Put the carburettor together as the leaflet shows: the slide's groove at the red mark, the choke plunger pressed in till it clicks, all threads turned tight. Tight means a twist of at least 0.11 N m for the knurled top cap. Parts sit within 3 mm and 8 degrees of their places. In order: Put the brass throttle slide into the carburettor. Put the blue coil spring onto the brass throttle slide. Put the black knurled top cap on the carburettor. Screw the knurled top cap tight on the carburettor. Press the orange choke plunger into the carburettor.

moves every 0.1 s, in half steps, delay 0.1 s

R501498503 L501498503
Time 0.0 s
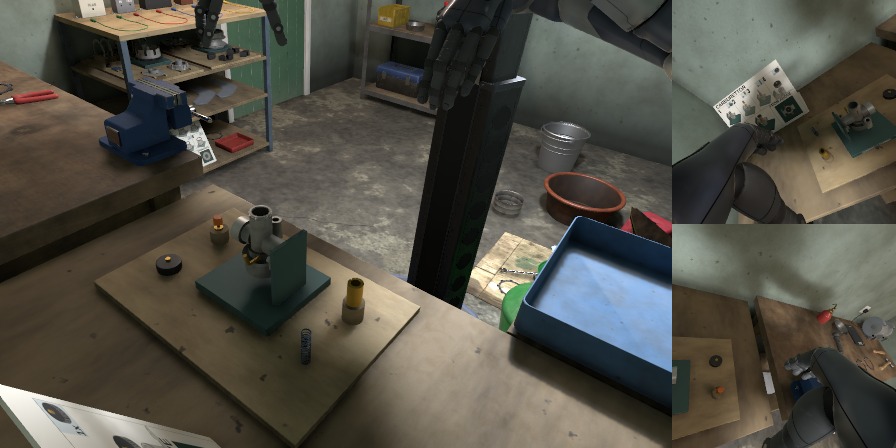C534 R463545439501600498403500477096t515488623i521606624m504606625r487607622l472604602e451496516 L537548403495600499552504586096t515512623i521394624m504394625r487393622l472396602e618532397

R501500503 L501500503
Re498498499 Le501500503
R500500504e498492499 Le502496505
R500500504e496488499 L500500504e505494508
Re494488498 Le506494511
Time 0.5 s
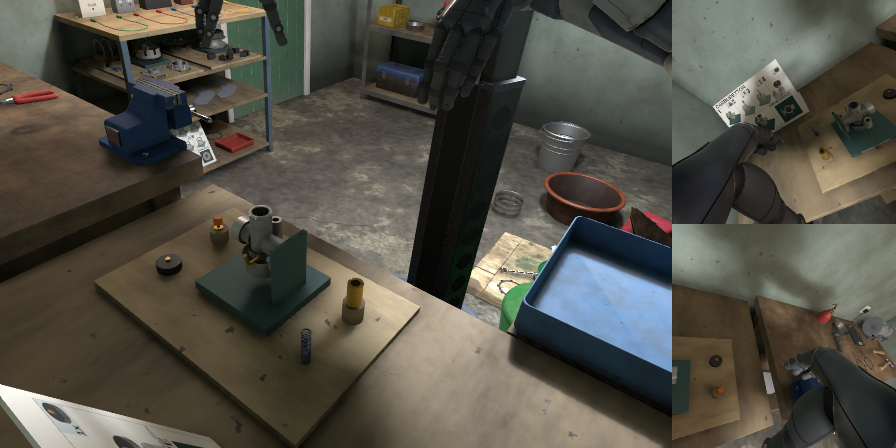C534 R463545439501600498403500476096t515488623i521606624m504606625r487607622l472604602e451495516 L537548403495600499552504586096t515512623i521394624m504394625r487393622l472396602e618531398

Re494484498 Le508494514
Re497482497 Le509492514
Re497484497 Le511490517
Re495482496 Le510490519
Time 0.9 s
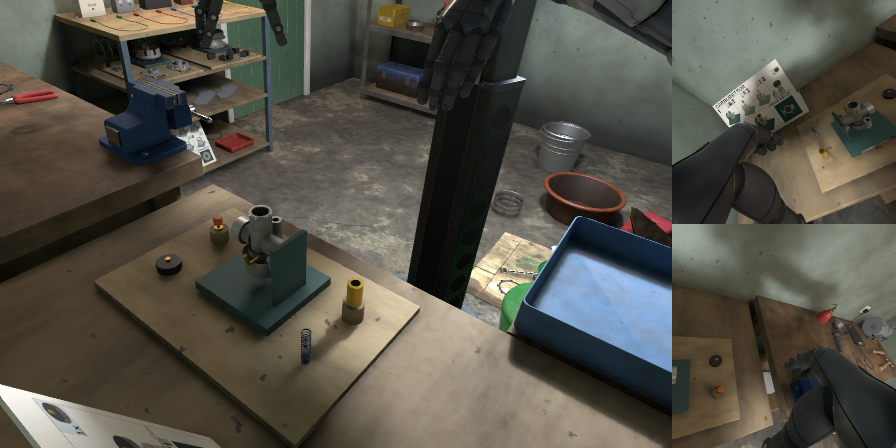C534 R463545439501600498403500477096t515488623i521606624m504606625r487607622l472604602e450491515 L537548403495600499552504586096t515512623i521394624m504394625r487393622l472396602e621529402

Re497480497 Le511488521
Re497480497 Le511488521
Re497482497 L500498504e510488519
R500498504e497486497 Le509488516
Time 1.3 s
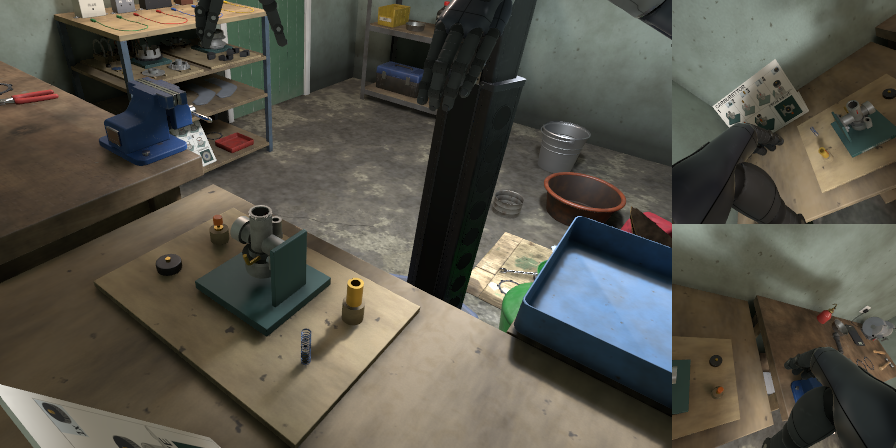C534 R463545439501600498403500476096t515488623i521606624m504606625r487607622l472604602e449487514 L537548403495600499551504586096t515512623i521394624m504394625r487393622l472396602e623527405

Re499490497 Le506490513
L501496503
L501496503
hold
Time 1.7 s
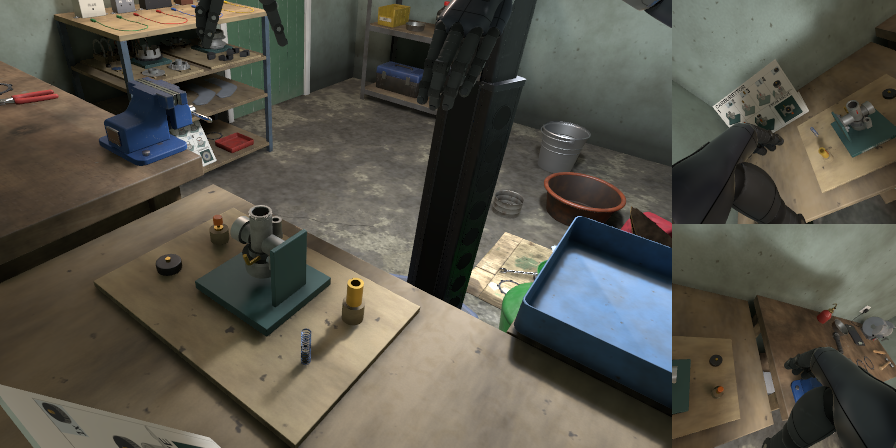C534 R463545439501600498403500476096t515488623i521606624m504606625r487607622l472604602e449485514 L537548403494600499552504586096t515512623i521394624m504394625r487393622l472396602e625526408

hold
hold
B500500501
B502499509
B506497522
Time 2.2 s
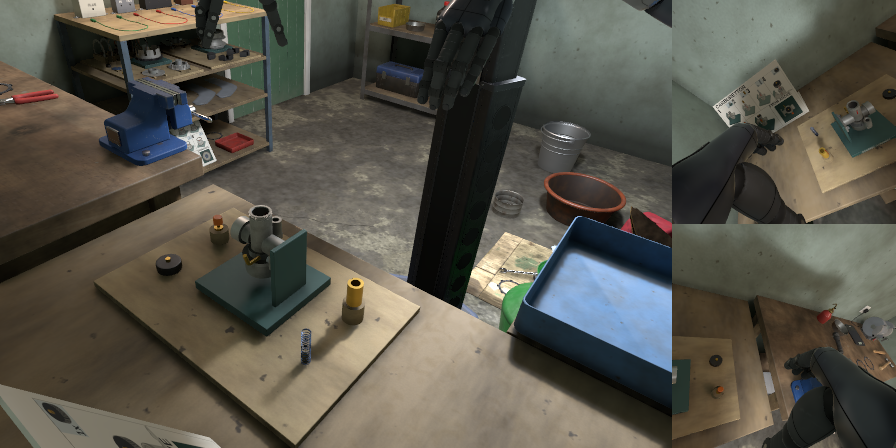C534 R463545439501600498403500476096t515488623i521606624m504606625r487607622l472604602e449485513 L537548403494600499551504586096t515512623i521394624m504394625r487393622l472396602e626525409

B509495537
B512493549
B515492559
B517492566
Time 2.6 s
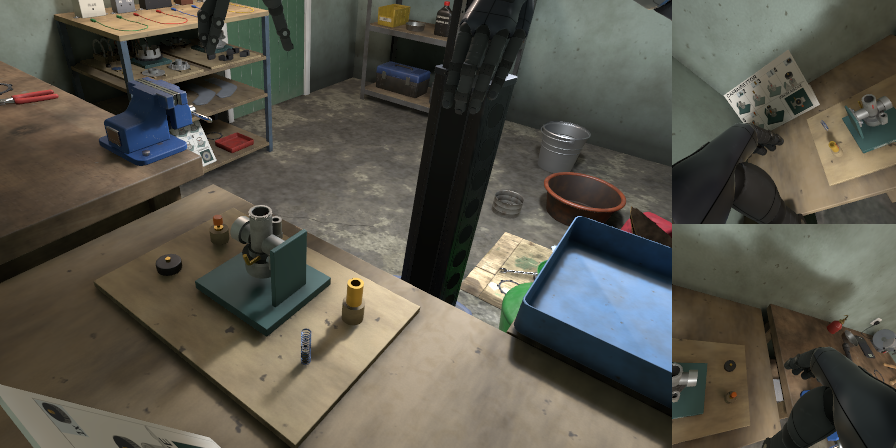C534 R468545426501600498407500464096t515488623i521606624m504606625r487607622l472604602e444485496 L546548400495600498540504592096t515512623i521394624m504394625r487393622l472396602e634525418

B517492570
B517491570
B517491567
B516492561
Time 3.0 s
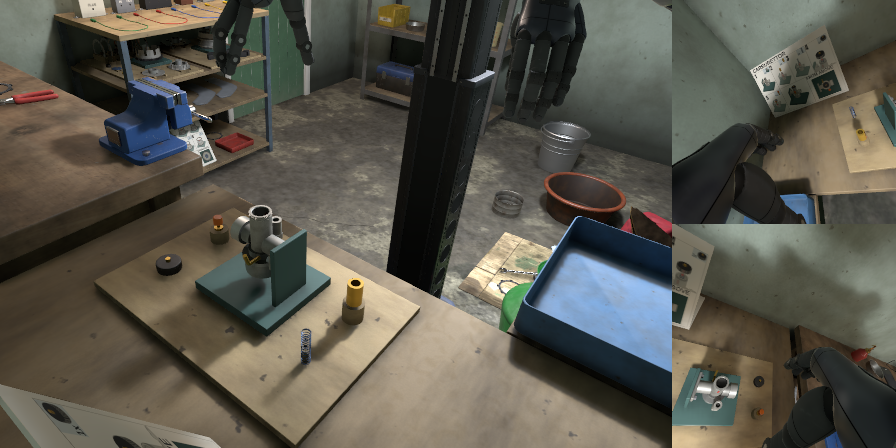C534 R480545406501600499416500445096t515488623i521606624m504606625r487607622l472604602e442485469 L562548397495600497520504598096t515512623i521394624m504394625r487393622l472396602e645525434

R499498504 B513494552
B510495541
B506496527
B503498512
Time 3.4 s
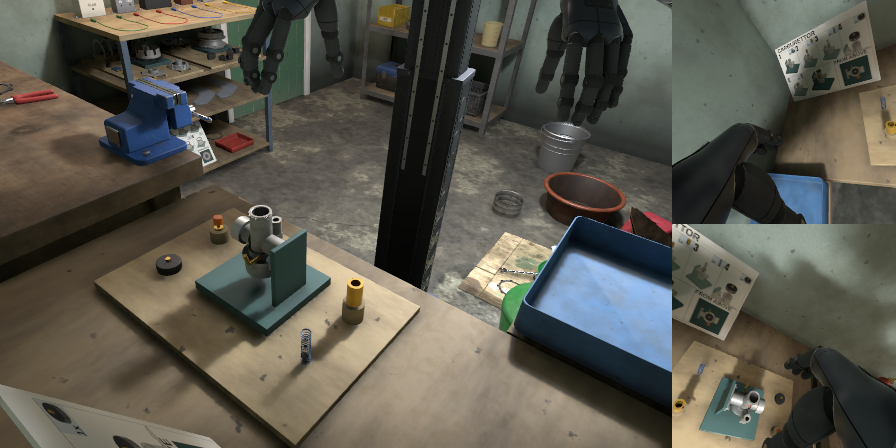C534 R491545394501600499425500433096t515488623i521606624m504606625r487607622l472604602e444485453 L573548397496600496505504600096t515512623i521394624m504394625r487393622l472396602e649525445

hold
hold
hold
hold
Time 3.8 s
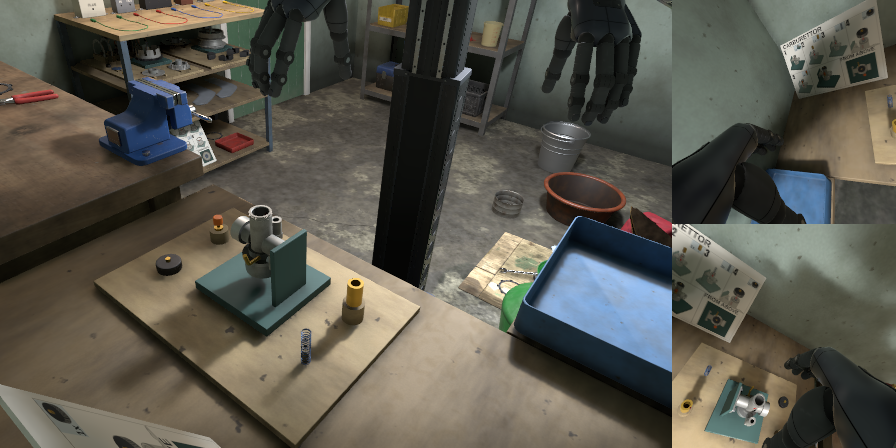C534 R492545394501600499426500433096t515488623i521606624m504606625r487607622l472604602e444485452 L574548398496600496504504600096t515512623i521394624m504394625r487393622l472396602e649525445

hold
Li498500500m500513500r500505501
Li496500500m500539491r500528499l501515506
Li495500500m501556468r501560478l505546502
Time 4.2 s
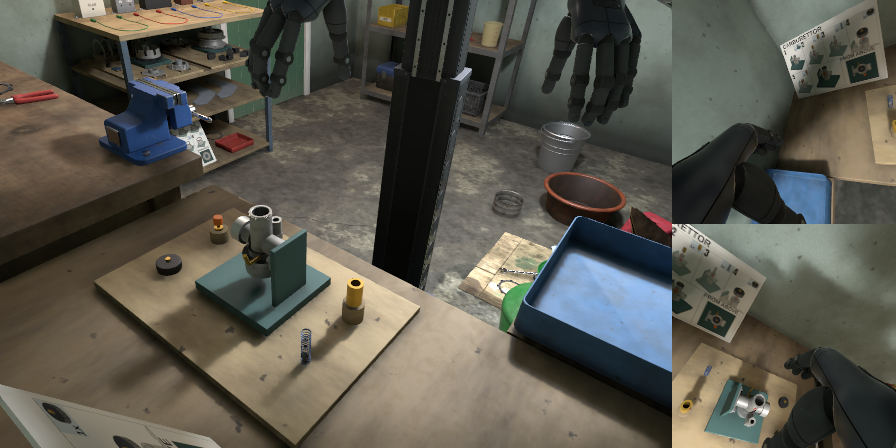C534 R492545393501600499426500433096t515488623i521606624m504606625r487607622l472604602e444485452 L574548397496600496504504600096t515512623i520394624m504402625r487396622l472396602e649525445

Lm502546454r502559452l507563477
Li498500500m502523460r504534448l506547454
Lm501506479r502508467l504519458
Ll500500480
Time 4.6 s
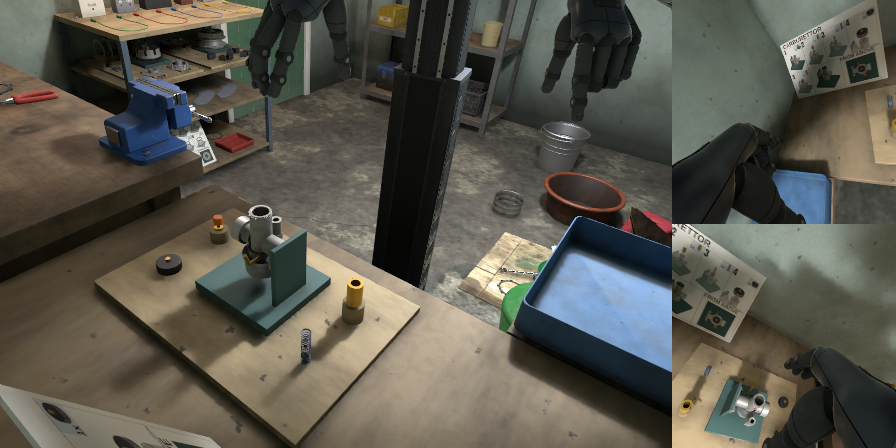C534 R492545394501600499426500433096t515488623i521606624m504606625r487607622l472604602e444485452 L574548397496600496504504600072t515512623i516396624m506456578r490460573l479463573e649525445

Lr500499497l501500496
Lr500500499l501500498
Ri501500500r500495501 Lr500500499
Rm501500500r500472499l501485506 Ll500499497
Ri502500500m502500500r501440477l505454502 Ll500500499
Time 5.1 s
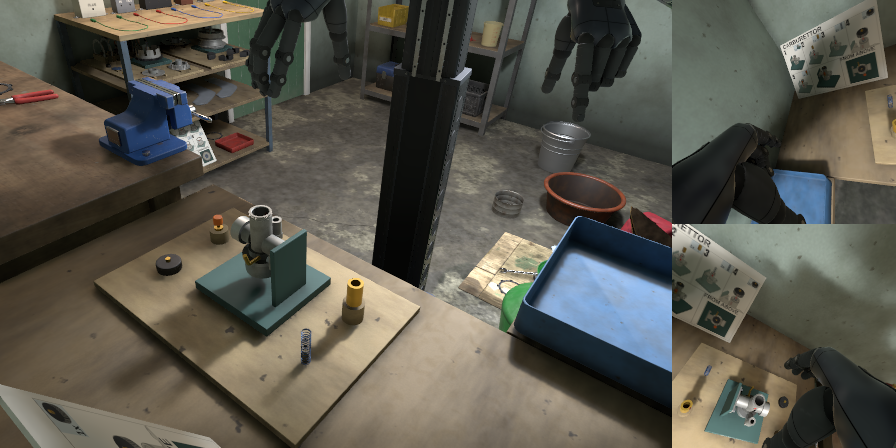C534 R492545394501600499426500433096t515488623i522605624m504606625r487603622l472604602e444485452 L574548397496600496504504600072t515512623i516395624m506457575r490460566l479462561e649525445

Rr502442452l507437477 Ll500500499
Rr505467448l506453454
Rr503492468l504482457
Rr500499492l500499479
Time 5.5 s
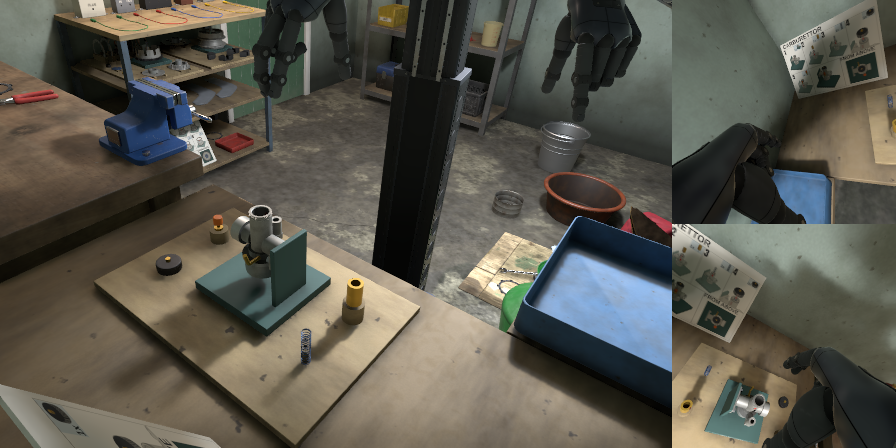C534 R492545394501600499426500433096t515488623i523606624m506606625r490540573l478537573e444485452 L574548397496600496504504600072t515512623i516394624m506457575r490460566l479461560e649525445

Rr500500498l501500496
R494504504500496500500t500505501i501494501m500495500r499500498l501500498 L495502502501502498500t500494502i500506502
R485516505500490500500 L484510498500510496500t500488501i500511501
R470530506500482500500i500496501m500495500r500500498l500501498 L468522494499518491500i500512501
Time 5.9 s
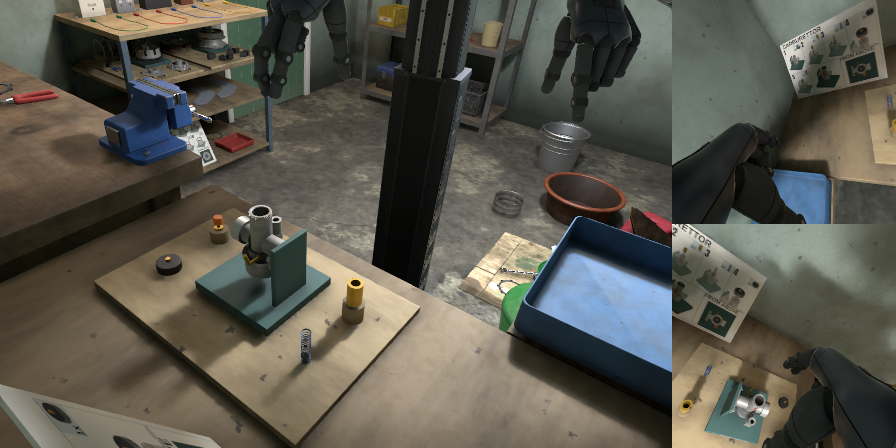C534 R491546394501600499428500431096t515490624i524602625m506604625r490540567l479538561e442485454 L573549397497600497506504600068t515510624i516398625m506457575r490460566l479461560e648525443

R457544507500472500500t500502500 L452532490498524489500t500494501i500506501
R446554507500464500500e445522549 L446538485497530486500t500483501i500516501m500500498r500500498l500499498
R444556506500462500500e444522556 L444540485498532484500t500498500i500501500m500500499r500499500l500499500
R445554509498464499500e447526559 L445540487496530483500t501483500i501516500m500500498r500500499l500500499
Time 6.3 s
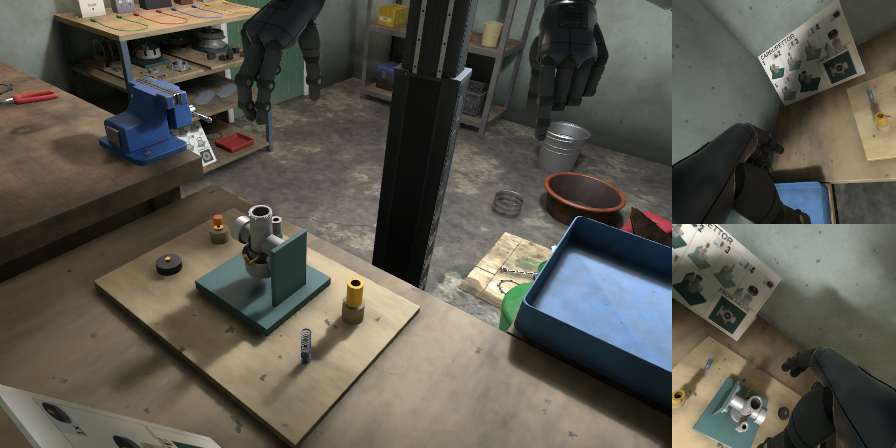C534 R481557394501600500445500416091t515494624i523600626m506601625r490540566l479539560e431490464 L564556394505600495526503597043t515494626i515414627m506456574r490460565l479461559e643525430

R445554509498464499500e454524559 L445540487493530484500t500506499i500494499m500500501r500500501l500500501
R441554507500462500500e461522558 L447540488494532487500
R440552507500462500500e465522557 L447540488494532487500t499509499
R440550507498464499500e471518553 L445540487492532486500
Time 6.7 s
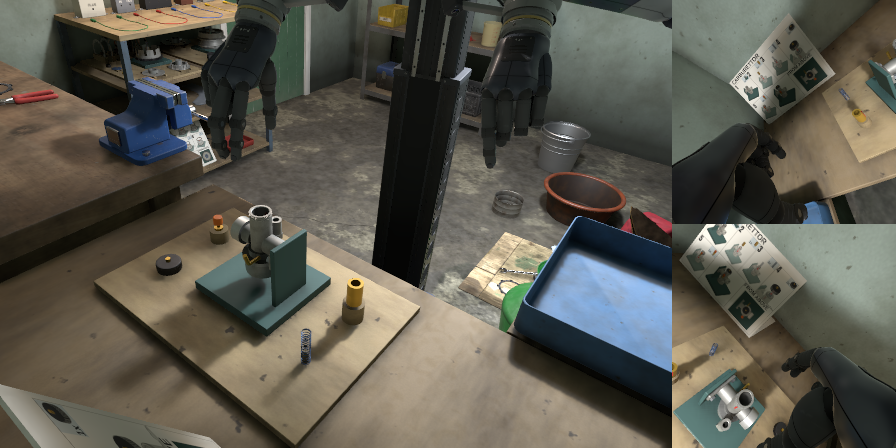C534 R469569395501600500471501404091t515494624i523600626m506600625r490540566l479539560e422495477 L552566390515598489548502588047t515496625i516411626m506457574r490460566l478461559e634525418

R439552509500464500500e479514543 L445542487490530488500
R440550507500464500500e484506535 L447542486489530489500
R441550507500464500500e491504522 L449540487489532489500
R446548507498464499500e495504513 L451538488489530489500
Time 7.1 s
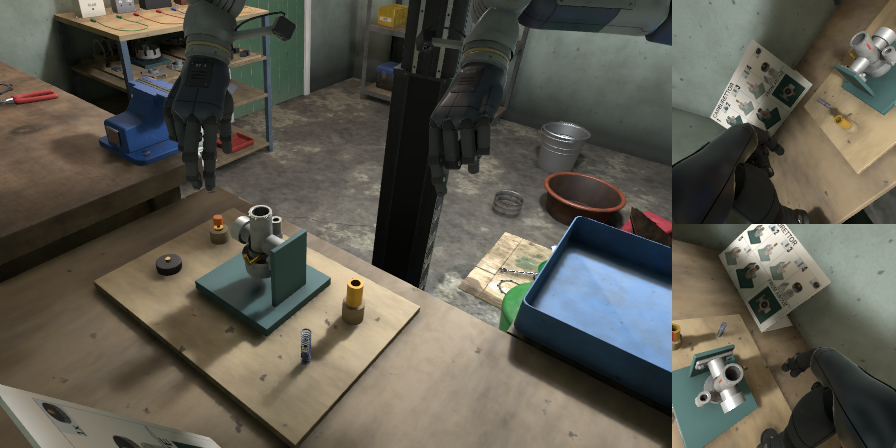C534 R455581397501600501499501400091t515494624i523600626m506600625r490540566l479539560e418497485 L540575386521595478568502573050t515497625i516410626m506456574r490460566l478461560e625526410

R451546505498466499500e495522513 L455536489491528490500
R456544502497468501500 L457534490490528492500
R457554505499468502500e499598532 L459534491488528493500
R459560506499464502500e509618531 L459534491488528493500
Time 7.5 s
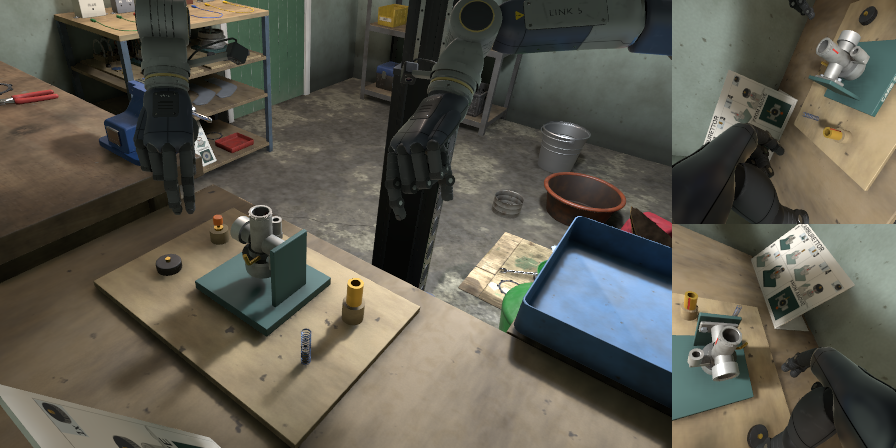C534 R445590397501600500521500402091t515494624i523600626m506600625r490540566l479539560e417502488 L531582383523592467581501559050t515498625i516409626m506456574r490460566l478461560e618525406

R461564506499462502500 L457536490488528493500
R464568505499462502500 L453538488488528493500
R473568504499468502500 L451542488487530495500
R483564504497476501500 L452544486486530497500
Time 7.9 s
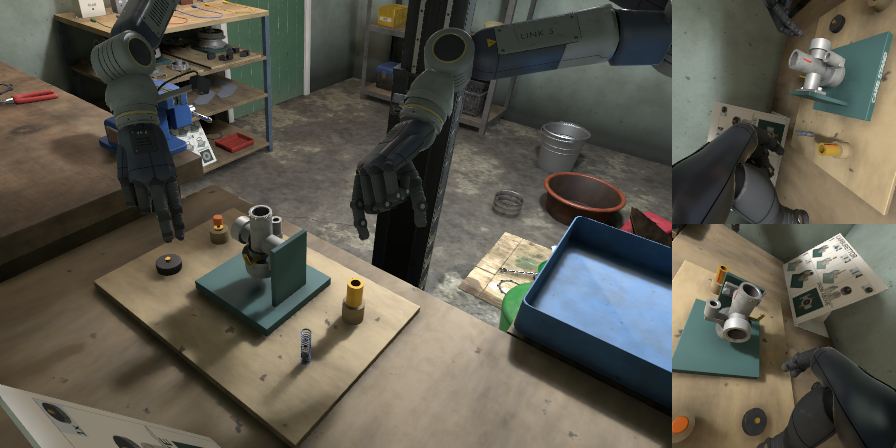C534 R435607398501600501549500413091t515494624i523600626m506600625r490540566l479539560e423529490 L519592379519586453593500537050t515498625i516409626m506456574r490460566l478461560e608527402

R490552503499486502500 L461546489488526498500e464512493
R497542503 L472548494492518499500
R499524502 L485544499496510500500
L496536500498504499500
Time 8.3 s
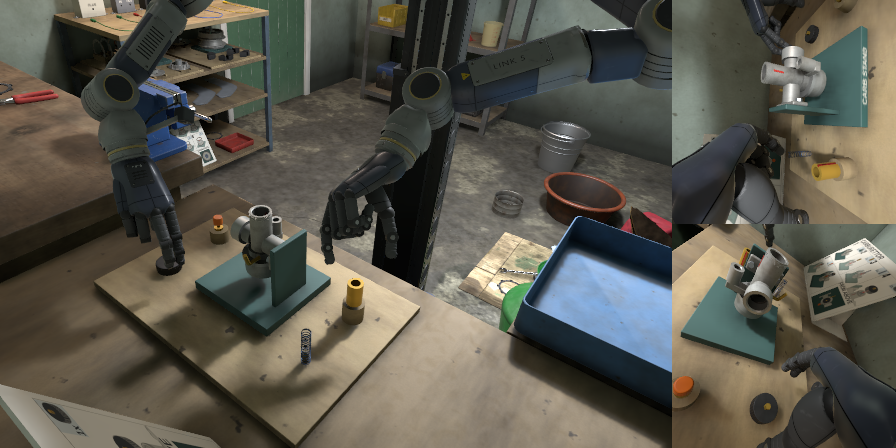C534 R433618398500600501556500417091t515494624i523600626m506600625r490540566l479539560e428535487 L510602376512582444598500521050t515498625i516409626m506456574r490460566l478461560e602531401

L499522502
hold
R501498503
hold
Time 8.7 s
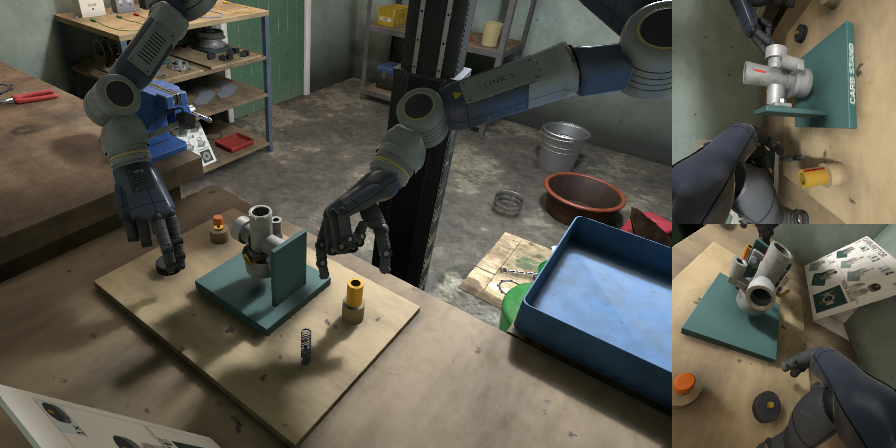C534 R433618398500600500556500417091t515494624i523600626m506600625r490540566l479539560e428535487 L510606376512581443598500520050t515498625i516409626m506456574r490460566l478461560e602533402

hold
hold
R504496501
L504496501
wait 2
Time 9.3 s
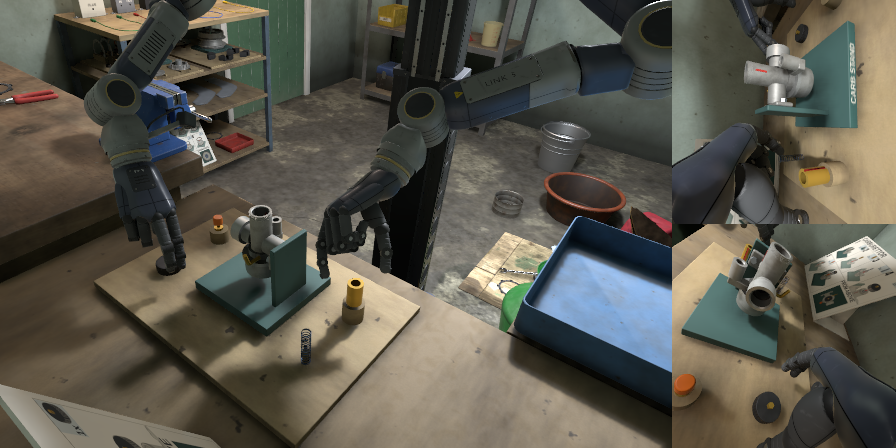C534 R433618398500600500556501417091t515494624i523600626m506600625r490540566l479539560e427535487 L510606376512581443598500520050t515498625i516409626m506456574r490460566l478461560e602533402

hold
R502514501t500508501i500494500m500493500e507504488 L502514501t500494500i499506500
R502532501t500514501i500489500m500488500e516514480 L503530499t500489500i499511500
R502538501t500513500i500490499m500488500e522520481 L503534499t500489500i500511500
R502534501t500510500i500490500m500488500e524520483 L502530501t500490500i500510500
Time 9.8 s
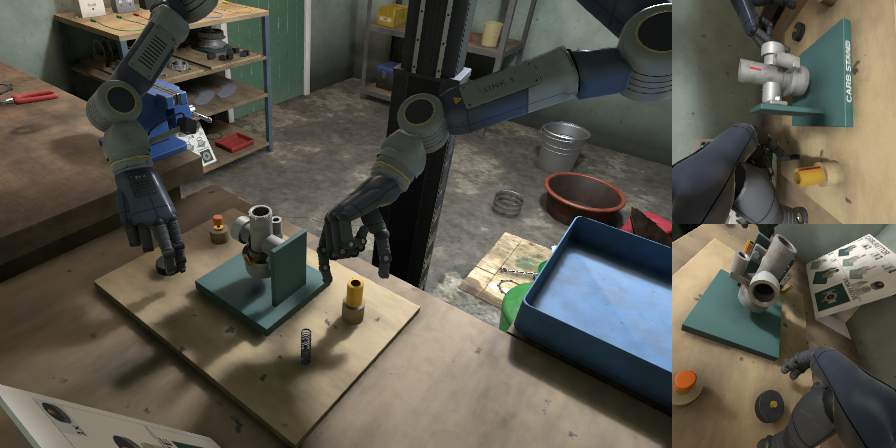C534 R433622398500600500556501417078t515501625i523594626m506594625r490540566l479539560e429536486 L510609376512581443598500520042t515492625i515415626m506456574r490460566l478461560e602535403

R501520503t500509500i500489500m500488500e515512489 L501516503t500490500i500512500
Rt500511500i500488500m501488500e507504494 L501504503t500491500i500513500
Rt500510500i500489500m501488500 Lt500491500i500514500
Rt500509500i500488500m500488500 Lt500490500i500507500
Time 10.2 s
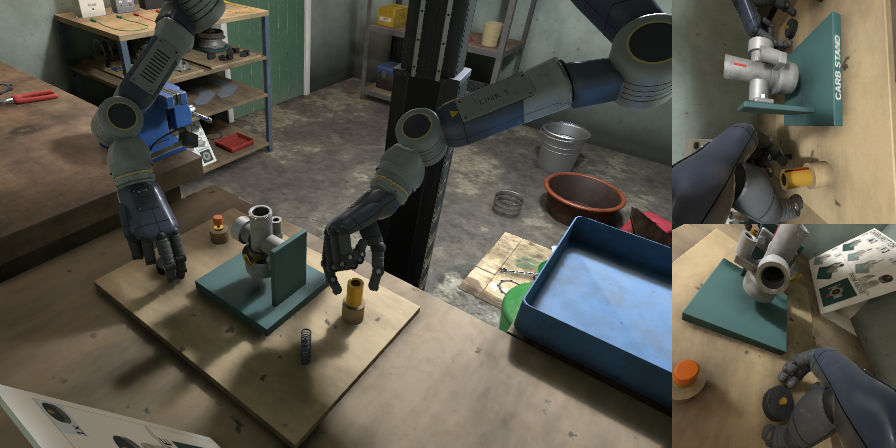C534 R433627398500600500556500417046t515516625i523578626m506577625r490540566l479539560e432539484 L510614376512581443598500520020t515479625i515431626m506457574r490460566l478461560e601537405

Rt500509500i500492500m500495500 Lt500489500i500507500
Rt500501500i500494500m500499500 Lt501500499i501504499
Rt500503499i500498499m500498499 Lt501498498i502509497m500500499r500500499l500500499
Rt500507498i500496499m500495498r500500498l500500498 Lt501493497i502513496m500500497r500500497l501500497
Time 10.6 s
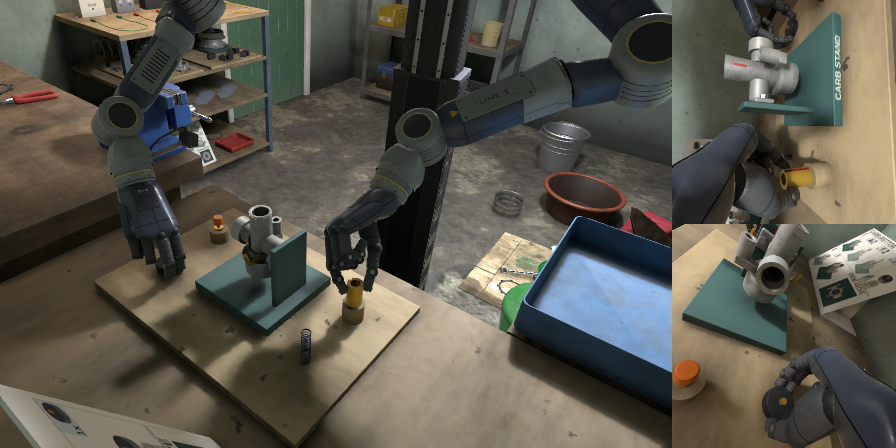C534 R433627398500600500556500417036t515520625i524571626m506571626r490540566l479539560e432539484 L510614376512581443598500520011t515473625i515437626m506457574r490460566l478461560e601537405

Rt501512497i499495498m500493498r500500497 Lt500489497
R501494503t501512498r500500497l501500497 L501496503t500488497m500500497r500500497
R501482503t501513498i499494499r500500497 L501482503m500500497r500500497l501500498
R501466503t501512498r500500497l501501497 L502466501m500500497l500500498
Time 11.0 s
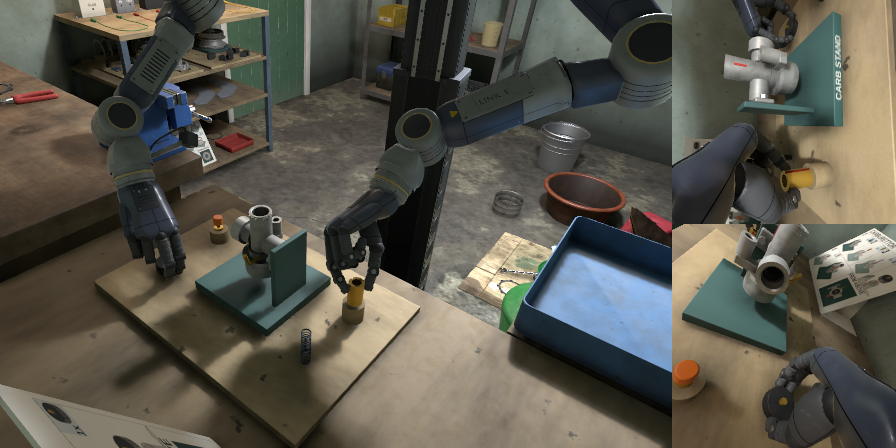C534 R433626398500600501556500417034t515520624i523570625m507570625r490540563l479539557e431539485 L510613376512581443598500520011t515473624i515440625m506456571r490460562l479461557e601537404

R499450502r500500497 L502450501m500500497r500500497l500500498e505466482
R499438504500498500500m499493498r500500497l500500498 L500438504500504500500m500500497r500500497l500500498e506456479
R492428505500488500500r500500497l500500498 L496438505500516500500e509444476
R485422505500480500500 L493442506500528500500i502511497m500500497r500499498l500499498e512434475
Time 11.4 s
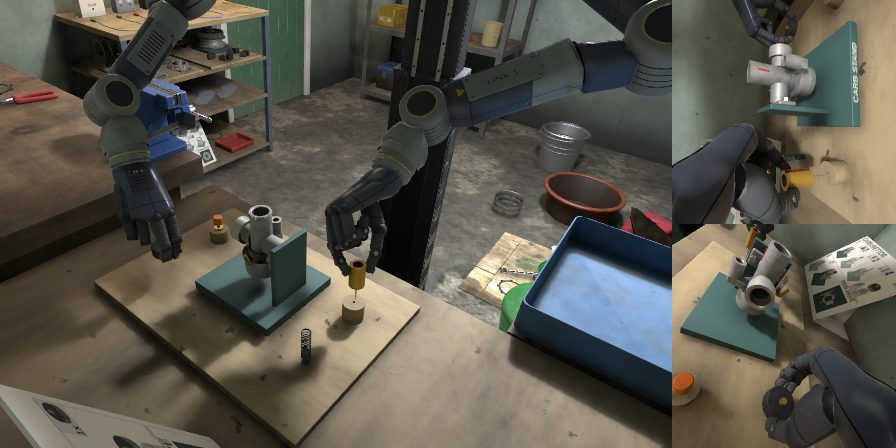C534 R433615398499600500558501418034t515520624i524570626m506570625r490540560l479540554e425532488 L510602376510581443598500517011t515473624i515439625m506456567r491460559l479461554e603527400

R481418504501476498500 L491444507500534500500e510422474
R480418507501474498500r500501498l500501498 L491444507500536500500m500500497r499499498l500499498e503412475
R480418507500474500500 L489446506500534500500e493408478
R480422507500474500500 L486448509500534500500
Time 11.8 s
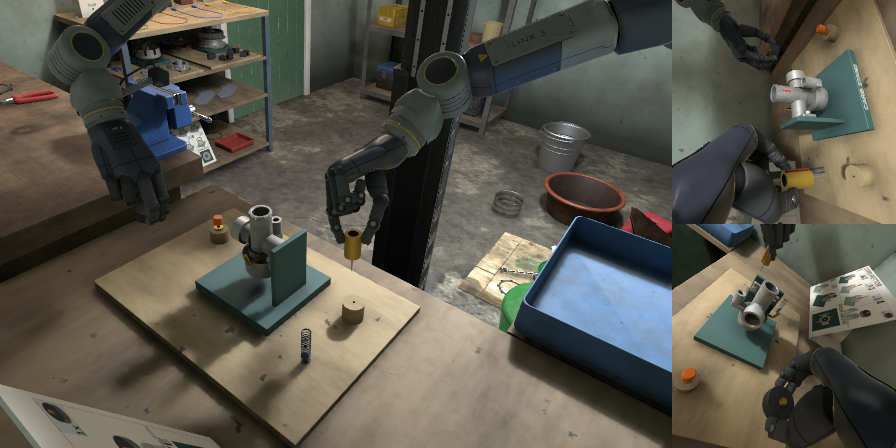C534 R429599399500600500570500429034t516520624i524570626m506569625r491540558l479540552e422525487 L508591377497581442600500495011t515473624i516439626m506456565r490459557l479460552e605514396

R484440507500480500500t500512498r499502499l500501499e495464481 L483452511502536501500t501490498i501511496m500499499r500498499l500499499
R490460505500486500500 L479458511502536501500
R497478503 L474464511500534500500
L469470514500534500500
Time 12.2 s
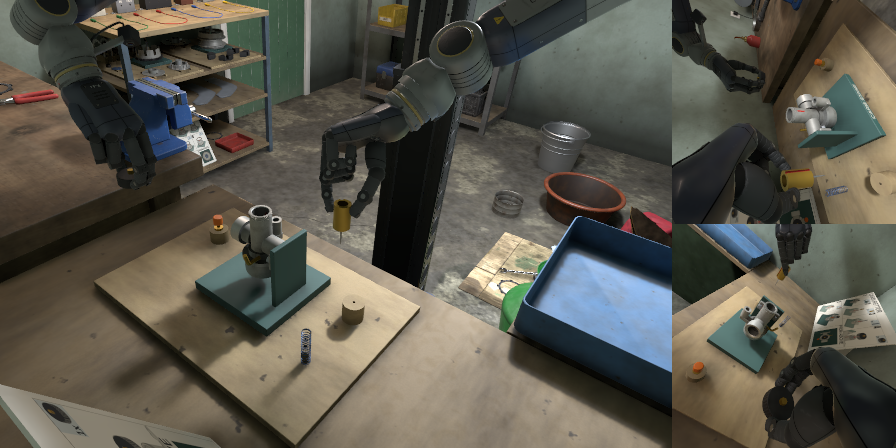C534 R425585400500600500581500441034t515520624i524570626m506569625r490542556l478542551e420517485 L502580379480581446594500465012t515474624i516440625m506455563r490458556l478458551e598490393

R501498503 L466476517500534500500
L461480517500534500500
L456486520500534500500
L453490521500534500500
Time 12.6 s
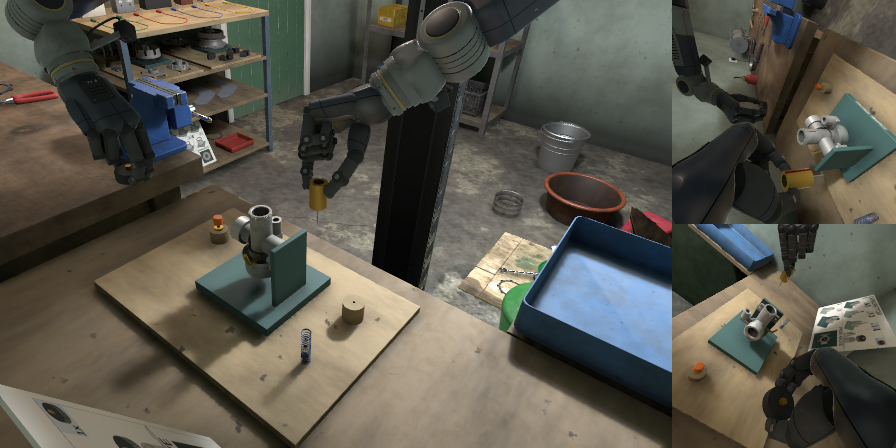C534 R425585400500600500581500441034t515520624i524570626m506569625r490542556l478542551e420517485 L493575383466581453581500442012t515474624i516440625m506455563r490457556l478458551e585478393

L453492523500534500500
L453492523500534500500
L454492519500534500500e450510502
L459498518502532501500e460526498
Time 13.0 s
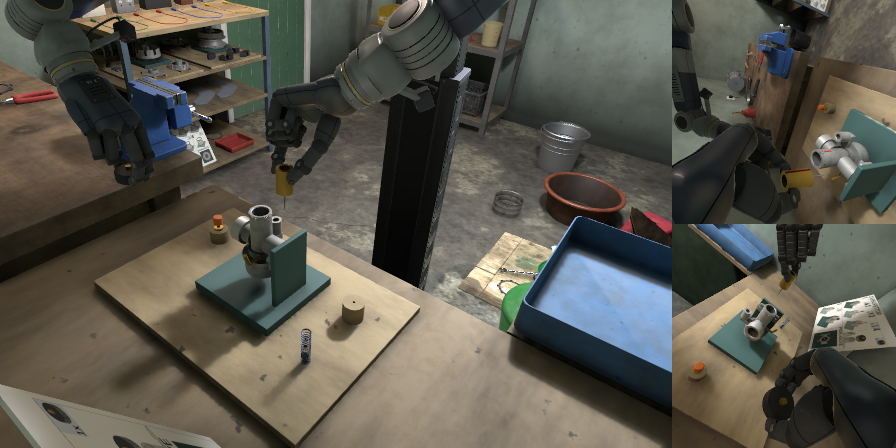C534 R425585400500600500581500441034t515520624i524570626m506569625r490542556l478542551e420517485 L481573388455581463563500422012t515474624i516440625m506455563r490457556l478458551e572477394

L473516513502522501500e472540494
L486532508e488548491
L497536503e497550490
L502530501499500502500
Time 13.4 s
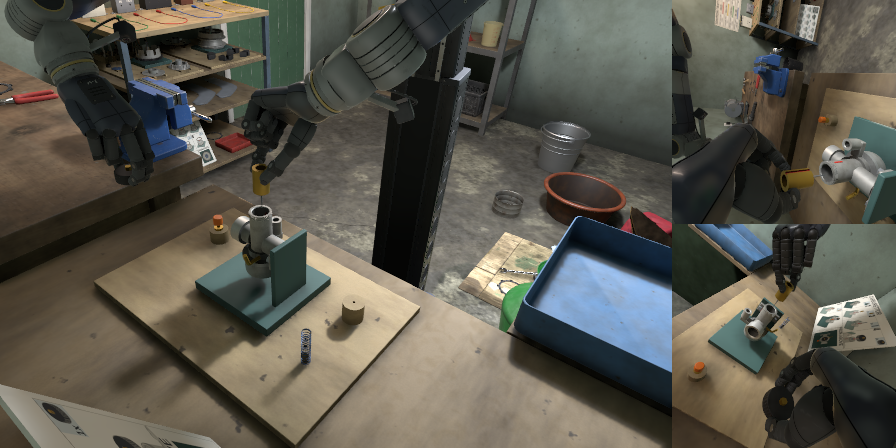C534 R425585400500600500581500441034t515520624i524570626m506569625r490542556l478542551e420517485 L475578390450582470552501415012t515474624i516440625m506455563r490457556l478458551e569486393

L504518501
hold
hold
hold
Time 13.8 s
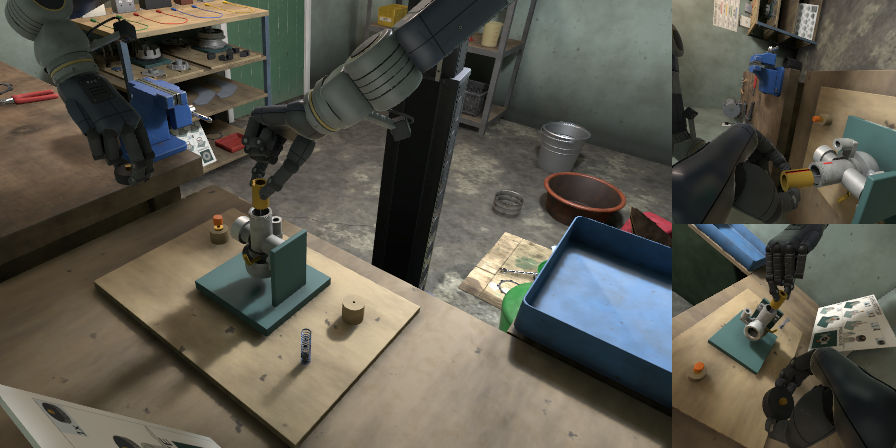C534 R425585400500600500581500441034t515520624i524570626m506569625r490542556l478542551e420517485 L475582390450581470552501415012t515474624i516440625m506455563r490457556l478458551e570488392

L500502504499500497500
L500506504500498496500
L500510504e492514499
Rt499512498i499493499m501494499r500501500 L501512503e501524496
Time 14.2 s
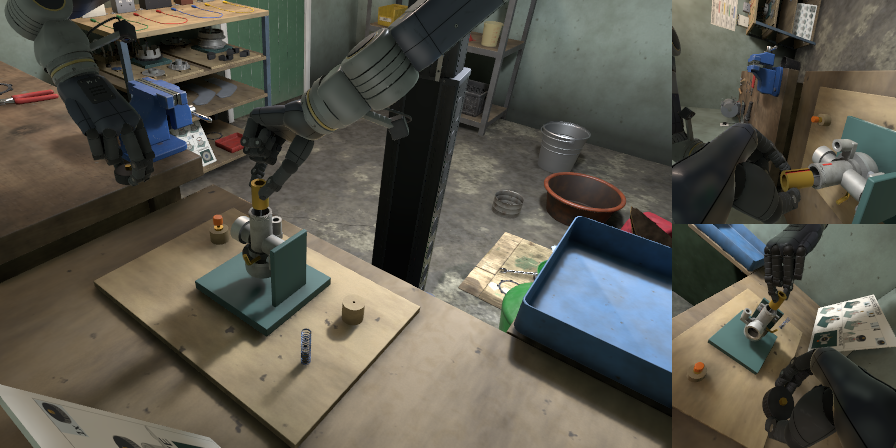C534 R425585400500600500581500441034t515520624i524570626m506569625r490542556l478542551e420517485 L475583390452582470553499415012t515474624i516440625m506455563r490457556l478458551e568489393

L502512501e499522497
L504510501e498514499
L504504501500500500500e498510499
hold
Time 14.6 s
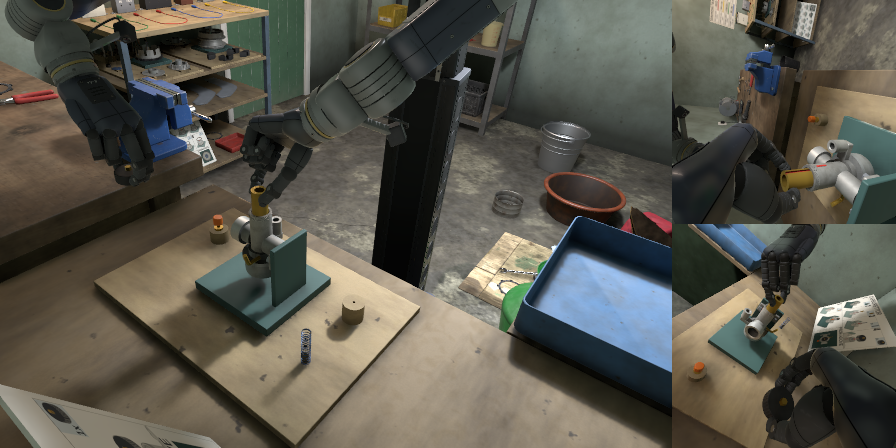C534 R425585400500600500581500441034t514520624i523569626m507570626r490543556l478542551e420517485 L475585391452582470553500415012t515474624i516440625m506455563r490457556l478458551e569491392

hold
hold
hold
Rt502512498i499494498m500494498 L502508501t501491498i501507498
L502516501t500497499i500503499
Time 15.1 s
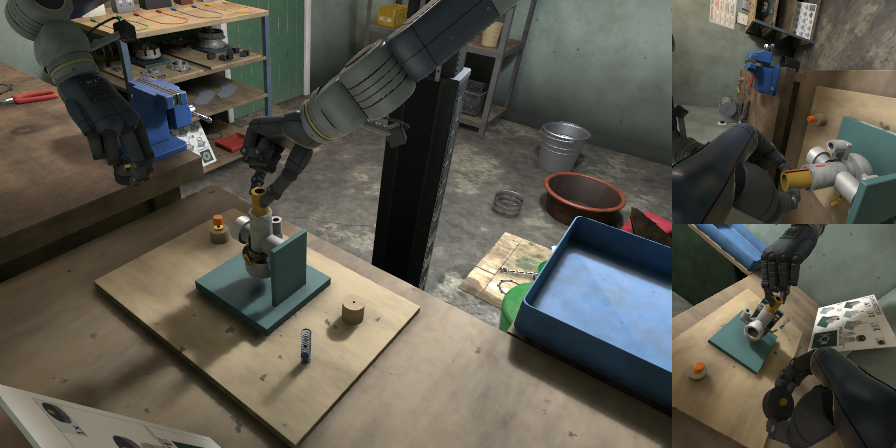C534 R425585400500600500581500441034t514520624i523569626m507570626r490543556l478542551e420517485 L475585391452582470553500415012t515474624i516440625m506455563r490457556l478458551e569492392

L503518503t500501500i500499500
L504510501t500502500i500498500
L504488501t500503500i500497500
L506468496500498500500t500504500i500496500
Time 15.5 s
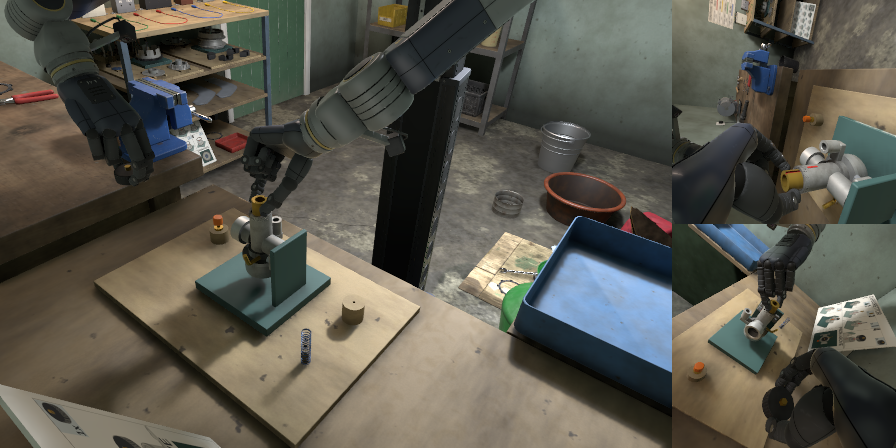C534 R425585400500600500581500441034t515520624i523569625m507569626r490543556l478542551e420517485 L475589390452582470553500415014t515475624i515438626m506455563r490457556l478458551e569495392

L517460472499488502500t500512500i500485500m500502503r500500503l500501504
L530462449499476502500t500516500i500480500m500502505r500501504l500501503
L540476434499470504500t500511500m500501509r500502507l501502505
L543494429497468503500t500504500m500500506r500501504l500500503
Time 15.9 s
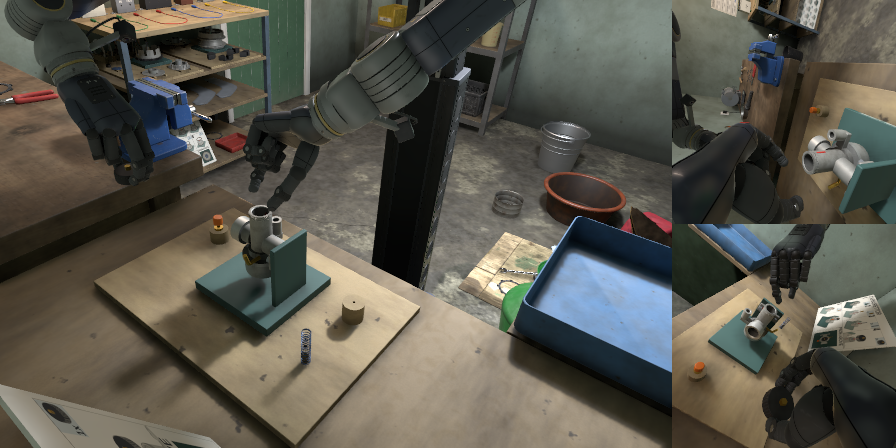C534 R425585400500600500581500441034t515520624i523569625m507569626r490543556l478542551e420517485 L478582384455582465561500421031t515486624i515425626m506457566r490458558l478459553e573489392

L542506424497466503500m500499506r500499504l500499503
L542516424497464503500r500500502l500500503
L539534433497464503500r500500502l500500502
L532552444497464503500
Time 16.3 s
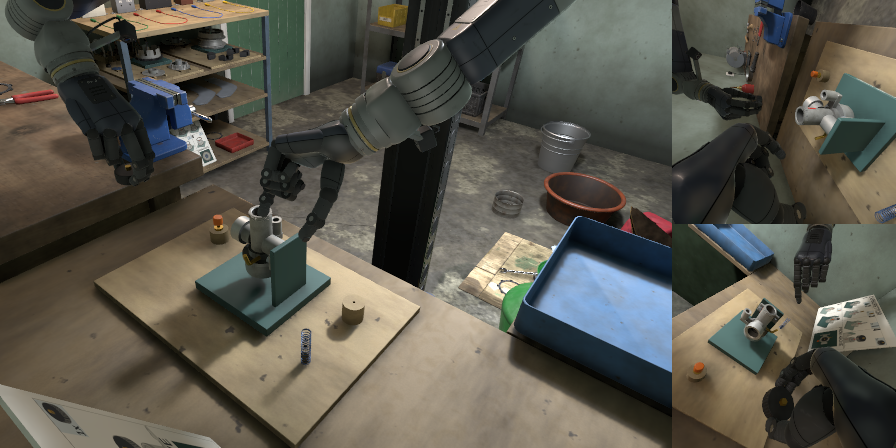C534 R425585400500600500581500441034t515520624i523569625m507569626r490543556l478542551e420517485 L488584365465580451581500442039t515490624i515416625m506456574r490459564l478460558e584493391

L525566458495466502500r500501501l501501501
L519574467495468502500r500501501
L512572479497474501500r500501501
L509564488497482501500
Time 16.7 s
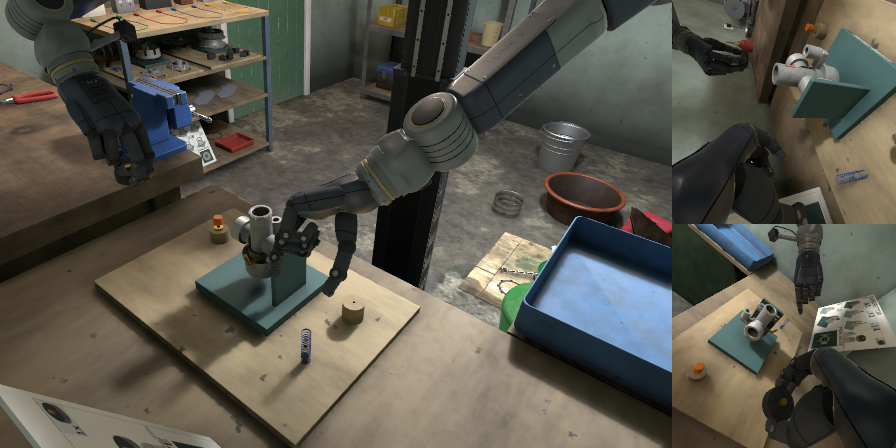C534 R425585400500600500581500441034t515520624i523569625m507569626r490543556l478542551e420517485 L494599355477578442593500464039t515490624i515416625m506456574r490460565l479461559e587510392

L506552496
L504538500
L501520503500500500500
Rt502512498m499494498
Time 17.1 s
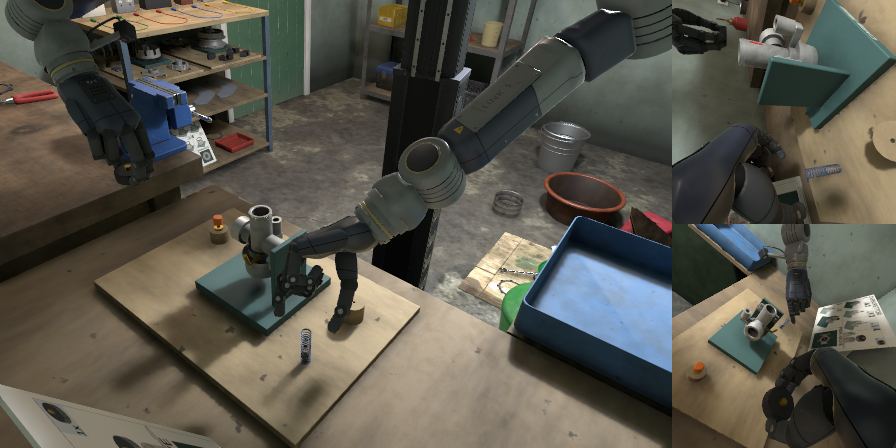C534 R425585400500600500581500441034t515520624i523569625m507569626r490543556l478542551e420517485 L495609353480578440595500469039t515490624i515416625m506456574r490460566l479461559e587519394

hold
hold
L501510503t500491500i500508500
L501522503t500488500i500512500
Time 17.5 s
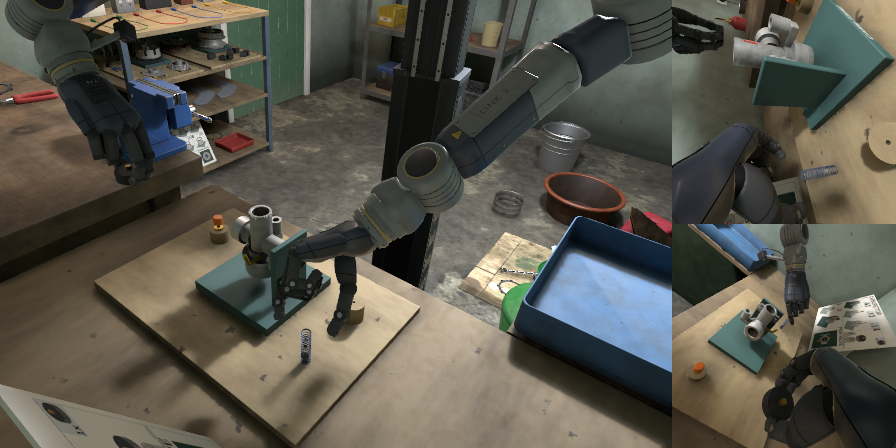C534 R425585400500600500581500441034t516520625i523569625m506569625r490543556l478542551e420517485 L494610353481578440595500469039t515490624i515417626m506456574r490460566l479461559e586521394

L501526503t500488500i500512500
L501524503t500490500i500512500
L501516503t500491500i500511500
Lt500491500i500506500
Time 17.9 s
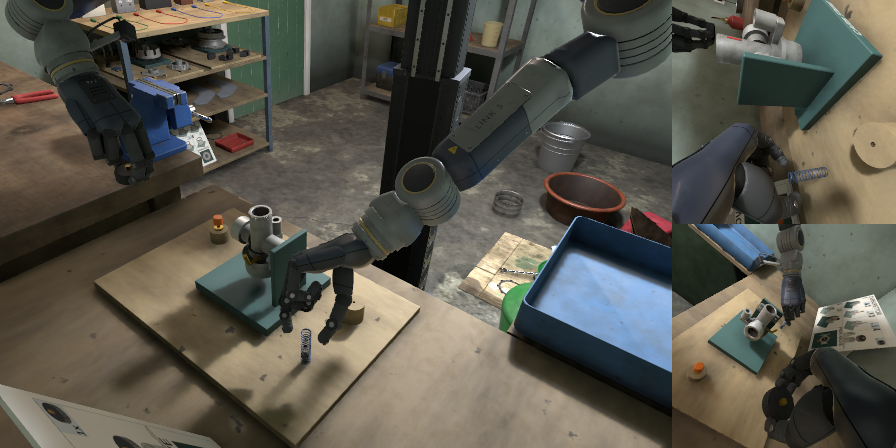C534 R425585400500600500581500441034t516520625i523569625m506569625r490543556l478542551e420517485 L494616354481578440595500469017t515476624i515432626m507456574r490460566l479461559e585526396

Lt500501500i500503499
Lt500496499i500507498m500500499r500500499l500500499
Lt500497500i500505500m500501500r500500501l500500501
Lt500496500i500503501l500500501
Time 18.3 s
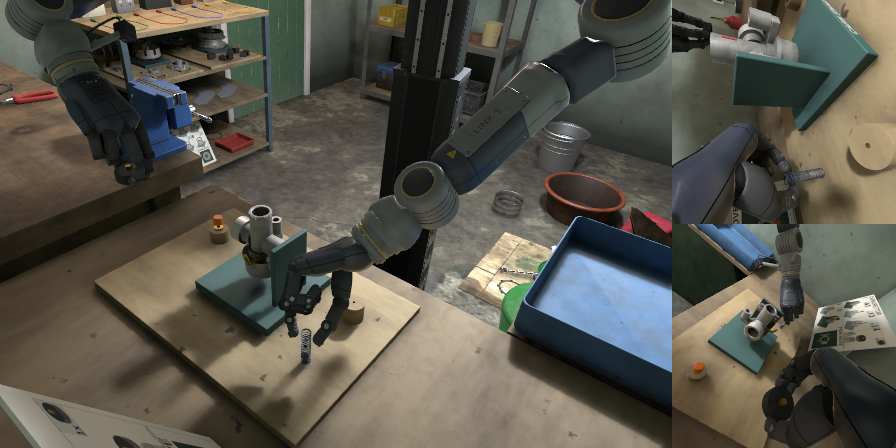C534 R425585400500600500581500441034t516520625i523569625m506569625r490543556l478542551e420517485 L494616354481578440595500469010t515472624i516438625m507456574r490460566l479461559e585526396

Lt500497501i500502501m500500501r500500501
Rt500513498 Lt500496500
Lt500495500
Lt500496499i501505499m500500499r500500499l500500499
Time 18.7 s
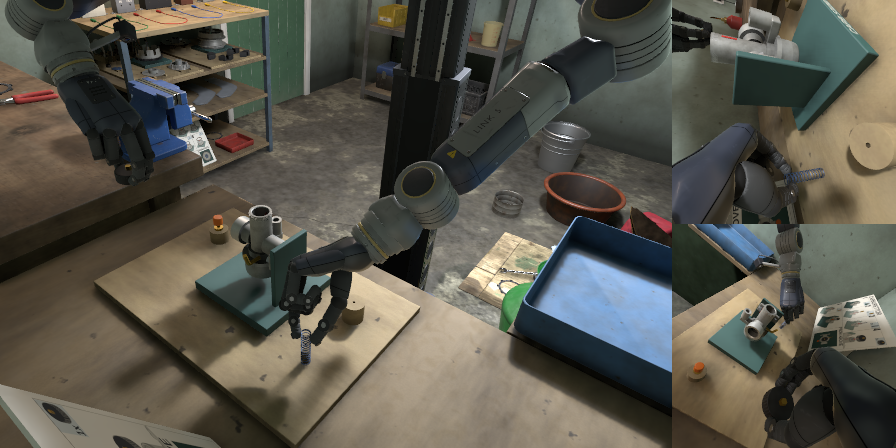C534 R425585400500600500581500441034t516520625i523569625m506569625r490543556l478542551e420517485 L494616354481578440595500469004t515468625i516441626m507456574r490460566l479461560e585526396

Lt501493498i502510497m500500497r500500497l500500498
Lt501490496i502513495l501500497
Rt499512498 L501496503m500500497r500500497
L503482503t501487496i502512496m500500497r500500497l501499497
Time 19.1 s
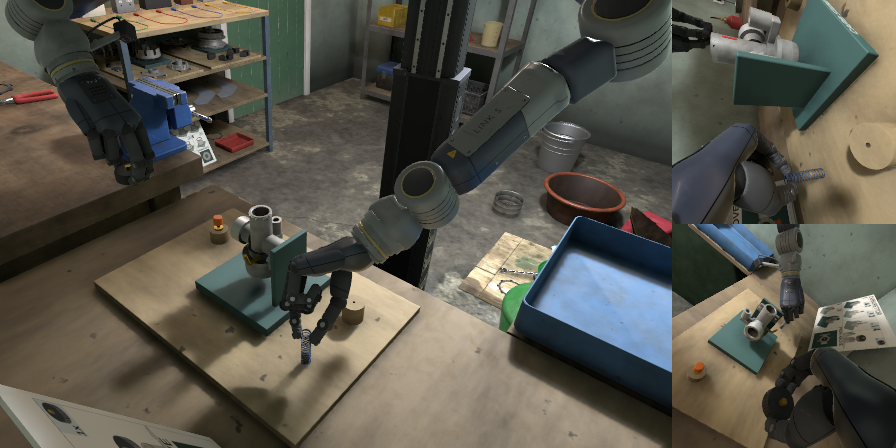C534 R425585400500600500581500441034t516520625i523569625m506569625r490543556l478542551e420517485 L494616354481578440595500469003t515467624i516443625m507456572r490460564l479461558e585526396

L504462501m500500497r500500497
L500444504m500500497r500500497l500500498
L496430509500502500500i502513496m500500497r500500497l500500498
L493418519500504500500
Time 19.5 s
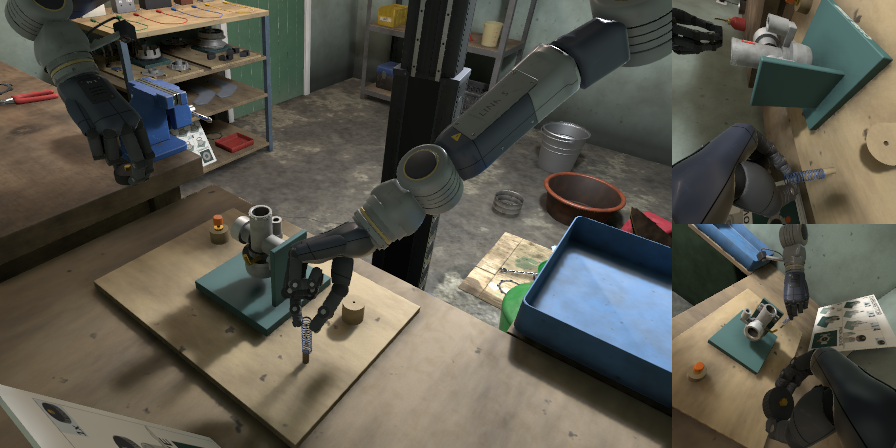C534 R425585400500600500581500441034t514520625i523569625m506569626r490543556l478542551e420517485 L494606354480578440595500469002t515466624i516443626m507456568r490460560l479460555e587515393

L487408527500504500500m500500497r500499497l500499498
L484406537500504500500
L479410543500506500500m500500497l500499498
L472424556500506500500t502489497i502512496m500499498r499499499
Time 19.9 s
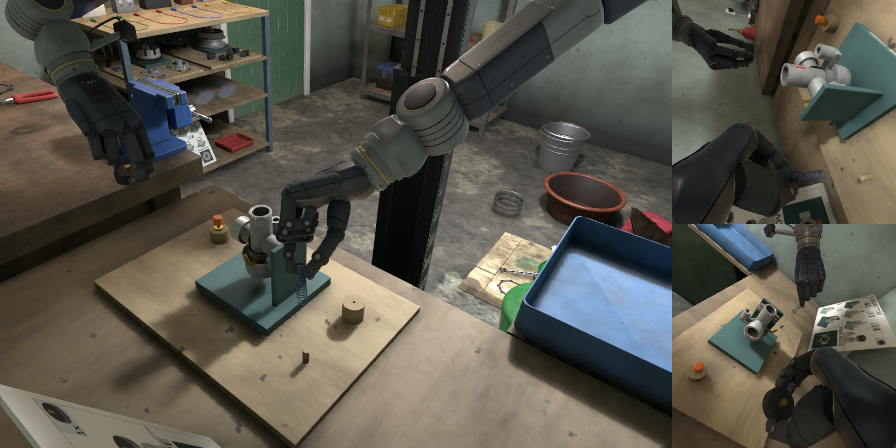C534 R425585400500600500581500441034t514520625i523569625m506569626r490543556l478542551e420517485 L491587361478578441594500466002t515466624i516443626m507456565r491459557l479459552e586495391

L465440570500506500500
Rt502512498m500494498 L459462583500506500500m500499499r499499499l500499499
L455476588500506500500t501490497i501511496r500498499
L457486584500506500500
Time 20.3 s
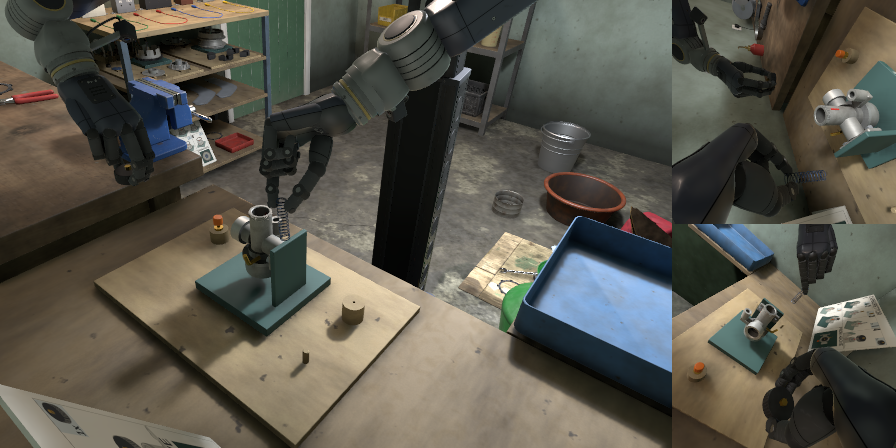C534 R425585400500600500581500441034t515520625i523569625m506569625r490543556l478542551e420517485 L482576377476578442592500461003t515467624i517443626m507455563r490458556l478458551e578486392

L463492574500506500500i501510496
L477508549
L491520524t502488497i502512496
L499516508
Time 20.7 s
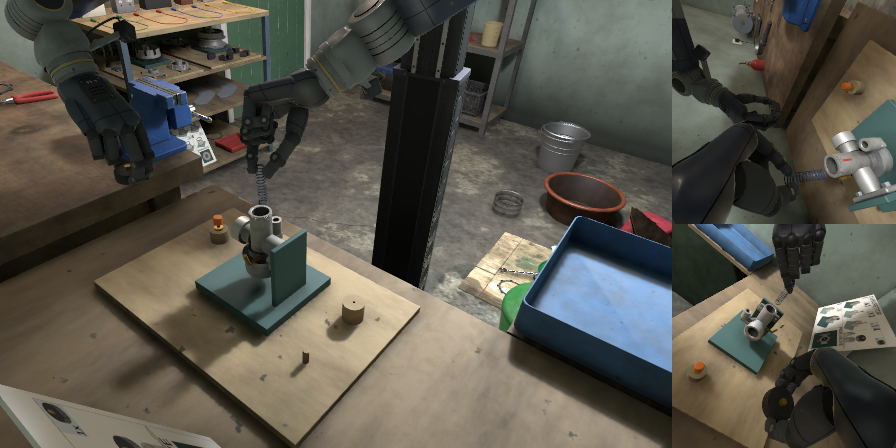C534 R425585400500600500581500441034t516520625i523569625m506569625r490543556l478542551e420517485 L475576390474578443591500459003t515467624i516443626m507455563r490457556l478458551e572488392

hold
hold
Rt500512498 Lt501489497i501512496
L503500503t501491498i501510497
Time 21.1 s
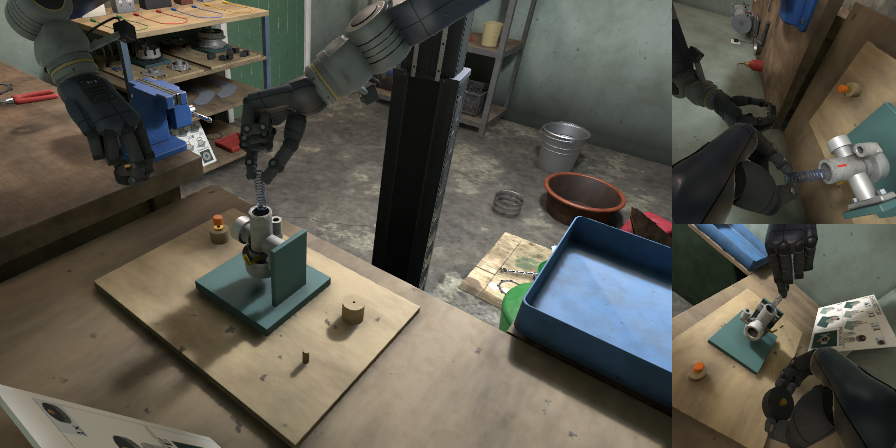C534 R425585400500600500581500441034t516520625i523569625m506569625r490543556l478542551e420517485 L475577390474578443591500459003t516466625i517443626m507455563r490457556l478458551e572489392

L504512501500500504500t501492498i501509497
L504526500502500507500t500493498i501508497m500500501r500500501l500501501
L504532500502500507500t501494498i501506498m500501502r500501502l501501502
L504528501502500505500t501495499i501505499m500501503r500501503l501501503
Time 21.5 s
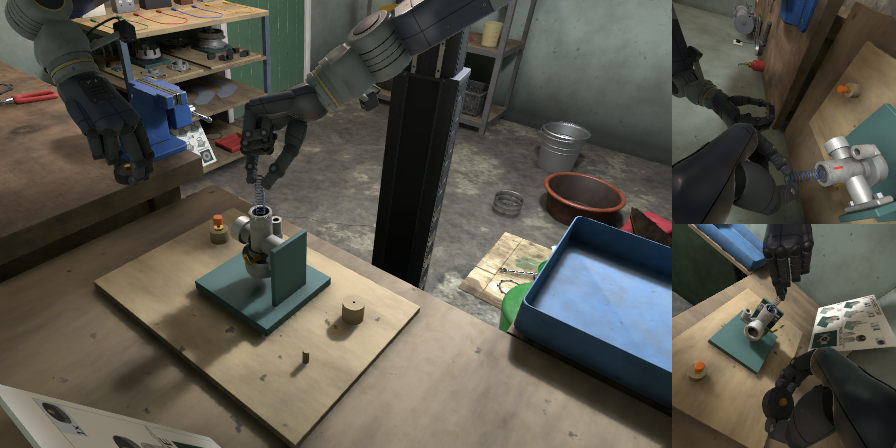C534 R425585400500600500581500441034t515520625i523569625m506569625r490543556l478542551e420517485 L475581390472577443591503459003t516467625i516443626m507455563r490457556l478458551e576499391

L504516501501500503500t501493498i501506498m500501503r500501503
Lt501491498i502510497r500500501
Lt500492498i501509497m499500500r500500499l500500499
Li501508497
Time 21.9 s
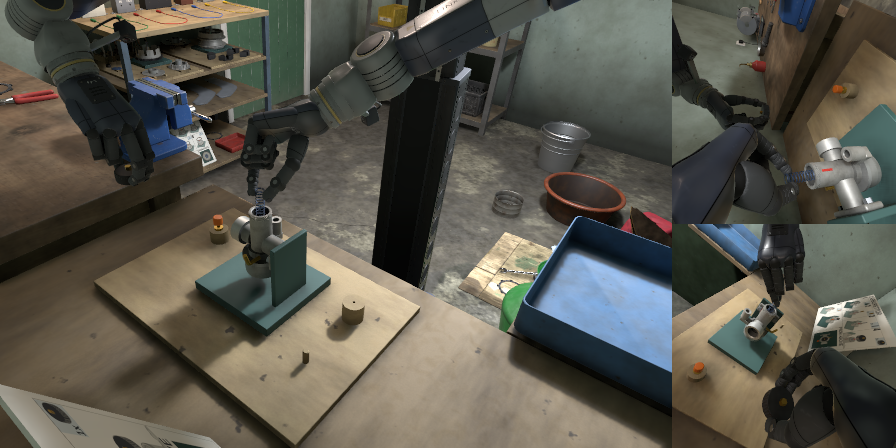C534 R425585400500600500581500441034t515520625i523569625m506569625r490543556l478542551e420517485 L475584390470577444591505458003t516467625i516443626m507456566r490458559l479459554e577502391

Lt500493498m500500499
L500502500499500497500i501507498
L500504500498500493500t501491497i502508497l500500501
Lt501488496i502511496m500500499l501500500
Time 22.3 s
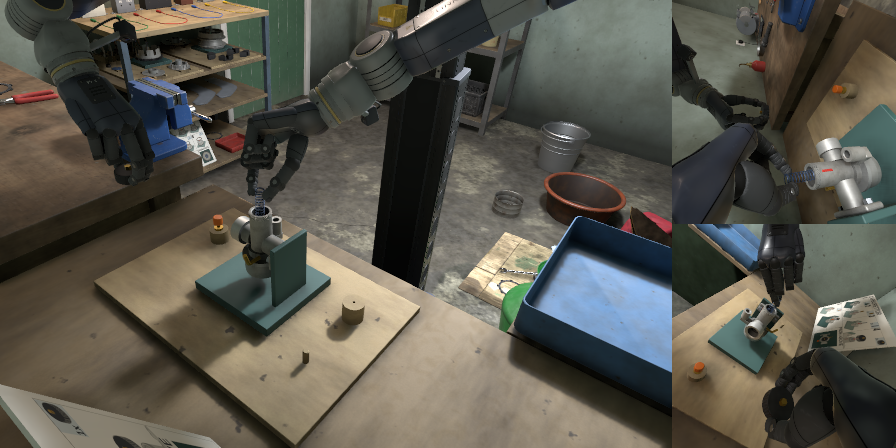C534 R425585400500600500581500441034t515520625i523569625m506569625r490543556l478542551e420517485 L475585390471577444591503458003t516467625i516443626m507456566r490458558l478459553e574500391

L500498500t501489497m500499498r500499499l500499499
Rt499512498 Lt501488497i501513496
Li502513496m500499498r499499498
Lt501488496l500500499
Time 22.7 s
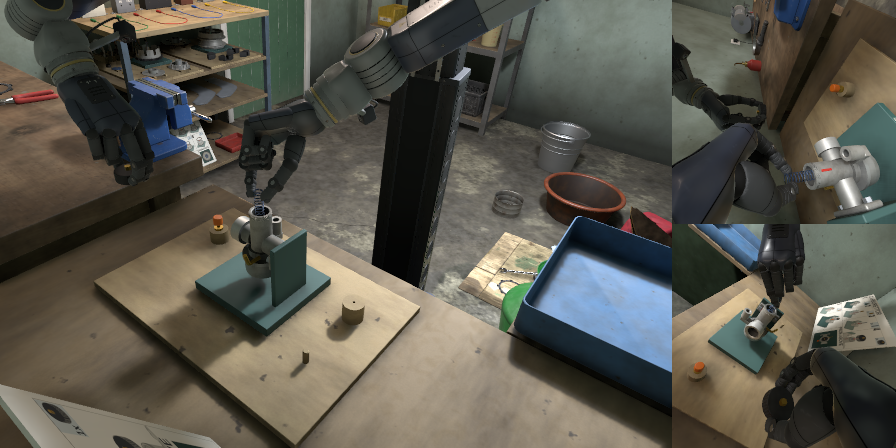C534 R425585400500600500581500441034t515520625i523569625m506569625r490543556l478542551e420517485 L474585390473578443591502458003t516467625i516443626m507455564r490457557l478458552e574499391

Lt501489497i502512496
L504504501t501494498i501506498
L503516503t500500501i499500500m500500501r501500501l500500501
L503520503t500501500i500498500
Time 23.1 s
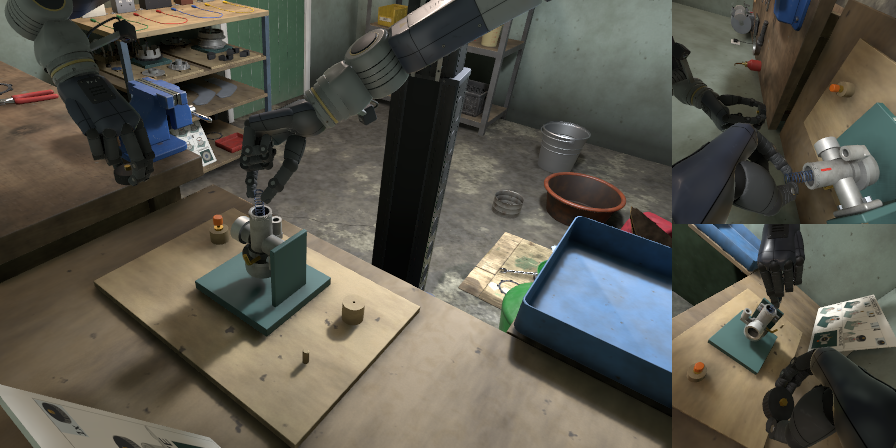C534 R425585400500600500581500441034t514520625i523569625m506569625r490543556l478542551e420517485 L475586390473578443591502458004t516467625i516443626m507455563r489457556l478458551e574501391

L502518501t500502500i499497500
R511498500500496500500 L502504501t500503499i499496499
R527496497500488500500 L504480501t500508499i499491499m500500502r500501502l500500501
R548492493500480500500 L515464501500498500500t500514500i500484500r500502504l501501503
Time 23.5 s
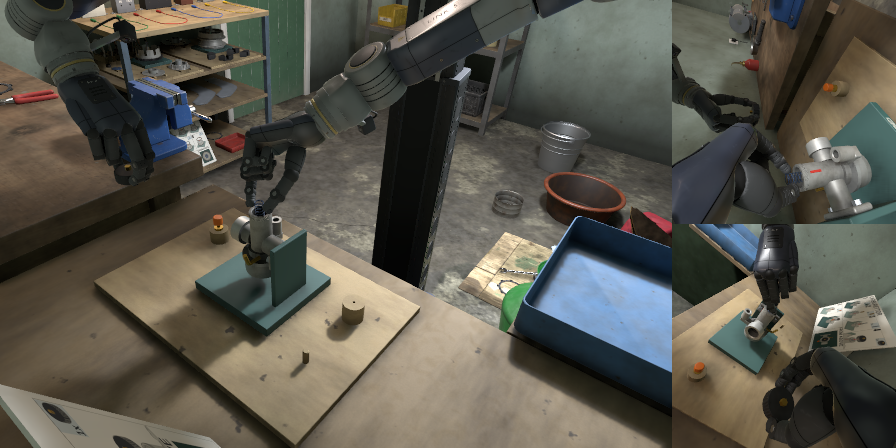C534 R426585400500600500582500443034t514520625i523569625m506569625r490543556l478542551e421517484 L475588390473578443591502458008t516470625i515439626m507455564r490457557l478458552e574502391

R566488489500470500500 L536460501500494500500t500521500i500479500m500502505r499500504l501502505
R578486487500464500500 L562468500503490499500t500515500i500484500m500501504r499500504
R581486484500464500500e523490451 L584484498503486499500m500500506r500500503l500500503e563482497
R581486484500464500500t502512498e526488448 L598498497503482499500m500500505r500500502l500500502
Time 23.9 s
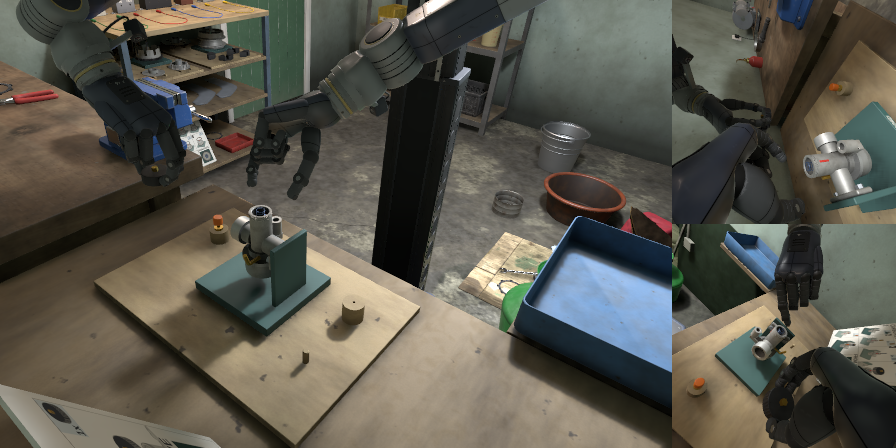C534 R440583397500600500593500464034t514520625i523569625m506569625r490543556l478542551e425516476 L484581390476578443593502464038t515489625i515418626m507456569r490458562l478460557e585496391

R581488484500464500500e533494448 L600502498505482498500r500500502
R580488486500464500500e537492443 L599504499505482498500m499501502
R578488487500464500500 L599504499503482497500r500501501l501501501
R576488486500464500500 L599502499503482497500m500500501r500501501
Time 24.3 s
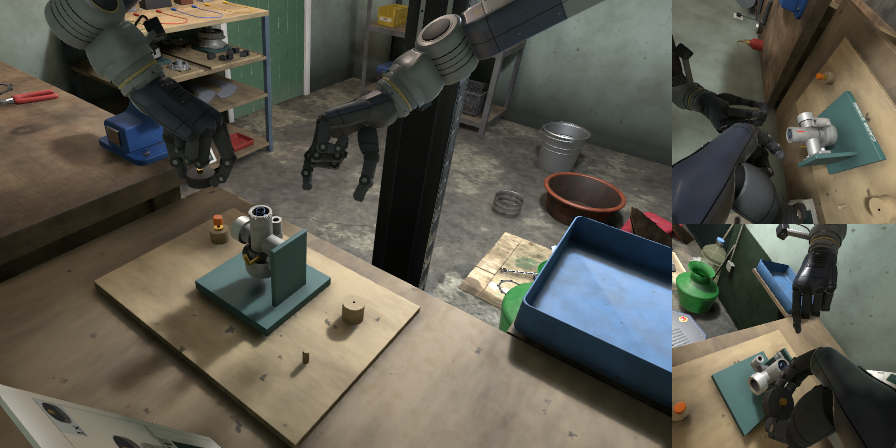C534 R458580393500600500600500491034t515520625i523569625m506569625r490543556l478542551e432515465 L507582389485580443597502477040t516491624i515416625m506456574r490458564l478460558e605497394

R578488487500466500500 L596502501503482499500
R566494489500470500500 L598502501503482499500r500501501
R545504494500478500500 L599502499505482498500
R526506499500488500500 L595502498505482498500e575480550
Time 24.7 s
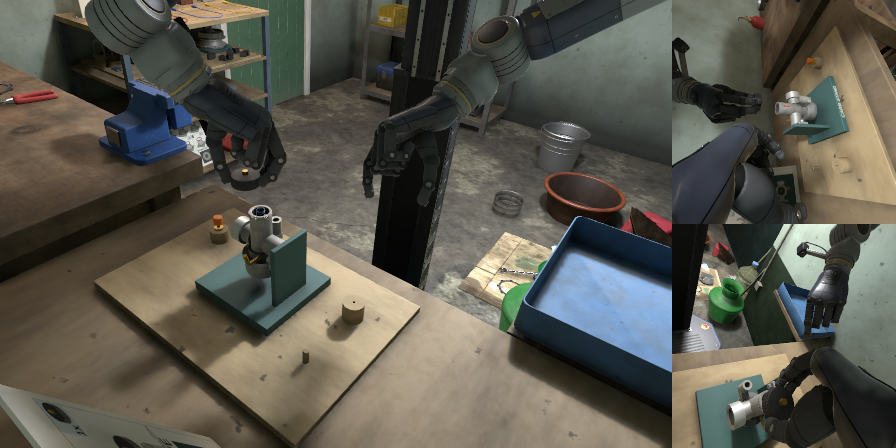C534 R473579389500600500599500516034t515520625i523569625m506569625r490543556l478542551e441515455 L529582389494582443600501491040t516491624i515416625m506456574r490460566l479461559e625497404

R508504501 L588502500503484499500e567482554
L574502503503486499500e553490551
L553500501503488499500
L530500501
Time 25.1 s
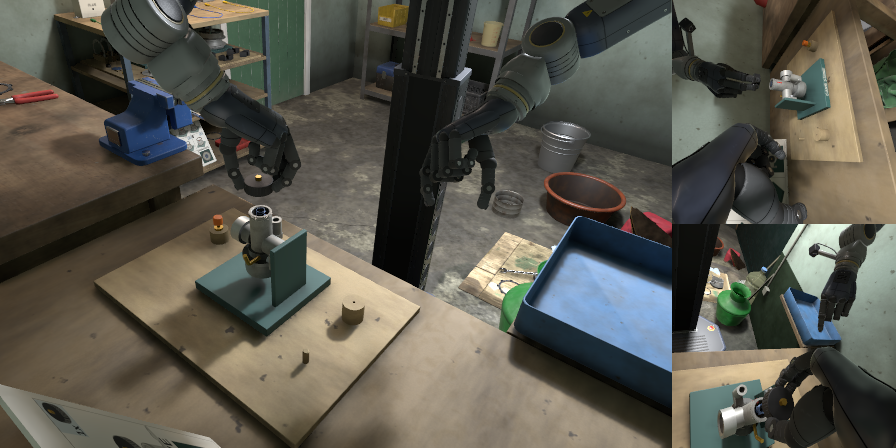C534 R475580389500600500598500519034t515520625i523569625m506569625r490543556l478542551e443515454 L547583388501584445600501502040t516491624i515416625m506456574r490460566l479461559e638495416

L513500501501498498500
Rt500513498
hold
R500498504
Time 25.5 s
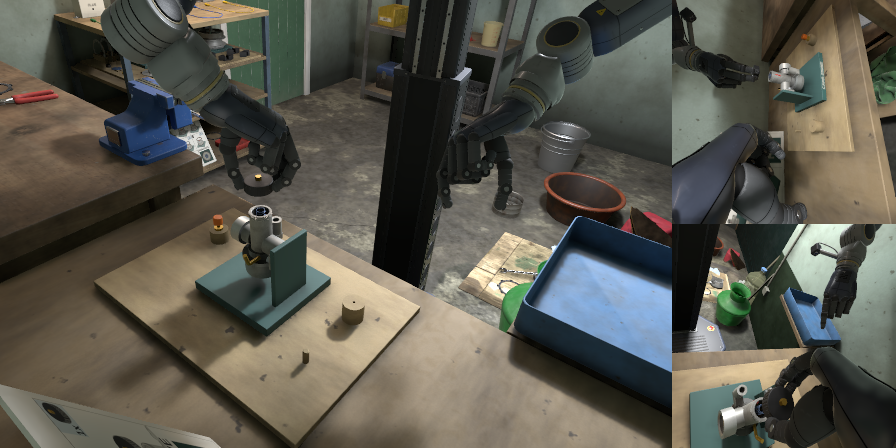C534 R475580389500600500598500519034t515520625i523569625m506569625r490543556l478542551e443515454 L550583388502584446600500504040t516491624i515416625m506456574r490460566l479461559e639494417

hold
hold
hold
R499498504
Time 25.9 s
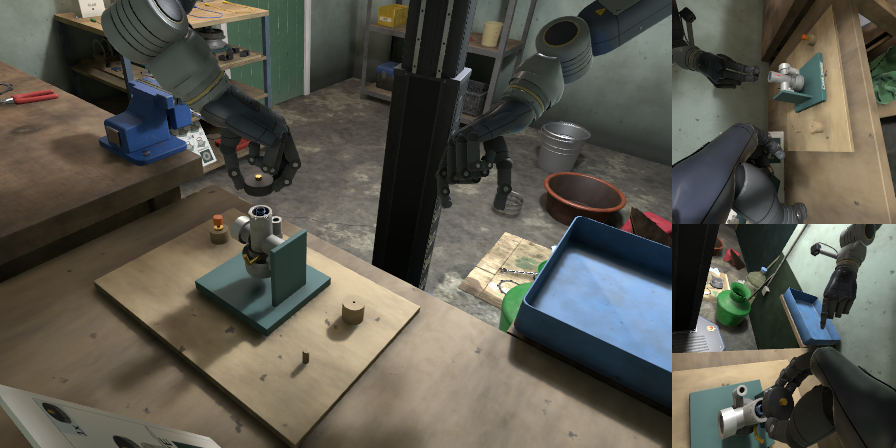C534 R475580389500600500598500519034t515520625i523569625m506569625r490543556l478542551e442515455 L550583388502584446600500504040t516491624i515416625m506456574r490460566l479461559e639494417

R498500506 L497500503
hold
R499498504
hold
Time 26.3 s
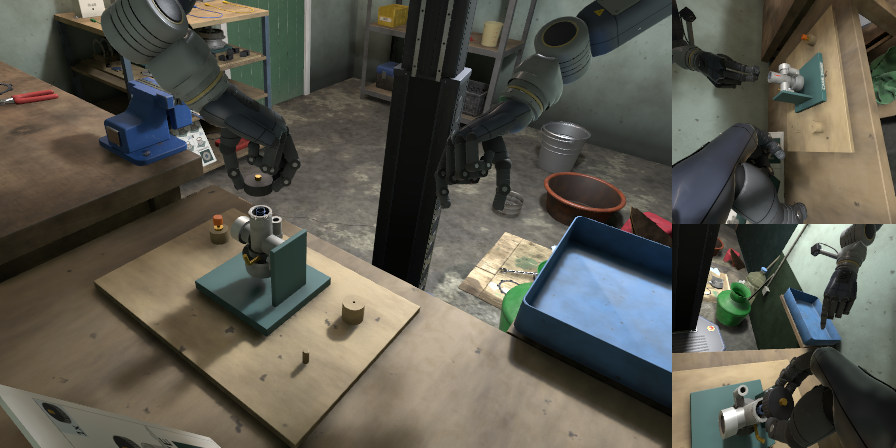C534 R475580389500600500598500519034t515520625i523569625m506569625r490543556l478542551e442515455 L550583388502584446600500504040t516491624i515416625m506456574r490460566l479461559e639494416

hold
R500512504t500515497m501493497
R500524504t501518496i499492499m500491497
R501532503m500491497
R501532503t501518496i499492498
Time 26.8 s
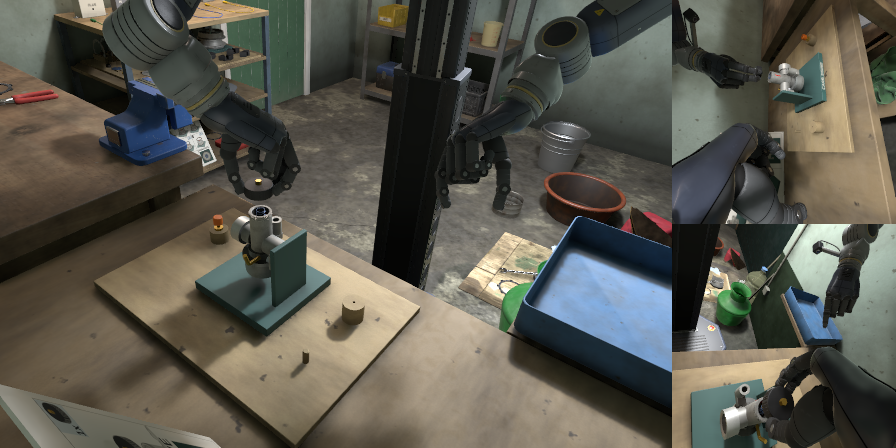C534 R475584389500600500598500519034t515520625i523569626m507569625r490543556l478542551e444517454 L550583388502584446600500504040t516491624i515416625m506456574r490460566l479461559e639494416

R501528503i499491498
R499520504
R500516504
R500512504498504499500e499498497
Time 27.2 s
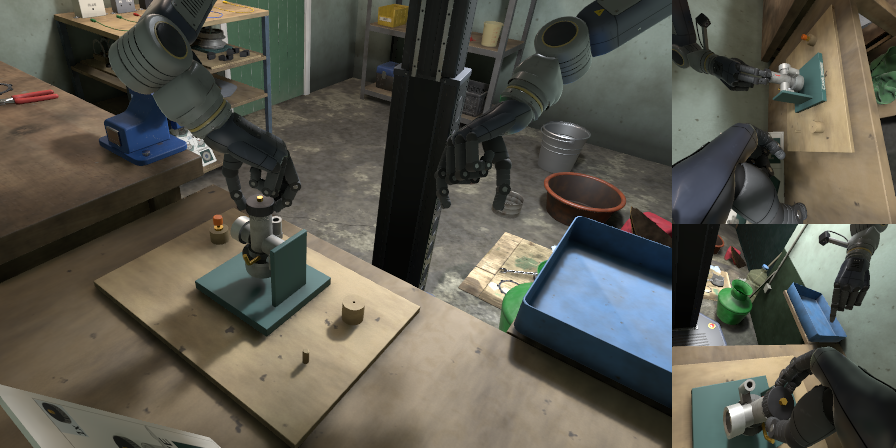C534 R475590389500600500598500519033t515520625i523569626m506569625r490543556l478542551e446520454 L550583388502584446600500504040t516491624i515416625m506456574r490460566l479461559e639494416

R501504503498522499500e477500515
R499500502500544500500
R499502504500568500500
R499500502500588500500e433504573
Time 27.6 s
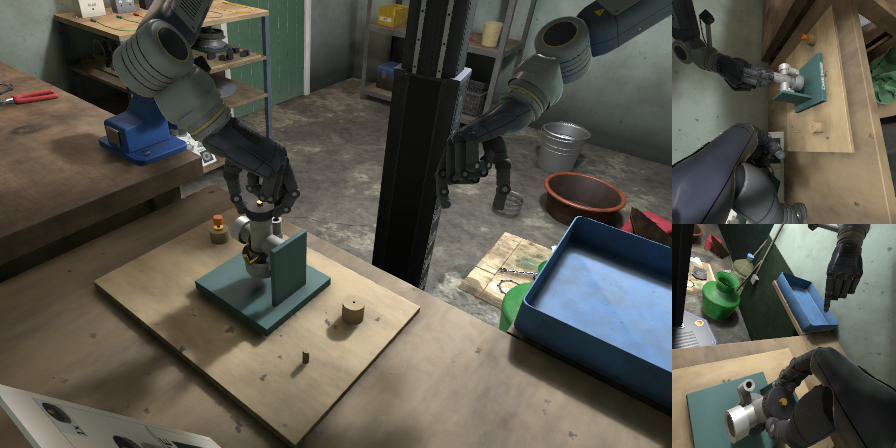C534 R475591389500600500600500495033t515520625i524569626m507569625r490543556l478542551e437521462 L550583388502584446600500504040t516491624i515416625m506456574r490460566l479461559e639494416

R499500502500592500500
R499500502498588499500e453470549
R499500502498574499500
R499500504500556500500e483450504
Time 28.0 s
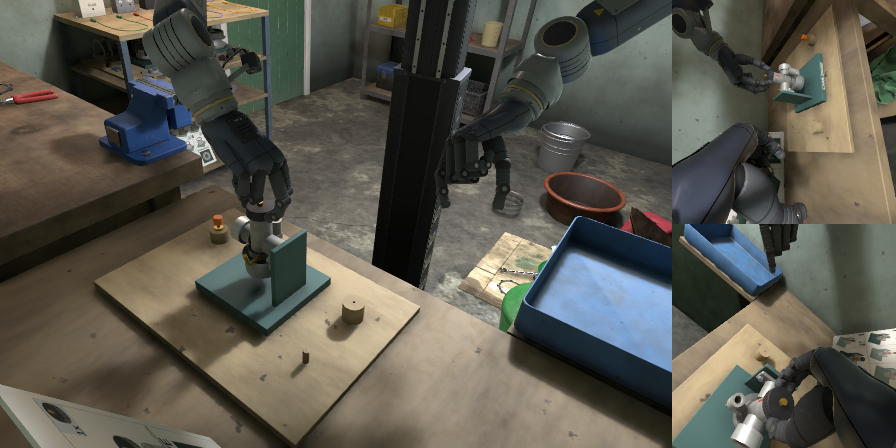C534 R475591389500600500575500434033t514520624i524569626m507569625r490543556l478542551e426515473 L550583388502584446600500504040t516491624i515416625m506456574r490460566l479461559e639494416

R499500504500546500500
R499502502500544500500t503518496
R499500504500544500500
R499500504502542501500e511458476 Le497500497
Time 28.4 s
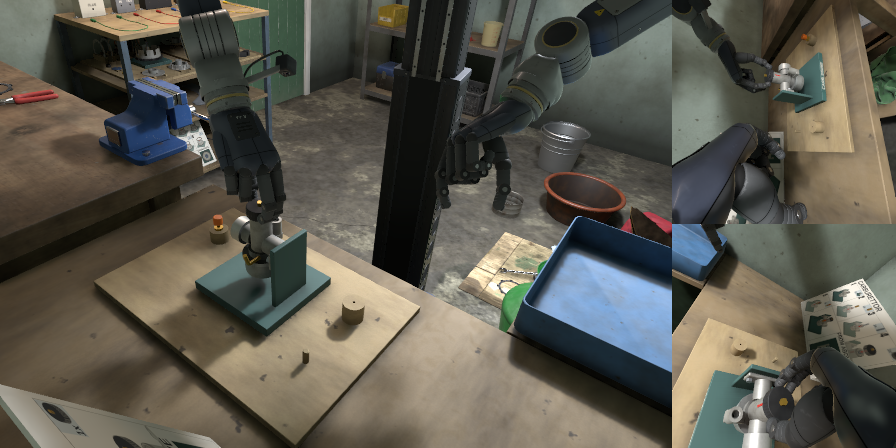C534 R475591389500600500547500412033t514520624i524569626m507569625r490543556l478542551e426502470 L550583388502584446600500504040t516491624i515416625m506456574r490460566l479461559e639494416

R500502504502542501500e505492491
R500502504500542500500
R500500504500542500500
R500502504502554501500
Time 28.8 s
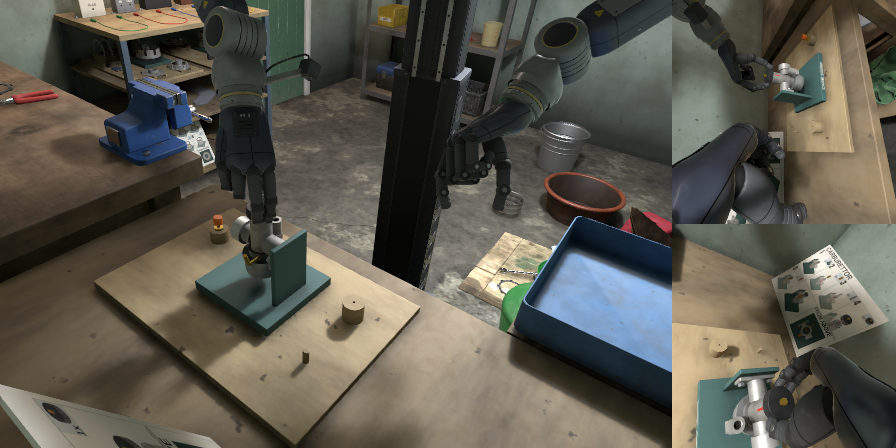C534 R475591389500600500517500402033t515521624i524569626m507569625r490543556l478542551e426504469 L550583388502584446600500504040t516491624i515416625m506456574r490460566l479461559e638494416

R499502504502576501500e518554488
R499500504500594500500e536552467
R499500502499600502500
R499500504502600501500e562540445
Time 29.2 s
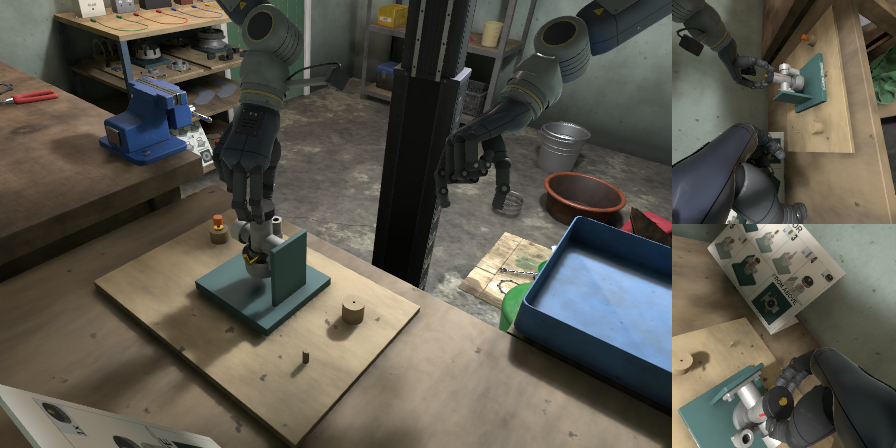C534 R475591389501600499459500409033t515521624i524569626m507569625r490543556l478542551e433515464 L550583388502584446600500504040t516491624i515416625m506456574r490460566l479461559e639494416

R499500504502600501500
R499500504502602501500e577530444
R499500504502602501500
R500500504502600501500e582520454
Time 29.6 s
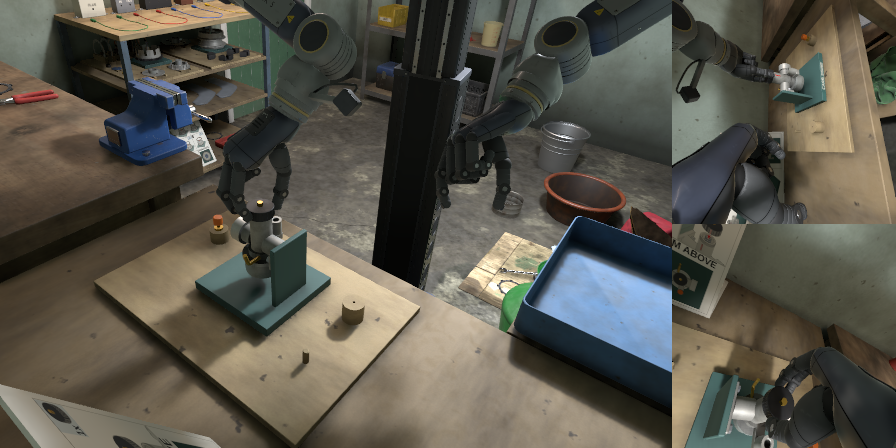C534 R475591389500600499408500462033t515520624i524569626m507569625r490543556l478542551e448522453 L550583388502584446600500504040t516491624i515416625m506456574r490460566l479461559e638494416

R500500504502600501500
R500500504503600499500
R500500506501600498500t505518496e584500466
R502500507501582498500
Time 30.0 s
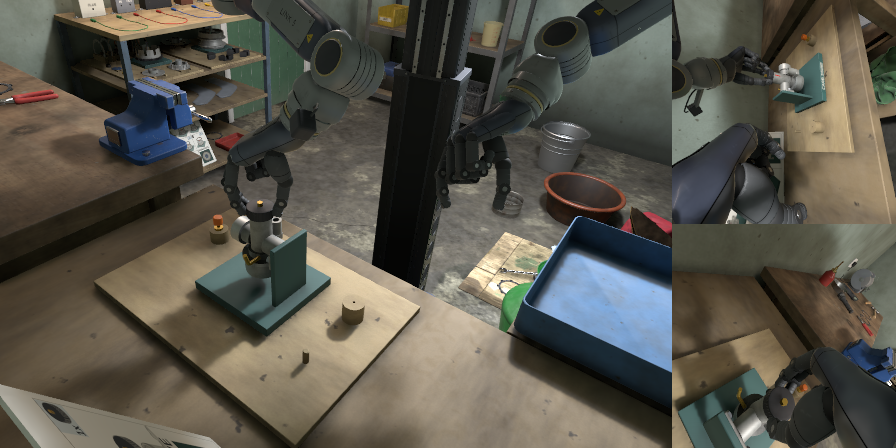C534 R475591389500600499404500527033t514520624i523569626m506569625r490543556l478542551e461524447 L550583388502584446600500504040t516491624i515416625m506456574r490460566l479461559e638494416

R502500507503542499500
hold
hold
R500498504501496498500t502514497i499493498m500493497
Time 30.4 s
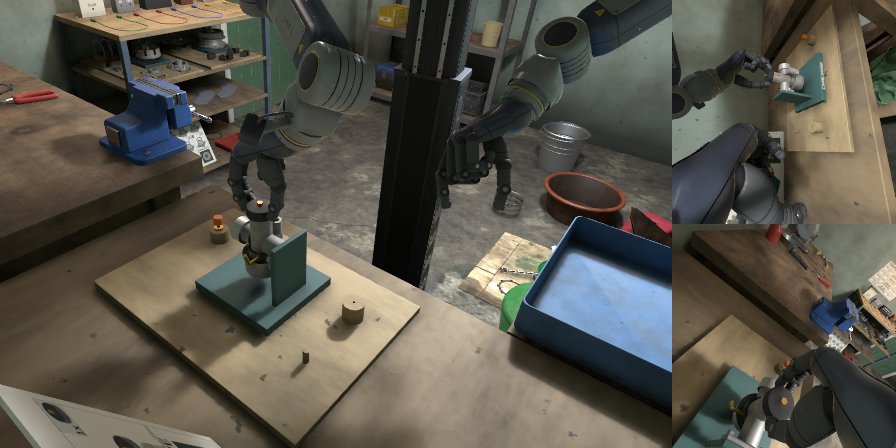C534 R475591389499600500420499560033t516521624i524569626m506569625r490543556l478542551e470523443 L550583388502584446600500504040t516491624i515416625m506456574r490460566l479461559e638494416

R499500502501494498500t500506499i499497499m500497499
R499500502500492500500t499499500i500501500m500501500
R499498504500484500500t499498500i500502500m500502500
R499500502501450498500t500497500i500503500m500503500
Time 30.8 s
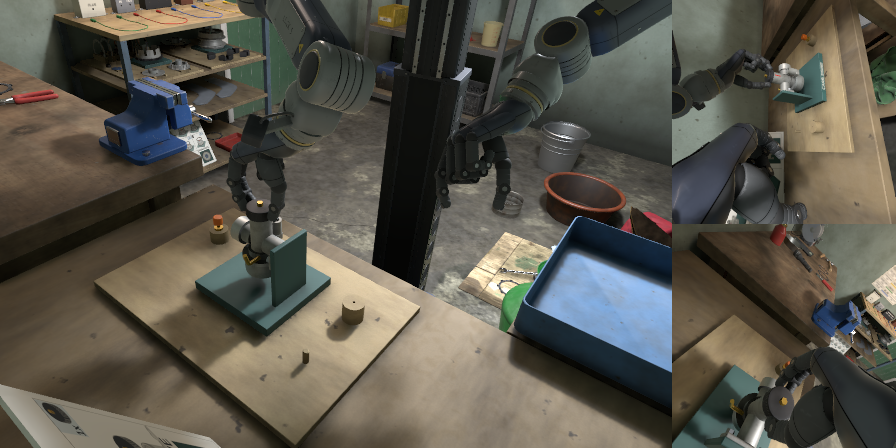C534 R475591389499600500416500555036t516519624i523571626m506570625r490543556l478542551e468523444 L550583388502584446600500504040t516491624i515416625m506456574r490460566l479461559e639494416

R499500502500416500500t500496500i500504500m500504500
R499498504498402499500i500506500m500507500r500500503l500499501e419492531
R498498506501400498500t499499500m500505500r500499504l500498505
R500498504500398500500r500498507l500499504e420480540
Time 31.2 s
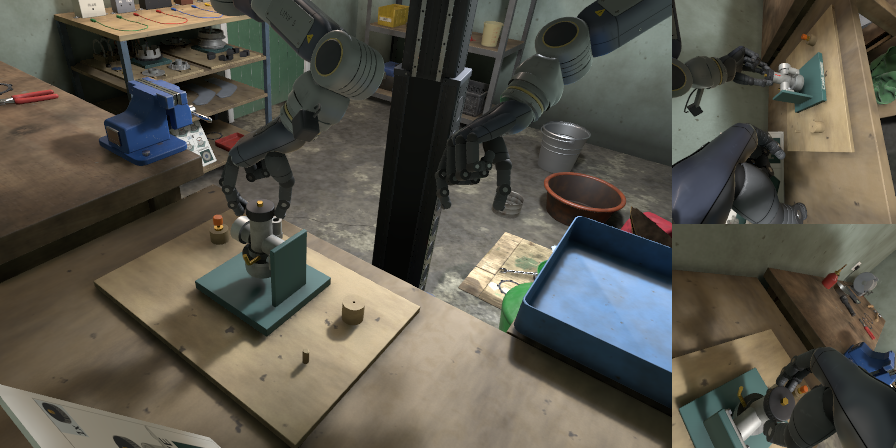C534 R474591389500600500400500495046t516515624i523576626m506577625r490543557l478541551e452522451 L550583388502584446600500504040t516491624i515416625m506456574r490460566l479461559e639494416

R501500503500398500500r500499504l501499506
R501498503500400500500r500500503e425470550
R501498503501400498500r500500502l501499504
R499498502501398498500r500500502l500500502e435466557
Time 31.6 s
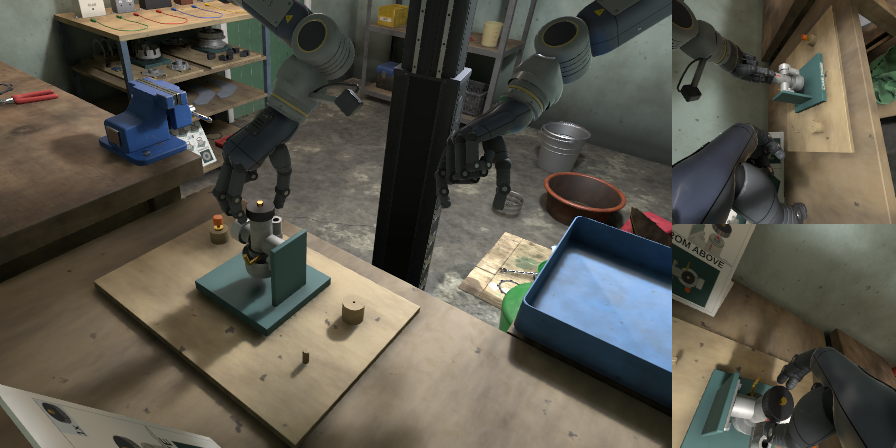C534 R475591389499600500426500433047t515516624i523578626m506578625r490541563l479540557e439518459 L550583388502584446600500504040t516491624i515416625m506456574r490460566l479461559e639494416

R499498502499400497500e446458550
R499498502499412497500r500499501
R499498502499422497500r500499501e478452519
R500498500499430497500
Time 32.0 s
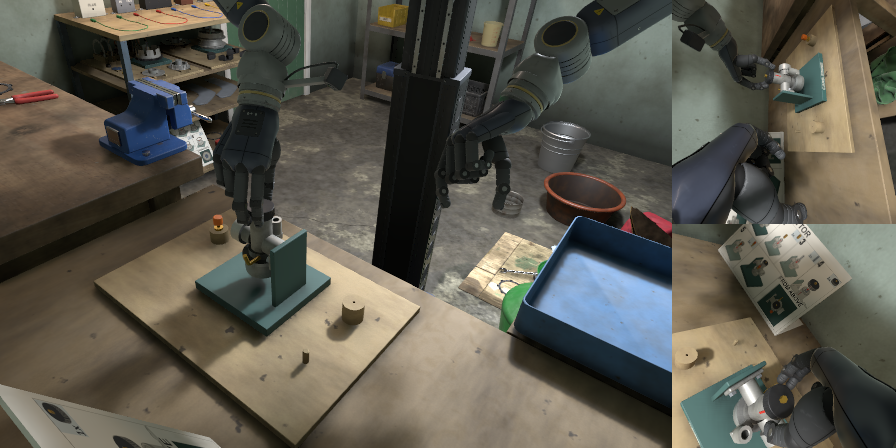C534 R475591390499600501498501400047t515516624i523578626m506578625r490541565l478539559e426507470 L550583388502584446600500504040t516491624i515416625m506456574r490460566l479461559e639494416

R499496497499444497500
R499496497498456499500r500500501
R499496497498460499500
R500496500500460500500
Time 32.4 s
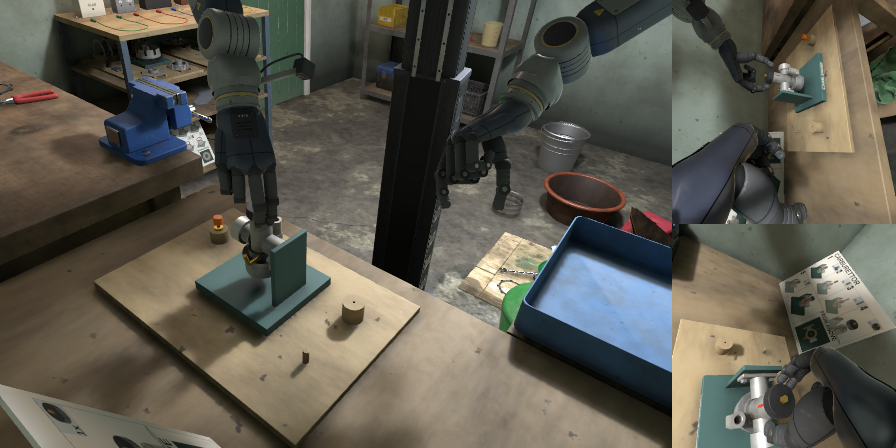C534 R475591389499600500539500408047t515516624i523578626m506578625r490540566l478539559e426501469 L550583388502584446600500504040t516491624i515416625m506456574r490460566l479461559e639494416

R499498502500456500500e494586528
R499498502500444500500e504610527
R499498502500436500500e522602510
R501498503500430500500e536574484
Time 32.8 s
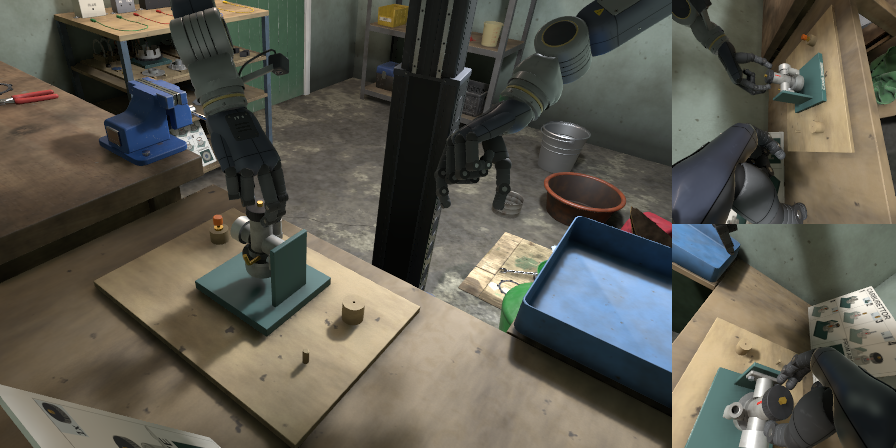C534 R475591389500600501570501429047t515516624i523578626m506578625r490540566l478539559e427521474 L550583388502584446600500504040t516491624i515416625m506456574r490460566l479461559e639494416

R501500503500414500500
R501502503500402500500
R503500503500400500500
R501498503500410500500e585470413
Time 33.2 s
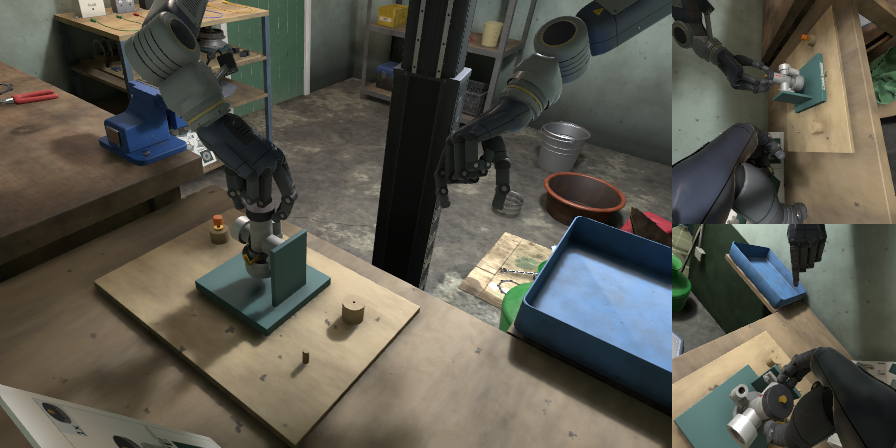C534 R475591389500600501599500487047t515516624i523578626m506578625r490540566l478539559e440525460 L550583388502584446600500504040t516491624i515416625m506456574r490460566l479461559e638494416

R501496503499448502500
R499494502499484502500
hold
hold
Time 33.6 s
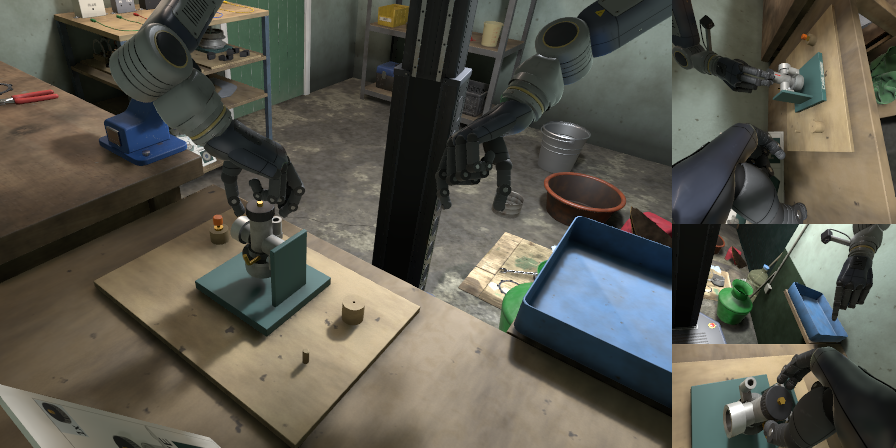C534 R475591389500600500598500520047t515516624i523578626m506578625r490540566l478539559e447522453 L550583388502584446600500504040t516491624i515416625m506456574r490460566l479461559e639494416

hold
Rt500501500i500499500m500499500
Rt500509500i500490500m500490500
Rt500503500i500498500m500498500
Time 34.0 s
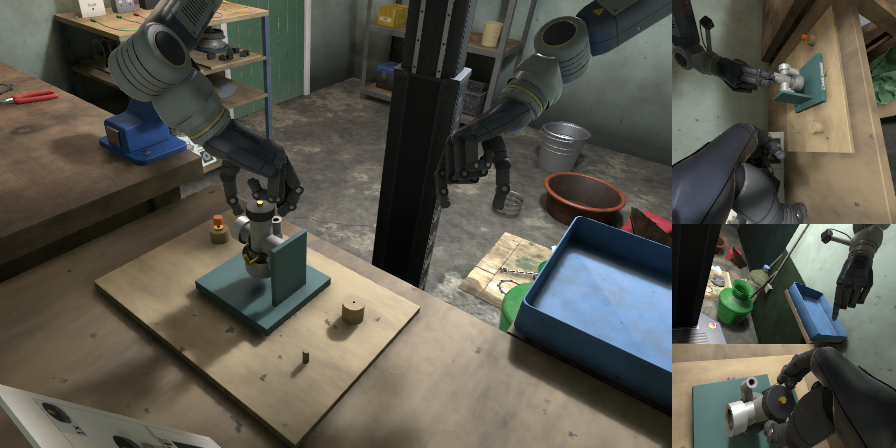C534 R475591389500600500598500520046t515516624i523578626m506578625r490540566l478539559e447522453 L550583388502584446600500504040t516491624i515416625m506456574r490460566l479461559e639494416

Rt500509499i500496499m500496499r500500498l501500499
Rt500499500i500498500m500494500r500499500l501500500
Ri500499500m500495500r500499500
Rt500501500m500501500r500500501
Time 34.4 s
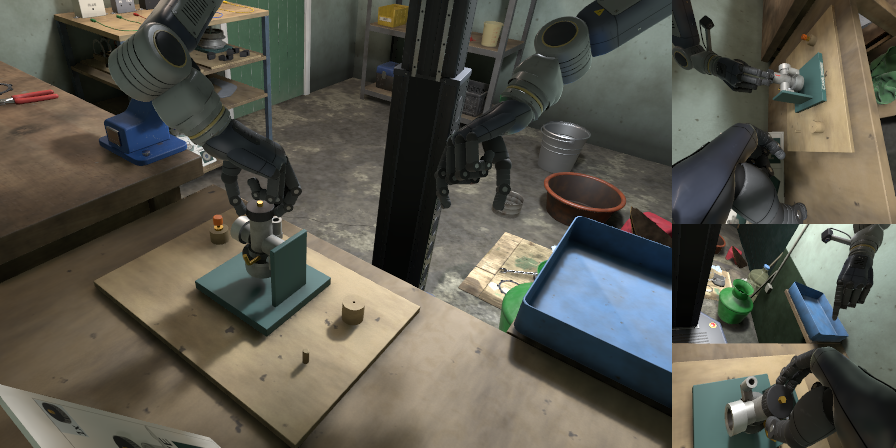C534 R475591389500600500598500520036t515521624i524573625m506572625r490540565l479539559e447522453 L550583388502584446600500504040t516491624i515416625m506456574r490460566l479461559e639494416

Rt501510498i500498499m500499498r500501499l500500499
Rt501517497i499494499m500496498r500500497l500500497
Rt501518496i499492498m500492498r500500497
Rr500500497
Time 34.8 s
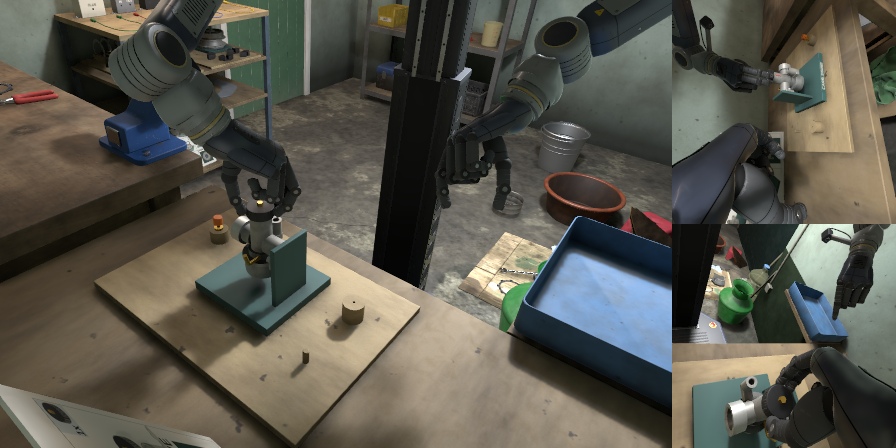C534 R475591389500600500598500519034t515522624i523572625m506571625r490540564l479540557e447522453 L550583388502584446600500504040t516491624i515416625m506456574r490460566l479461559e639494416

R500500504498524499500i499490498m499491498r500500497l501500498
R500500504500564500500t502517496i499491498r500500497l501501498
R500498504500588500500r500500497l500501498e428522582
R499498504498596499500m500493498r500500497l500500498
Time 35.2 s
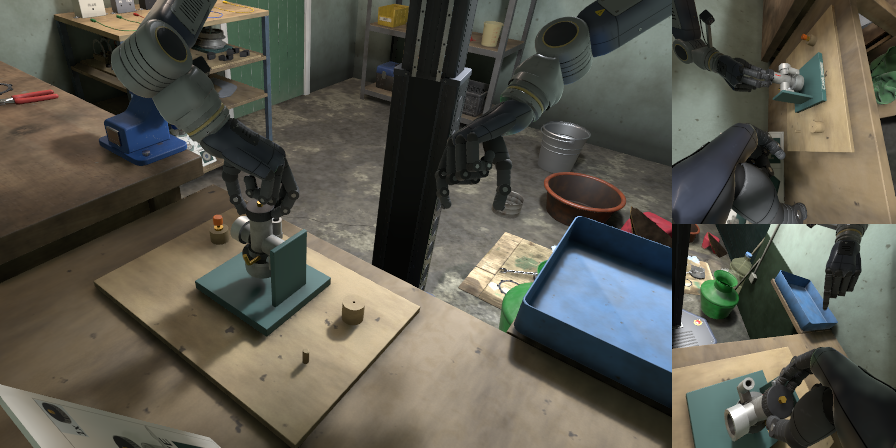C534 R475591389500600501600500497033t515522624i523571625m506570625r490540561l479540555e440524460 L550583388502584446600500504040t516491624i515416625m506456574r490460566l479461559e639494416

R499498504498594499500l500500498e446498569
R501498503500582500500r500501498l500501498
R501498503500570500500
R499498502500564500500
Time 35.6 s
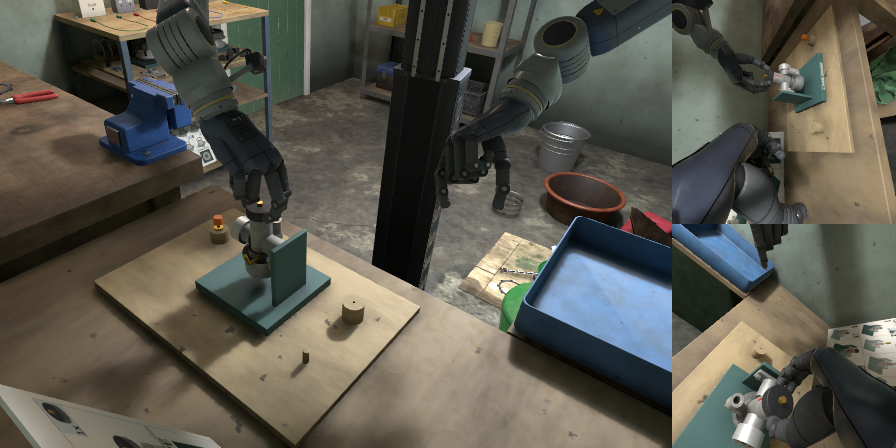C534 R475591389500600501571501430033t515522624i523571625m506570625r490540558l479541552e427523476 L550583388502584446600500504040t516491624i515416625m506456574r490460566l479461559e639494416

R499500502500562500500r499501499l500501499e490480505
R501500503499560502500
R500498504500560500500
R501500503500566500500r500501499
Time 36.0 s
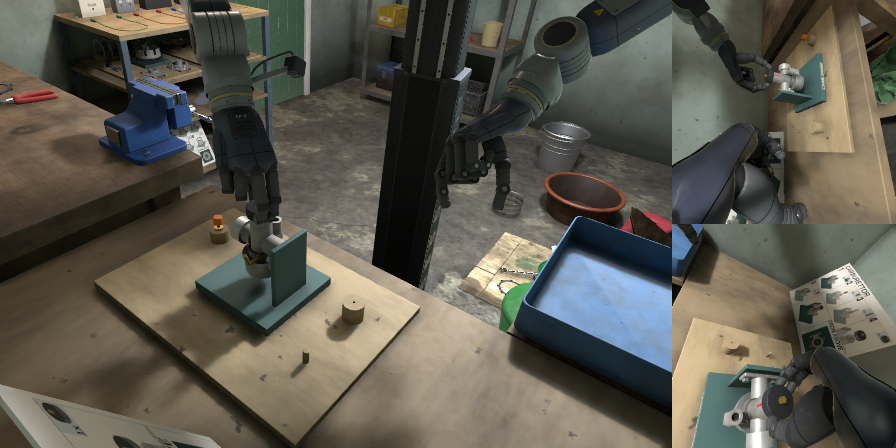C534 R475591389500600500532500405033t515522624i523571625m506570625r490541557l478542551e425520477 L550583388502584446600500504040t516491624i515416625m506456574r490460566l479461559e639494416

R501500503500574500500
R501498503500582500500
R499498502500592500500e546540460
R499498502501600503500
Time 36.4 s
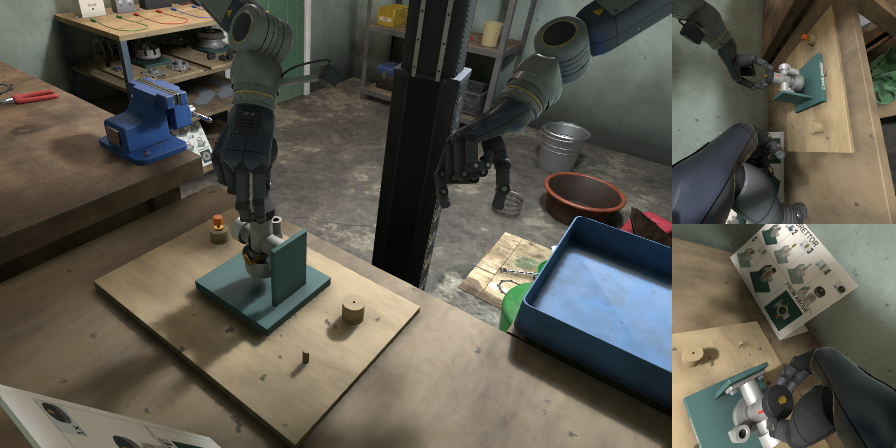C534 R475591389501600500483500401033t515522624i523571625m506570625r490542556l478542551e429527476 L550583388502584446600500504040t516491624i515416625m506456574r490460566l479461559e639494416

R499498502501604503500e573528434
R499498502501606503500
R497498501501606503500e586514432
R497498501502606501500
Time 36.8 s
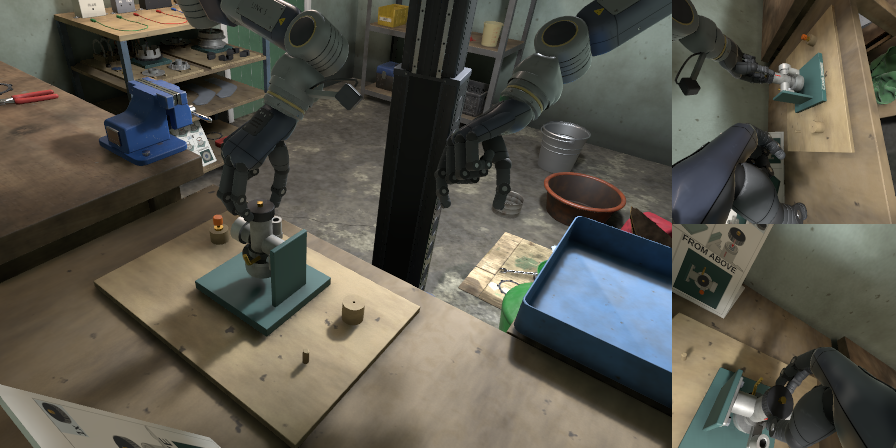C534 R475591389500600499414500450033t514522624i523571625m506570625r490542556l478542551e448535460 L550583388502584446600500504040t516491624i515416625m506456574r490460566l479461559e638494416

R497498501502606501500e589496442
R499498504502604501500
R499498504502602501500
R499498504502596501500
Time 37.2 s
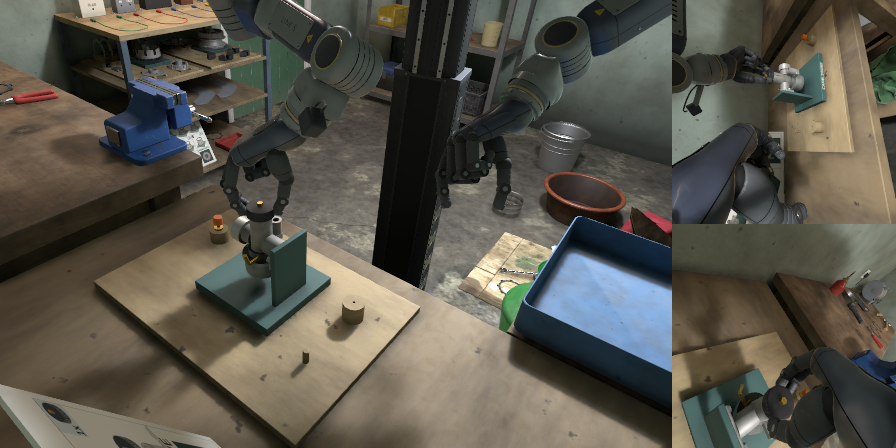C534 R475591389500600499403500526033t513521624i523570625m506570625r490542556l478542551e466533449 L550583388502584446600500504040t516491624i515416625m506456574r490460566l479461559e638494416

R499498504500564500500
hold
Rt505518496i500493499r500501499
hold
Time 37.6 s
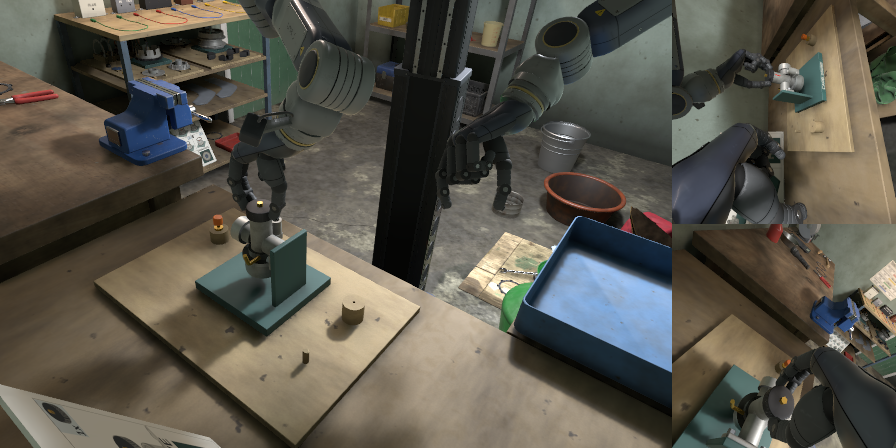C534 R475591389500600499420500560033t513522624i523570625m506570625r490542556l478542551e473531446 L550583388502584446600500504040t516491624i515416625m506456574r490460566l479461559e638494416

Rt505516497i499494499m500493498r500501500
R499498504503498499500t502506499i499497499m500497499
R499498504503494499500t499499500i499500500m500501500r500499500
R499498504500492500500t499498500i500502500m500502500r500499500
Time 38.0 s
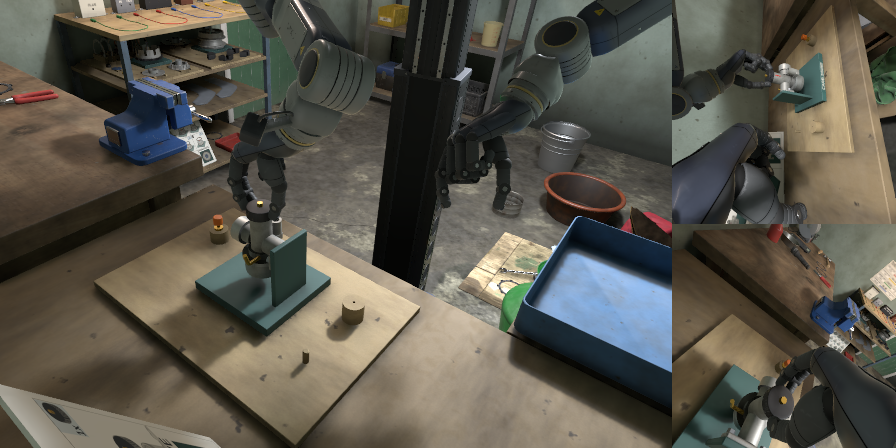C534 R475591389500600500419500559035t514521624i523571625m506571625r490543556l478542551e473531446 L550583388502584446600500504040t516491624i515416625m506456574r490460566l479461559e638494416

R499498504500488500500t499497500i500503500m500503500
R499498504503458499500t500496500i500504500m500504500e467506513
R499500504503422499500t501496500m500505500r500499504l500498502
R498502506501402498500t502498500i501503500l500499503
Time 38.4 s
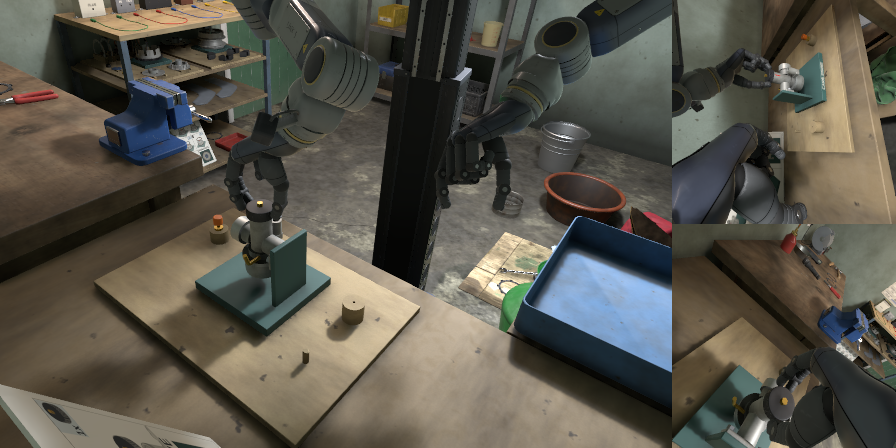C534 R475591389500600500407500537042t513517624i523575625m506575625r490542556l478542551e465533450 L550583388502584446600500504040t516491624i515416625m506456574r490460566l479461559e638494416

R498500506500398500500r500497504l501498505e416510547
R500498504500398500500r500499505l500499504
R501498503501398498500l500500503e419494555
R501500503501398498500r500501503l500500502
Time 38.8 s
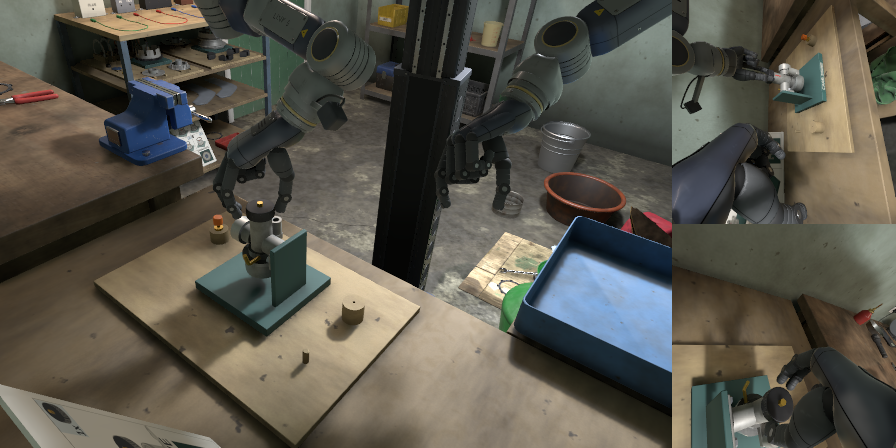C534 R474591389500600500408500460046t514516624i524577625m506578625r490539562l478540556e446534461 L550583388502584446600500504040t516491624i515416625m506456574r490460566l479461559e639494416

R501498503498398499500r500500502e423480560
R501498503498398499500r500500502l500500501
R499498502501400498500l500500501e439466554
R499498502501406498500
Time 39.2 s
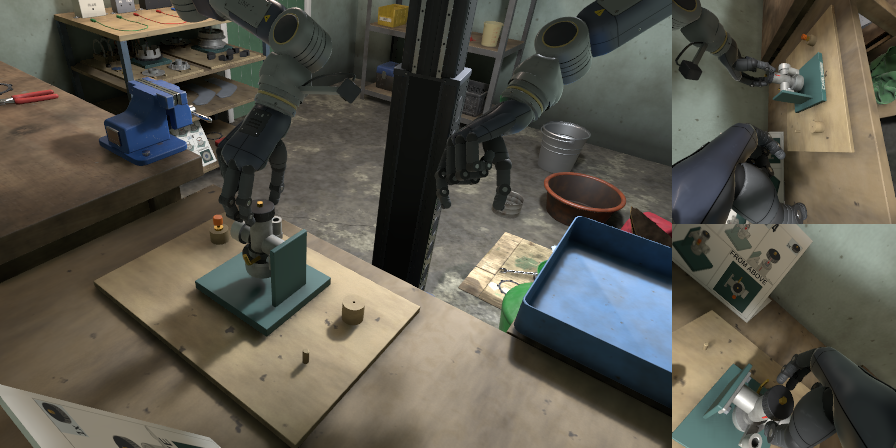C534 R475591389499600501463500407046t515516624i524577625m506578625r490540565l478540558e431529474 L550583388502584446600500504040t516491624i515416625m506456574r490460566l479461559e639494416

R499498502499416497500l501499501e464452522
R500498500499424497500
R499496497499432497500
R497494497499440497500
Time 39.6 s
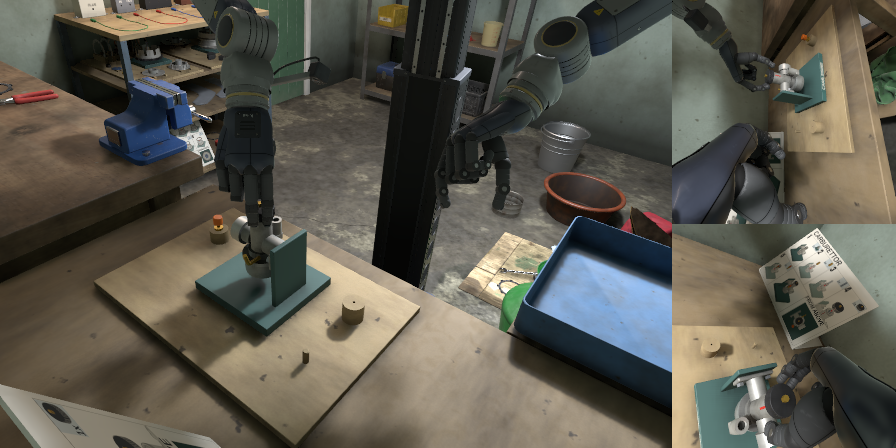C534 R475592390499600501526501403046t515516624i524577625m506578625r490540566l479539559e425519477 L550583388502584446600500504040t516491624i515416625m506456574r490460566l479461559e639494416

R496496499500444500500
R498496499500440500500
R502498501498436499500
R502498501498434499500
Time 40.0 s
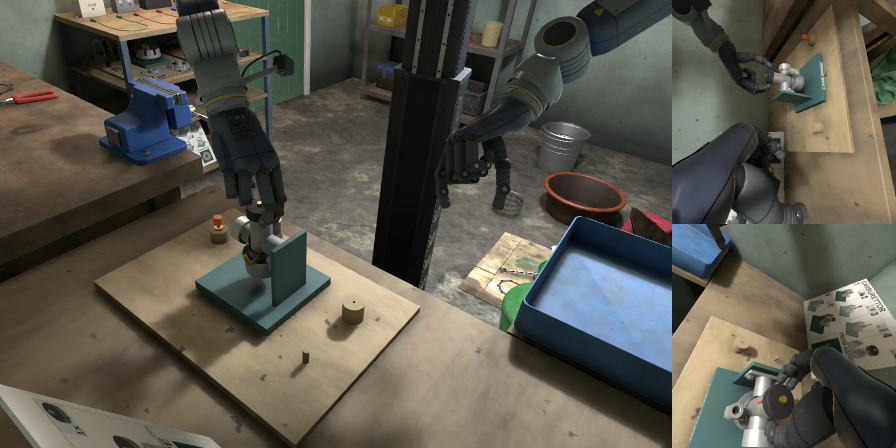C534 R475591389499600501565501424046t515516624i524577625m506578625r490540566l479539559e427523476 L550583388502584446600500504040t516491624i515416625m506456574r490460566l479461559e639494416

R501498503500422500500e541532460
R501498503500408500500
R501500503500402500500
R501500503500404500500
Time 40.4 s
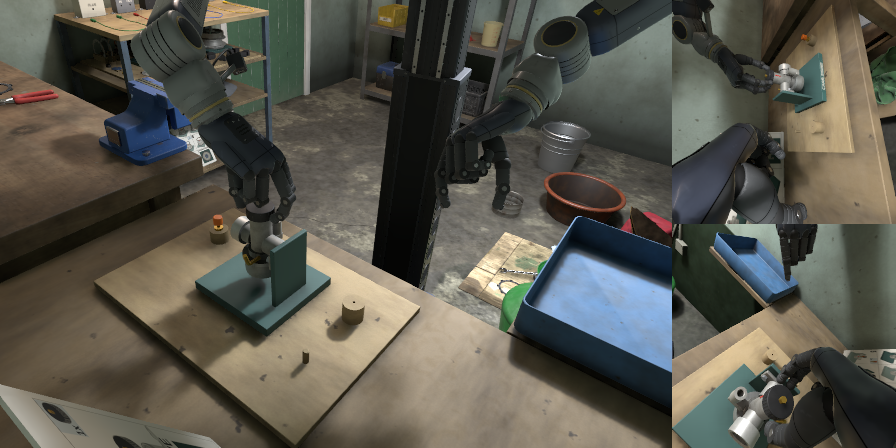C534 R475591389500600500597500477046t515516624i524577625m506578625r490540566l479539559e438526463 L550583388502584446600500504040t516491624i515416625m506456574r490460566l479461559e638494416

R501498503500424500500
R501496503500460500500e549478457
hold
hold
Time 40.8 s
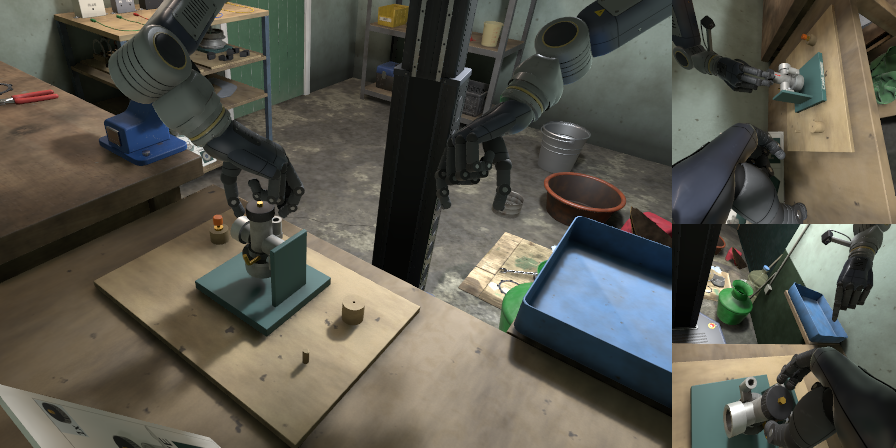C534 R476591389501600500598499522046t515516624i524577625m506578625r490540566l479539559e448522453 L550583388502584446600500504040t516491624i515416625m506456574r490460566l479461559e639494416

hold
hold
Rt500503500i500497500m500497500
Rt500512500i500489500m500488500
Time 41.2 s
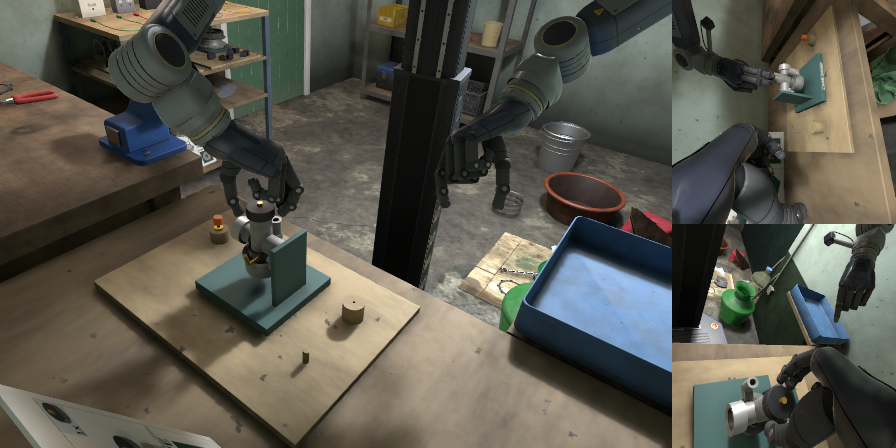C534 R475591389500600500598500522046t515516624i524577625m506578625r490540566l479539559e448522453 L550583388502584446600500504040t516491624i515416625m506456574r490460566l479461559e639494416

Rt501504500i500498500m500498500
Rt501509499i499497500m500497499r500501498l500500498
Rt502515497i499495499m500496498r500500497
R500498504t502517496i499493498m500494498l501500497
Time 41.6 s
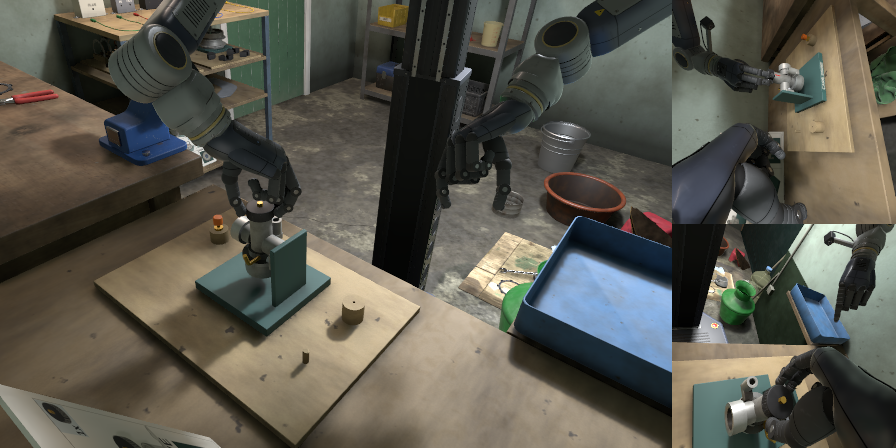C534 R475591389500600500598500522036t515521624i524572625m506572625r490540565l479539558e448522453 L550583388502584446600500504040t516491624i515416625m506456574r490460566l479461559e639494416

R500498504500504500500t502518496i499491498m500492498r500500497
R500498504499536502500m500492498r500500497l501501498
R500498504499574502500l500500498
R500498504498594499500r500500497l500500498e425522585
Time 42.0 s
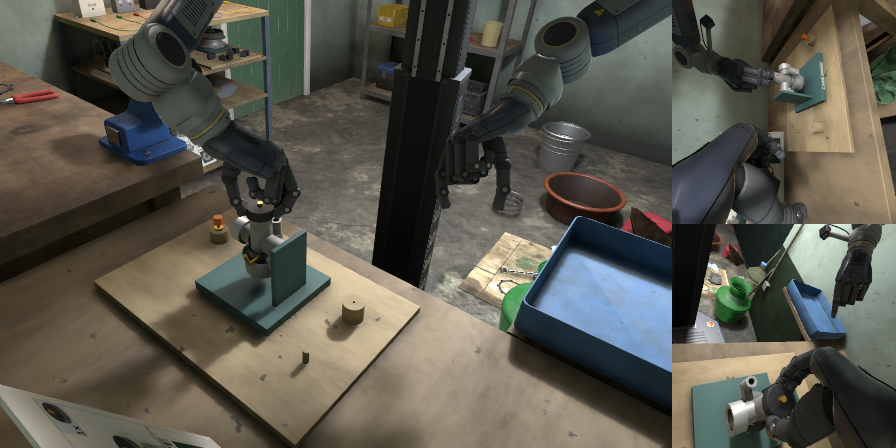C534 R475591389499600500600501502034t515522624i524571625m506571625r491540561l479540555e440525461 L550583388502584446600500504040t516491624i515416625m506456574r490460566l479461559e639494416

R499498504499598497500l500500498
R501498503499590497500e450498564
R501498503500578500500r499501498l500501498
R499498502500570500500e472466523
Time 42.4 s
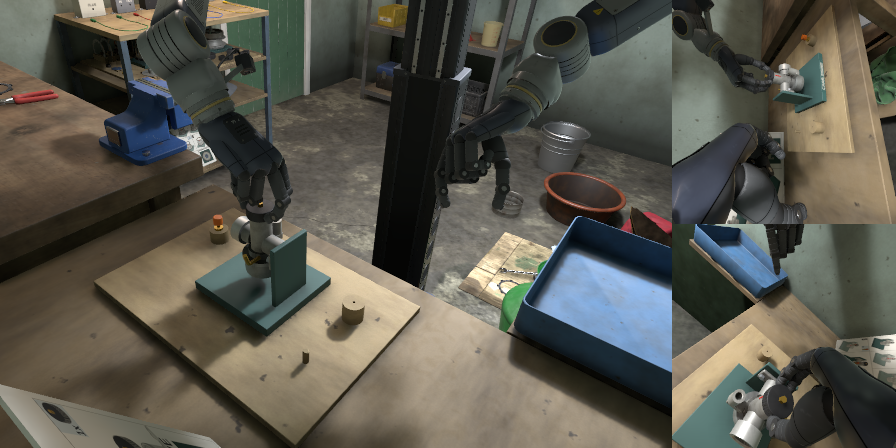C534 R475591389500600500578500438034t514522624i524571625m506571625r491540559l479540553e428525476 L550583388502584446600500504040t516491624i515416625m506456574r490460566l479461559e639494416

R499498502500566500500e479448505
R501498503500560500500r500501499l500501499
R501498503500556500500
R501498503500556500500
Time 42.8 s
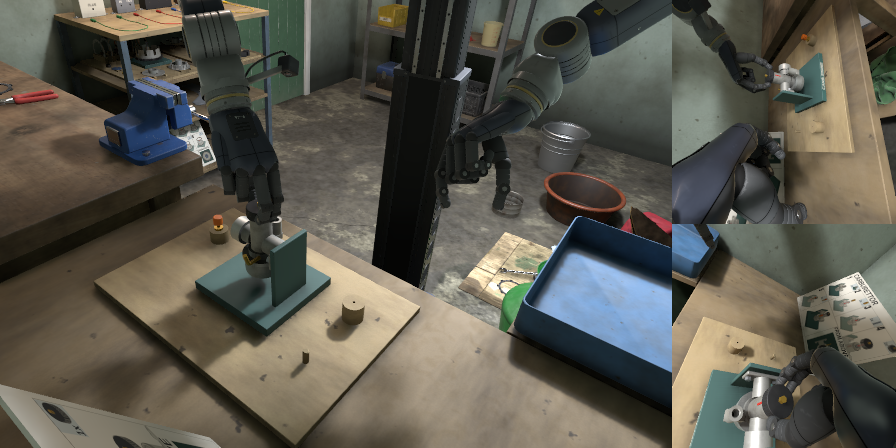C534 R475591389500600501541501409034t514522624i524571625m506571625r490541557l478541552e424516476 L550583388502584446600500504040t516491624i515416625m506456574r490460566l479461559e639494416

R501500503500562500500r500501499l500501499
R501498503500572500500e518534488
R499498502500580500500
R500498500500590500500e544546463
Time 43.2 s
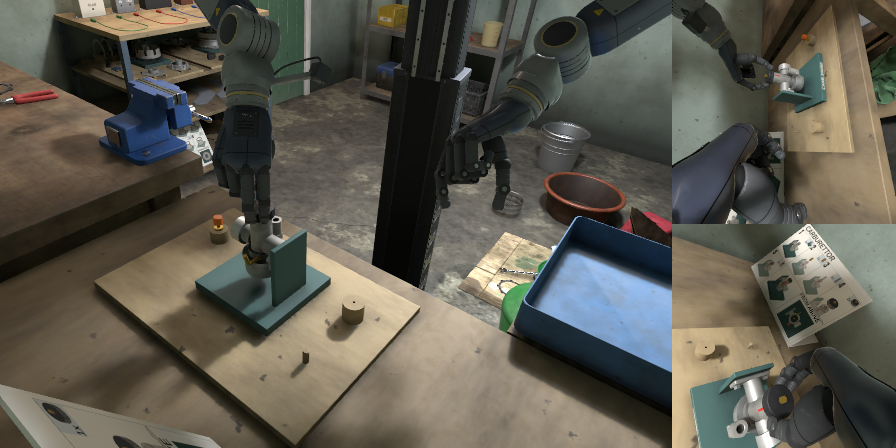C534 R475591389500600500492500400034t514522624i524571625m506571625r490542556l478542551e428523474 L550583388502584446600500504040t516491624i515416625m506456574r490460566l479461559e639494416

R500498500501602503500
R497498501501606503500e569532437
R497498501499606502500
R497498501501606503500e585518436
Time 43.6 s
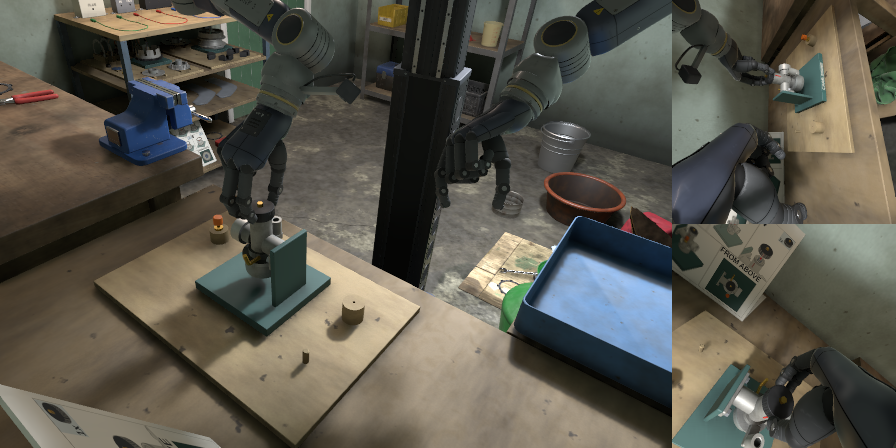C534 R475591389501600500433500426034t514522624i524571625m506571625r490542556l478542551e438529466 L550583388502584446600500504040t516491624i515416625m506456574r490460566l479461559e638494416

R497498503502608501500
R497498503502608501500e590502445
R497498503502606501500
R498498506502602501500t505519496r500501500
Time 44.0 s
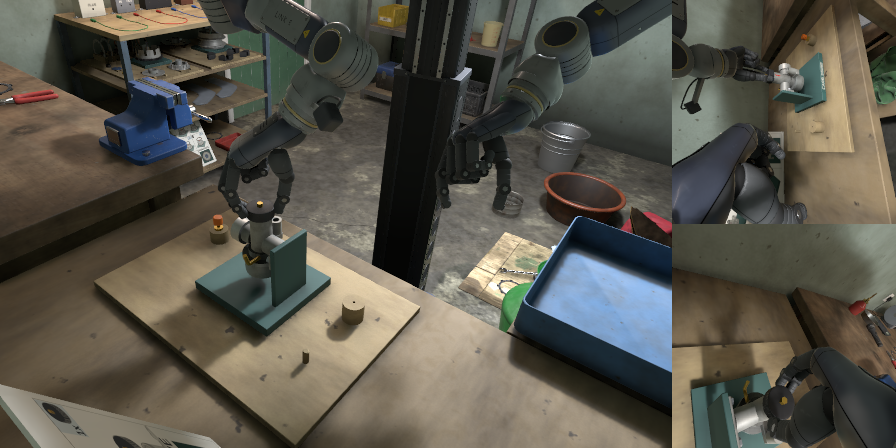C534 R475591389500600499400500507034t513522624i523570625m506571625r490542556l478542551e461532451 L550583388502584446600500504040t516491624i515416625m506456574r490460566l479461559e638494416

R498498506502596501500
R498498506503564499500
R498498506503526499500
hold
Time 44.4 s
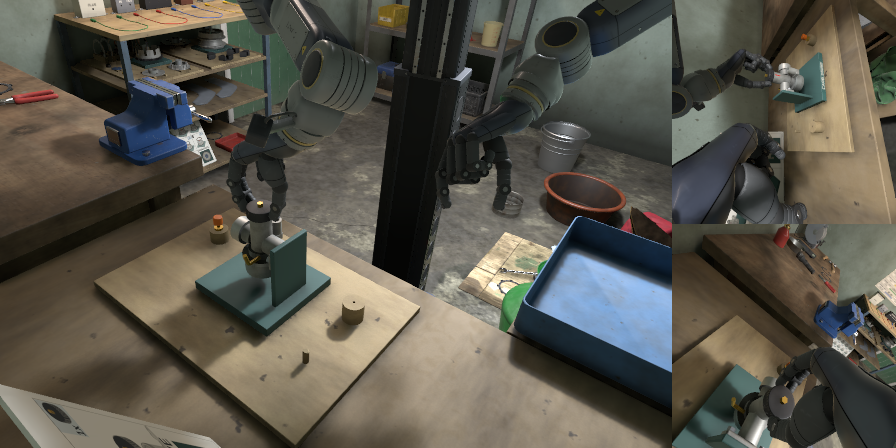C534 R475591389500600500419500559034t513522624i523571625m506571625r490543556l478542551e472529445 L550583388502584446600500504040t516491624i515416625m506456574r490460566l479461559e638494416

hold
R498498506500496500500t504515497i499494499m500493498
R498498506500492500500t502506499i500497499m500497499
R498498506503492499500t500499500i500501500m500501500
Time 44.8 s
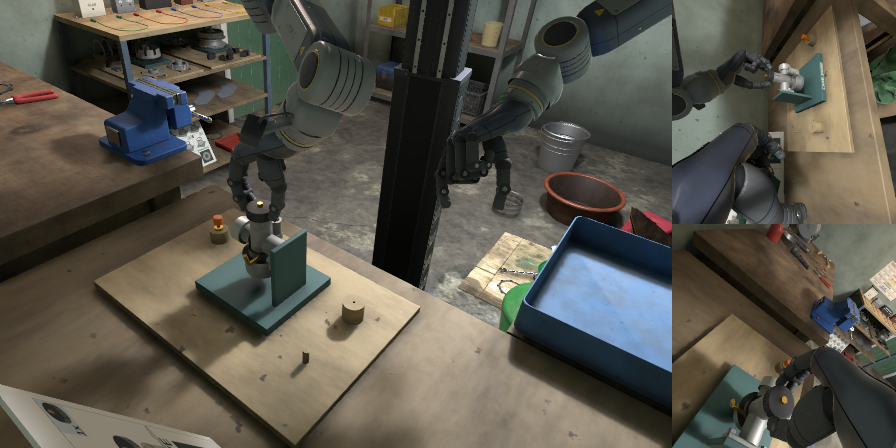C534 R475591389499600499418500558034t514522624i523571625m506571625r490543556l478542551e472530446 L550583388502584446600500504040t516491624i515416625m506456574r490460566l479461559e638494416

R496498505503486499500t499498500i500502500m500502500
R497498503501452498500t500498500i500503500m500503500e458506514
R498500506501416498500t500497500i500504500m500504500
R499500508503402499500t501496500i500504500m500504500r500498503l500498503
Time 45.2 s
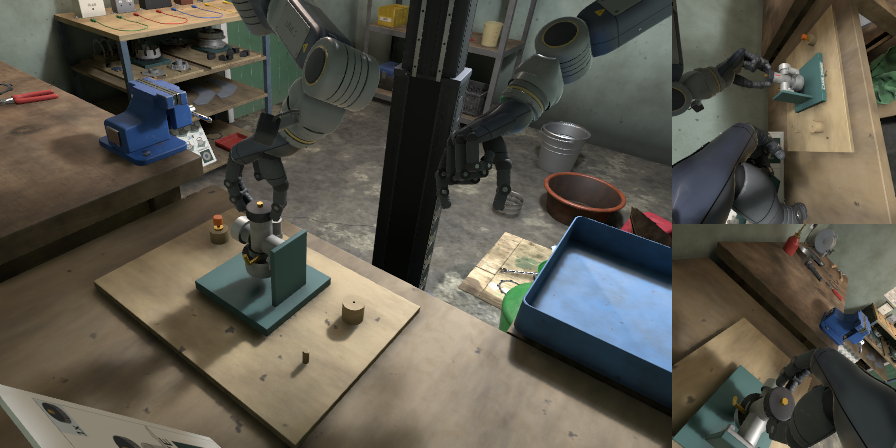C534 R475591388500600499406500533040t514519625i523574625m506574625r490543556l478542550e462532450 L550583388502584446600500504040t516491624i515416625m506456574r490460566l479461559e638494416

R500500506502400501500r500497504l500499503e421502543
R500500504500400500500r500498506l501498506
R501500503500400500500t501500500l501499503e418488552
R501498503501400498500r500500502
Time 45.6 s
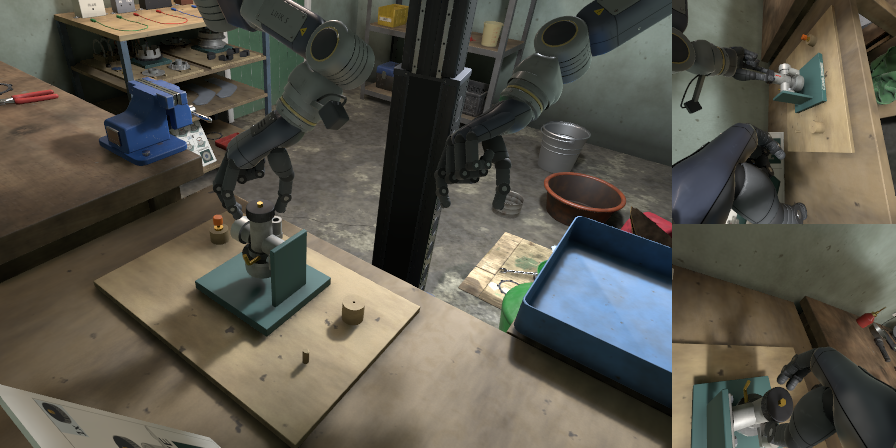C534 R474591389500600500409500458046t514516625i523577625m506577625r490540561l478540555e445531460 L550583388502584446600500504040t516491624i515416625m506456574r490460566l479461559e639494416

R501498503501400498500r500500502l500500502e426478559
R499498502498398499500r500500502l500500503
R499498502499400497500l500500502e441462552
R499498502501410498500r500500502l500500502
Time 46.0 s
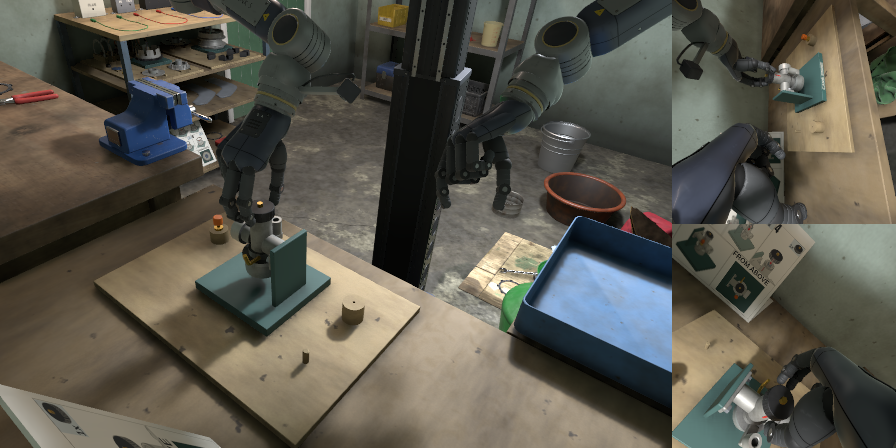C534 R475591389499600501465500406046t515516625i523577625m506578625r490540564l478540558e430525473 L550583388502584446600500504040t516491624i515416625m506456574r490460566l479461559e639494416

R499498502501418498500e469452518
R500498500499428497500
R499494497499438497500r500500501
R496496499499446497500e495462492
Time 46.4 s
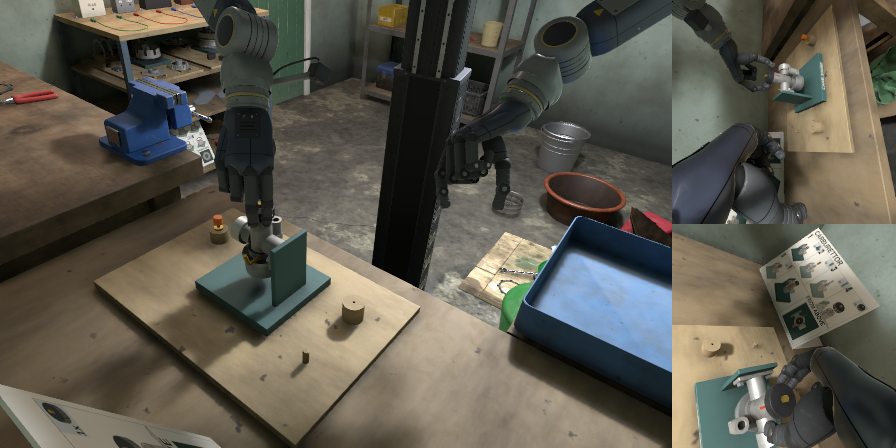C534 R475592390499600501525501403046t515516625i523577625m506578625r490540566l478540559e425515475 L550583388502584446600500504040t516491624i515416625m506456574r490460566l479461559e639494416

R497496497498448499500
R499496497498446499500
R502496501500442500500
R501496503500438500500e526564495
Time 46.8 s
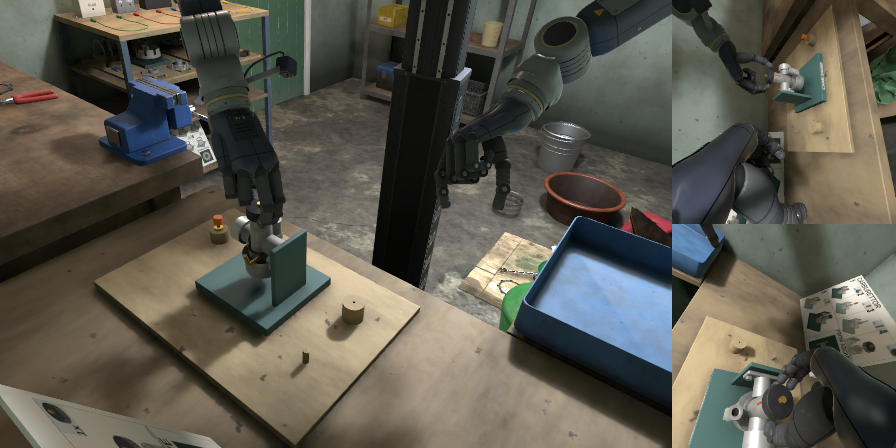C534 R475591389500600500561501421046t515516625i523577625m506578625r490540566l478540559e426518475 L550583388502584446600500504040t516491624i515416625m506456574r490460566l479461559e639494416

R502498501500430500500e541570483
R501502503500416500500
R500502504500404500500
R501498503500402500500
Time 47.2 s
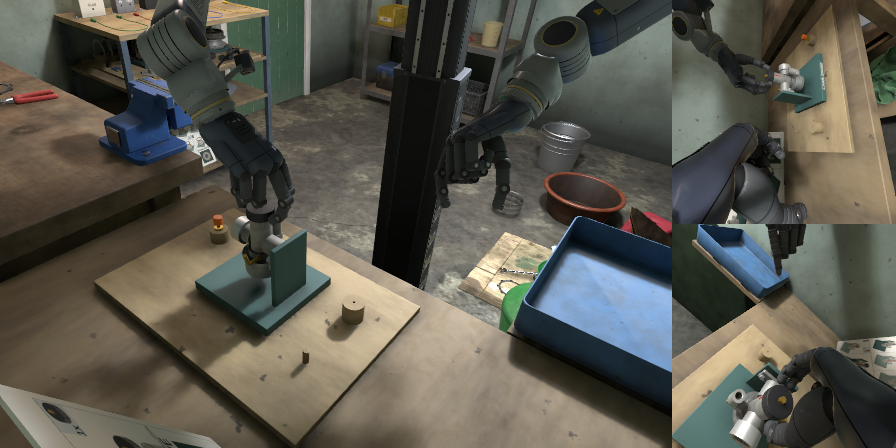C534 R475591389500600500595500468046t515516625i523577625m506578625r490540566l478540559e436527466 L550583388502584446600500504040t516491624i515416625m506456574r490460566l479461559e639494416

R501496503500414500500
R501496503500452500500
hold
R498498506499498502500
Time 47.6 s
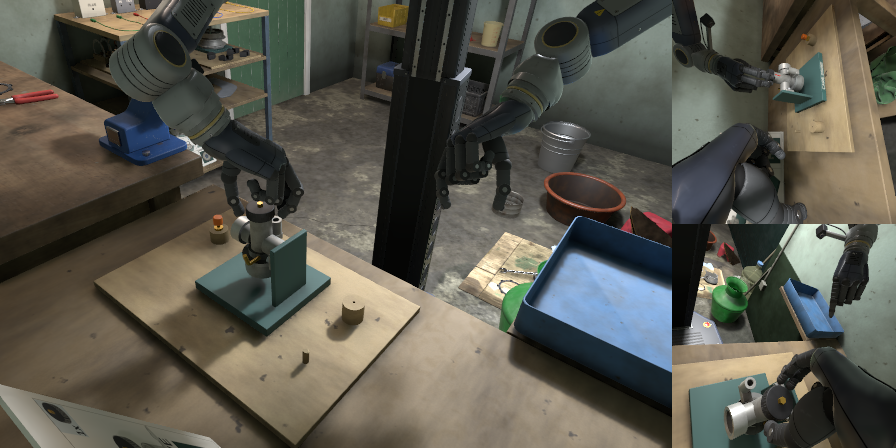C534 R475591389501600500599499517046t515516625i523577625m506578625r490540566l478540559e446524455 L550583388502584446600500504040t516491624i515416625m506456574r490460566l479461559e639494416

hold
Rt500506500i500495500m500494500
R499500502
Rt500506499i500498500m500498500r500500499
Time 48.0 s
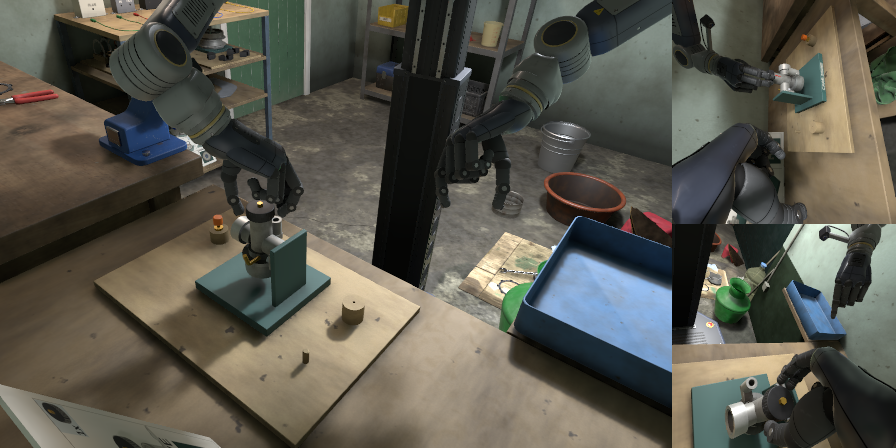C534 R475591389500600500599500517041t515519625i523574625m506575625r490540566l478540559e446524455 L550583388502584446600500504040t516491624i515416625m506456574r490460566l479461559e639494416

Rt500499500i500497500m501497500r499500500
Rt500499500i500496500m501495500
Rm500495500
Rt500503500i500499500m500499500
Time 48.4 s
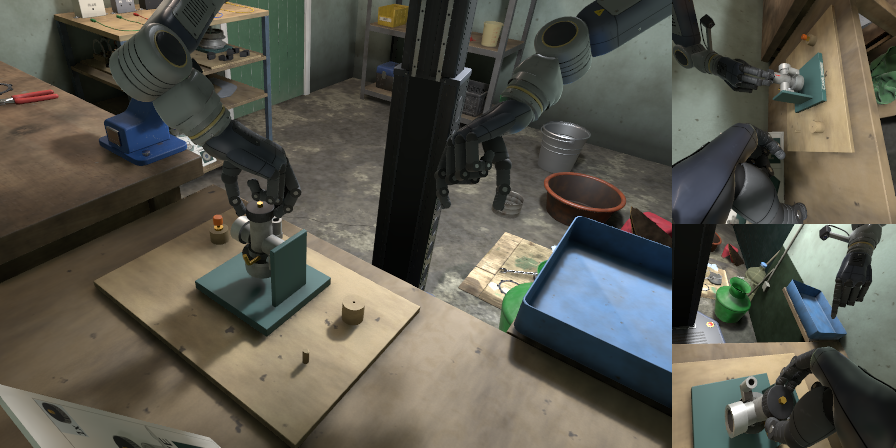C534 R475591389500600500599500517037t515519625i524571625m507571626r490540566l478540559e447524455 L550583388502584446600500504040t516491624i515416625m506456574r490460566l479461559e639494416

Rt500511498i500498499m500498498r501500498l501500499
Rt501517497i499495499m500495498r501500497l501500497
Rt501518496i499493498m500493497
R500498504500512500500t501517496i499491498m499491497r500500497l501500497
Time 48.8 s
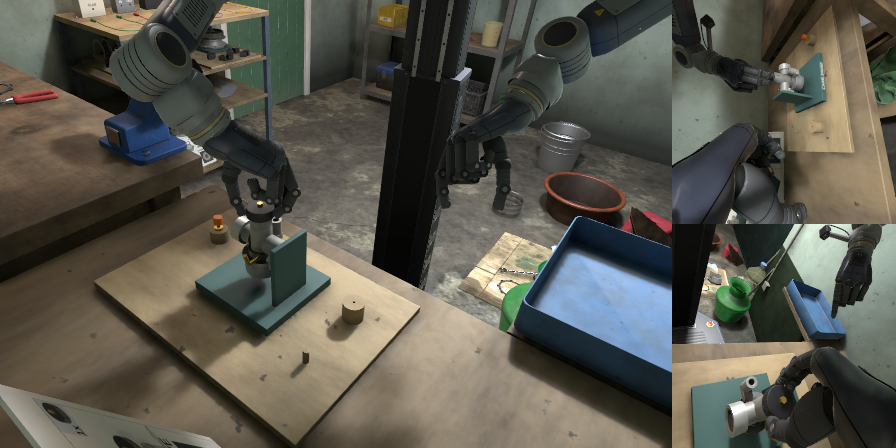C534 R475591389500600500599500517034t516522624i523571625m507571625r490540563l479540557e447524455 L550583388502584446600500504040t516491624i515416625m506456574r490460566l479461559e639494416

R500498504500550500500r500500497l500500498e450510545
R499498504500584500500t501512498i499494499m500494499l500500498
R499498504498596499500r500500497l500500498
R499498502498596499500t501515497i499493499m500493498l500501498e445510575
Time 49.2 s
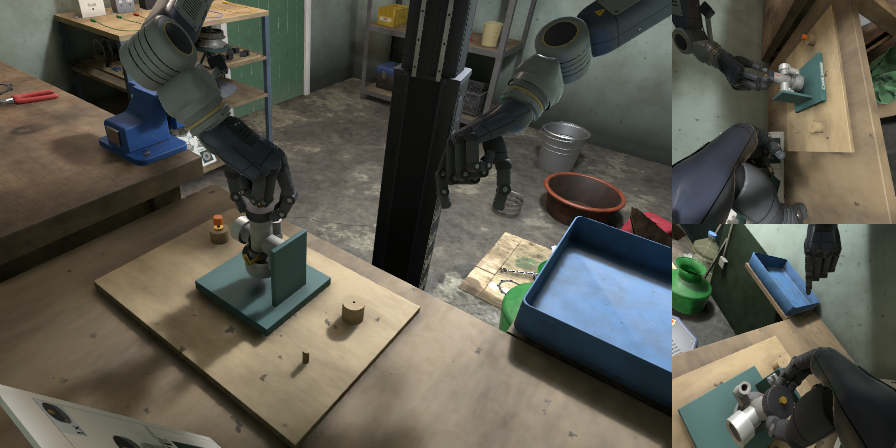C534 R475591389499600500593501464034t515522624i523571625m506570625r491540560l479540555e434528469 L550583388502584446600500504040t516491624i515416625m506456574r490460566l479461559e639494416

R499498502500586500500t501516496i499492498m500492497r500501497l500501498
R499498502500576500500t502517496i499491498m500491497l500501498
R499500502500570500500l500501498e482492525
R500500504500568500500r499501499e497520525
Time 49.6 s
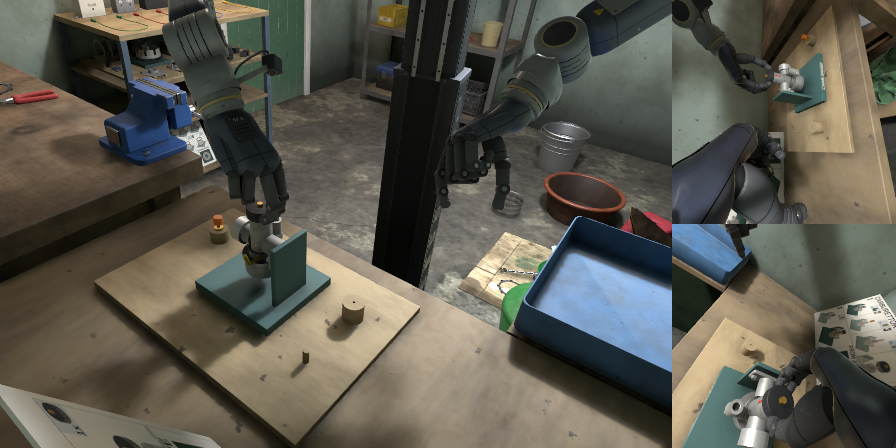C534 R475591389500600501557501418033t515522624i524570625m507570625r491541557l478541552e427526478 L550583388502584446600500504040t516491624i515416625m506456574r490460566l479461559e639494416

R501498503500568500500e516554525
R501498503500570500500e528566517
R501498503500580500500r500501499
R499498502499588502500
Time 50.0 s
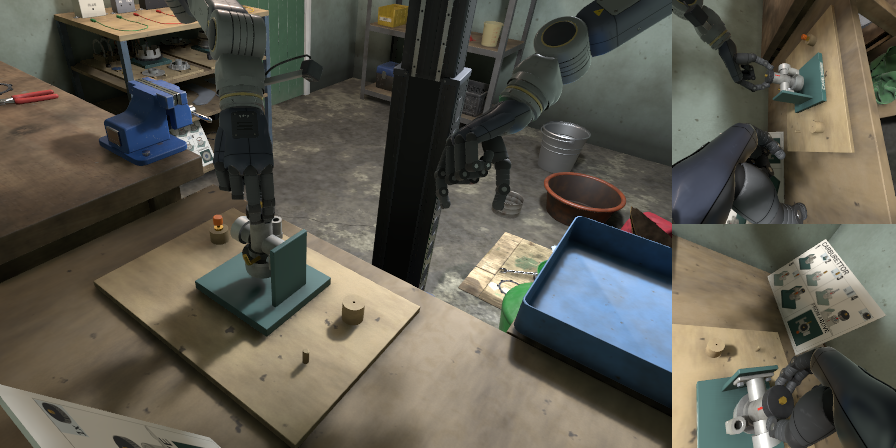C534 R475591389501600500505500400033t515522624i524570625m507570625r490542557l478542551e431538482 L550583388502584446600500504040t516491624i515416625m506456574r490460566l479461559e639494416

R499498502499594502500 L501498503
R499498502502600501500e561528448
R499498502502604501500
R499498502501606503500e573504427
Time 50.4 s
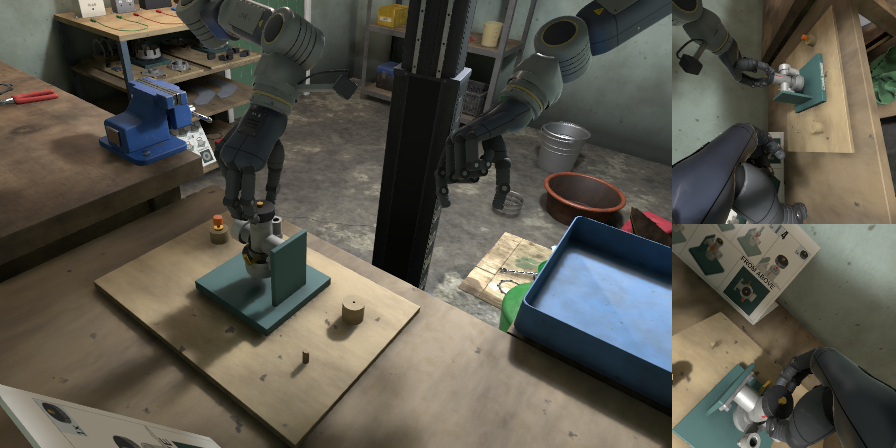C534 R475591389501600500436500423033t515521624i524570625m507570625r490542556l478542551e444545473 L550583388502584446600500504040t516491624i515416625m506456574r490460566l479461559e638494416

R499498504501606503500e571486422
R499498504502604501500
R499498504502604501500e580478430
R499498504502604501500
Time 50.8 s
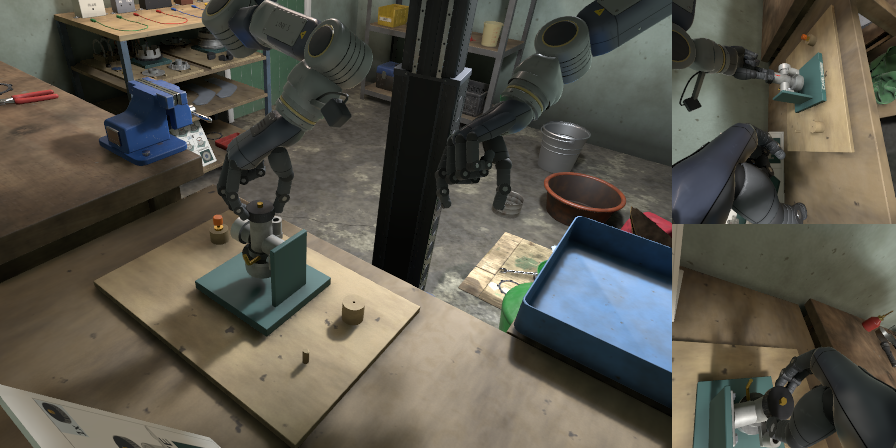C534 R475591389501600499402501482033t514521624i524570625m507570625r490542556l478542551e456544462 L550583388502584446600500504040t516491624i515416625m506456574r490460566l479461559e638494416

R499498504502604501500t504518496m499493498r500501499
R499498504502602501500
R500498504503574499500
R500498504503532499500
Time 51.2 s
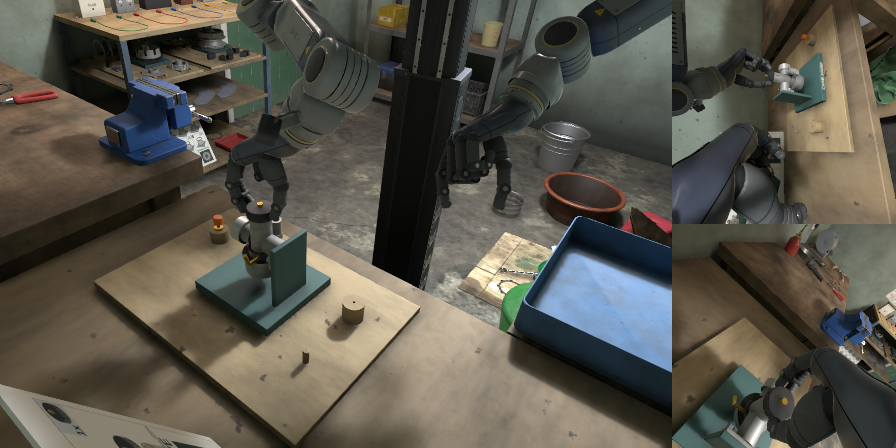C534 R475591389500600499418500557033t514521624i523570625m505570625r490543556l478542551e475535448 L550583388502584446600500504040t516491624i515416625m506456574r490460566l479461559e638494416

hold
hold
Rt505517497i499493499
R500498504501496498500t502508499i500497500m500496499
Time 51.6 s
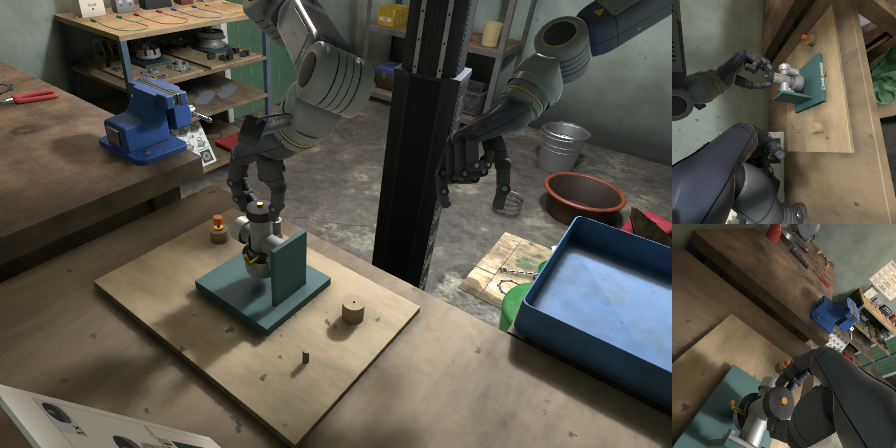C534 R475591389500600500420500560033t514521624i523570625m505570625r490543556l478542551e476534447 L550583388502584446600500504040t516491624i515416625m506456574r490460566l479461559e638494416

R500498504501492498500t499500500i500500499m500501500
R499498504501492498500t499498500i500501500m500501500
R499498504503486499500t499497500i500502500m500503500
R499498504502452501500t500496500i500504500m500504500e462518520
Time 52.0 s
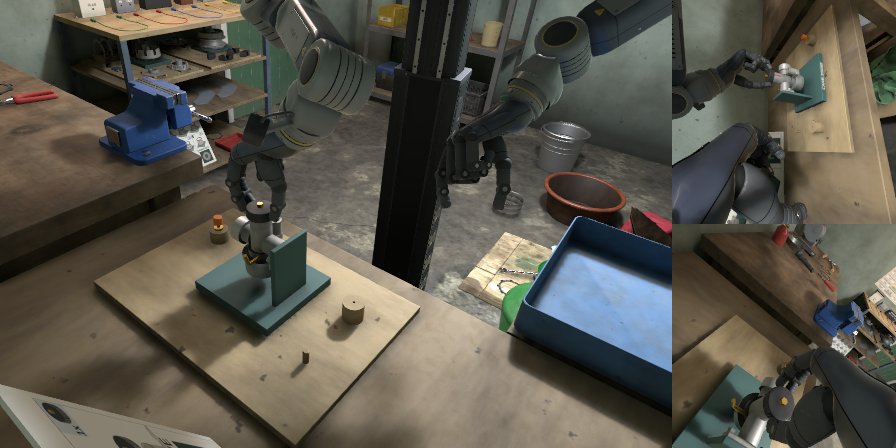C534 R475591389500600500415500553038t513519625i523572625m505572625r490543556l478542551e475536448 L550583388502584446600500504040t516491624i515416625m506456574r490460566l479461559e638494416

R500500504500416500500t501496500i500505500m500506500r500498502l500499501
R501502509501400498500t501498500m501504500r500499504l501497503
R500498506501398498500t501499500i500503500r500497505l500498505e423524554
R501498503500400500500t501500500r500499506
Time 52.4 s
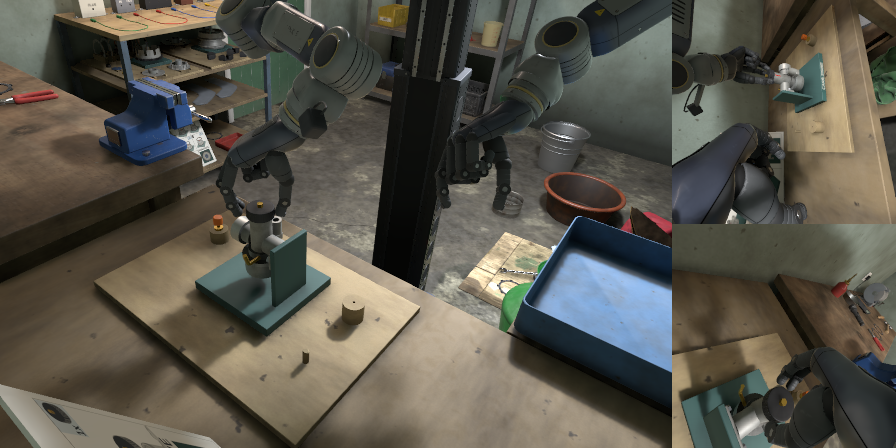C534 R474591389500600500401500486046t514516625i524577625m506577625r490541559l479539554e459543459 L550583388502584446600500504040t516491624i515416625m506456574r490460566l479461559e639494416

R501500503500400500500l500500502e426508559
R501500503500400500500r500500504l501500502
R499498502500400500500e429496567
R501498503501398498500r500500502l500500502
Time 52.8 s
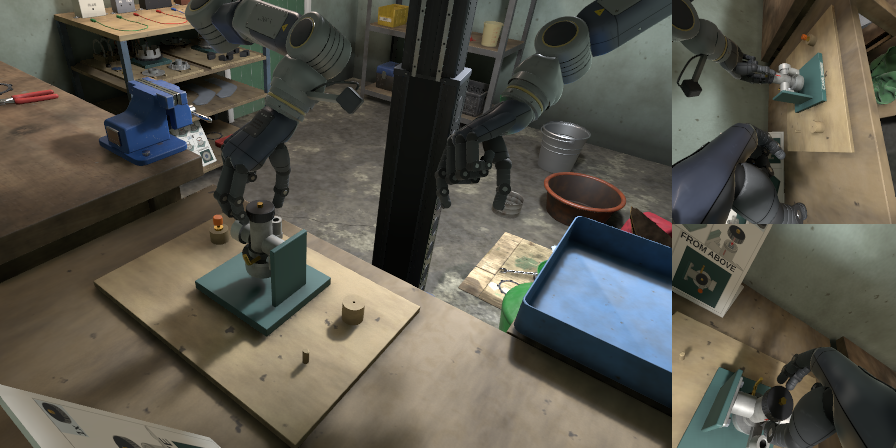C534 R475591389499600500439500421047t515516624i524578625m506578625r490540565l479539557e443544473 L550583388502584446600500504040t516491624i515416625m506456574r490460566l479461559e639494416

R499498502501400498500l500500502e437474553
R499498502499406497500
R499498502499410497500e455454521
R498498499499418497500
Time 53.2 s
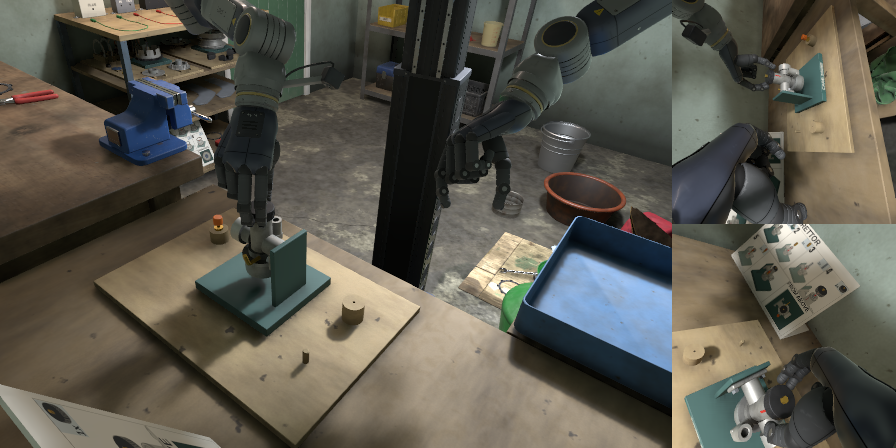C534 R475592389499600501509501400047t515516624i524578625m506578625r490540566l479539559e431536482 L550583388502584446600500504040t516491624i515416625m506456574r490460566l479461559e639494416

R496496499499426497500
R498496499501430498500
R496496499500430500500e501480475
R498496499498430499500
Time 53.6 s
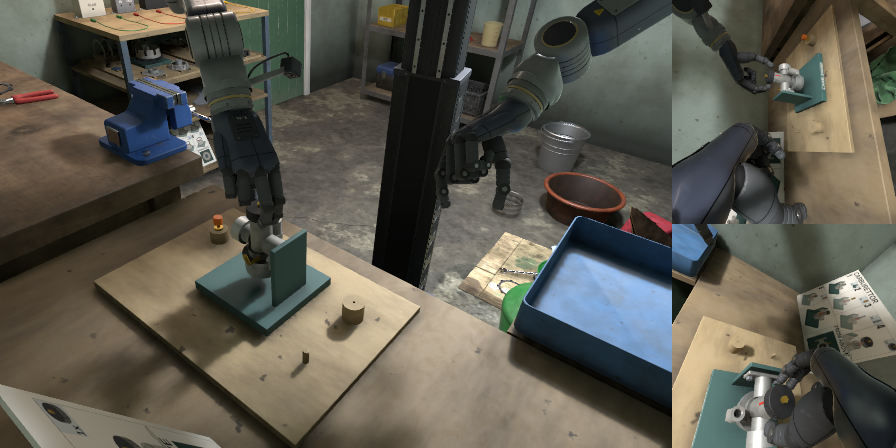C534 R475592389499600501560501420047t515516624i524578625m506578625r490540566l479539559e428530479 L550583388502584446600500504040t516491624i515416625m506456574r490460566l479461559e639494416

R500496500499426497500
R502498501501416498500
R501498503500408500500e548482420
R501498503500404500500
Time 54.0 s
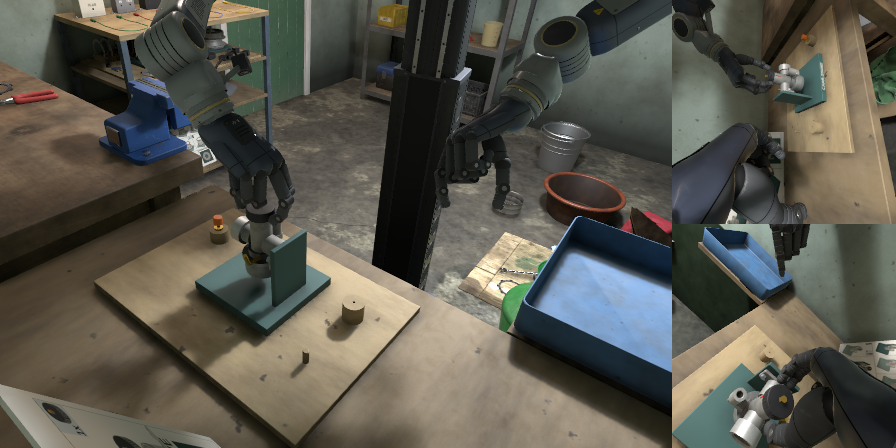C534 R475591389500600501596500471047t515516624i524578625m506578625r490540566l479539559e435529468 L550583388502584446600500504040t516491624i515416625m506456574r490460566l479461559e639494416

R501498503500406500500
R503498503498436499500
hold
R498498506499496502500
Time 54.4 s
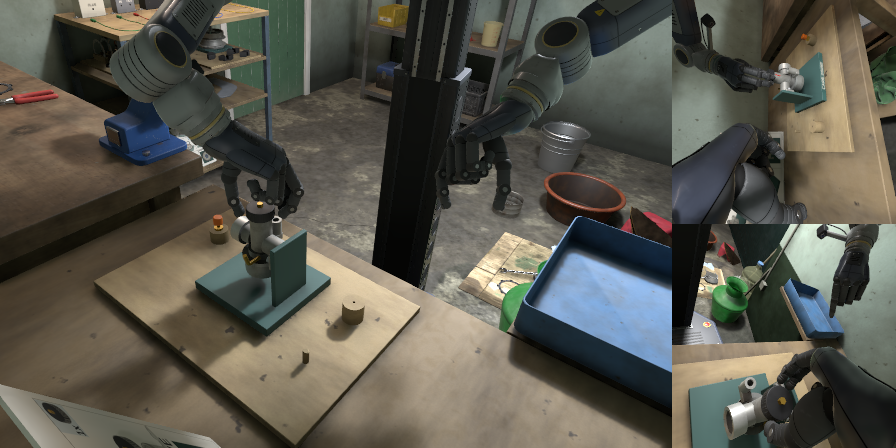C534 R476591389501600500599499517047t515516625i524578625m506578625r490540566l479539559e446525455 L550583388502584446600500504040t516491624i515416625m506456574r490460566l479461559e639494416

R496498505
hold
Rt500503500i500498500m500497500
Rt500511500i500490500m500489500
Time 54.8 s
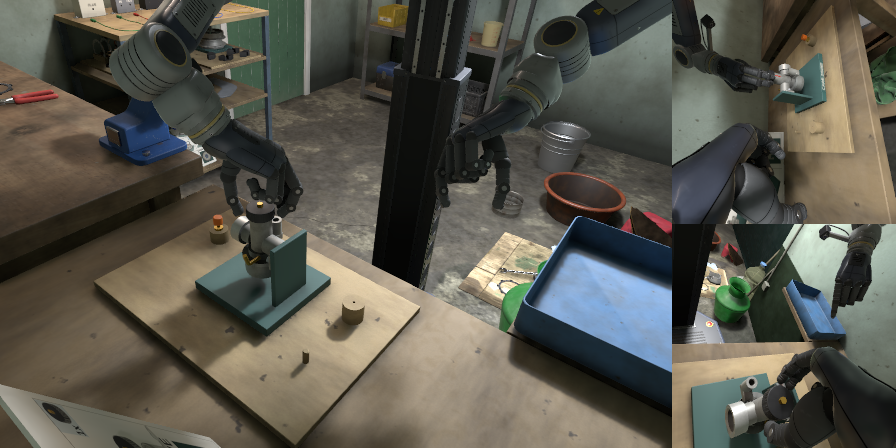C534 R475591389500600500599500517046t515516625i524577625m506577625r490540566l479539559e446525455 L550583388502584446600500504040t516491624i515416625m506456574r490460566l479461559e639494416

Rt500503500i500499500m500499500
Rt501508499i500497500m500497499r500500499l500500499
Rt501513497i499496499m500496498r500500497l501500497
Rt501517496i499492499m500493498
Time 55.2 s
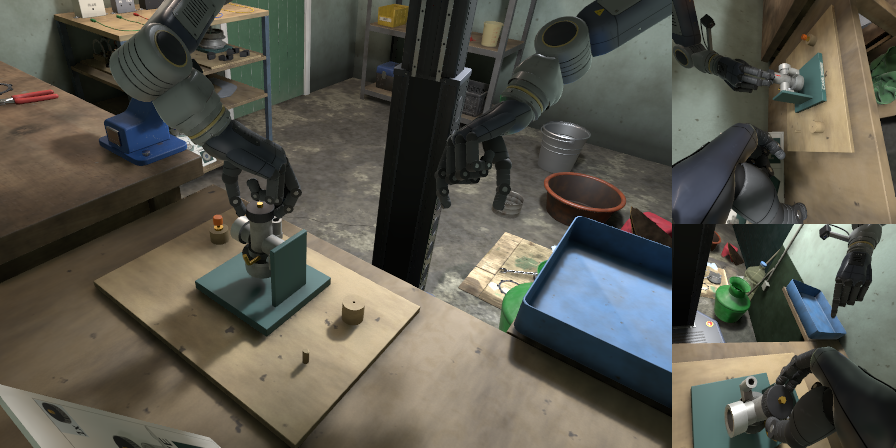C534 R475591389500600500599500517035t515522624i524573625m506572625r490540564l479539558e446525455 L550583388502584446600500504040t516491624i515416625m506456574r490460566l479461559e639494416

R500498504500502500500r500500497l501501497
R500500504500532500500t502517496i499491498m500492498r500500497l501501498e470508527
R500500504500572500500l500500498
R500498504500594500500r500500497l500500498e431528585
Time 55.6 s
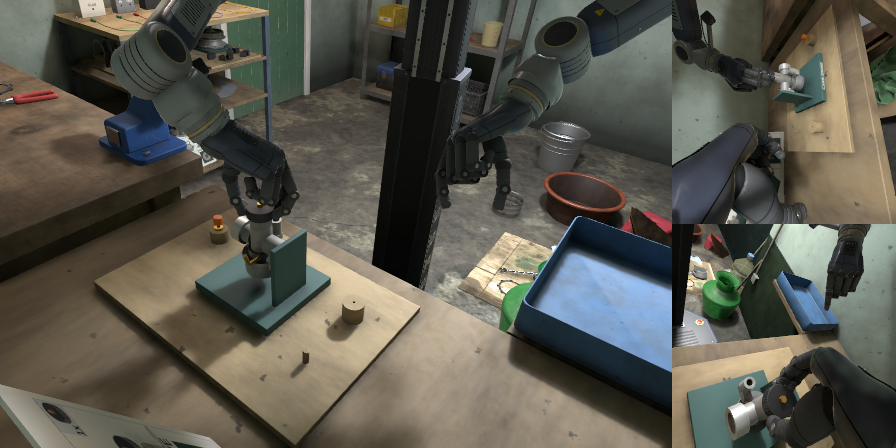C534 R475591389499600500600501490033t515522624i523572625m507571625r490540561l479540555e439527463 L550583388502584446600500504040t516491624i515416625m506456574r490460566l479461559e639494416

R499498504500600500500i500493499l500500498
R499498502500594500500r500501497l500501498e457510567
R501498503498584499500
R503500503498578499500e483508538
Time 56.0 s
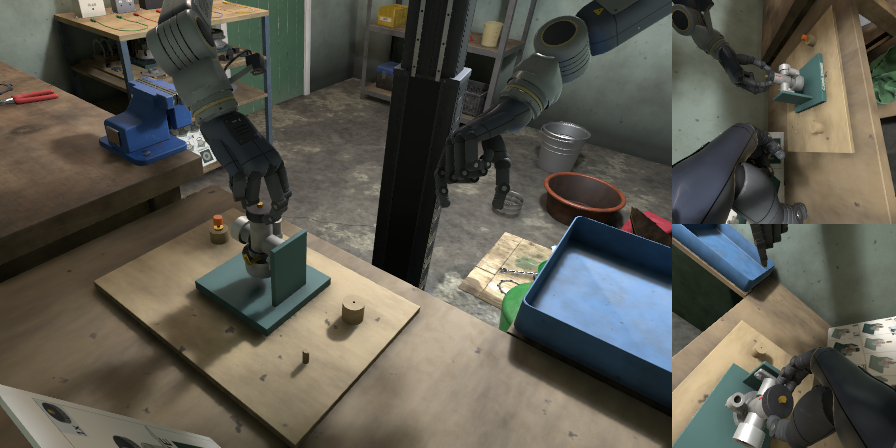C534 R475591389500600500569501428033t514523624i524572625m507571625r491541558l479540552e429530478 L550583388502584446600500504040t516491624i515416625m506456574r490460566l479461559e639494416

R503500503500576500500r499501499l500501499e505540532
R503498503500576500500e526566527
R501498503500578500500
R500498500501584503500t504517496r500501499
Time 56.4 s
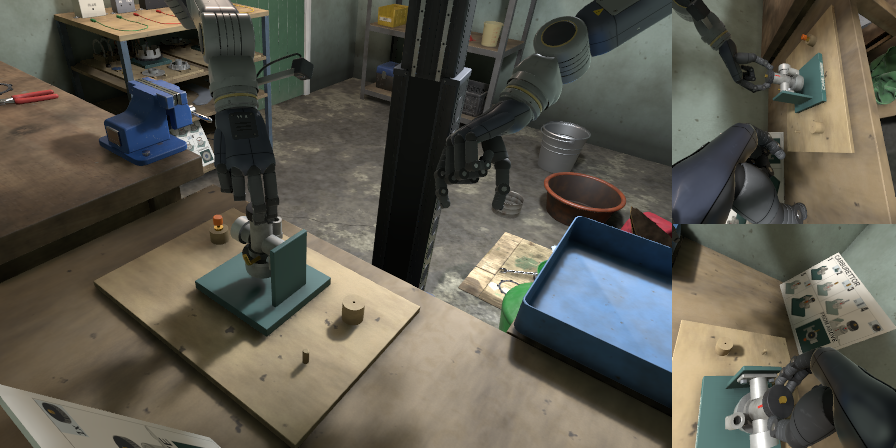C534 R475591389501600500518500402033t514523624i524572625m507571625r490542557l478541551e432540484 L550583388502584446600500504040t516491624i515416625m506456574r490460566l479461559e639494416

R500498500501590503500
R500498500499596502500
R500498500501600503500
R500498500501604503500e565508431
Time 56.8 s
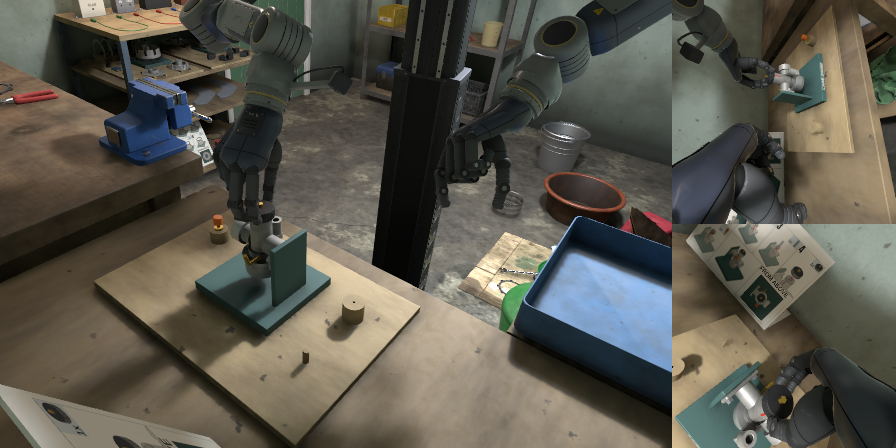C534 R475591389501600500449501414034t515522624i524572625m507571625r490542556l478541551e444549478 L550583388502584446600500504040t516491624i515416625m506456574r490460566l479461559e638494416

R499498502501606503500
R497498501501604503500e569482421
R497498501501604503500
R497498501502606501500t505517496i498493498m499493498r500501499e577468427
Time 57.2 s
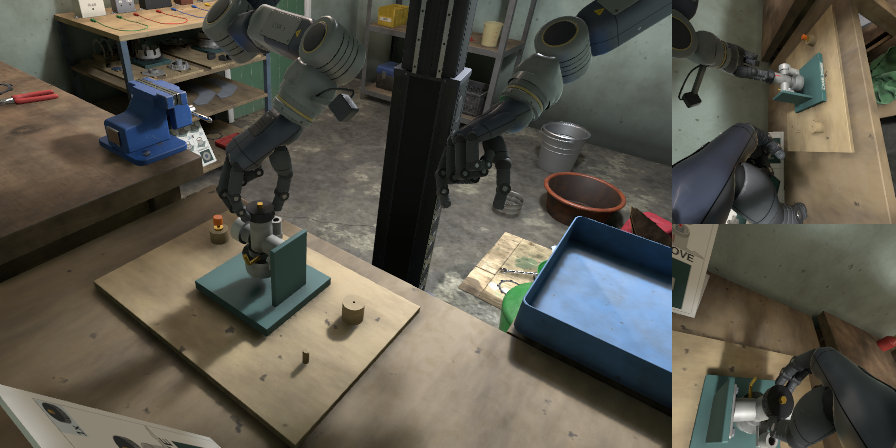C534 R475591389501600499403500476033t512522624i524571625m507571625r490542556l478541551e459546462 L550583388502584446600500504040t516491624i515416625m506456574r490460566l479461559e638494416

R497498503502606501500
R497498503502604501500t510518497
R497496503502598501500
R499496508503566499500t511518496i499495499
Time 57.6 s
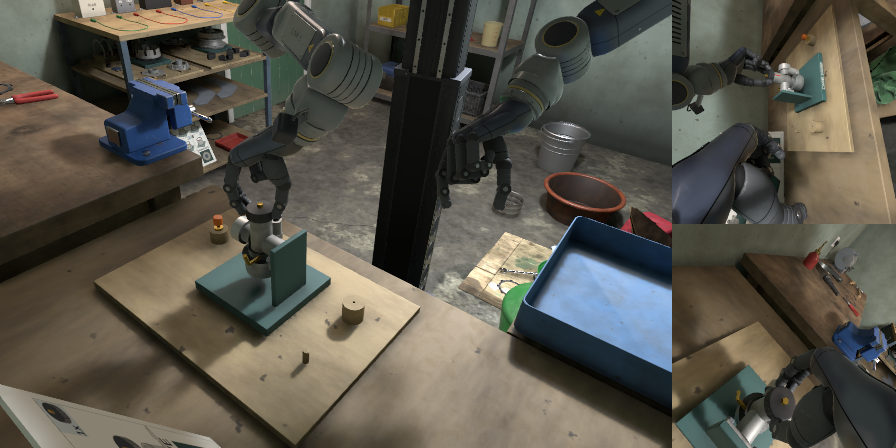C534 R475592389500600499413500550034t511522624i523570625m506571625r490543556l478541551e475538449 L550583388502584446600500504040t516491624i515416625m506456574r490460566l479461559e638494416

R500498506502528501500
hold
hold
R497496507t506515496
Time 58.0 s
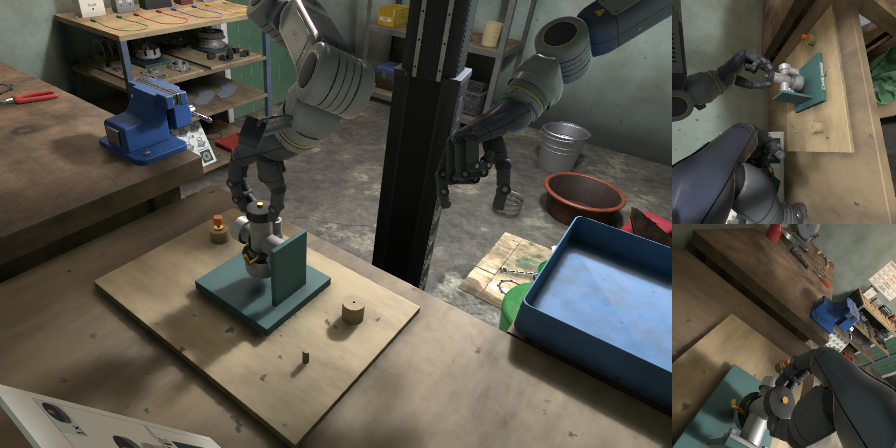C534 R475592389500600500420500560033t514523624i524570625m506572625r490543556l478541551e478535448 L550583388502584446600500504040t516491624i515416625m506456574r490460566l479461559e639494416

R498496506t502506499i499498500m500497499
R498494506t499500500i500501500m500501500
R498494506500494500500t500499500i500502500m500503500
R497494503500458500500t500498500i500503500m500504500e468520518
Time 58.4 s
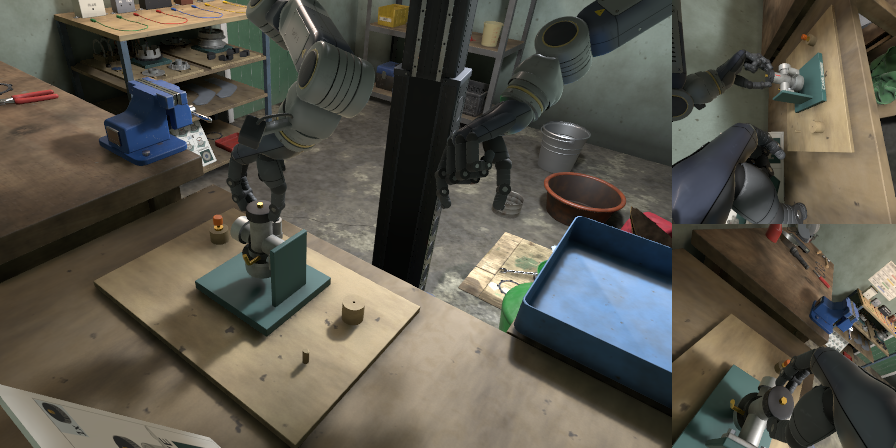C534 R475591389500600500419500558037t514520625i524572625m506572625r490543556l478541551e477536448 L550583388502584446600500504040t516491624i515416625m506456574r490460566l479461559e639494416

R497496503501422498500t500497500i500504500m500505500
R500500506501402498500t501490500i500510500m500510500r500499504l500499502
R500500504500394500500t501487499i500510500m500510500l500498505e424534559
R501500503500394500500t501491500m500507500r500498507
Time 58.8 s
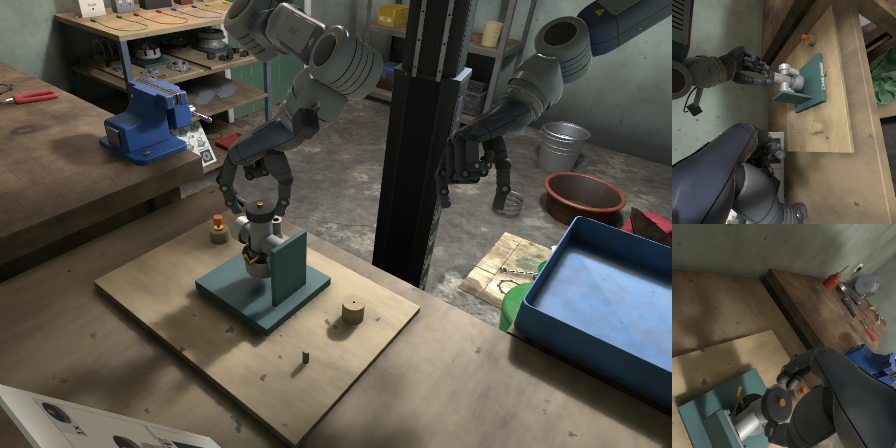C534 R474591389500600500400500492055t515511624i524581625m506582625r490542559l478540553e462544459 L550583388502584446600500504040t516491624i515416625m506456574r490460566l479461559e638494416

R501500503500394500500t500497500i500504500e423518567
R501500503501392498500t500501500r500501503l501500502
R501498503501392498500r500500502e425502572
R501498503499392497500r500500502l500500502
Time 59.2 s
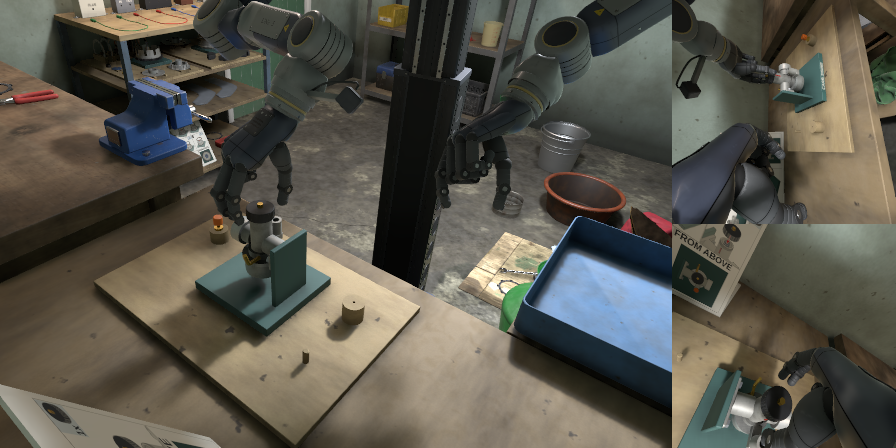C534 R475591389500600501438501421061t515508624i524585625m506585625r490542564l479539557e445547474 L550583388502584446600500504040t516491624i515416625m506456574r490460566l479461559e639494416

R499498502499394497500l500500502e435478558
R498498499498400499500r500499501
R498498499498408499500r500499501
R497492501499428497500l500500501e464456505
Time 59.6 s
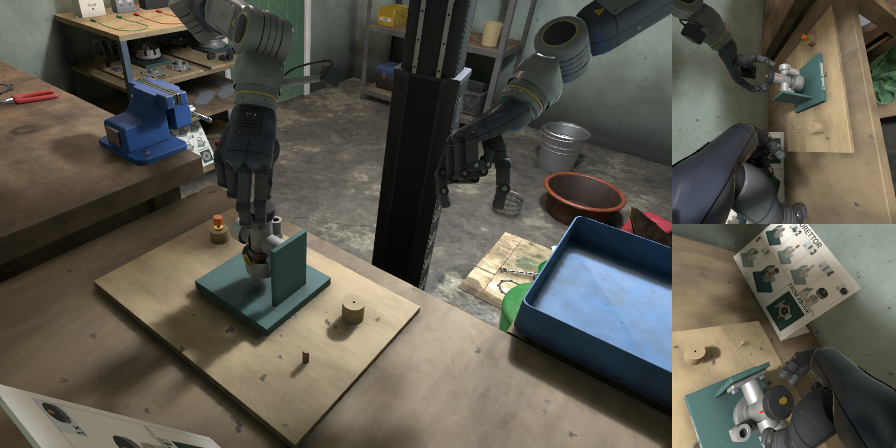C534 R475591389499600501510501401061t515509624i524585625m506585625r490540565l479539559e433541483 L550583388502584446600500504040t516491624i515416625m506456574r490460566l479461559e639494416

R496476500499464497500
R494458504498488499500
R490442515499492504500
R481430527497490507500
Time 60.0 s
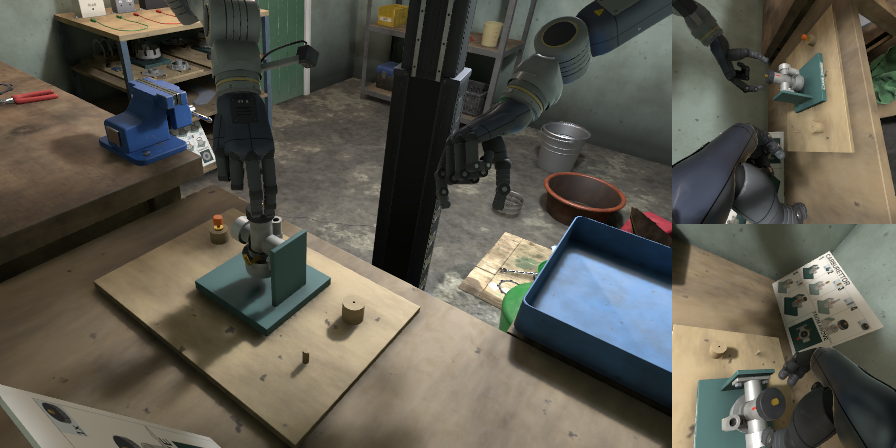C534 R474585390499600499528500404061t515509624i524585625m506585625r490540566l478539560e430536484 L550583388502584446600500504040t516491624i515416625m506456574r490460566l479461559e639494416

R472426540496484509500
R460434553497480514500e464460544
R451456567494476515500e464468565
R445486575494476515500
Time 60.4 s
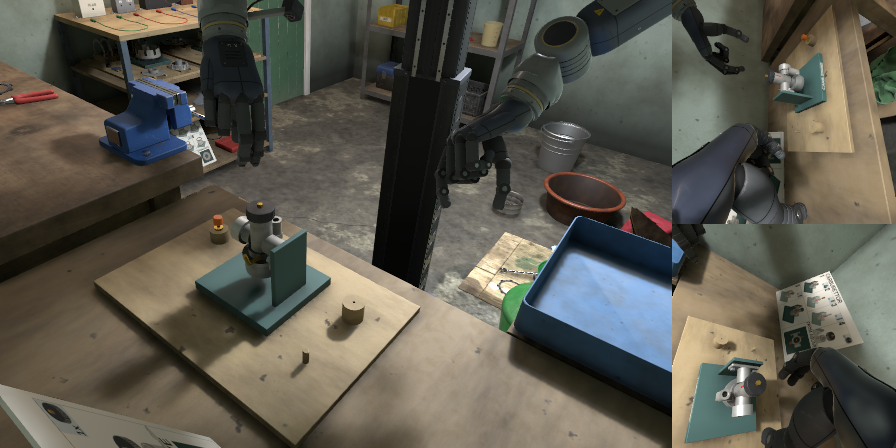C534 R465569401489599494543499410061t515509624i524585625m506585625r490540566l478539560e421527495 L550583388502584446600500504040t516491624i515416625m506456574r490460566l479461559e639494416

R446520574495478513500
R453544566494480510500
R463562552493480512500
R475572537493478512500e513520556
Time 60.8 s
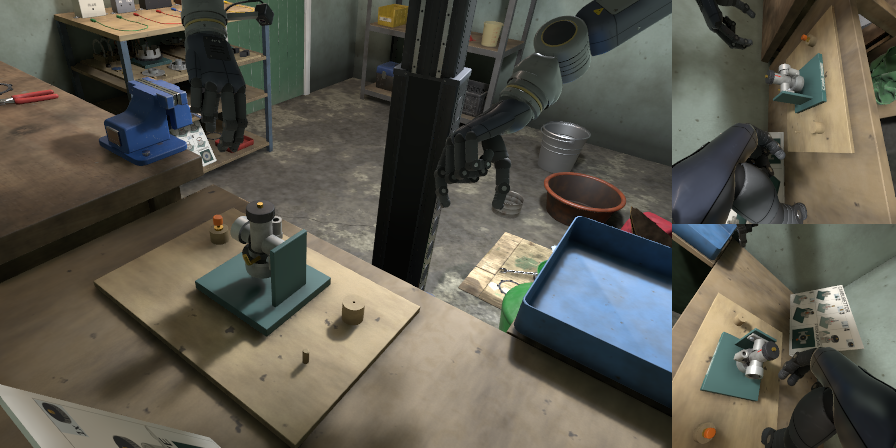C534 R454578415481597486557500418061t515509624i524585625m506585625r490540566l478539560e421532515 L550583388502584446600500504040t516491624i515416625m506456574r490460566l479461559e638494416

R483580528492480510500e514520542
R487582523492482510500
R488582521492482510500
R488578519493484508500
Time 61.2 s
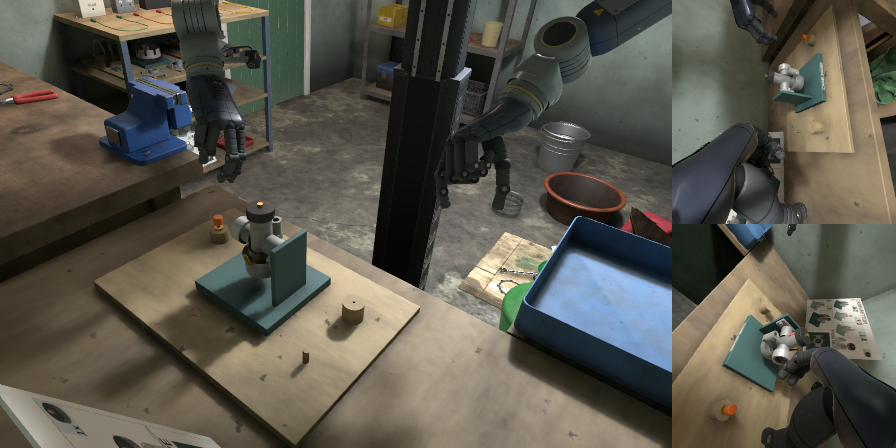C534 R451596420476594477569500427061t515509624i524585625m506585625r490540566l478539560e424537523 L550583388502584446600500504040t516491624i515416625m506456574r490460566l479461559e638494416

R492568514493488506500
R496558509
R498546506499498502500
R499532502
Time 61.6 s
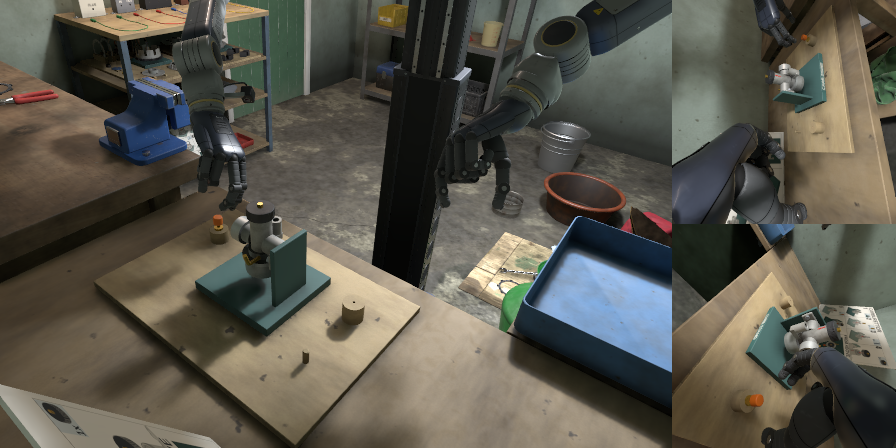C534 R449609421474593473573500431061t515509624i524585625m506585625r490540566l478539560e427541525 L550583388502584446600500504040t516491624i515416625m506456574r490460566l479461559e638494416

hold
R501502503
hold
hold
R501512498t500507500i500493500m500493500
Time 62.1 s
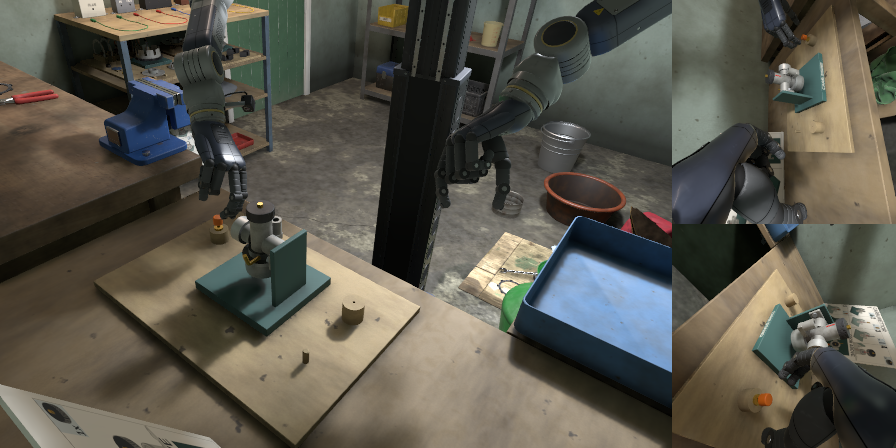C534 R449611422474593473573500432061t515509624i524585625m506585625r490540566l478539560e428542524 L550583388502584446600500504040t516491624i515416625m506456574r490460566l479461559e638494416

R501526496t500513500i500487500m500488500e503506486
R501532496i500487500m500488500e503506486
R503528499t500511500i500488500m500488500
R501516503t500509500i500490500m500489500
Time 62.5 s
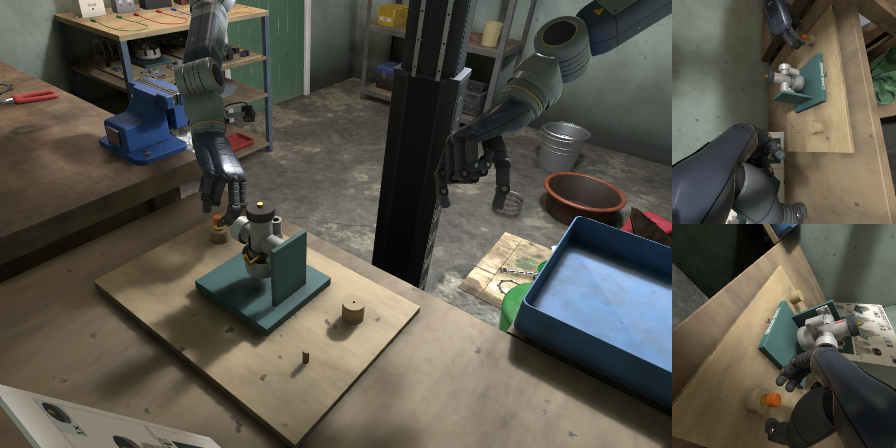C534 R450618420475593473573500431034t515521624i524570625m506572625r490540566l478539560e429543522 L550583388502584446600500504040t516491624i515416625m506456574r490460566l479461559e638494416

R501504503t500508500i500496500m500495500
Rt500503500i500497500m500496500
Ri500501500m500499500
Rt500503499i499497500m500496499
Rt500502500i500499500m500499500
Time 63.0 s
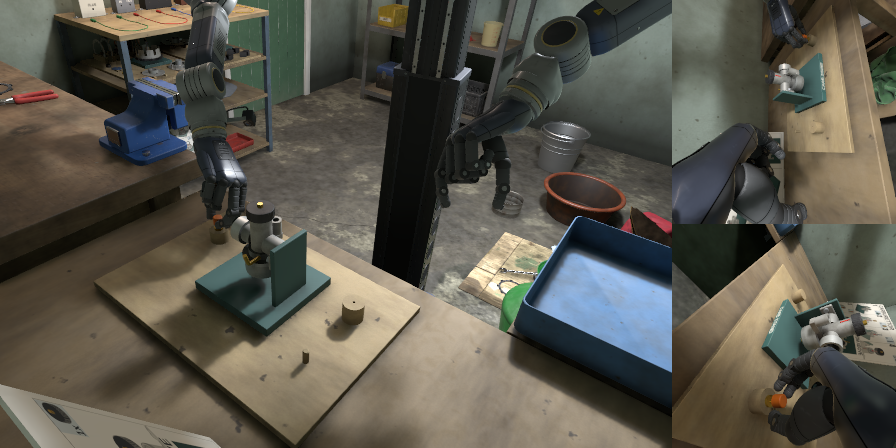C534 R450619421474593473573500432021t515528624i524565625m506564625r490540566l478539560e429544522 L550583388502584446600500504040t516491624i515416625m506456574r490460566l479461559e638494416

Rt500505499i499498500m500497499
R500498500t500500501i500500501m500501500
Ri500500501
Ri501500500
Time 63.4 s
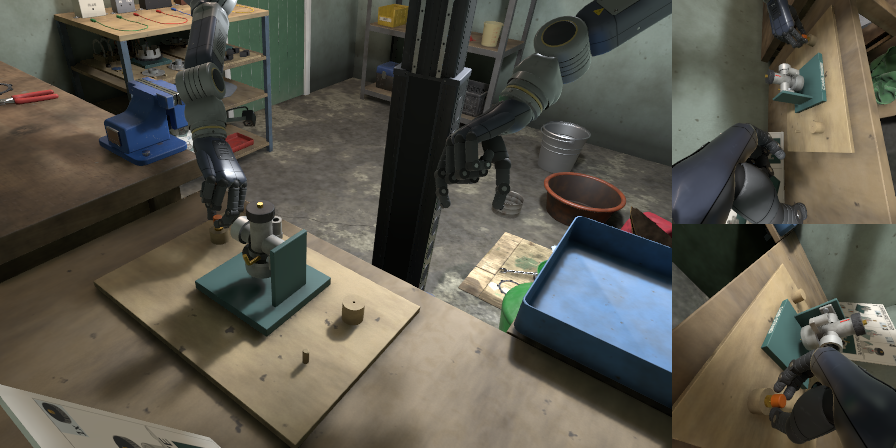C534 R450618420474593473573500432017t515531624i523564626m506563625r490540566l478539560e429544522 L550583388502584446600500504040t516491624i515416625m506456574r490460566l479461559e638494416

Ri500500499
hold
Rt500507500i500495500m500496500
Ri500496500
Ri500495500m500495500
R501500503t500503499i500499500m501500500
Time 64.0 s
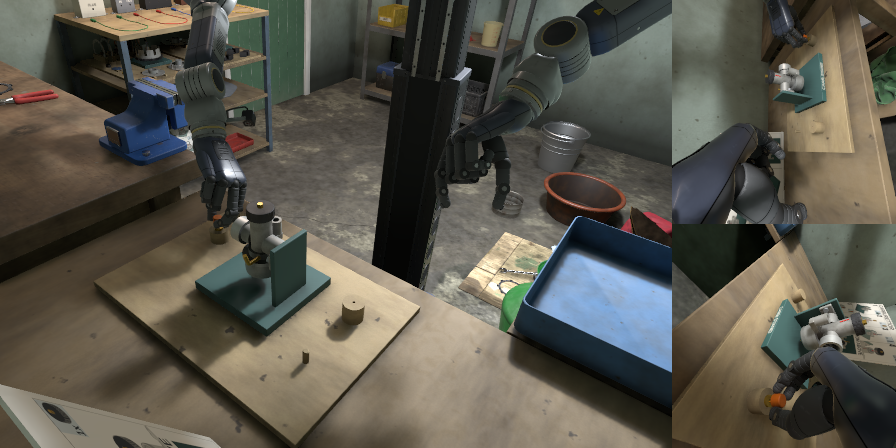C534 R449618420474593473573500432012t515534625i524561626m506560625r490540566l478539560e429544522 L550583388502584446600500504040t516491624i515416625m506456574r490460566l479461559e638494416

Rt502512496i499494498m500496498r500500499l501500499
Rt503522491i498489496m500492496r500500497l501500497
R501490503t504527488i497486494m499489494
R501474503t503523491i497487495m499491496r500500497
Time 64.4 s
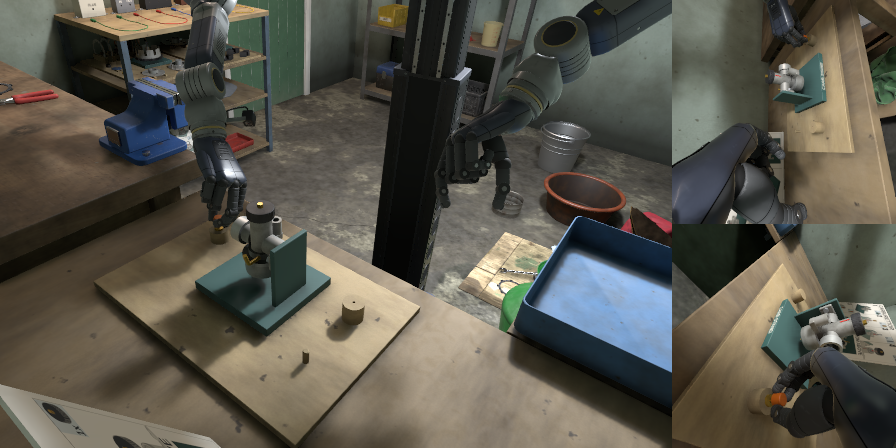C534 R450618420474593473573500432008t515537624i524561626m506559624r490540564l479539558e429543522 L550583388502584446600500504040t516491624i515416625m506456574r490460566l479461559e638494416

R507454498t503518493i498488496m499493497r500500497l500500498
R517438496500498500500l501500498
R533428491500494500500r500500497l501501498
R553426486500490500500r500500497l500501498
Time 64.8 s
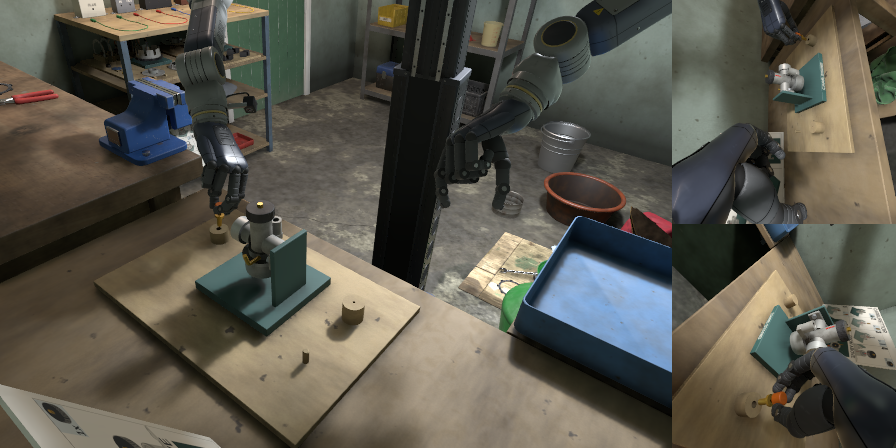C534 R451609420475593473573500432007t515537624i524561626m506558624r490540561l479539555e427541523 L550583388502584446600500504040t516491624i515416625m506456574r490460566l479461559e638494416

R564426479500490500500
R568430475500490500500r500501498l500500498
R569442466500488500500
R567456459500490500500i497487495r499501498l500501498e496492426
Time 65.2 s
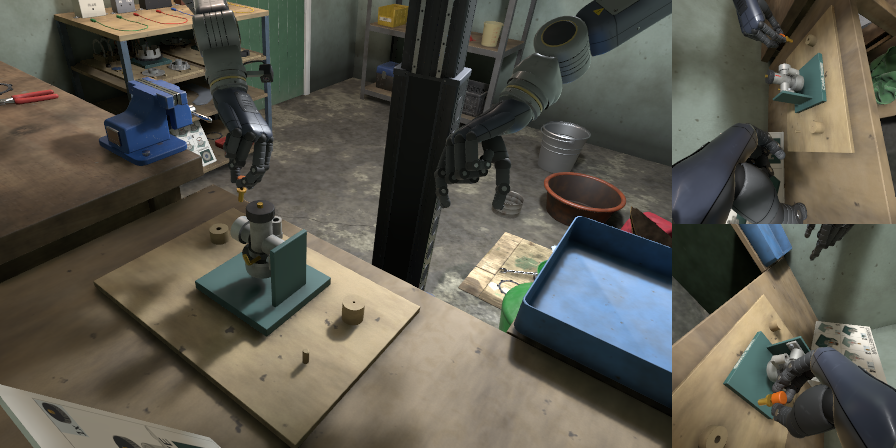C534 R466592414477593471579500439007t515537624i525561626m506558624r491540558l479540553e425538512 L550583388502584446600500504040t516491624i515416625m506456574r490460566l479461559e638494416

R561472453498492499500e502494422
R552488447498492499500
R535502453498492499500r500502499
R512512468t504520492i497486495m500493497
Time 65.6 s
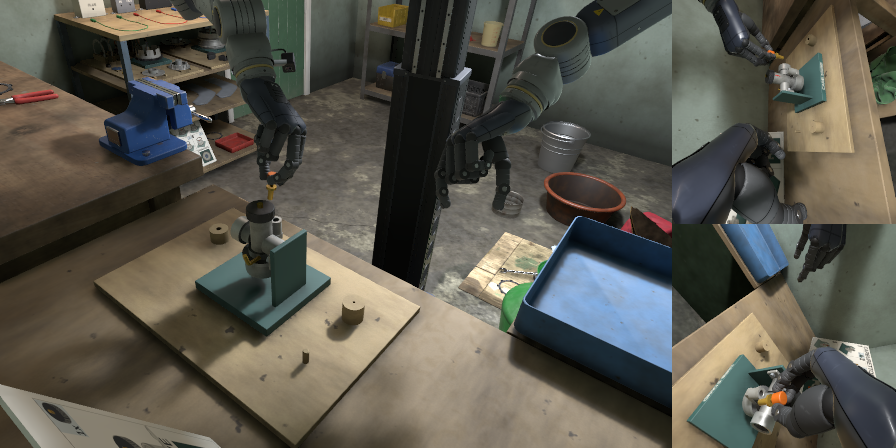C534 R479587403479593469583500444007t515537624i524561626m506558624r490541556l478541551e426537496 L550583388502584446600500504040t516491624i515416625m506456574r490460566l479461559e638494416

R498514484t504522491i497484494m500492496
Rt503517493i497487495m500494497
R499502504500498500500t503517494
hold
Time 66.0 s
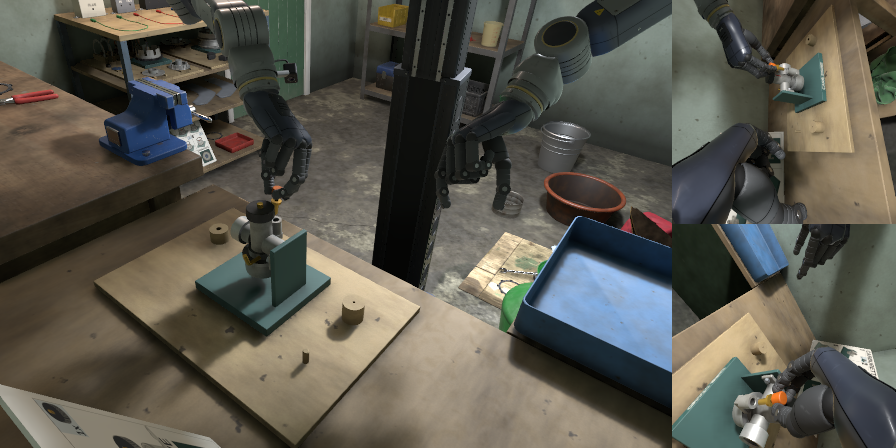C534 R479589399480593469584500445007t515537624i524561625m506558624r490543556l478541551e427538494 L550583388502584446600500504040t516491624i515416625m506456574r490460566l479461559e639494416

Rm500495498
R497500501501500496500
R496500500504500489500
R494502500506500485500
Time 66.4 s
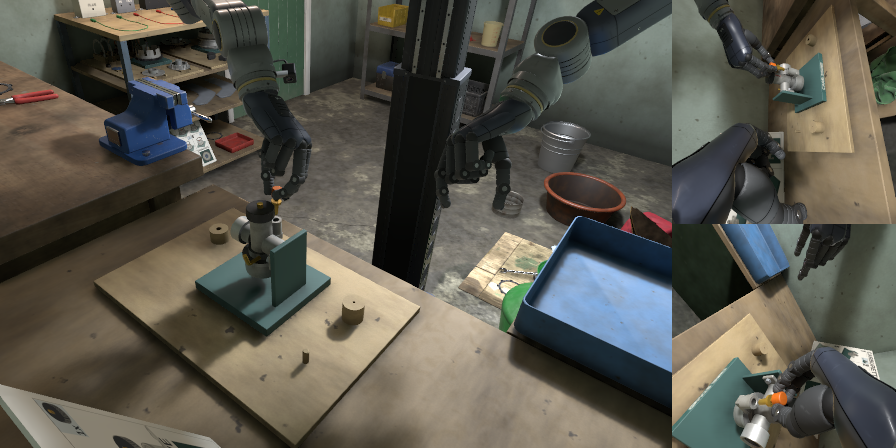C534 R479590399481593469584499446007t515537624i524561625m506558624r490543556l478541551e427538494 L550583388502584446600500504040t516491624i515416625m506456574r490460566l479461559e638494416

R493504502506500485500
R495506502504500489500
R497510501
R501512503
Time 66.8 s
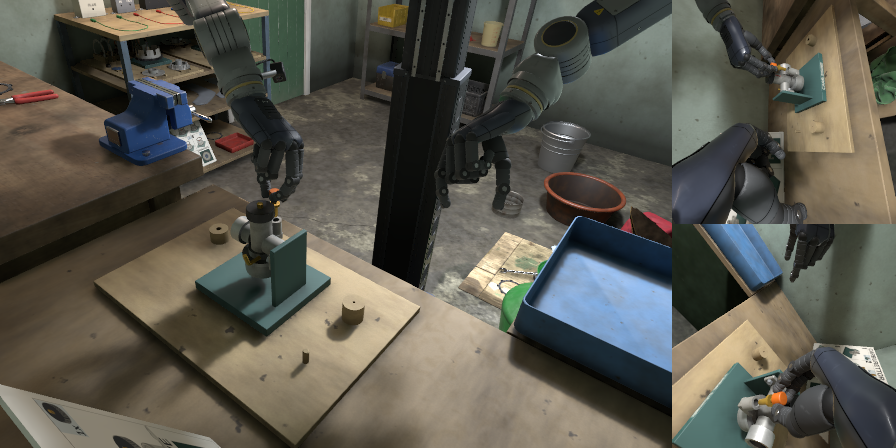C534 R478591399491596473584493446007t515537624i524561625m506558624r490543556l478541551e427539495 L550583388502584446600500504040t516491624i515416625m506456574r490460566l479461559e639494416

R501512503
R499508502
hold
R501500503
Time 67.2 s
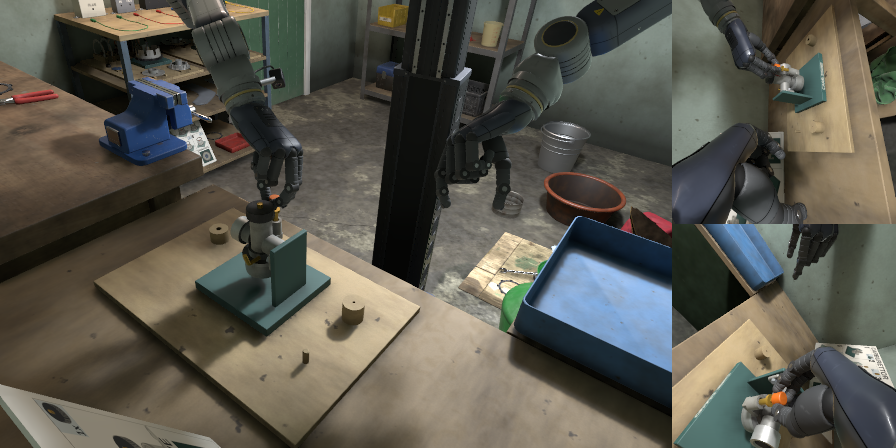C534 R478594399491596473584493446007t515537624i524561625m506558624r490543556l478541551e428540495 L550583388502584446600500504040t516491624i515416625m506456574r490460566l479461559e639494416

hold
hold
R499510502
R499520502
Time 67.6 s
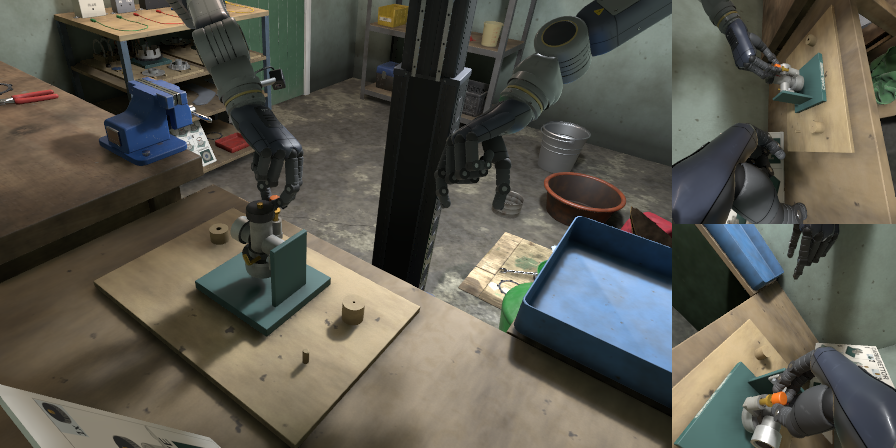C534 R478594399491596473584493446007t515537624i524561625m506558624r490543556l478541551e428540495 L550583388502584446600500504040t516491624i515416625m506456574r490460566l479461559e638494416

R501520503e503502497
R501518503
R499516502
R499520504t504520492i498485494m500494497
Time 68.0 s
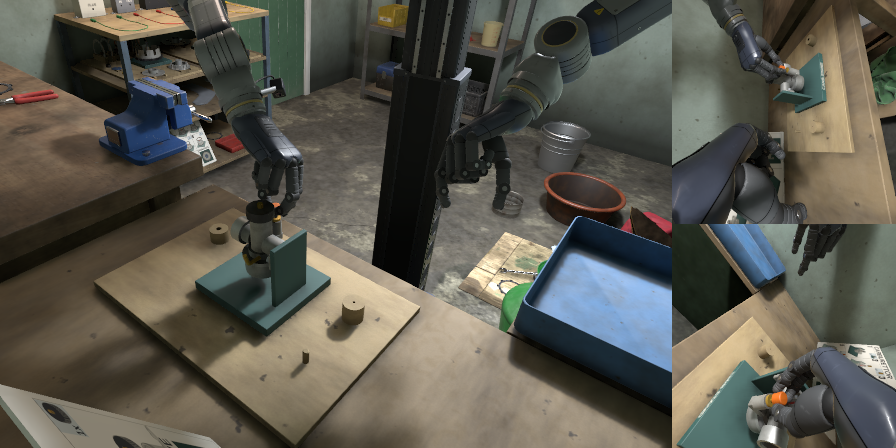C534 R478597399491596473584492446007t514537624i524561625m506558624r490543556l478541551e429541495 L550583388502584446600500504040t516491624i515416625m506456574r490460566l479461559e638494416

R499514504t505523491i497484494m500493497
R499506502t506525489i497483493m500492497
R499500502
R499496502
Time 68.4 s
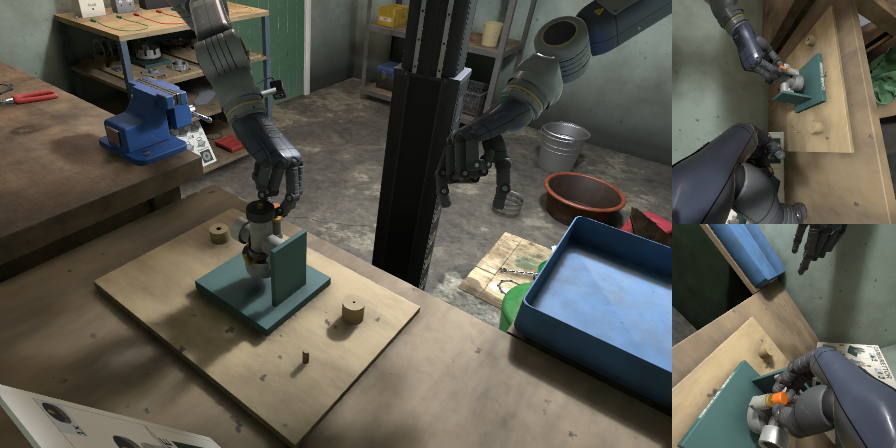C534 R478598399491596473584492446006t514537624i524560625m506557624r490543556l478541551e429541495 L550583388502584446600500504040t516491624i515416625m506456574r490460566l479461559e638494416

R499496502
hold
Rt504518493i497486495m500496498
Rt504517494
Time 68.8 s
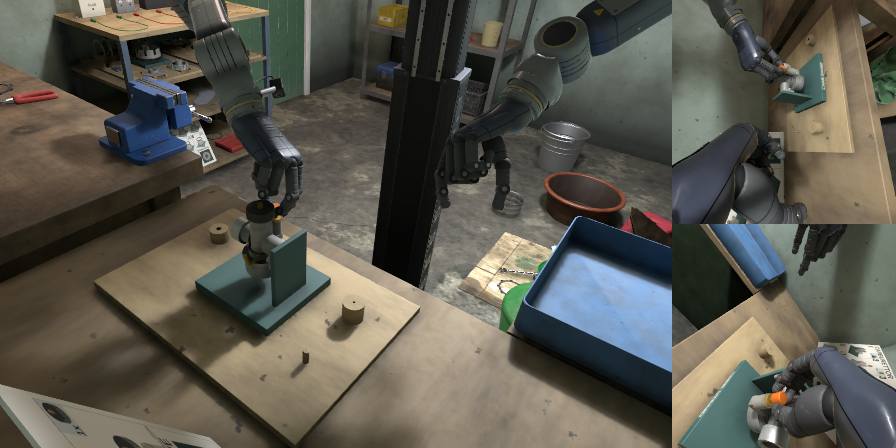C534 R478597399491596473584493446006t515537624i525560625m506557624r490543556l478541551e429541495 L550583388502584446600500504040t516491624i515416625m506456574r490460566l479461559e639494416

Rt503514495i497489496m500496498
Rt501505499i499496499m500498500
R501500503t500499500i500501500m500501500
R499498502t500498500i500502500m500502500
R499496504t500497500i500503500m500503500
R501482503t500497500i500504500m500504500
R500466504t500487500i500512499m500513500r500500503l500499501
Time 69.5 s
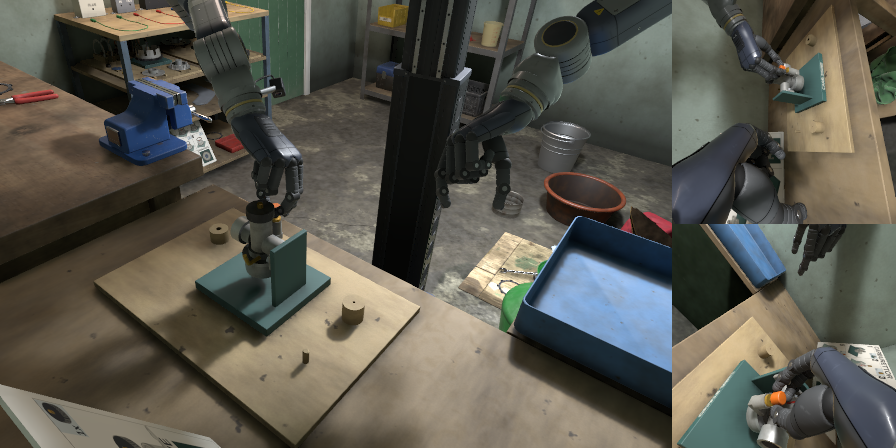C534 R478597399491596473584493446013t515534624i525564626m506561625r490543556l478541551e428540495 L550583388502584446600500504040t516491624i515416625m506456574r490460566l479461559e639494416

R501454515t500480500i499518500m500520500r500499504l500498505
R502446529t500479500i499517500m500519501r500498507l500499504
R505448553i499509500r500499504l500499503e479480537
R507454576m500505500r500500504l501500502e478482556
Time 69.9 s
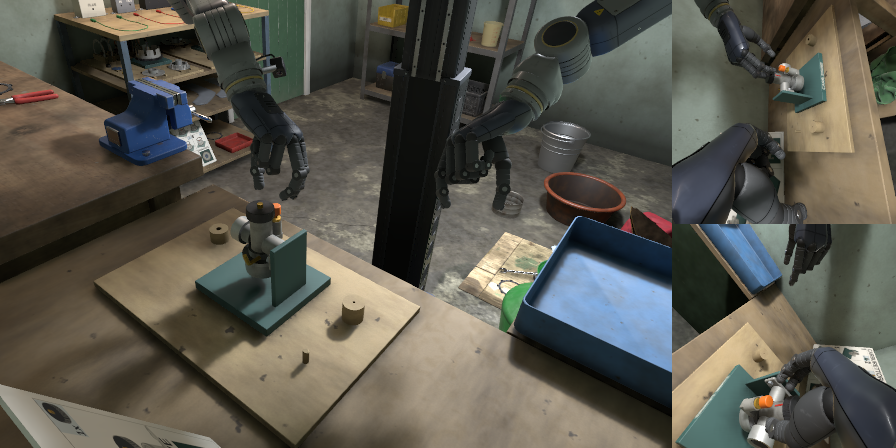C534 R478588402491596473584493446048t515516625i524581626m506579625r490541560l478540555e426538497 L550583388502584446600500504040t516491624i515416625m506456574r490460566l479461559e639494416

R507458588r500500502e484488569
R508460591r500500502l500500502e489490573
R507464588r500500502l500500502e494486573
R508468580r500500502
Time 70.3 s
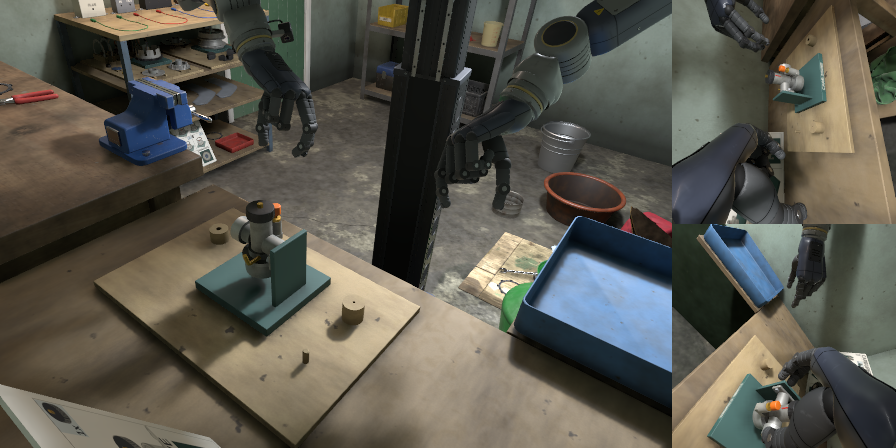C534 R480577422491596473584492446059t515509624i524583625m506584625r490541564l478539557e422534516 L550583388502584446600500504040t516491624i515416625m506456574r490460566l479461559e639494416

R506474562r500499501l500500502
R506484541r500499501
R503492520
Rl501500500
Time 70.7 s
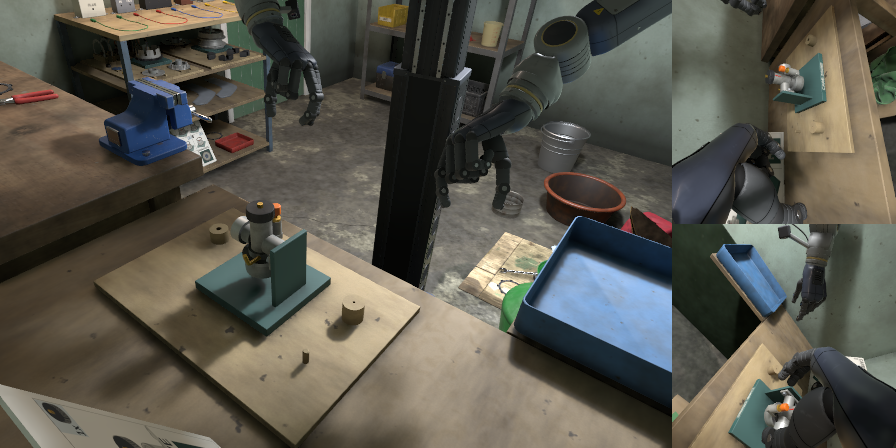C534 R481572434491596473584493446059t515509624i524583625m506584625r490540566l478539560e422532525 L550583388502584446600500504040t516491624i515416625m506456574r490460566l479461559e638494416

hold
hold
hold
hold
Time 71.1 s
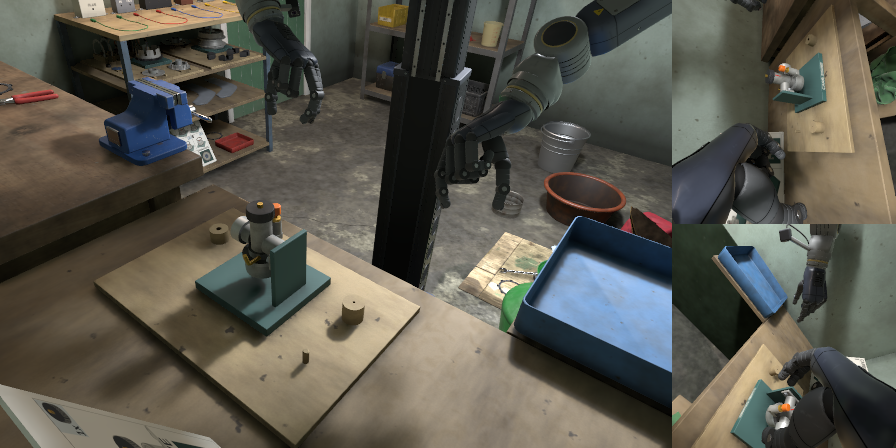C534 R481572434491596473584493446059t515509624i524583625m506584625r490540566l479539559e422532525 L550583388502584446600500504040t516491624i515416625m506456574r490460566l479461559e638494416

hold
hold
hold
hold
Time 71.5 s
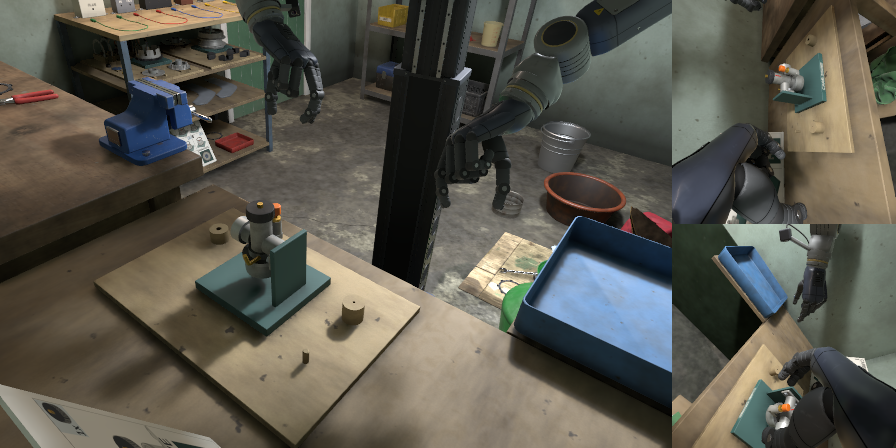C534 R481572434491596473584493446059t515509624i524583625m506584625r490540566l479539559e422532525 L550583388502584446600500504040t516491624i515416625m506456574r490460566l479461559e638494416

hold
hold
hold
hold
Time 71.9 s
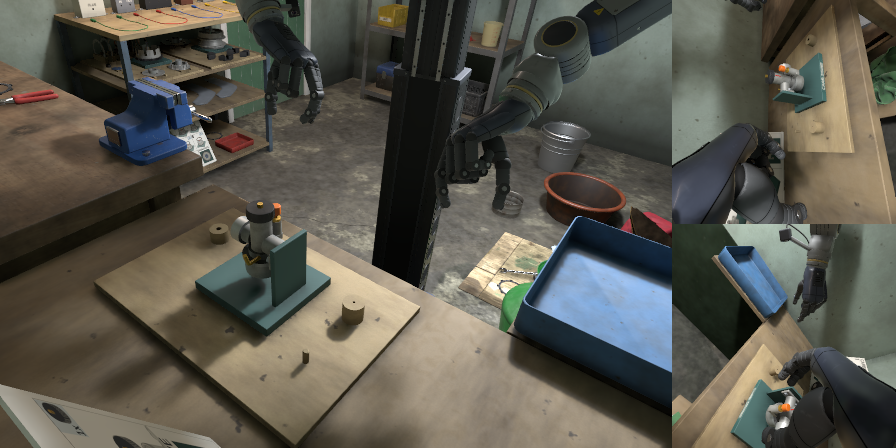C534 R481572434491596473584493446059t515509624i524583625m506584625r490540566l479539559e422532525 L550583388502584446600500504040t516491624i515416625m506456574r490460566l479461559e638494416

done
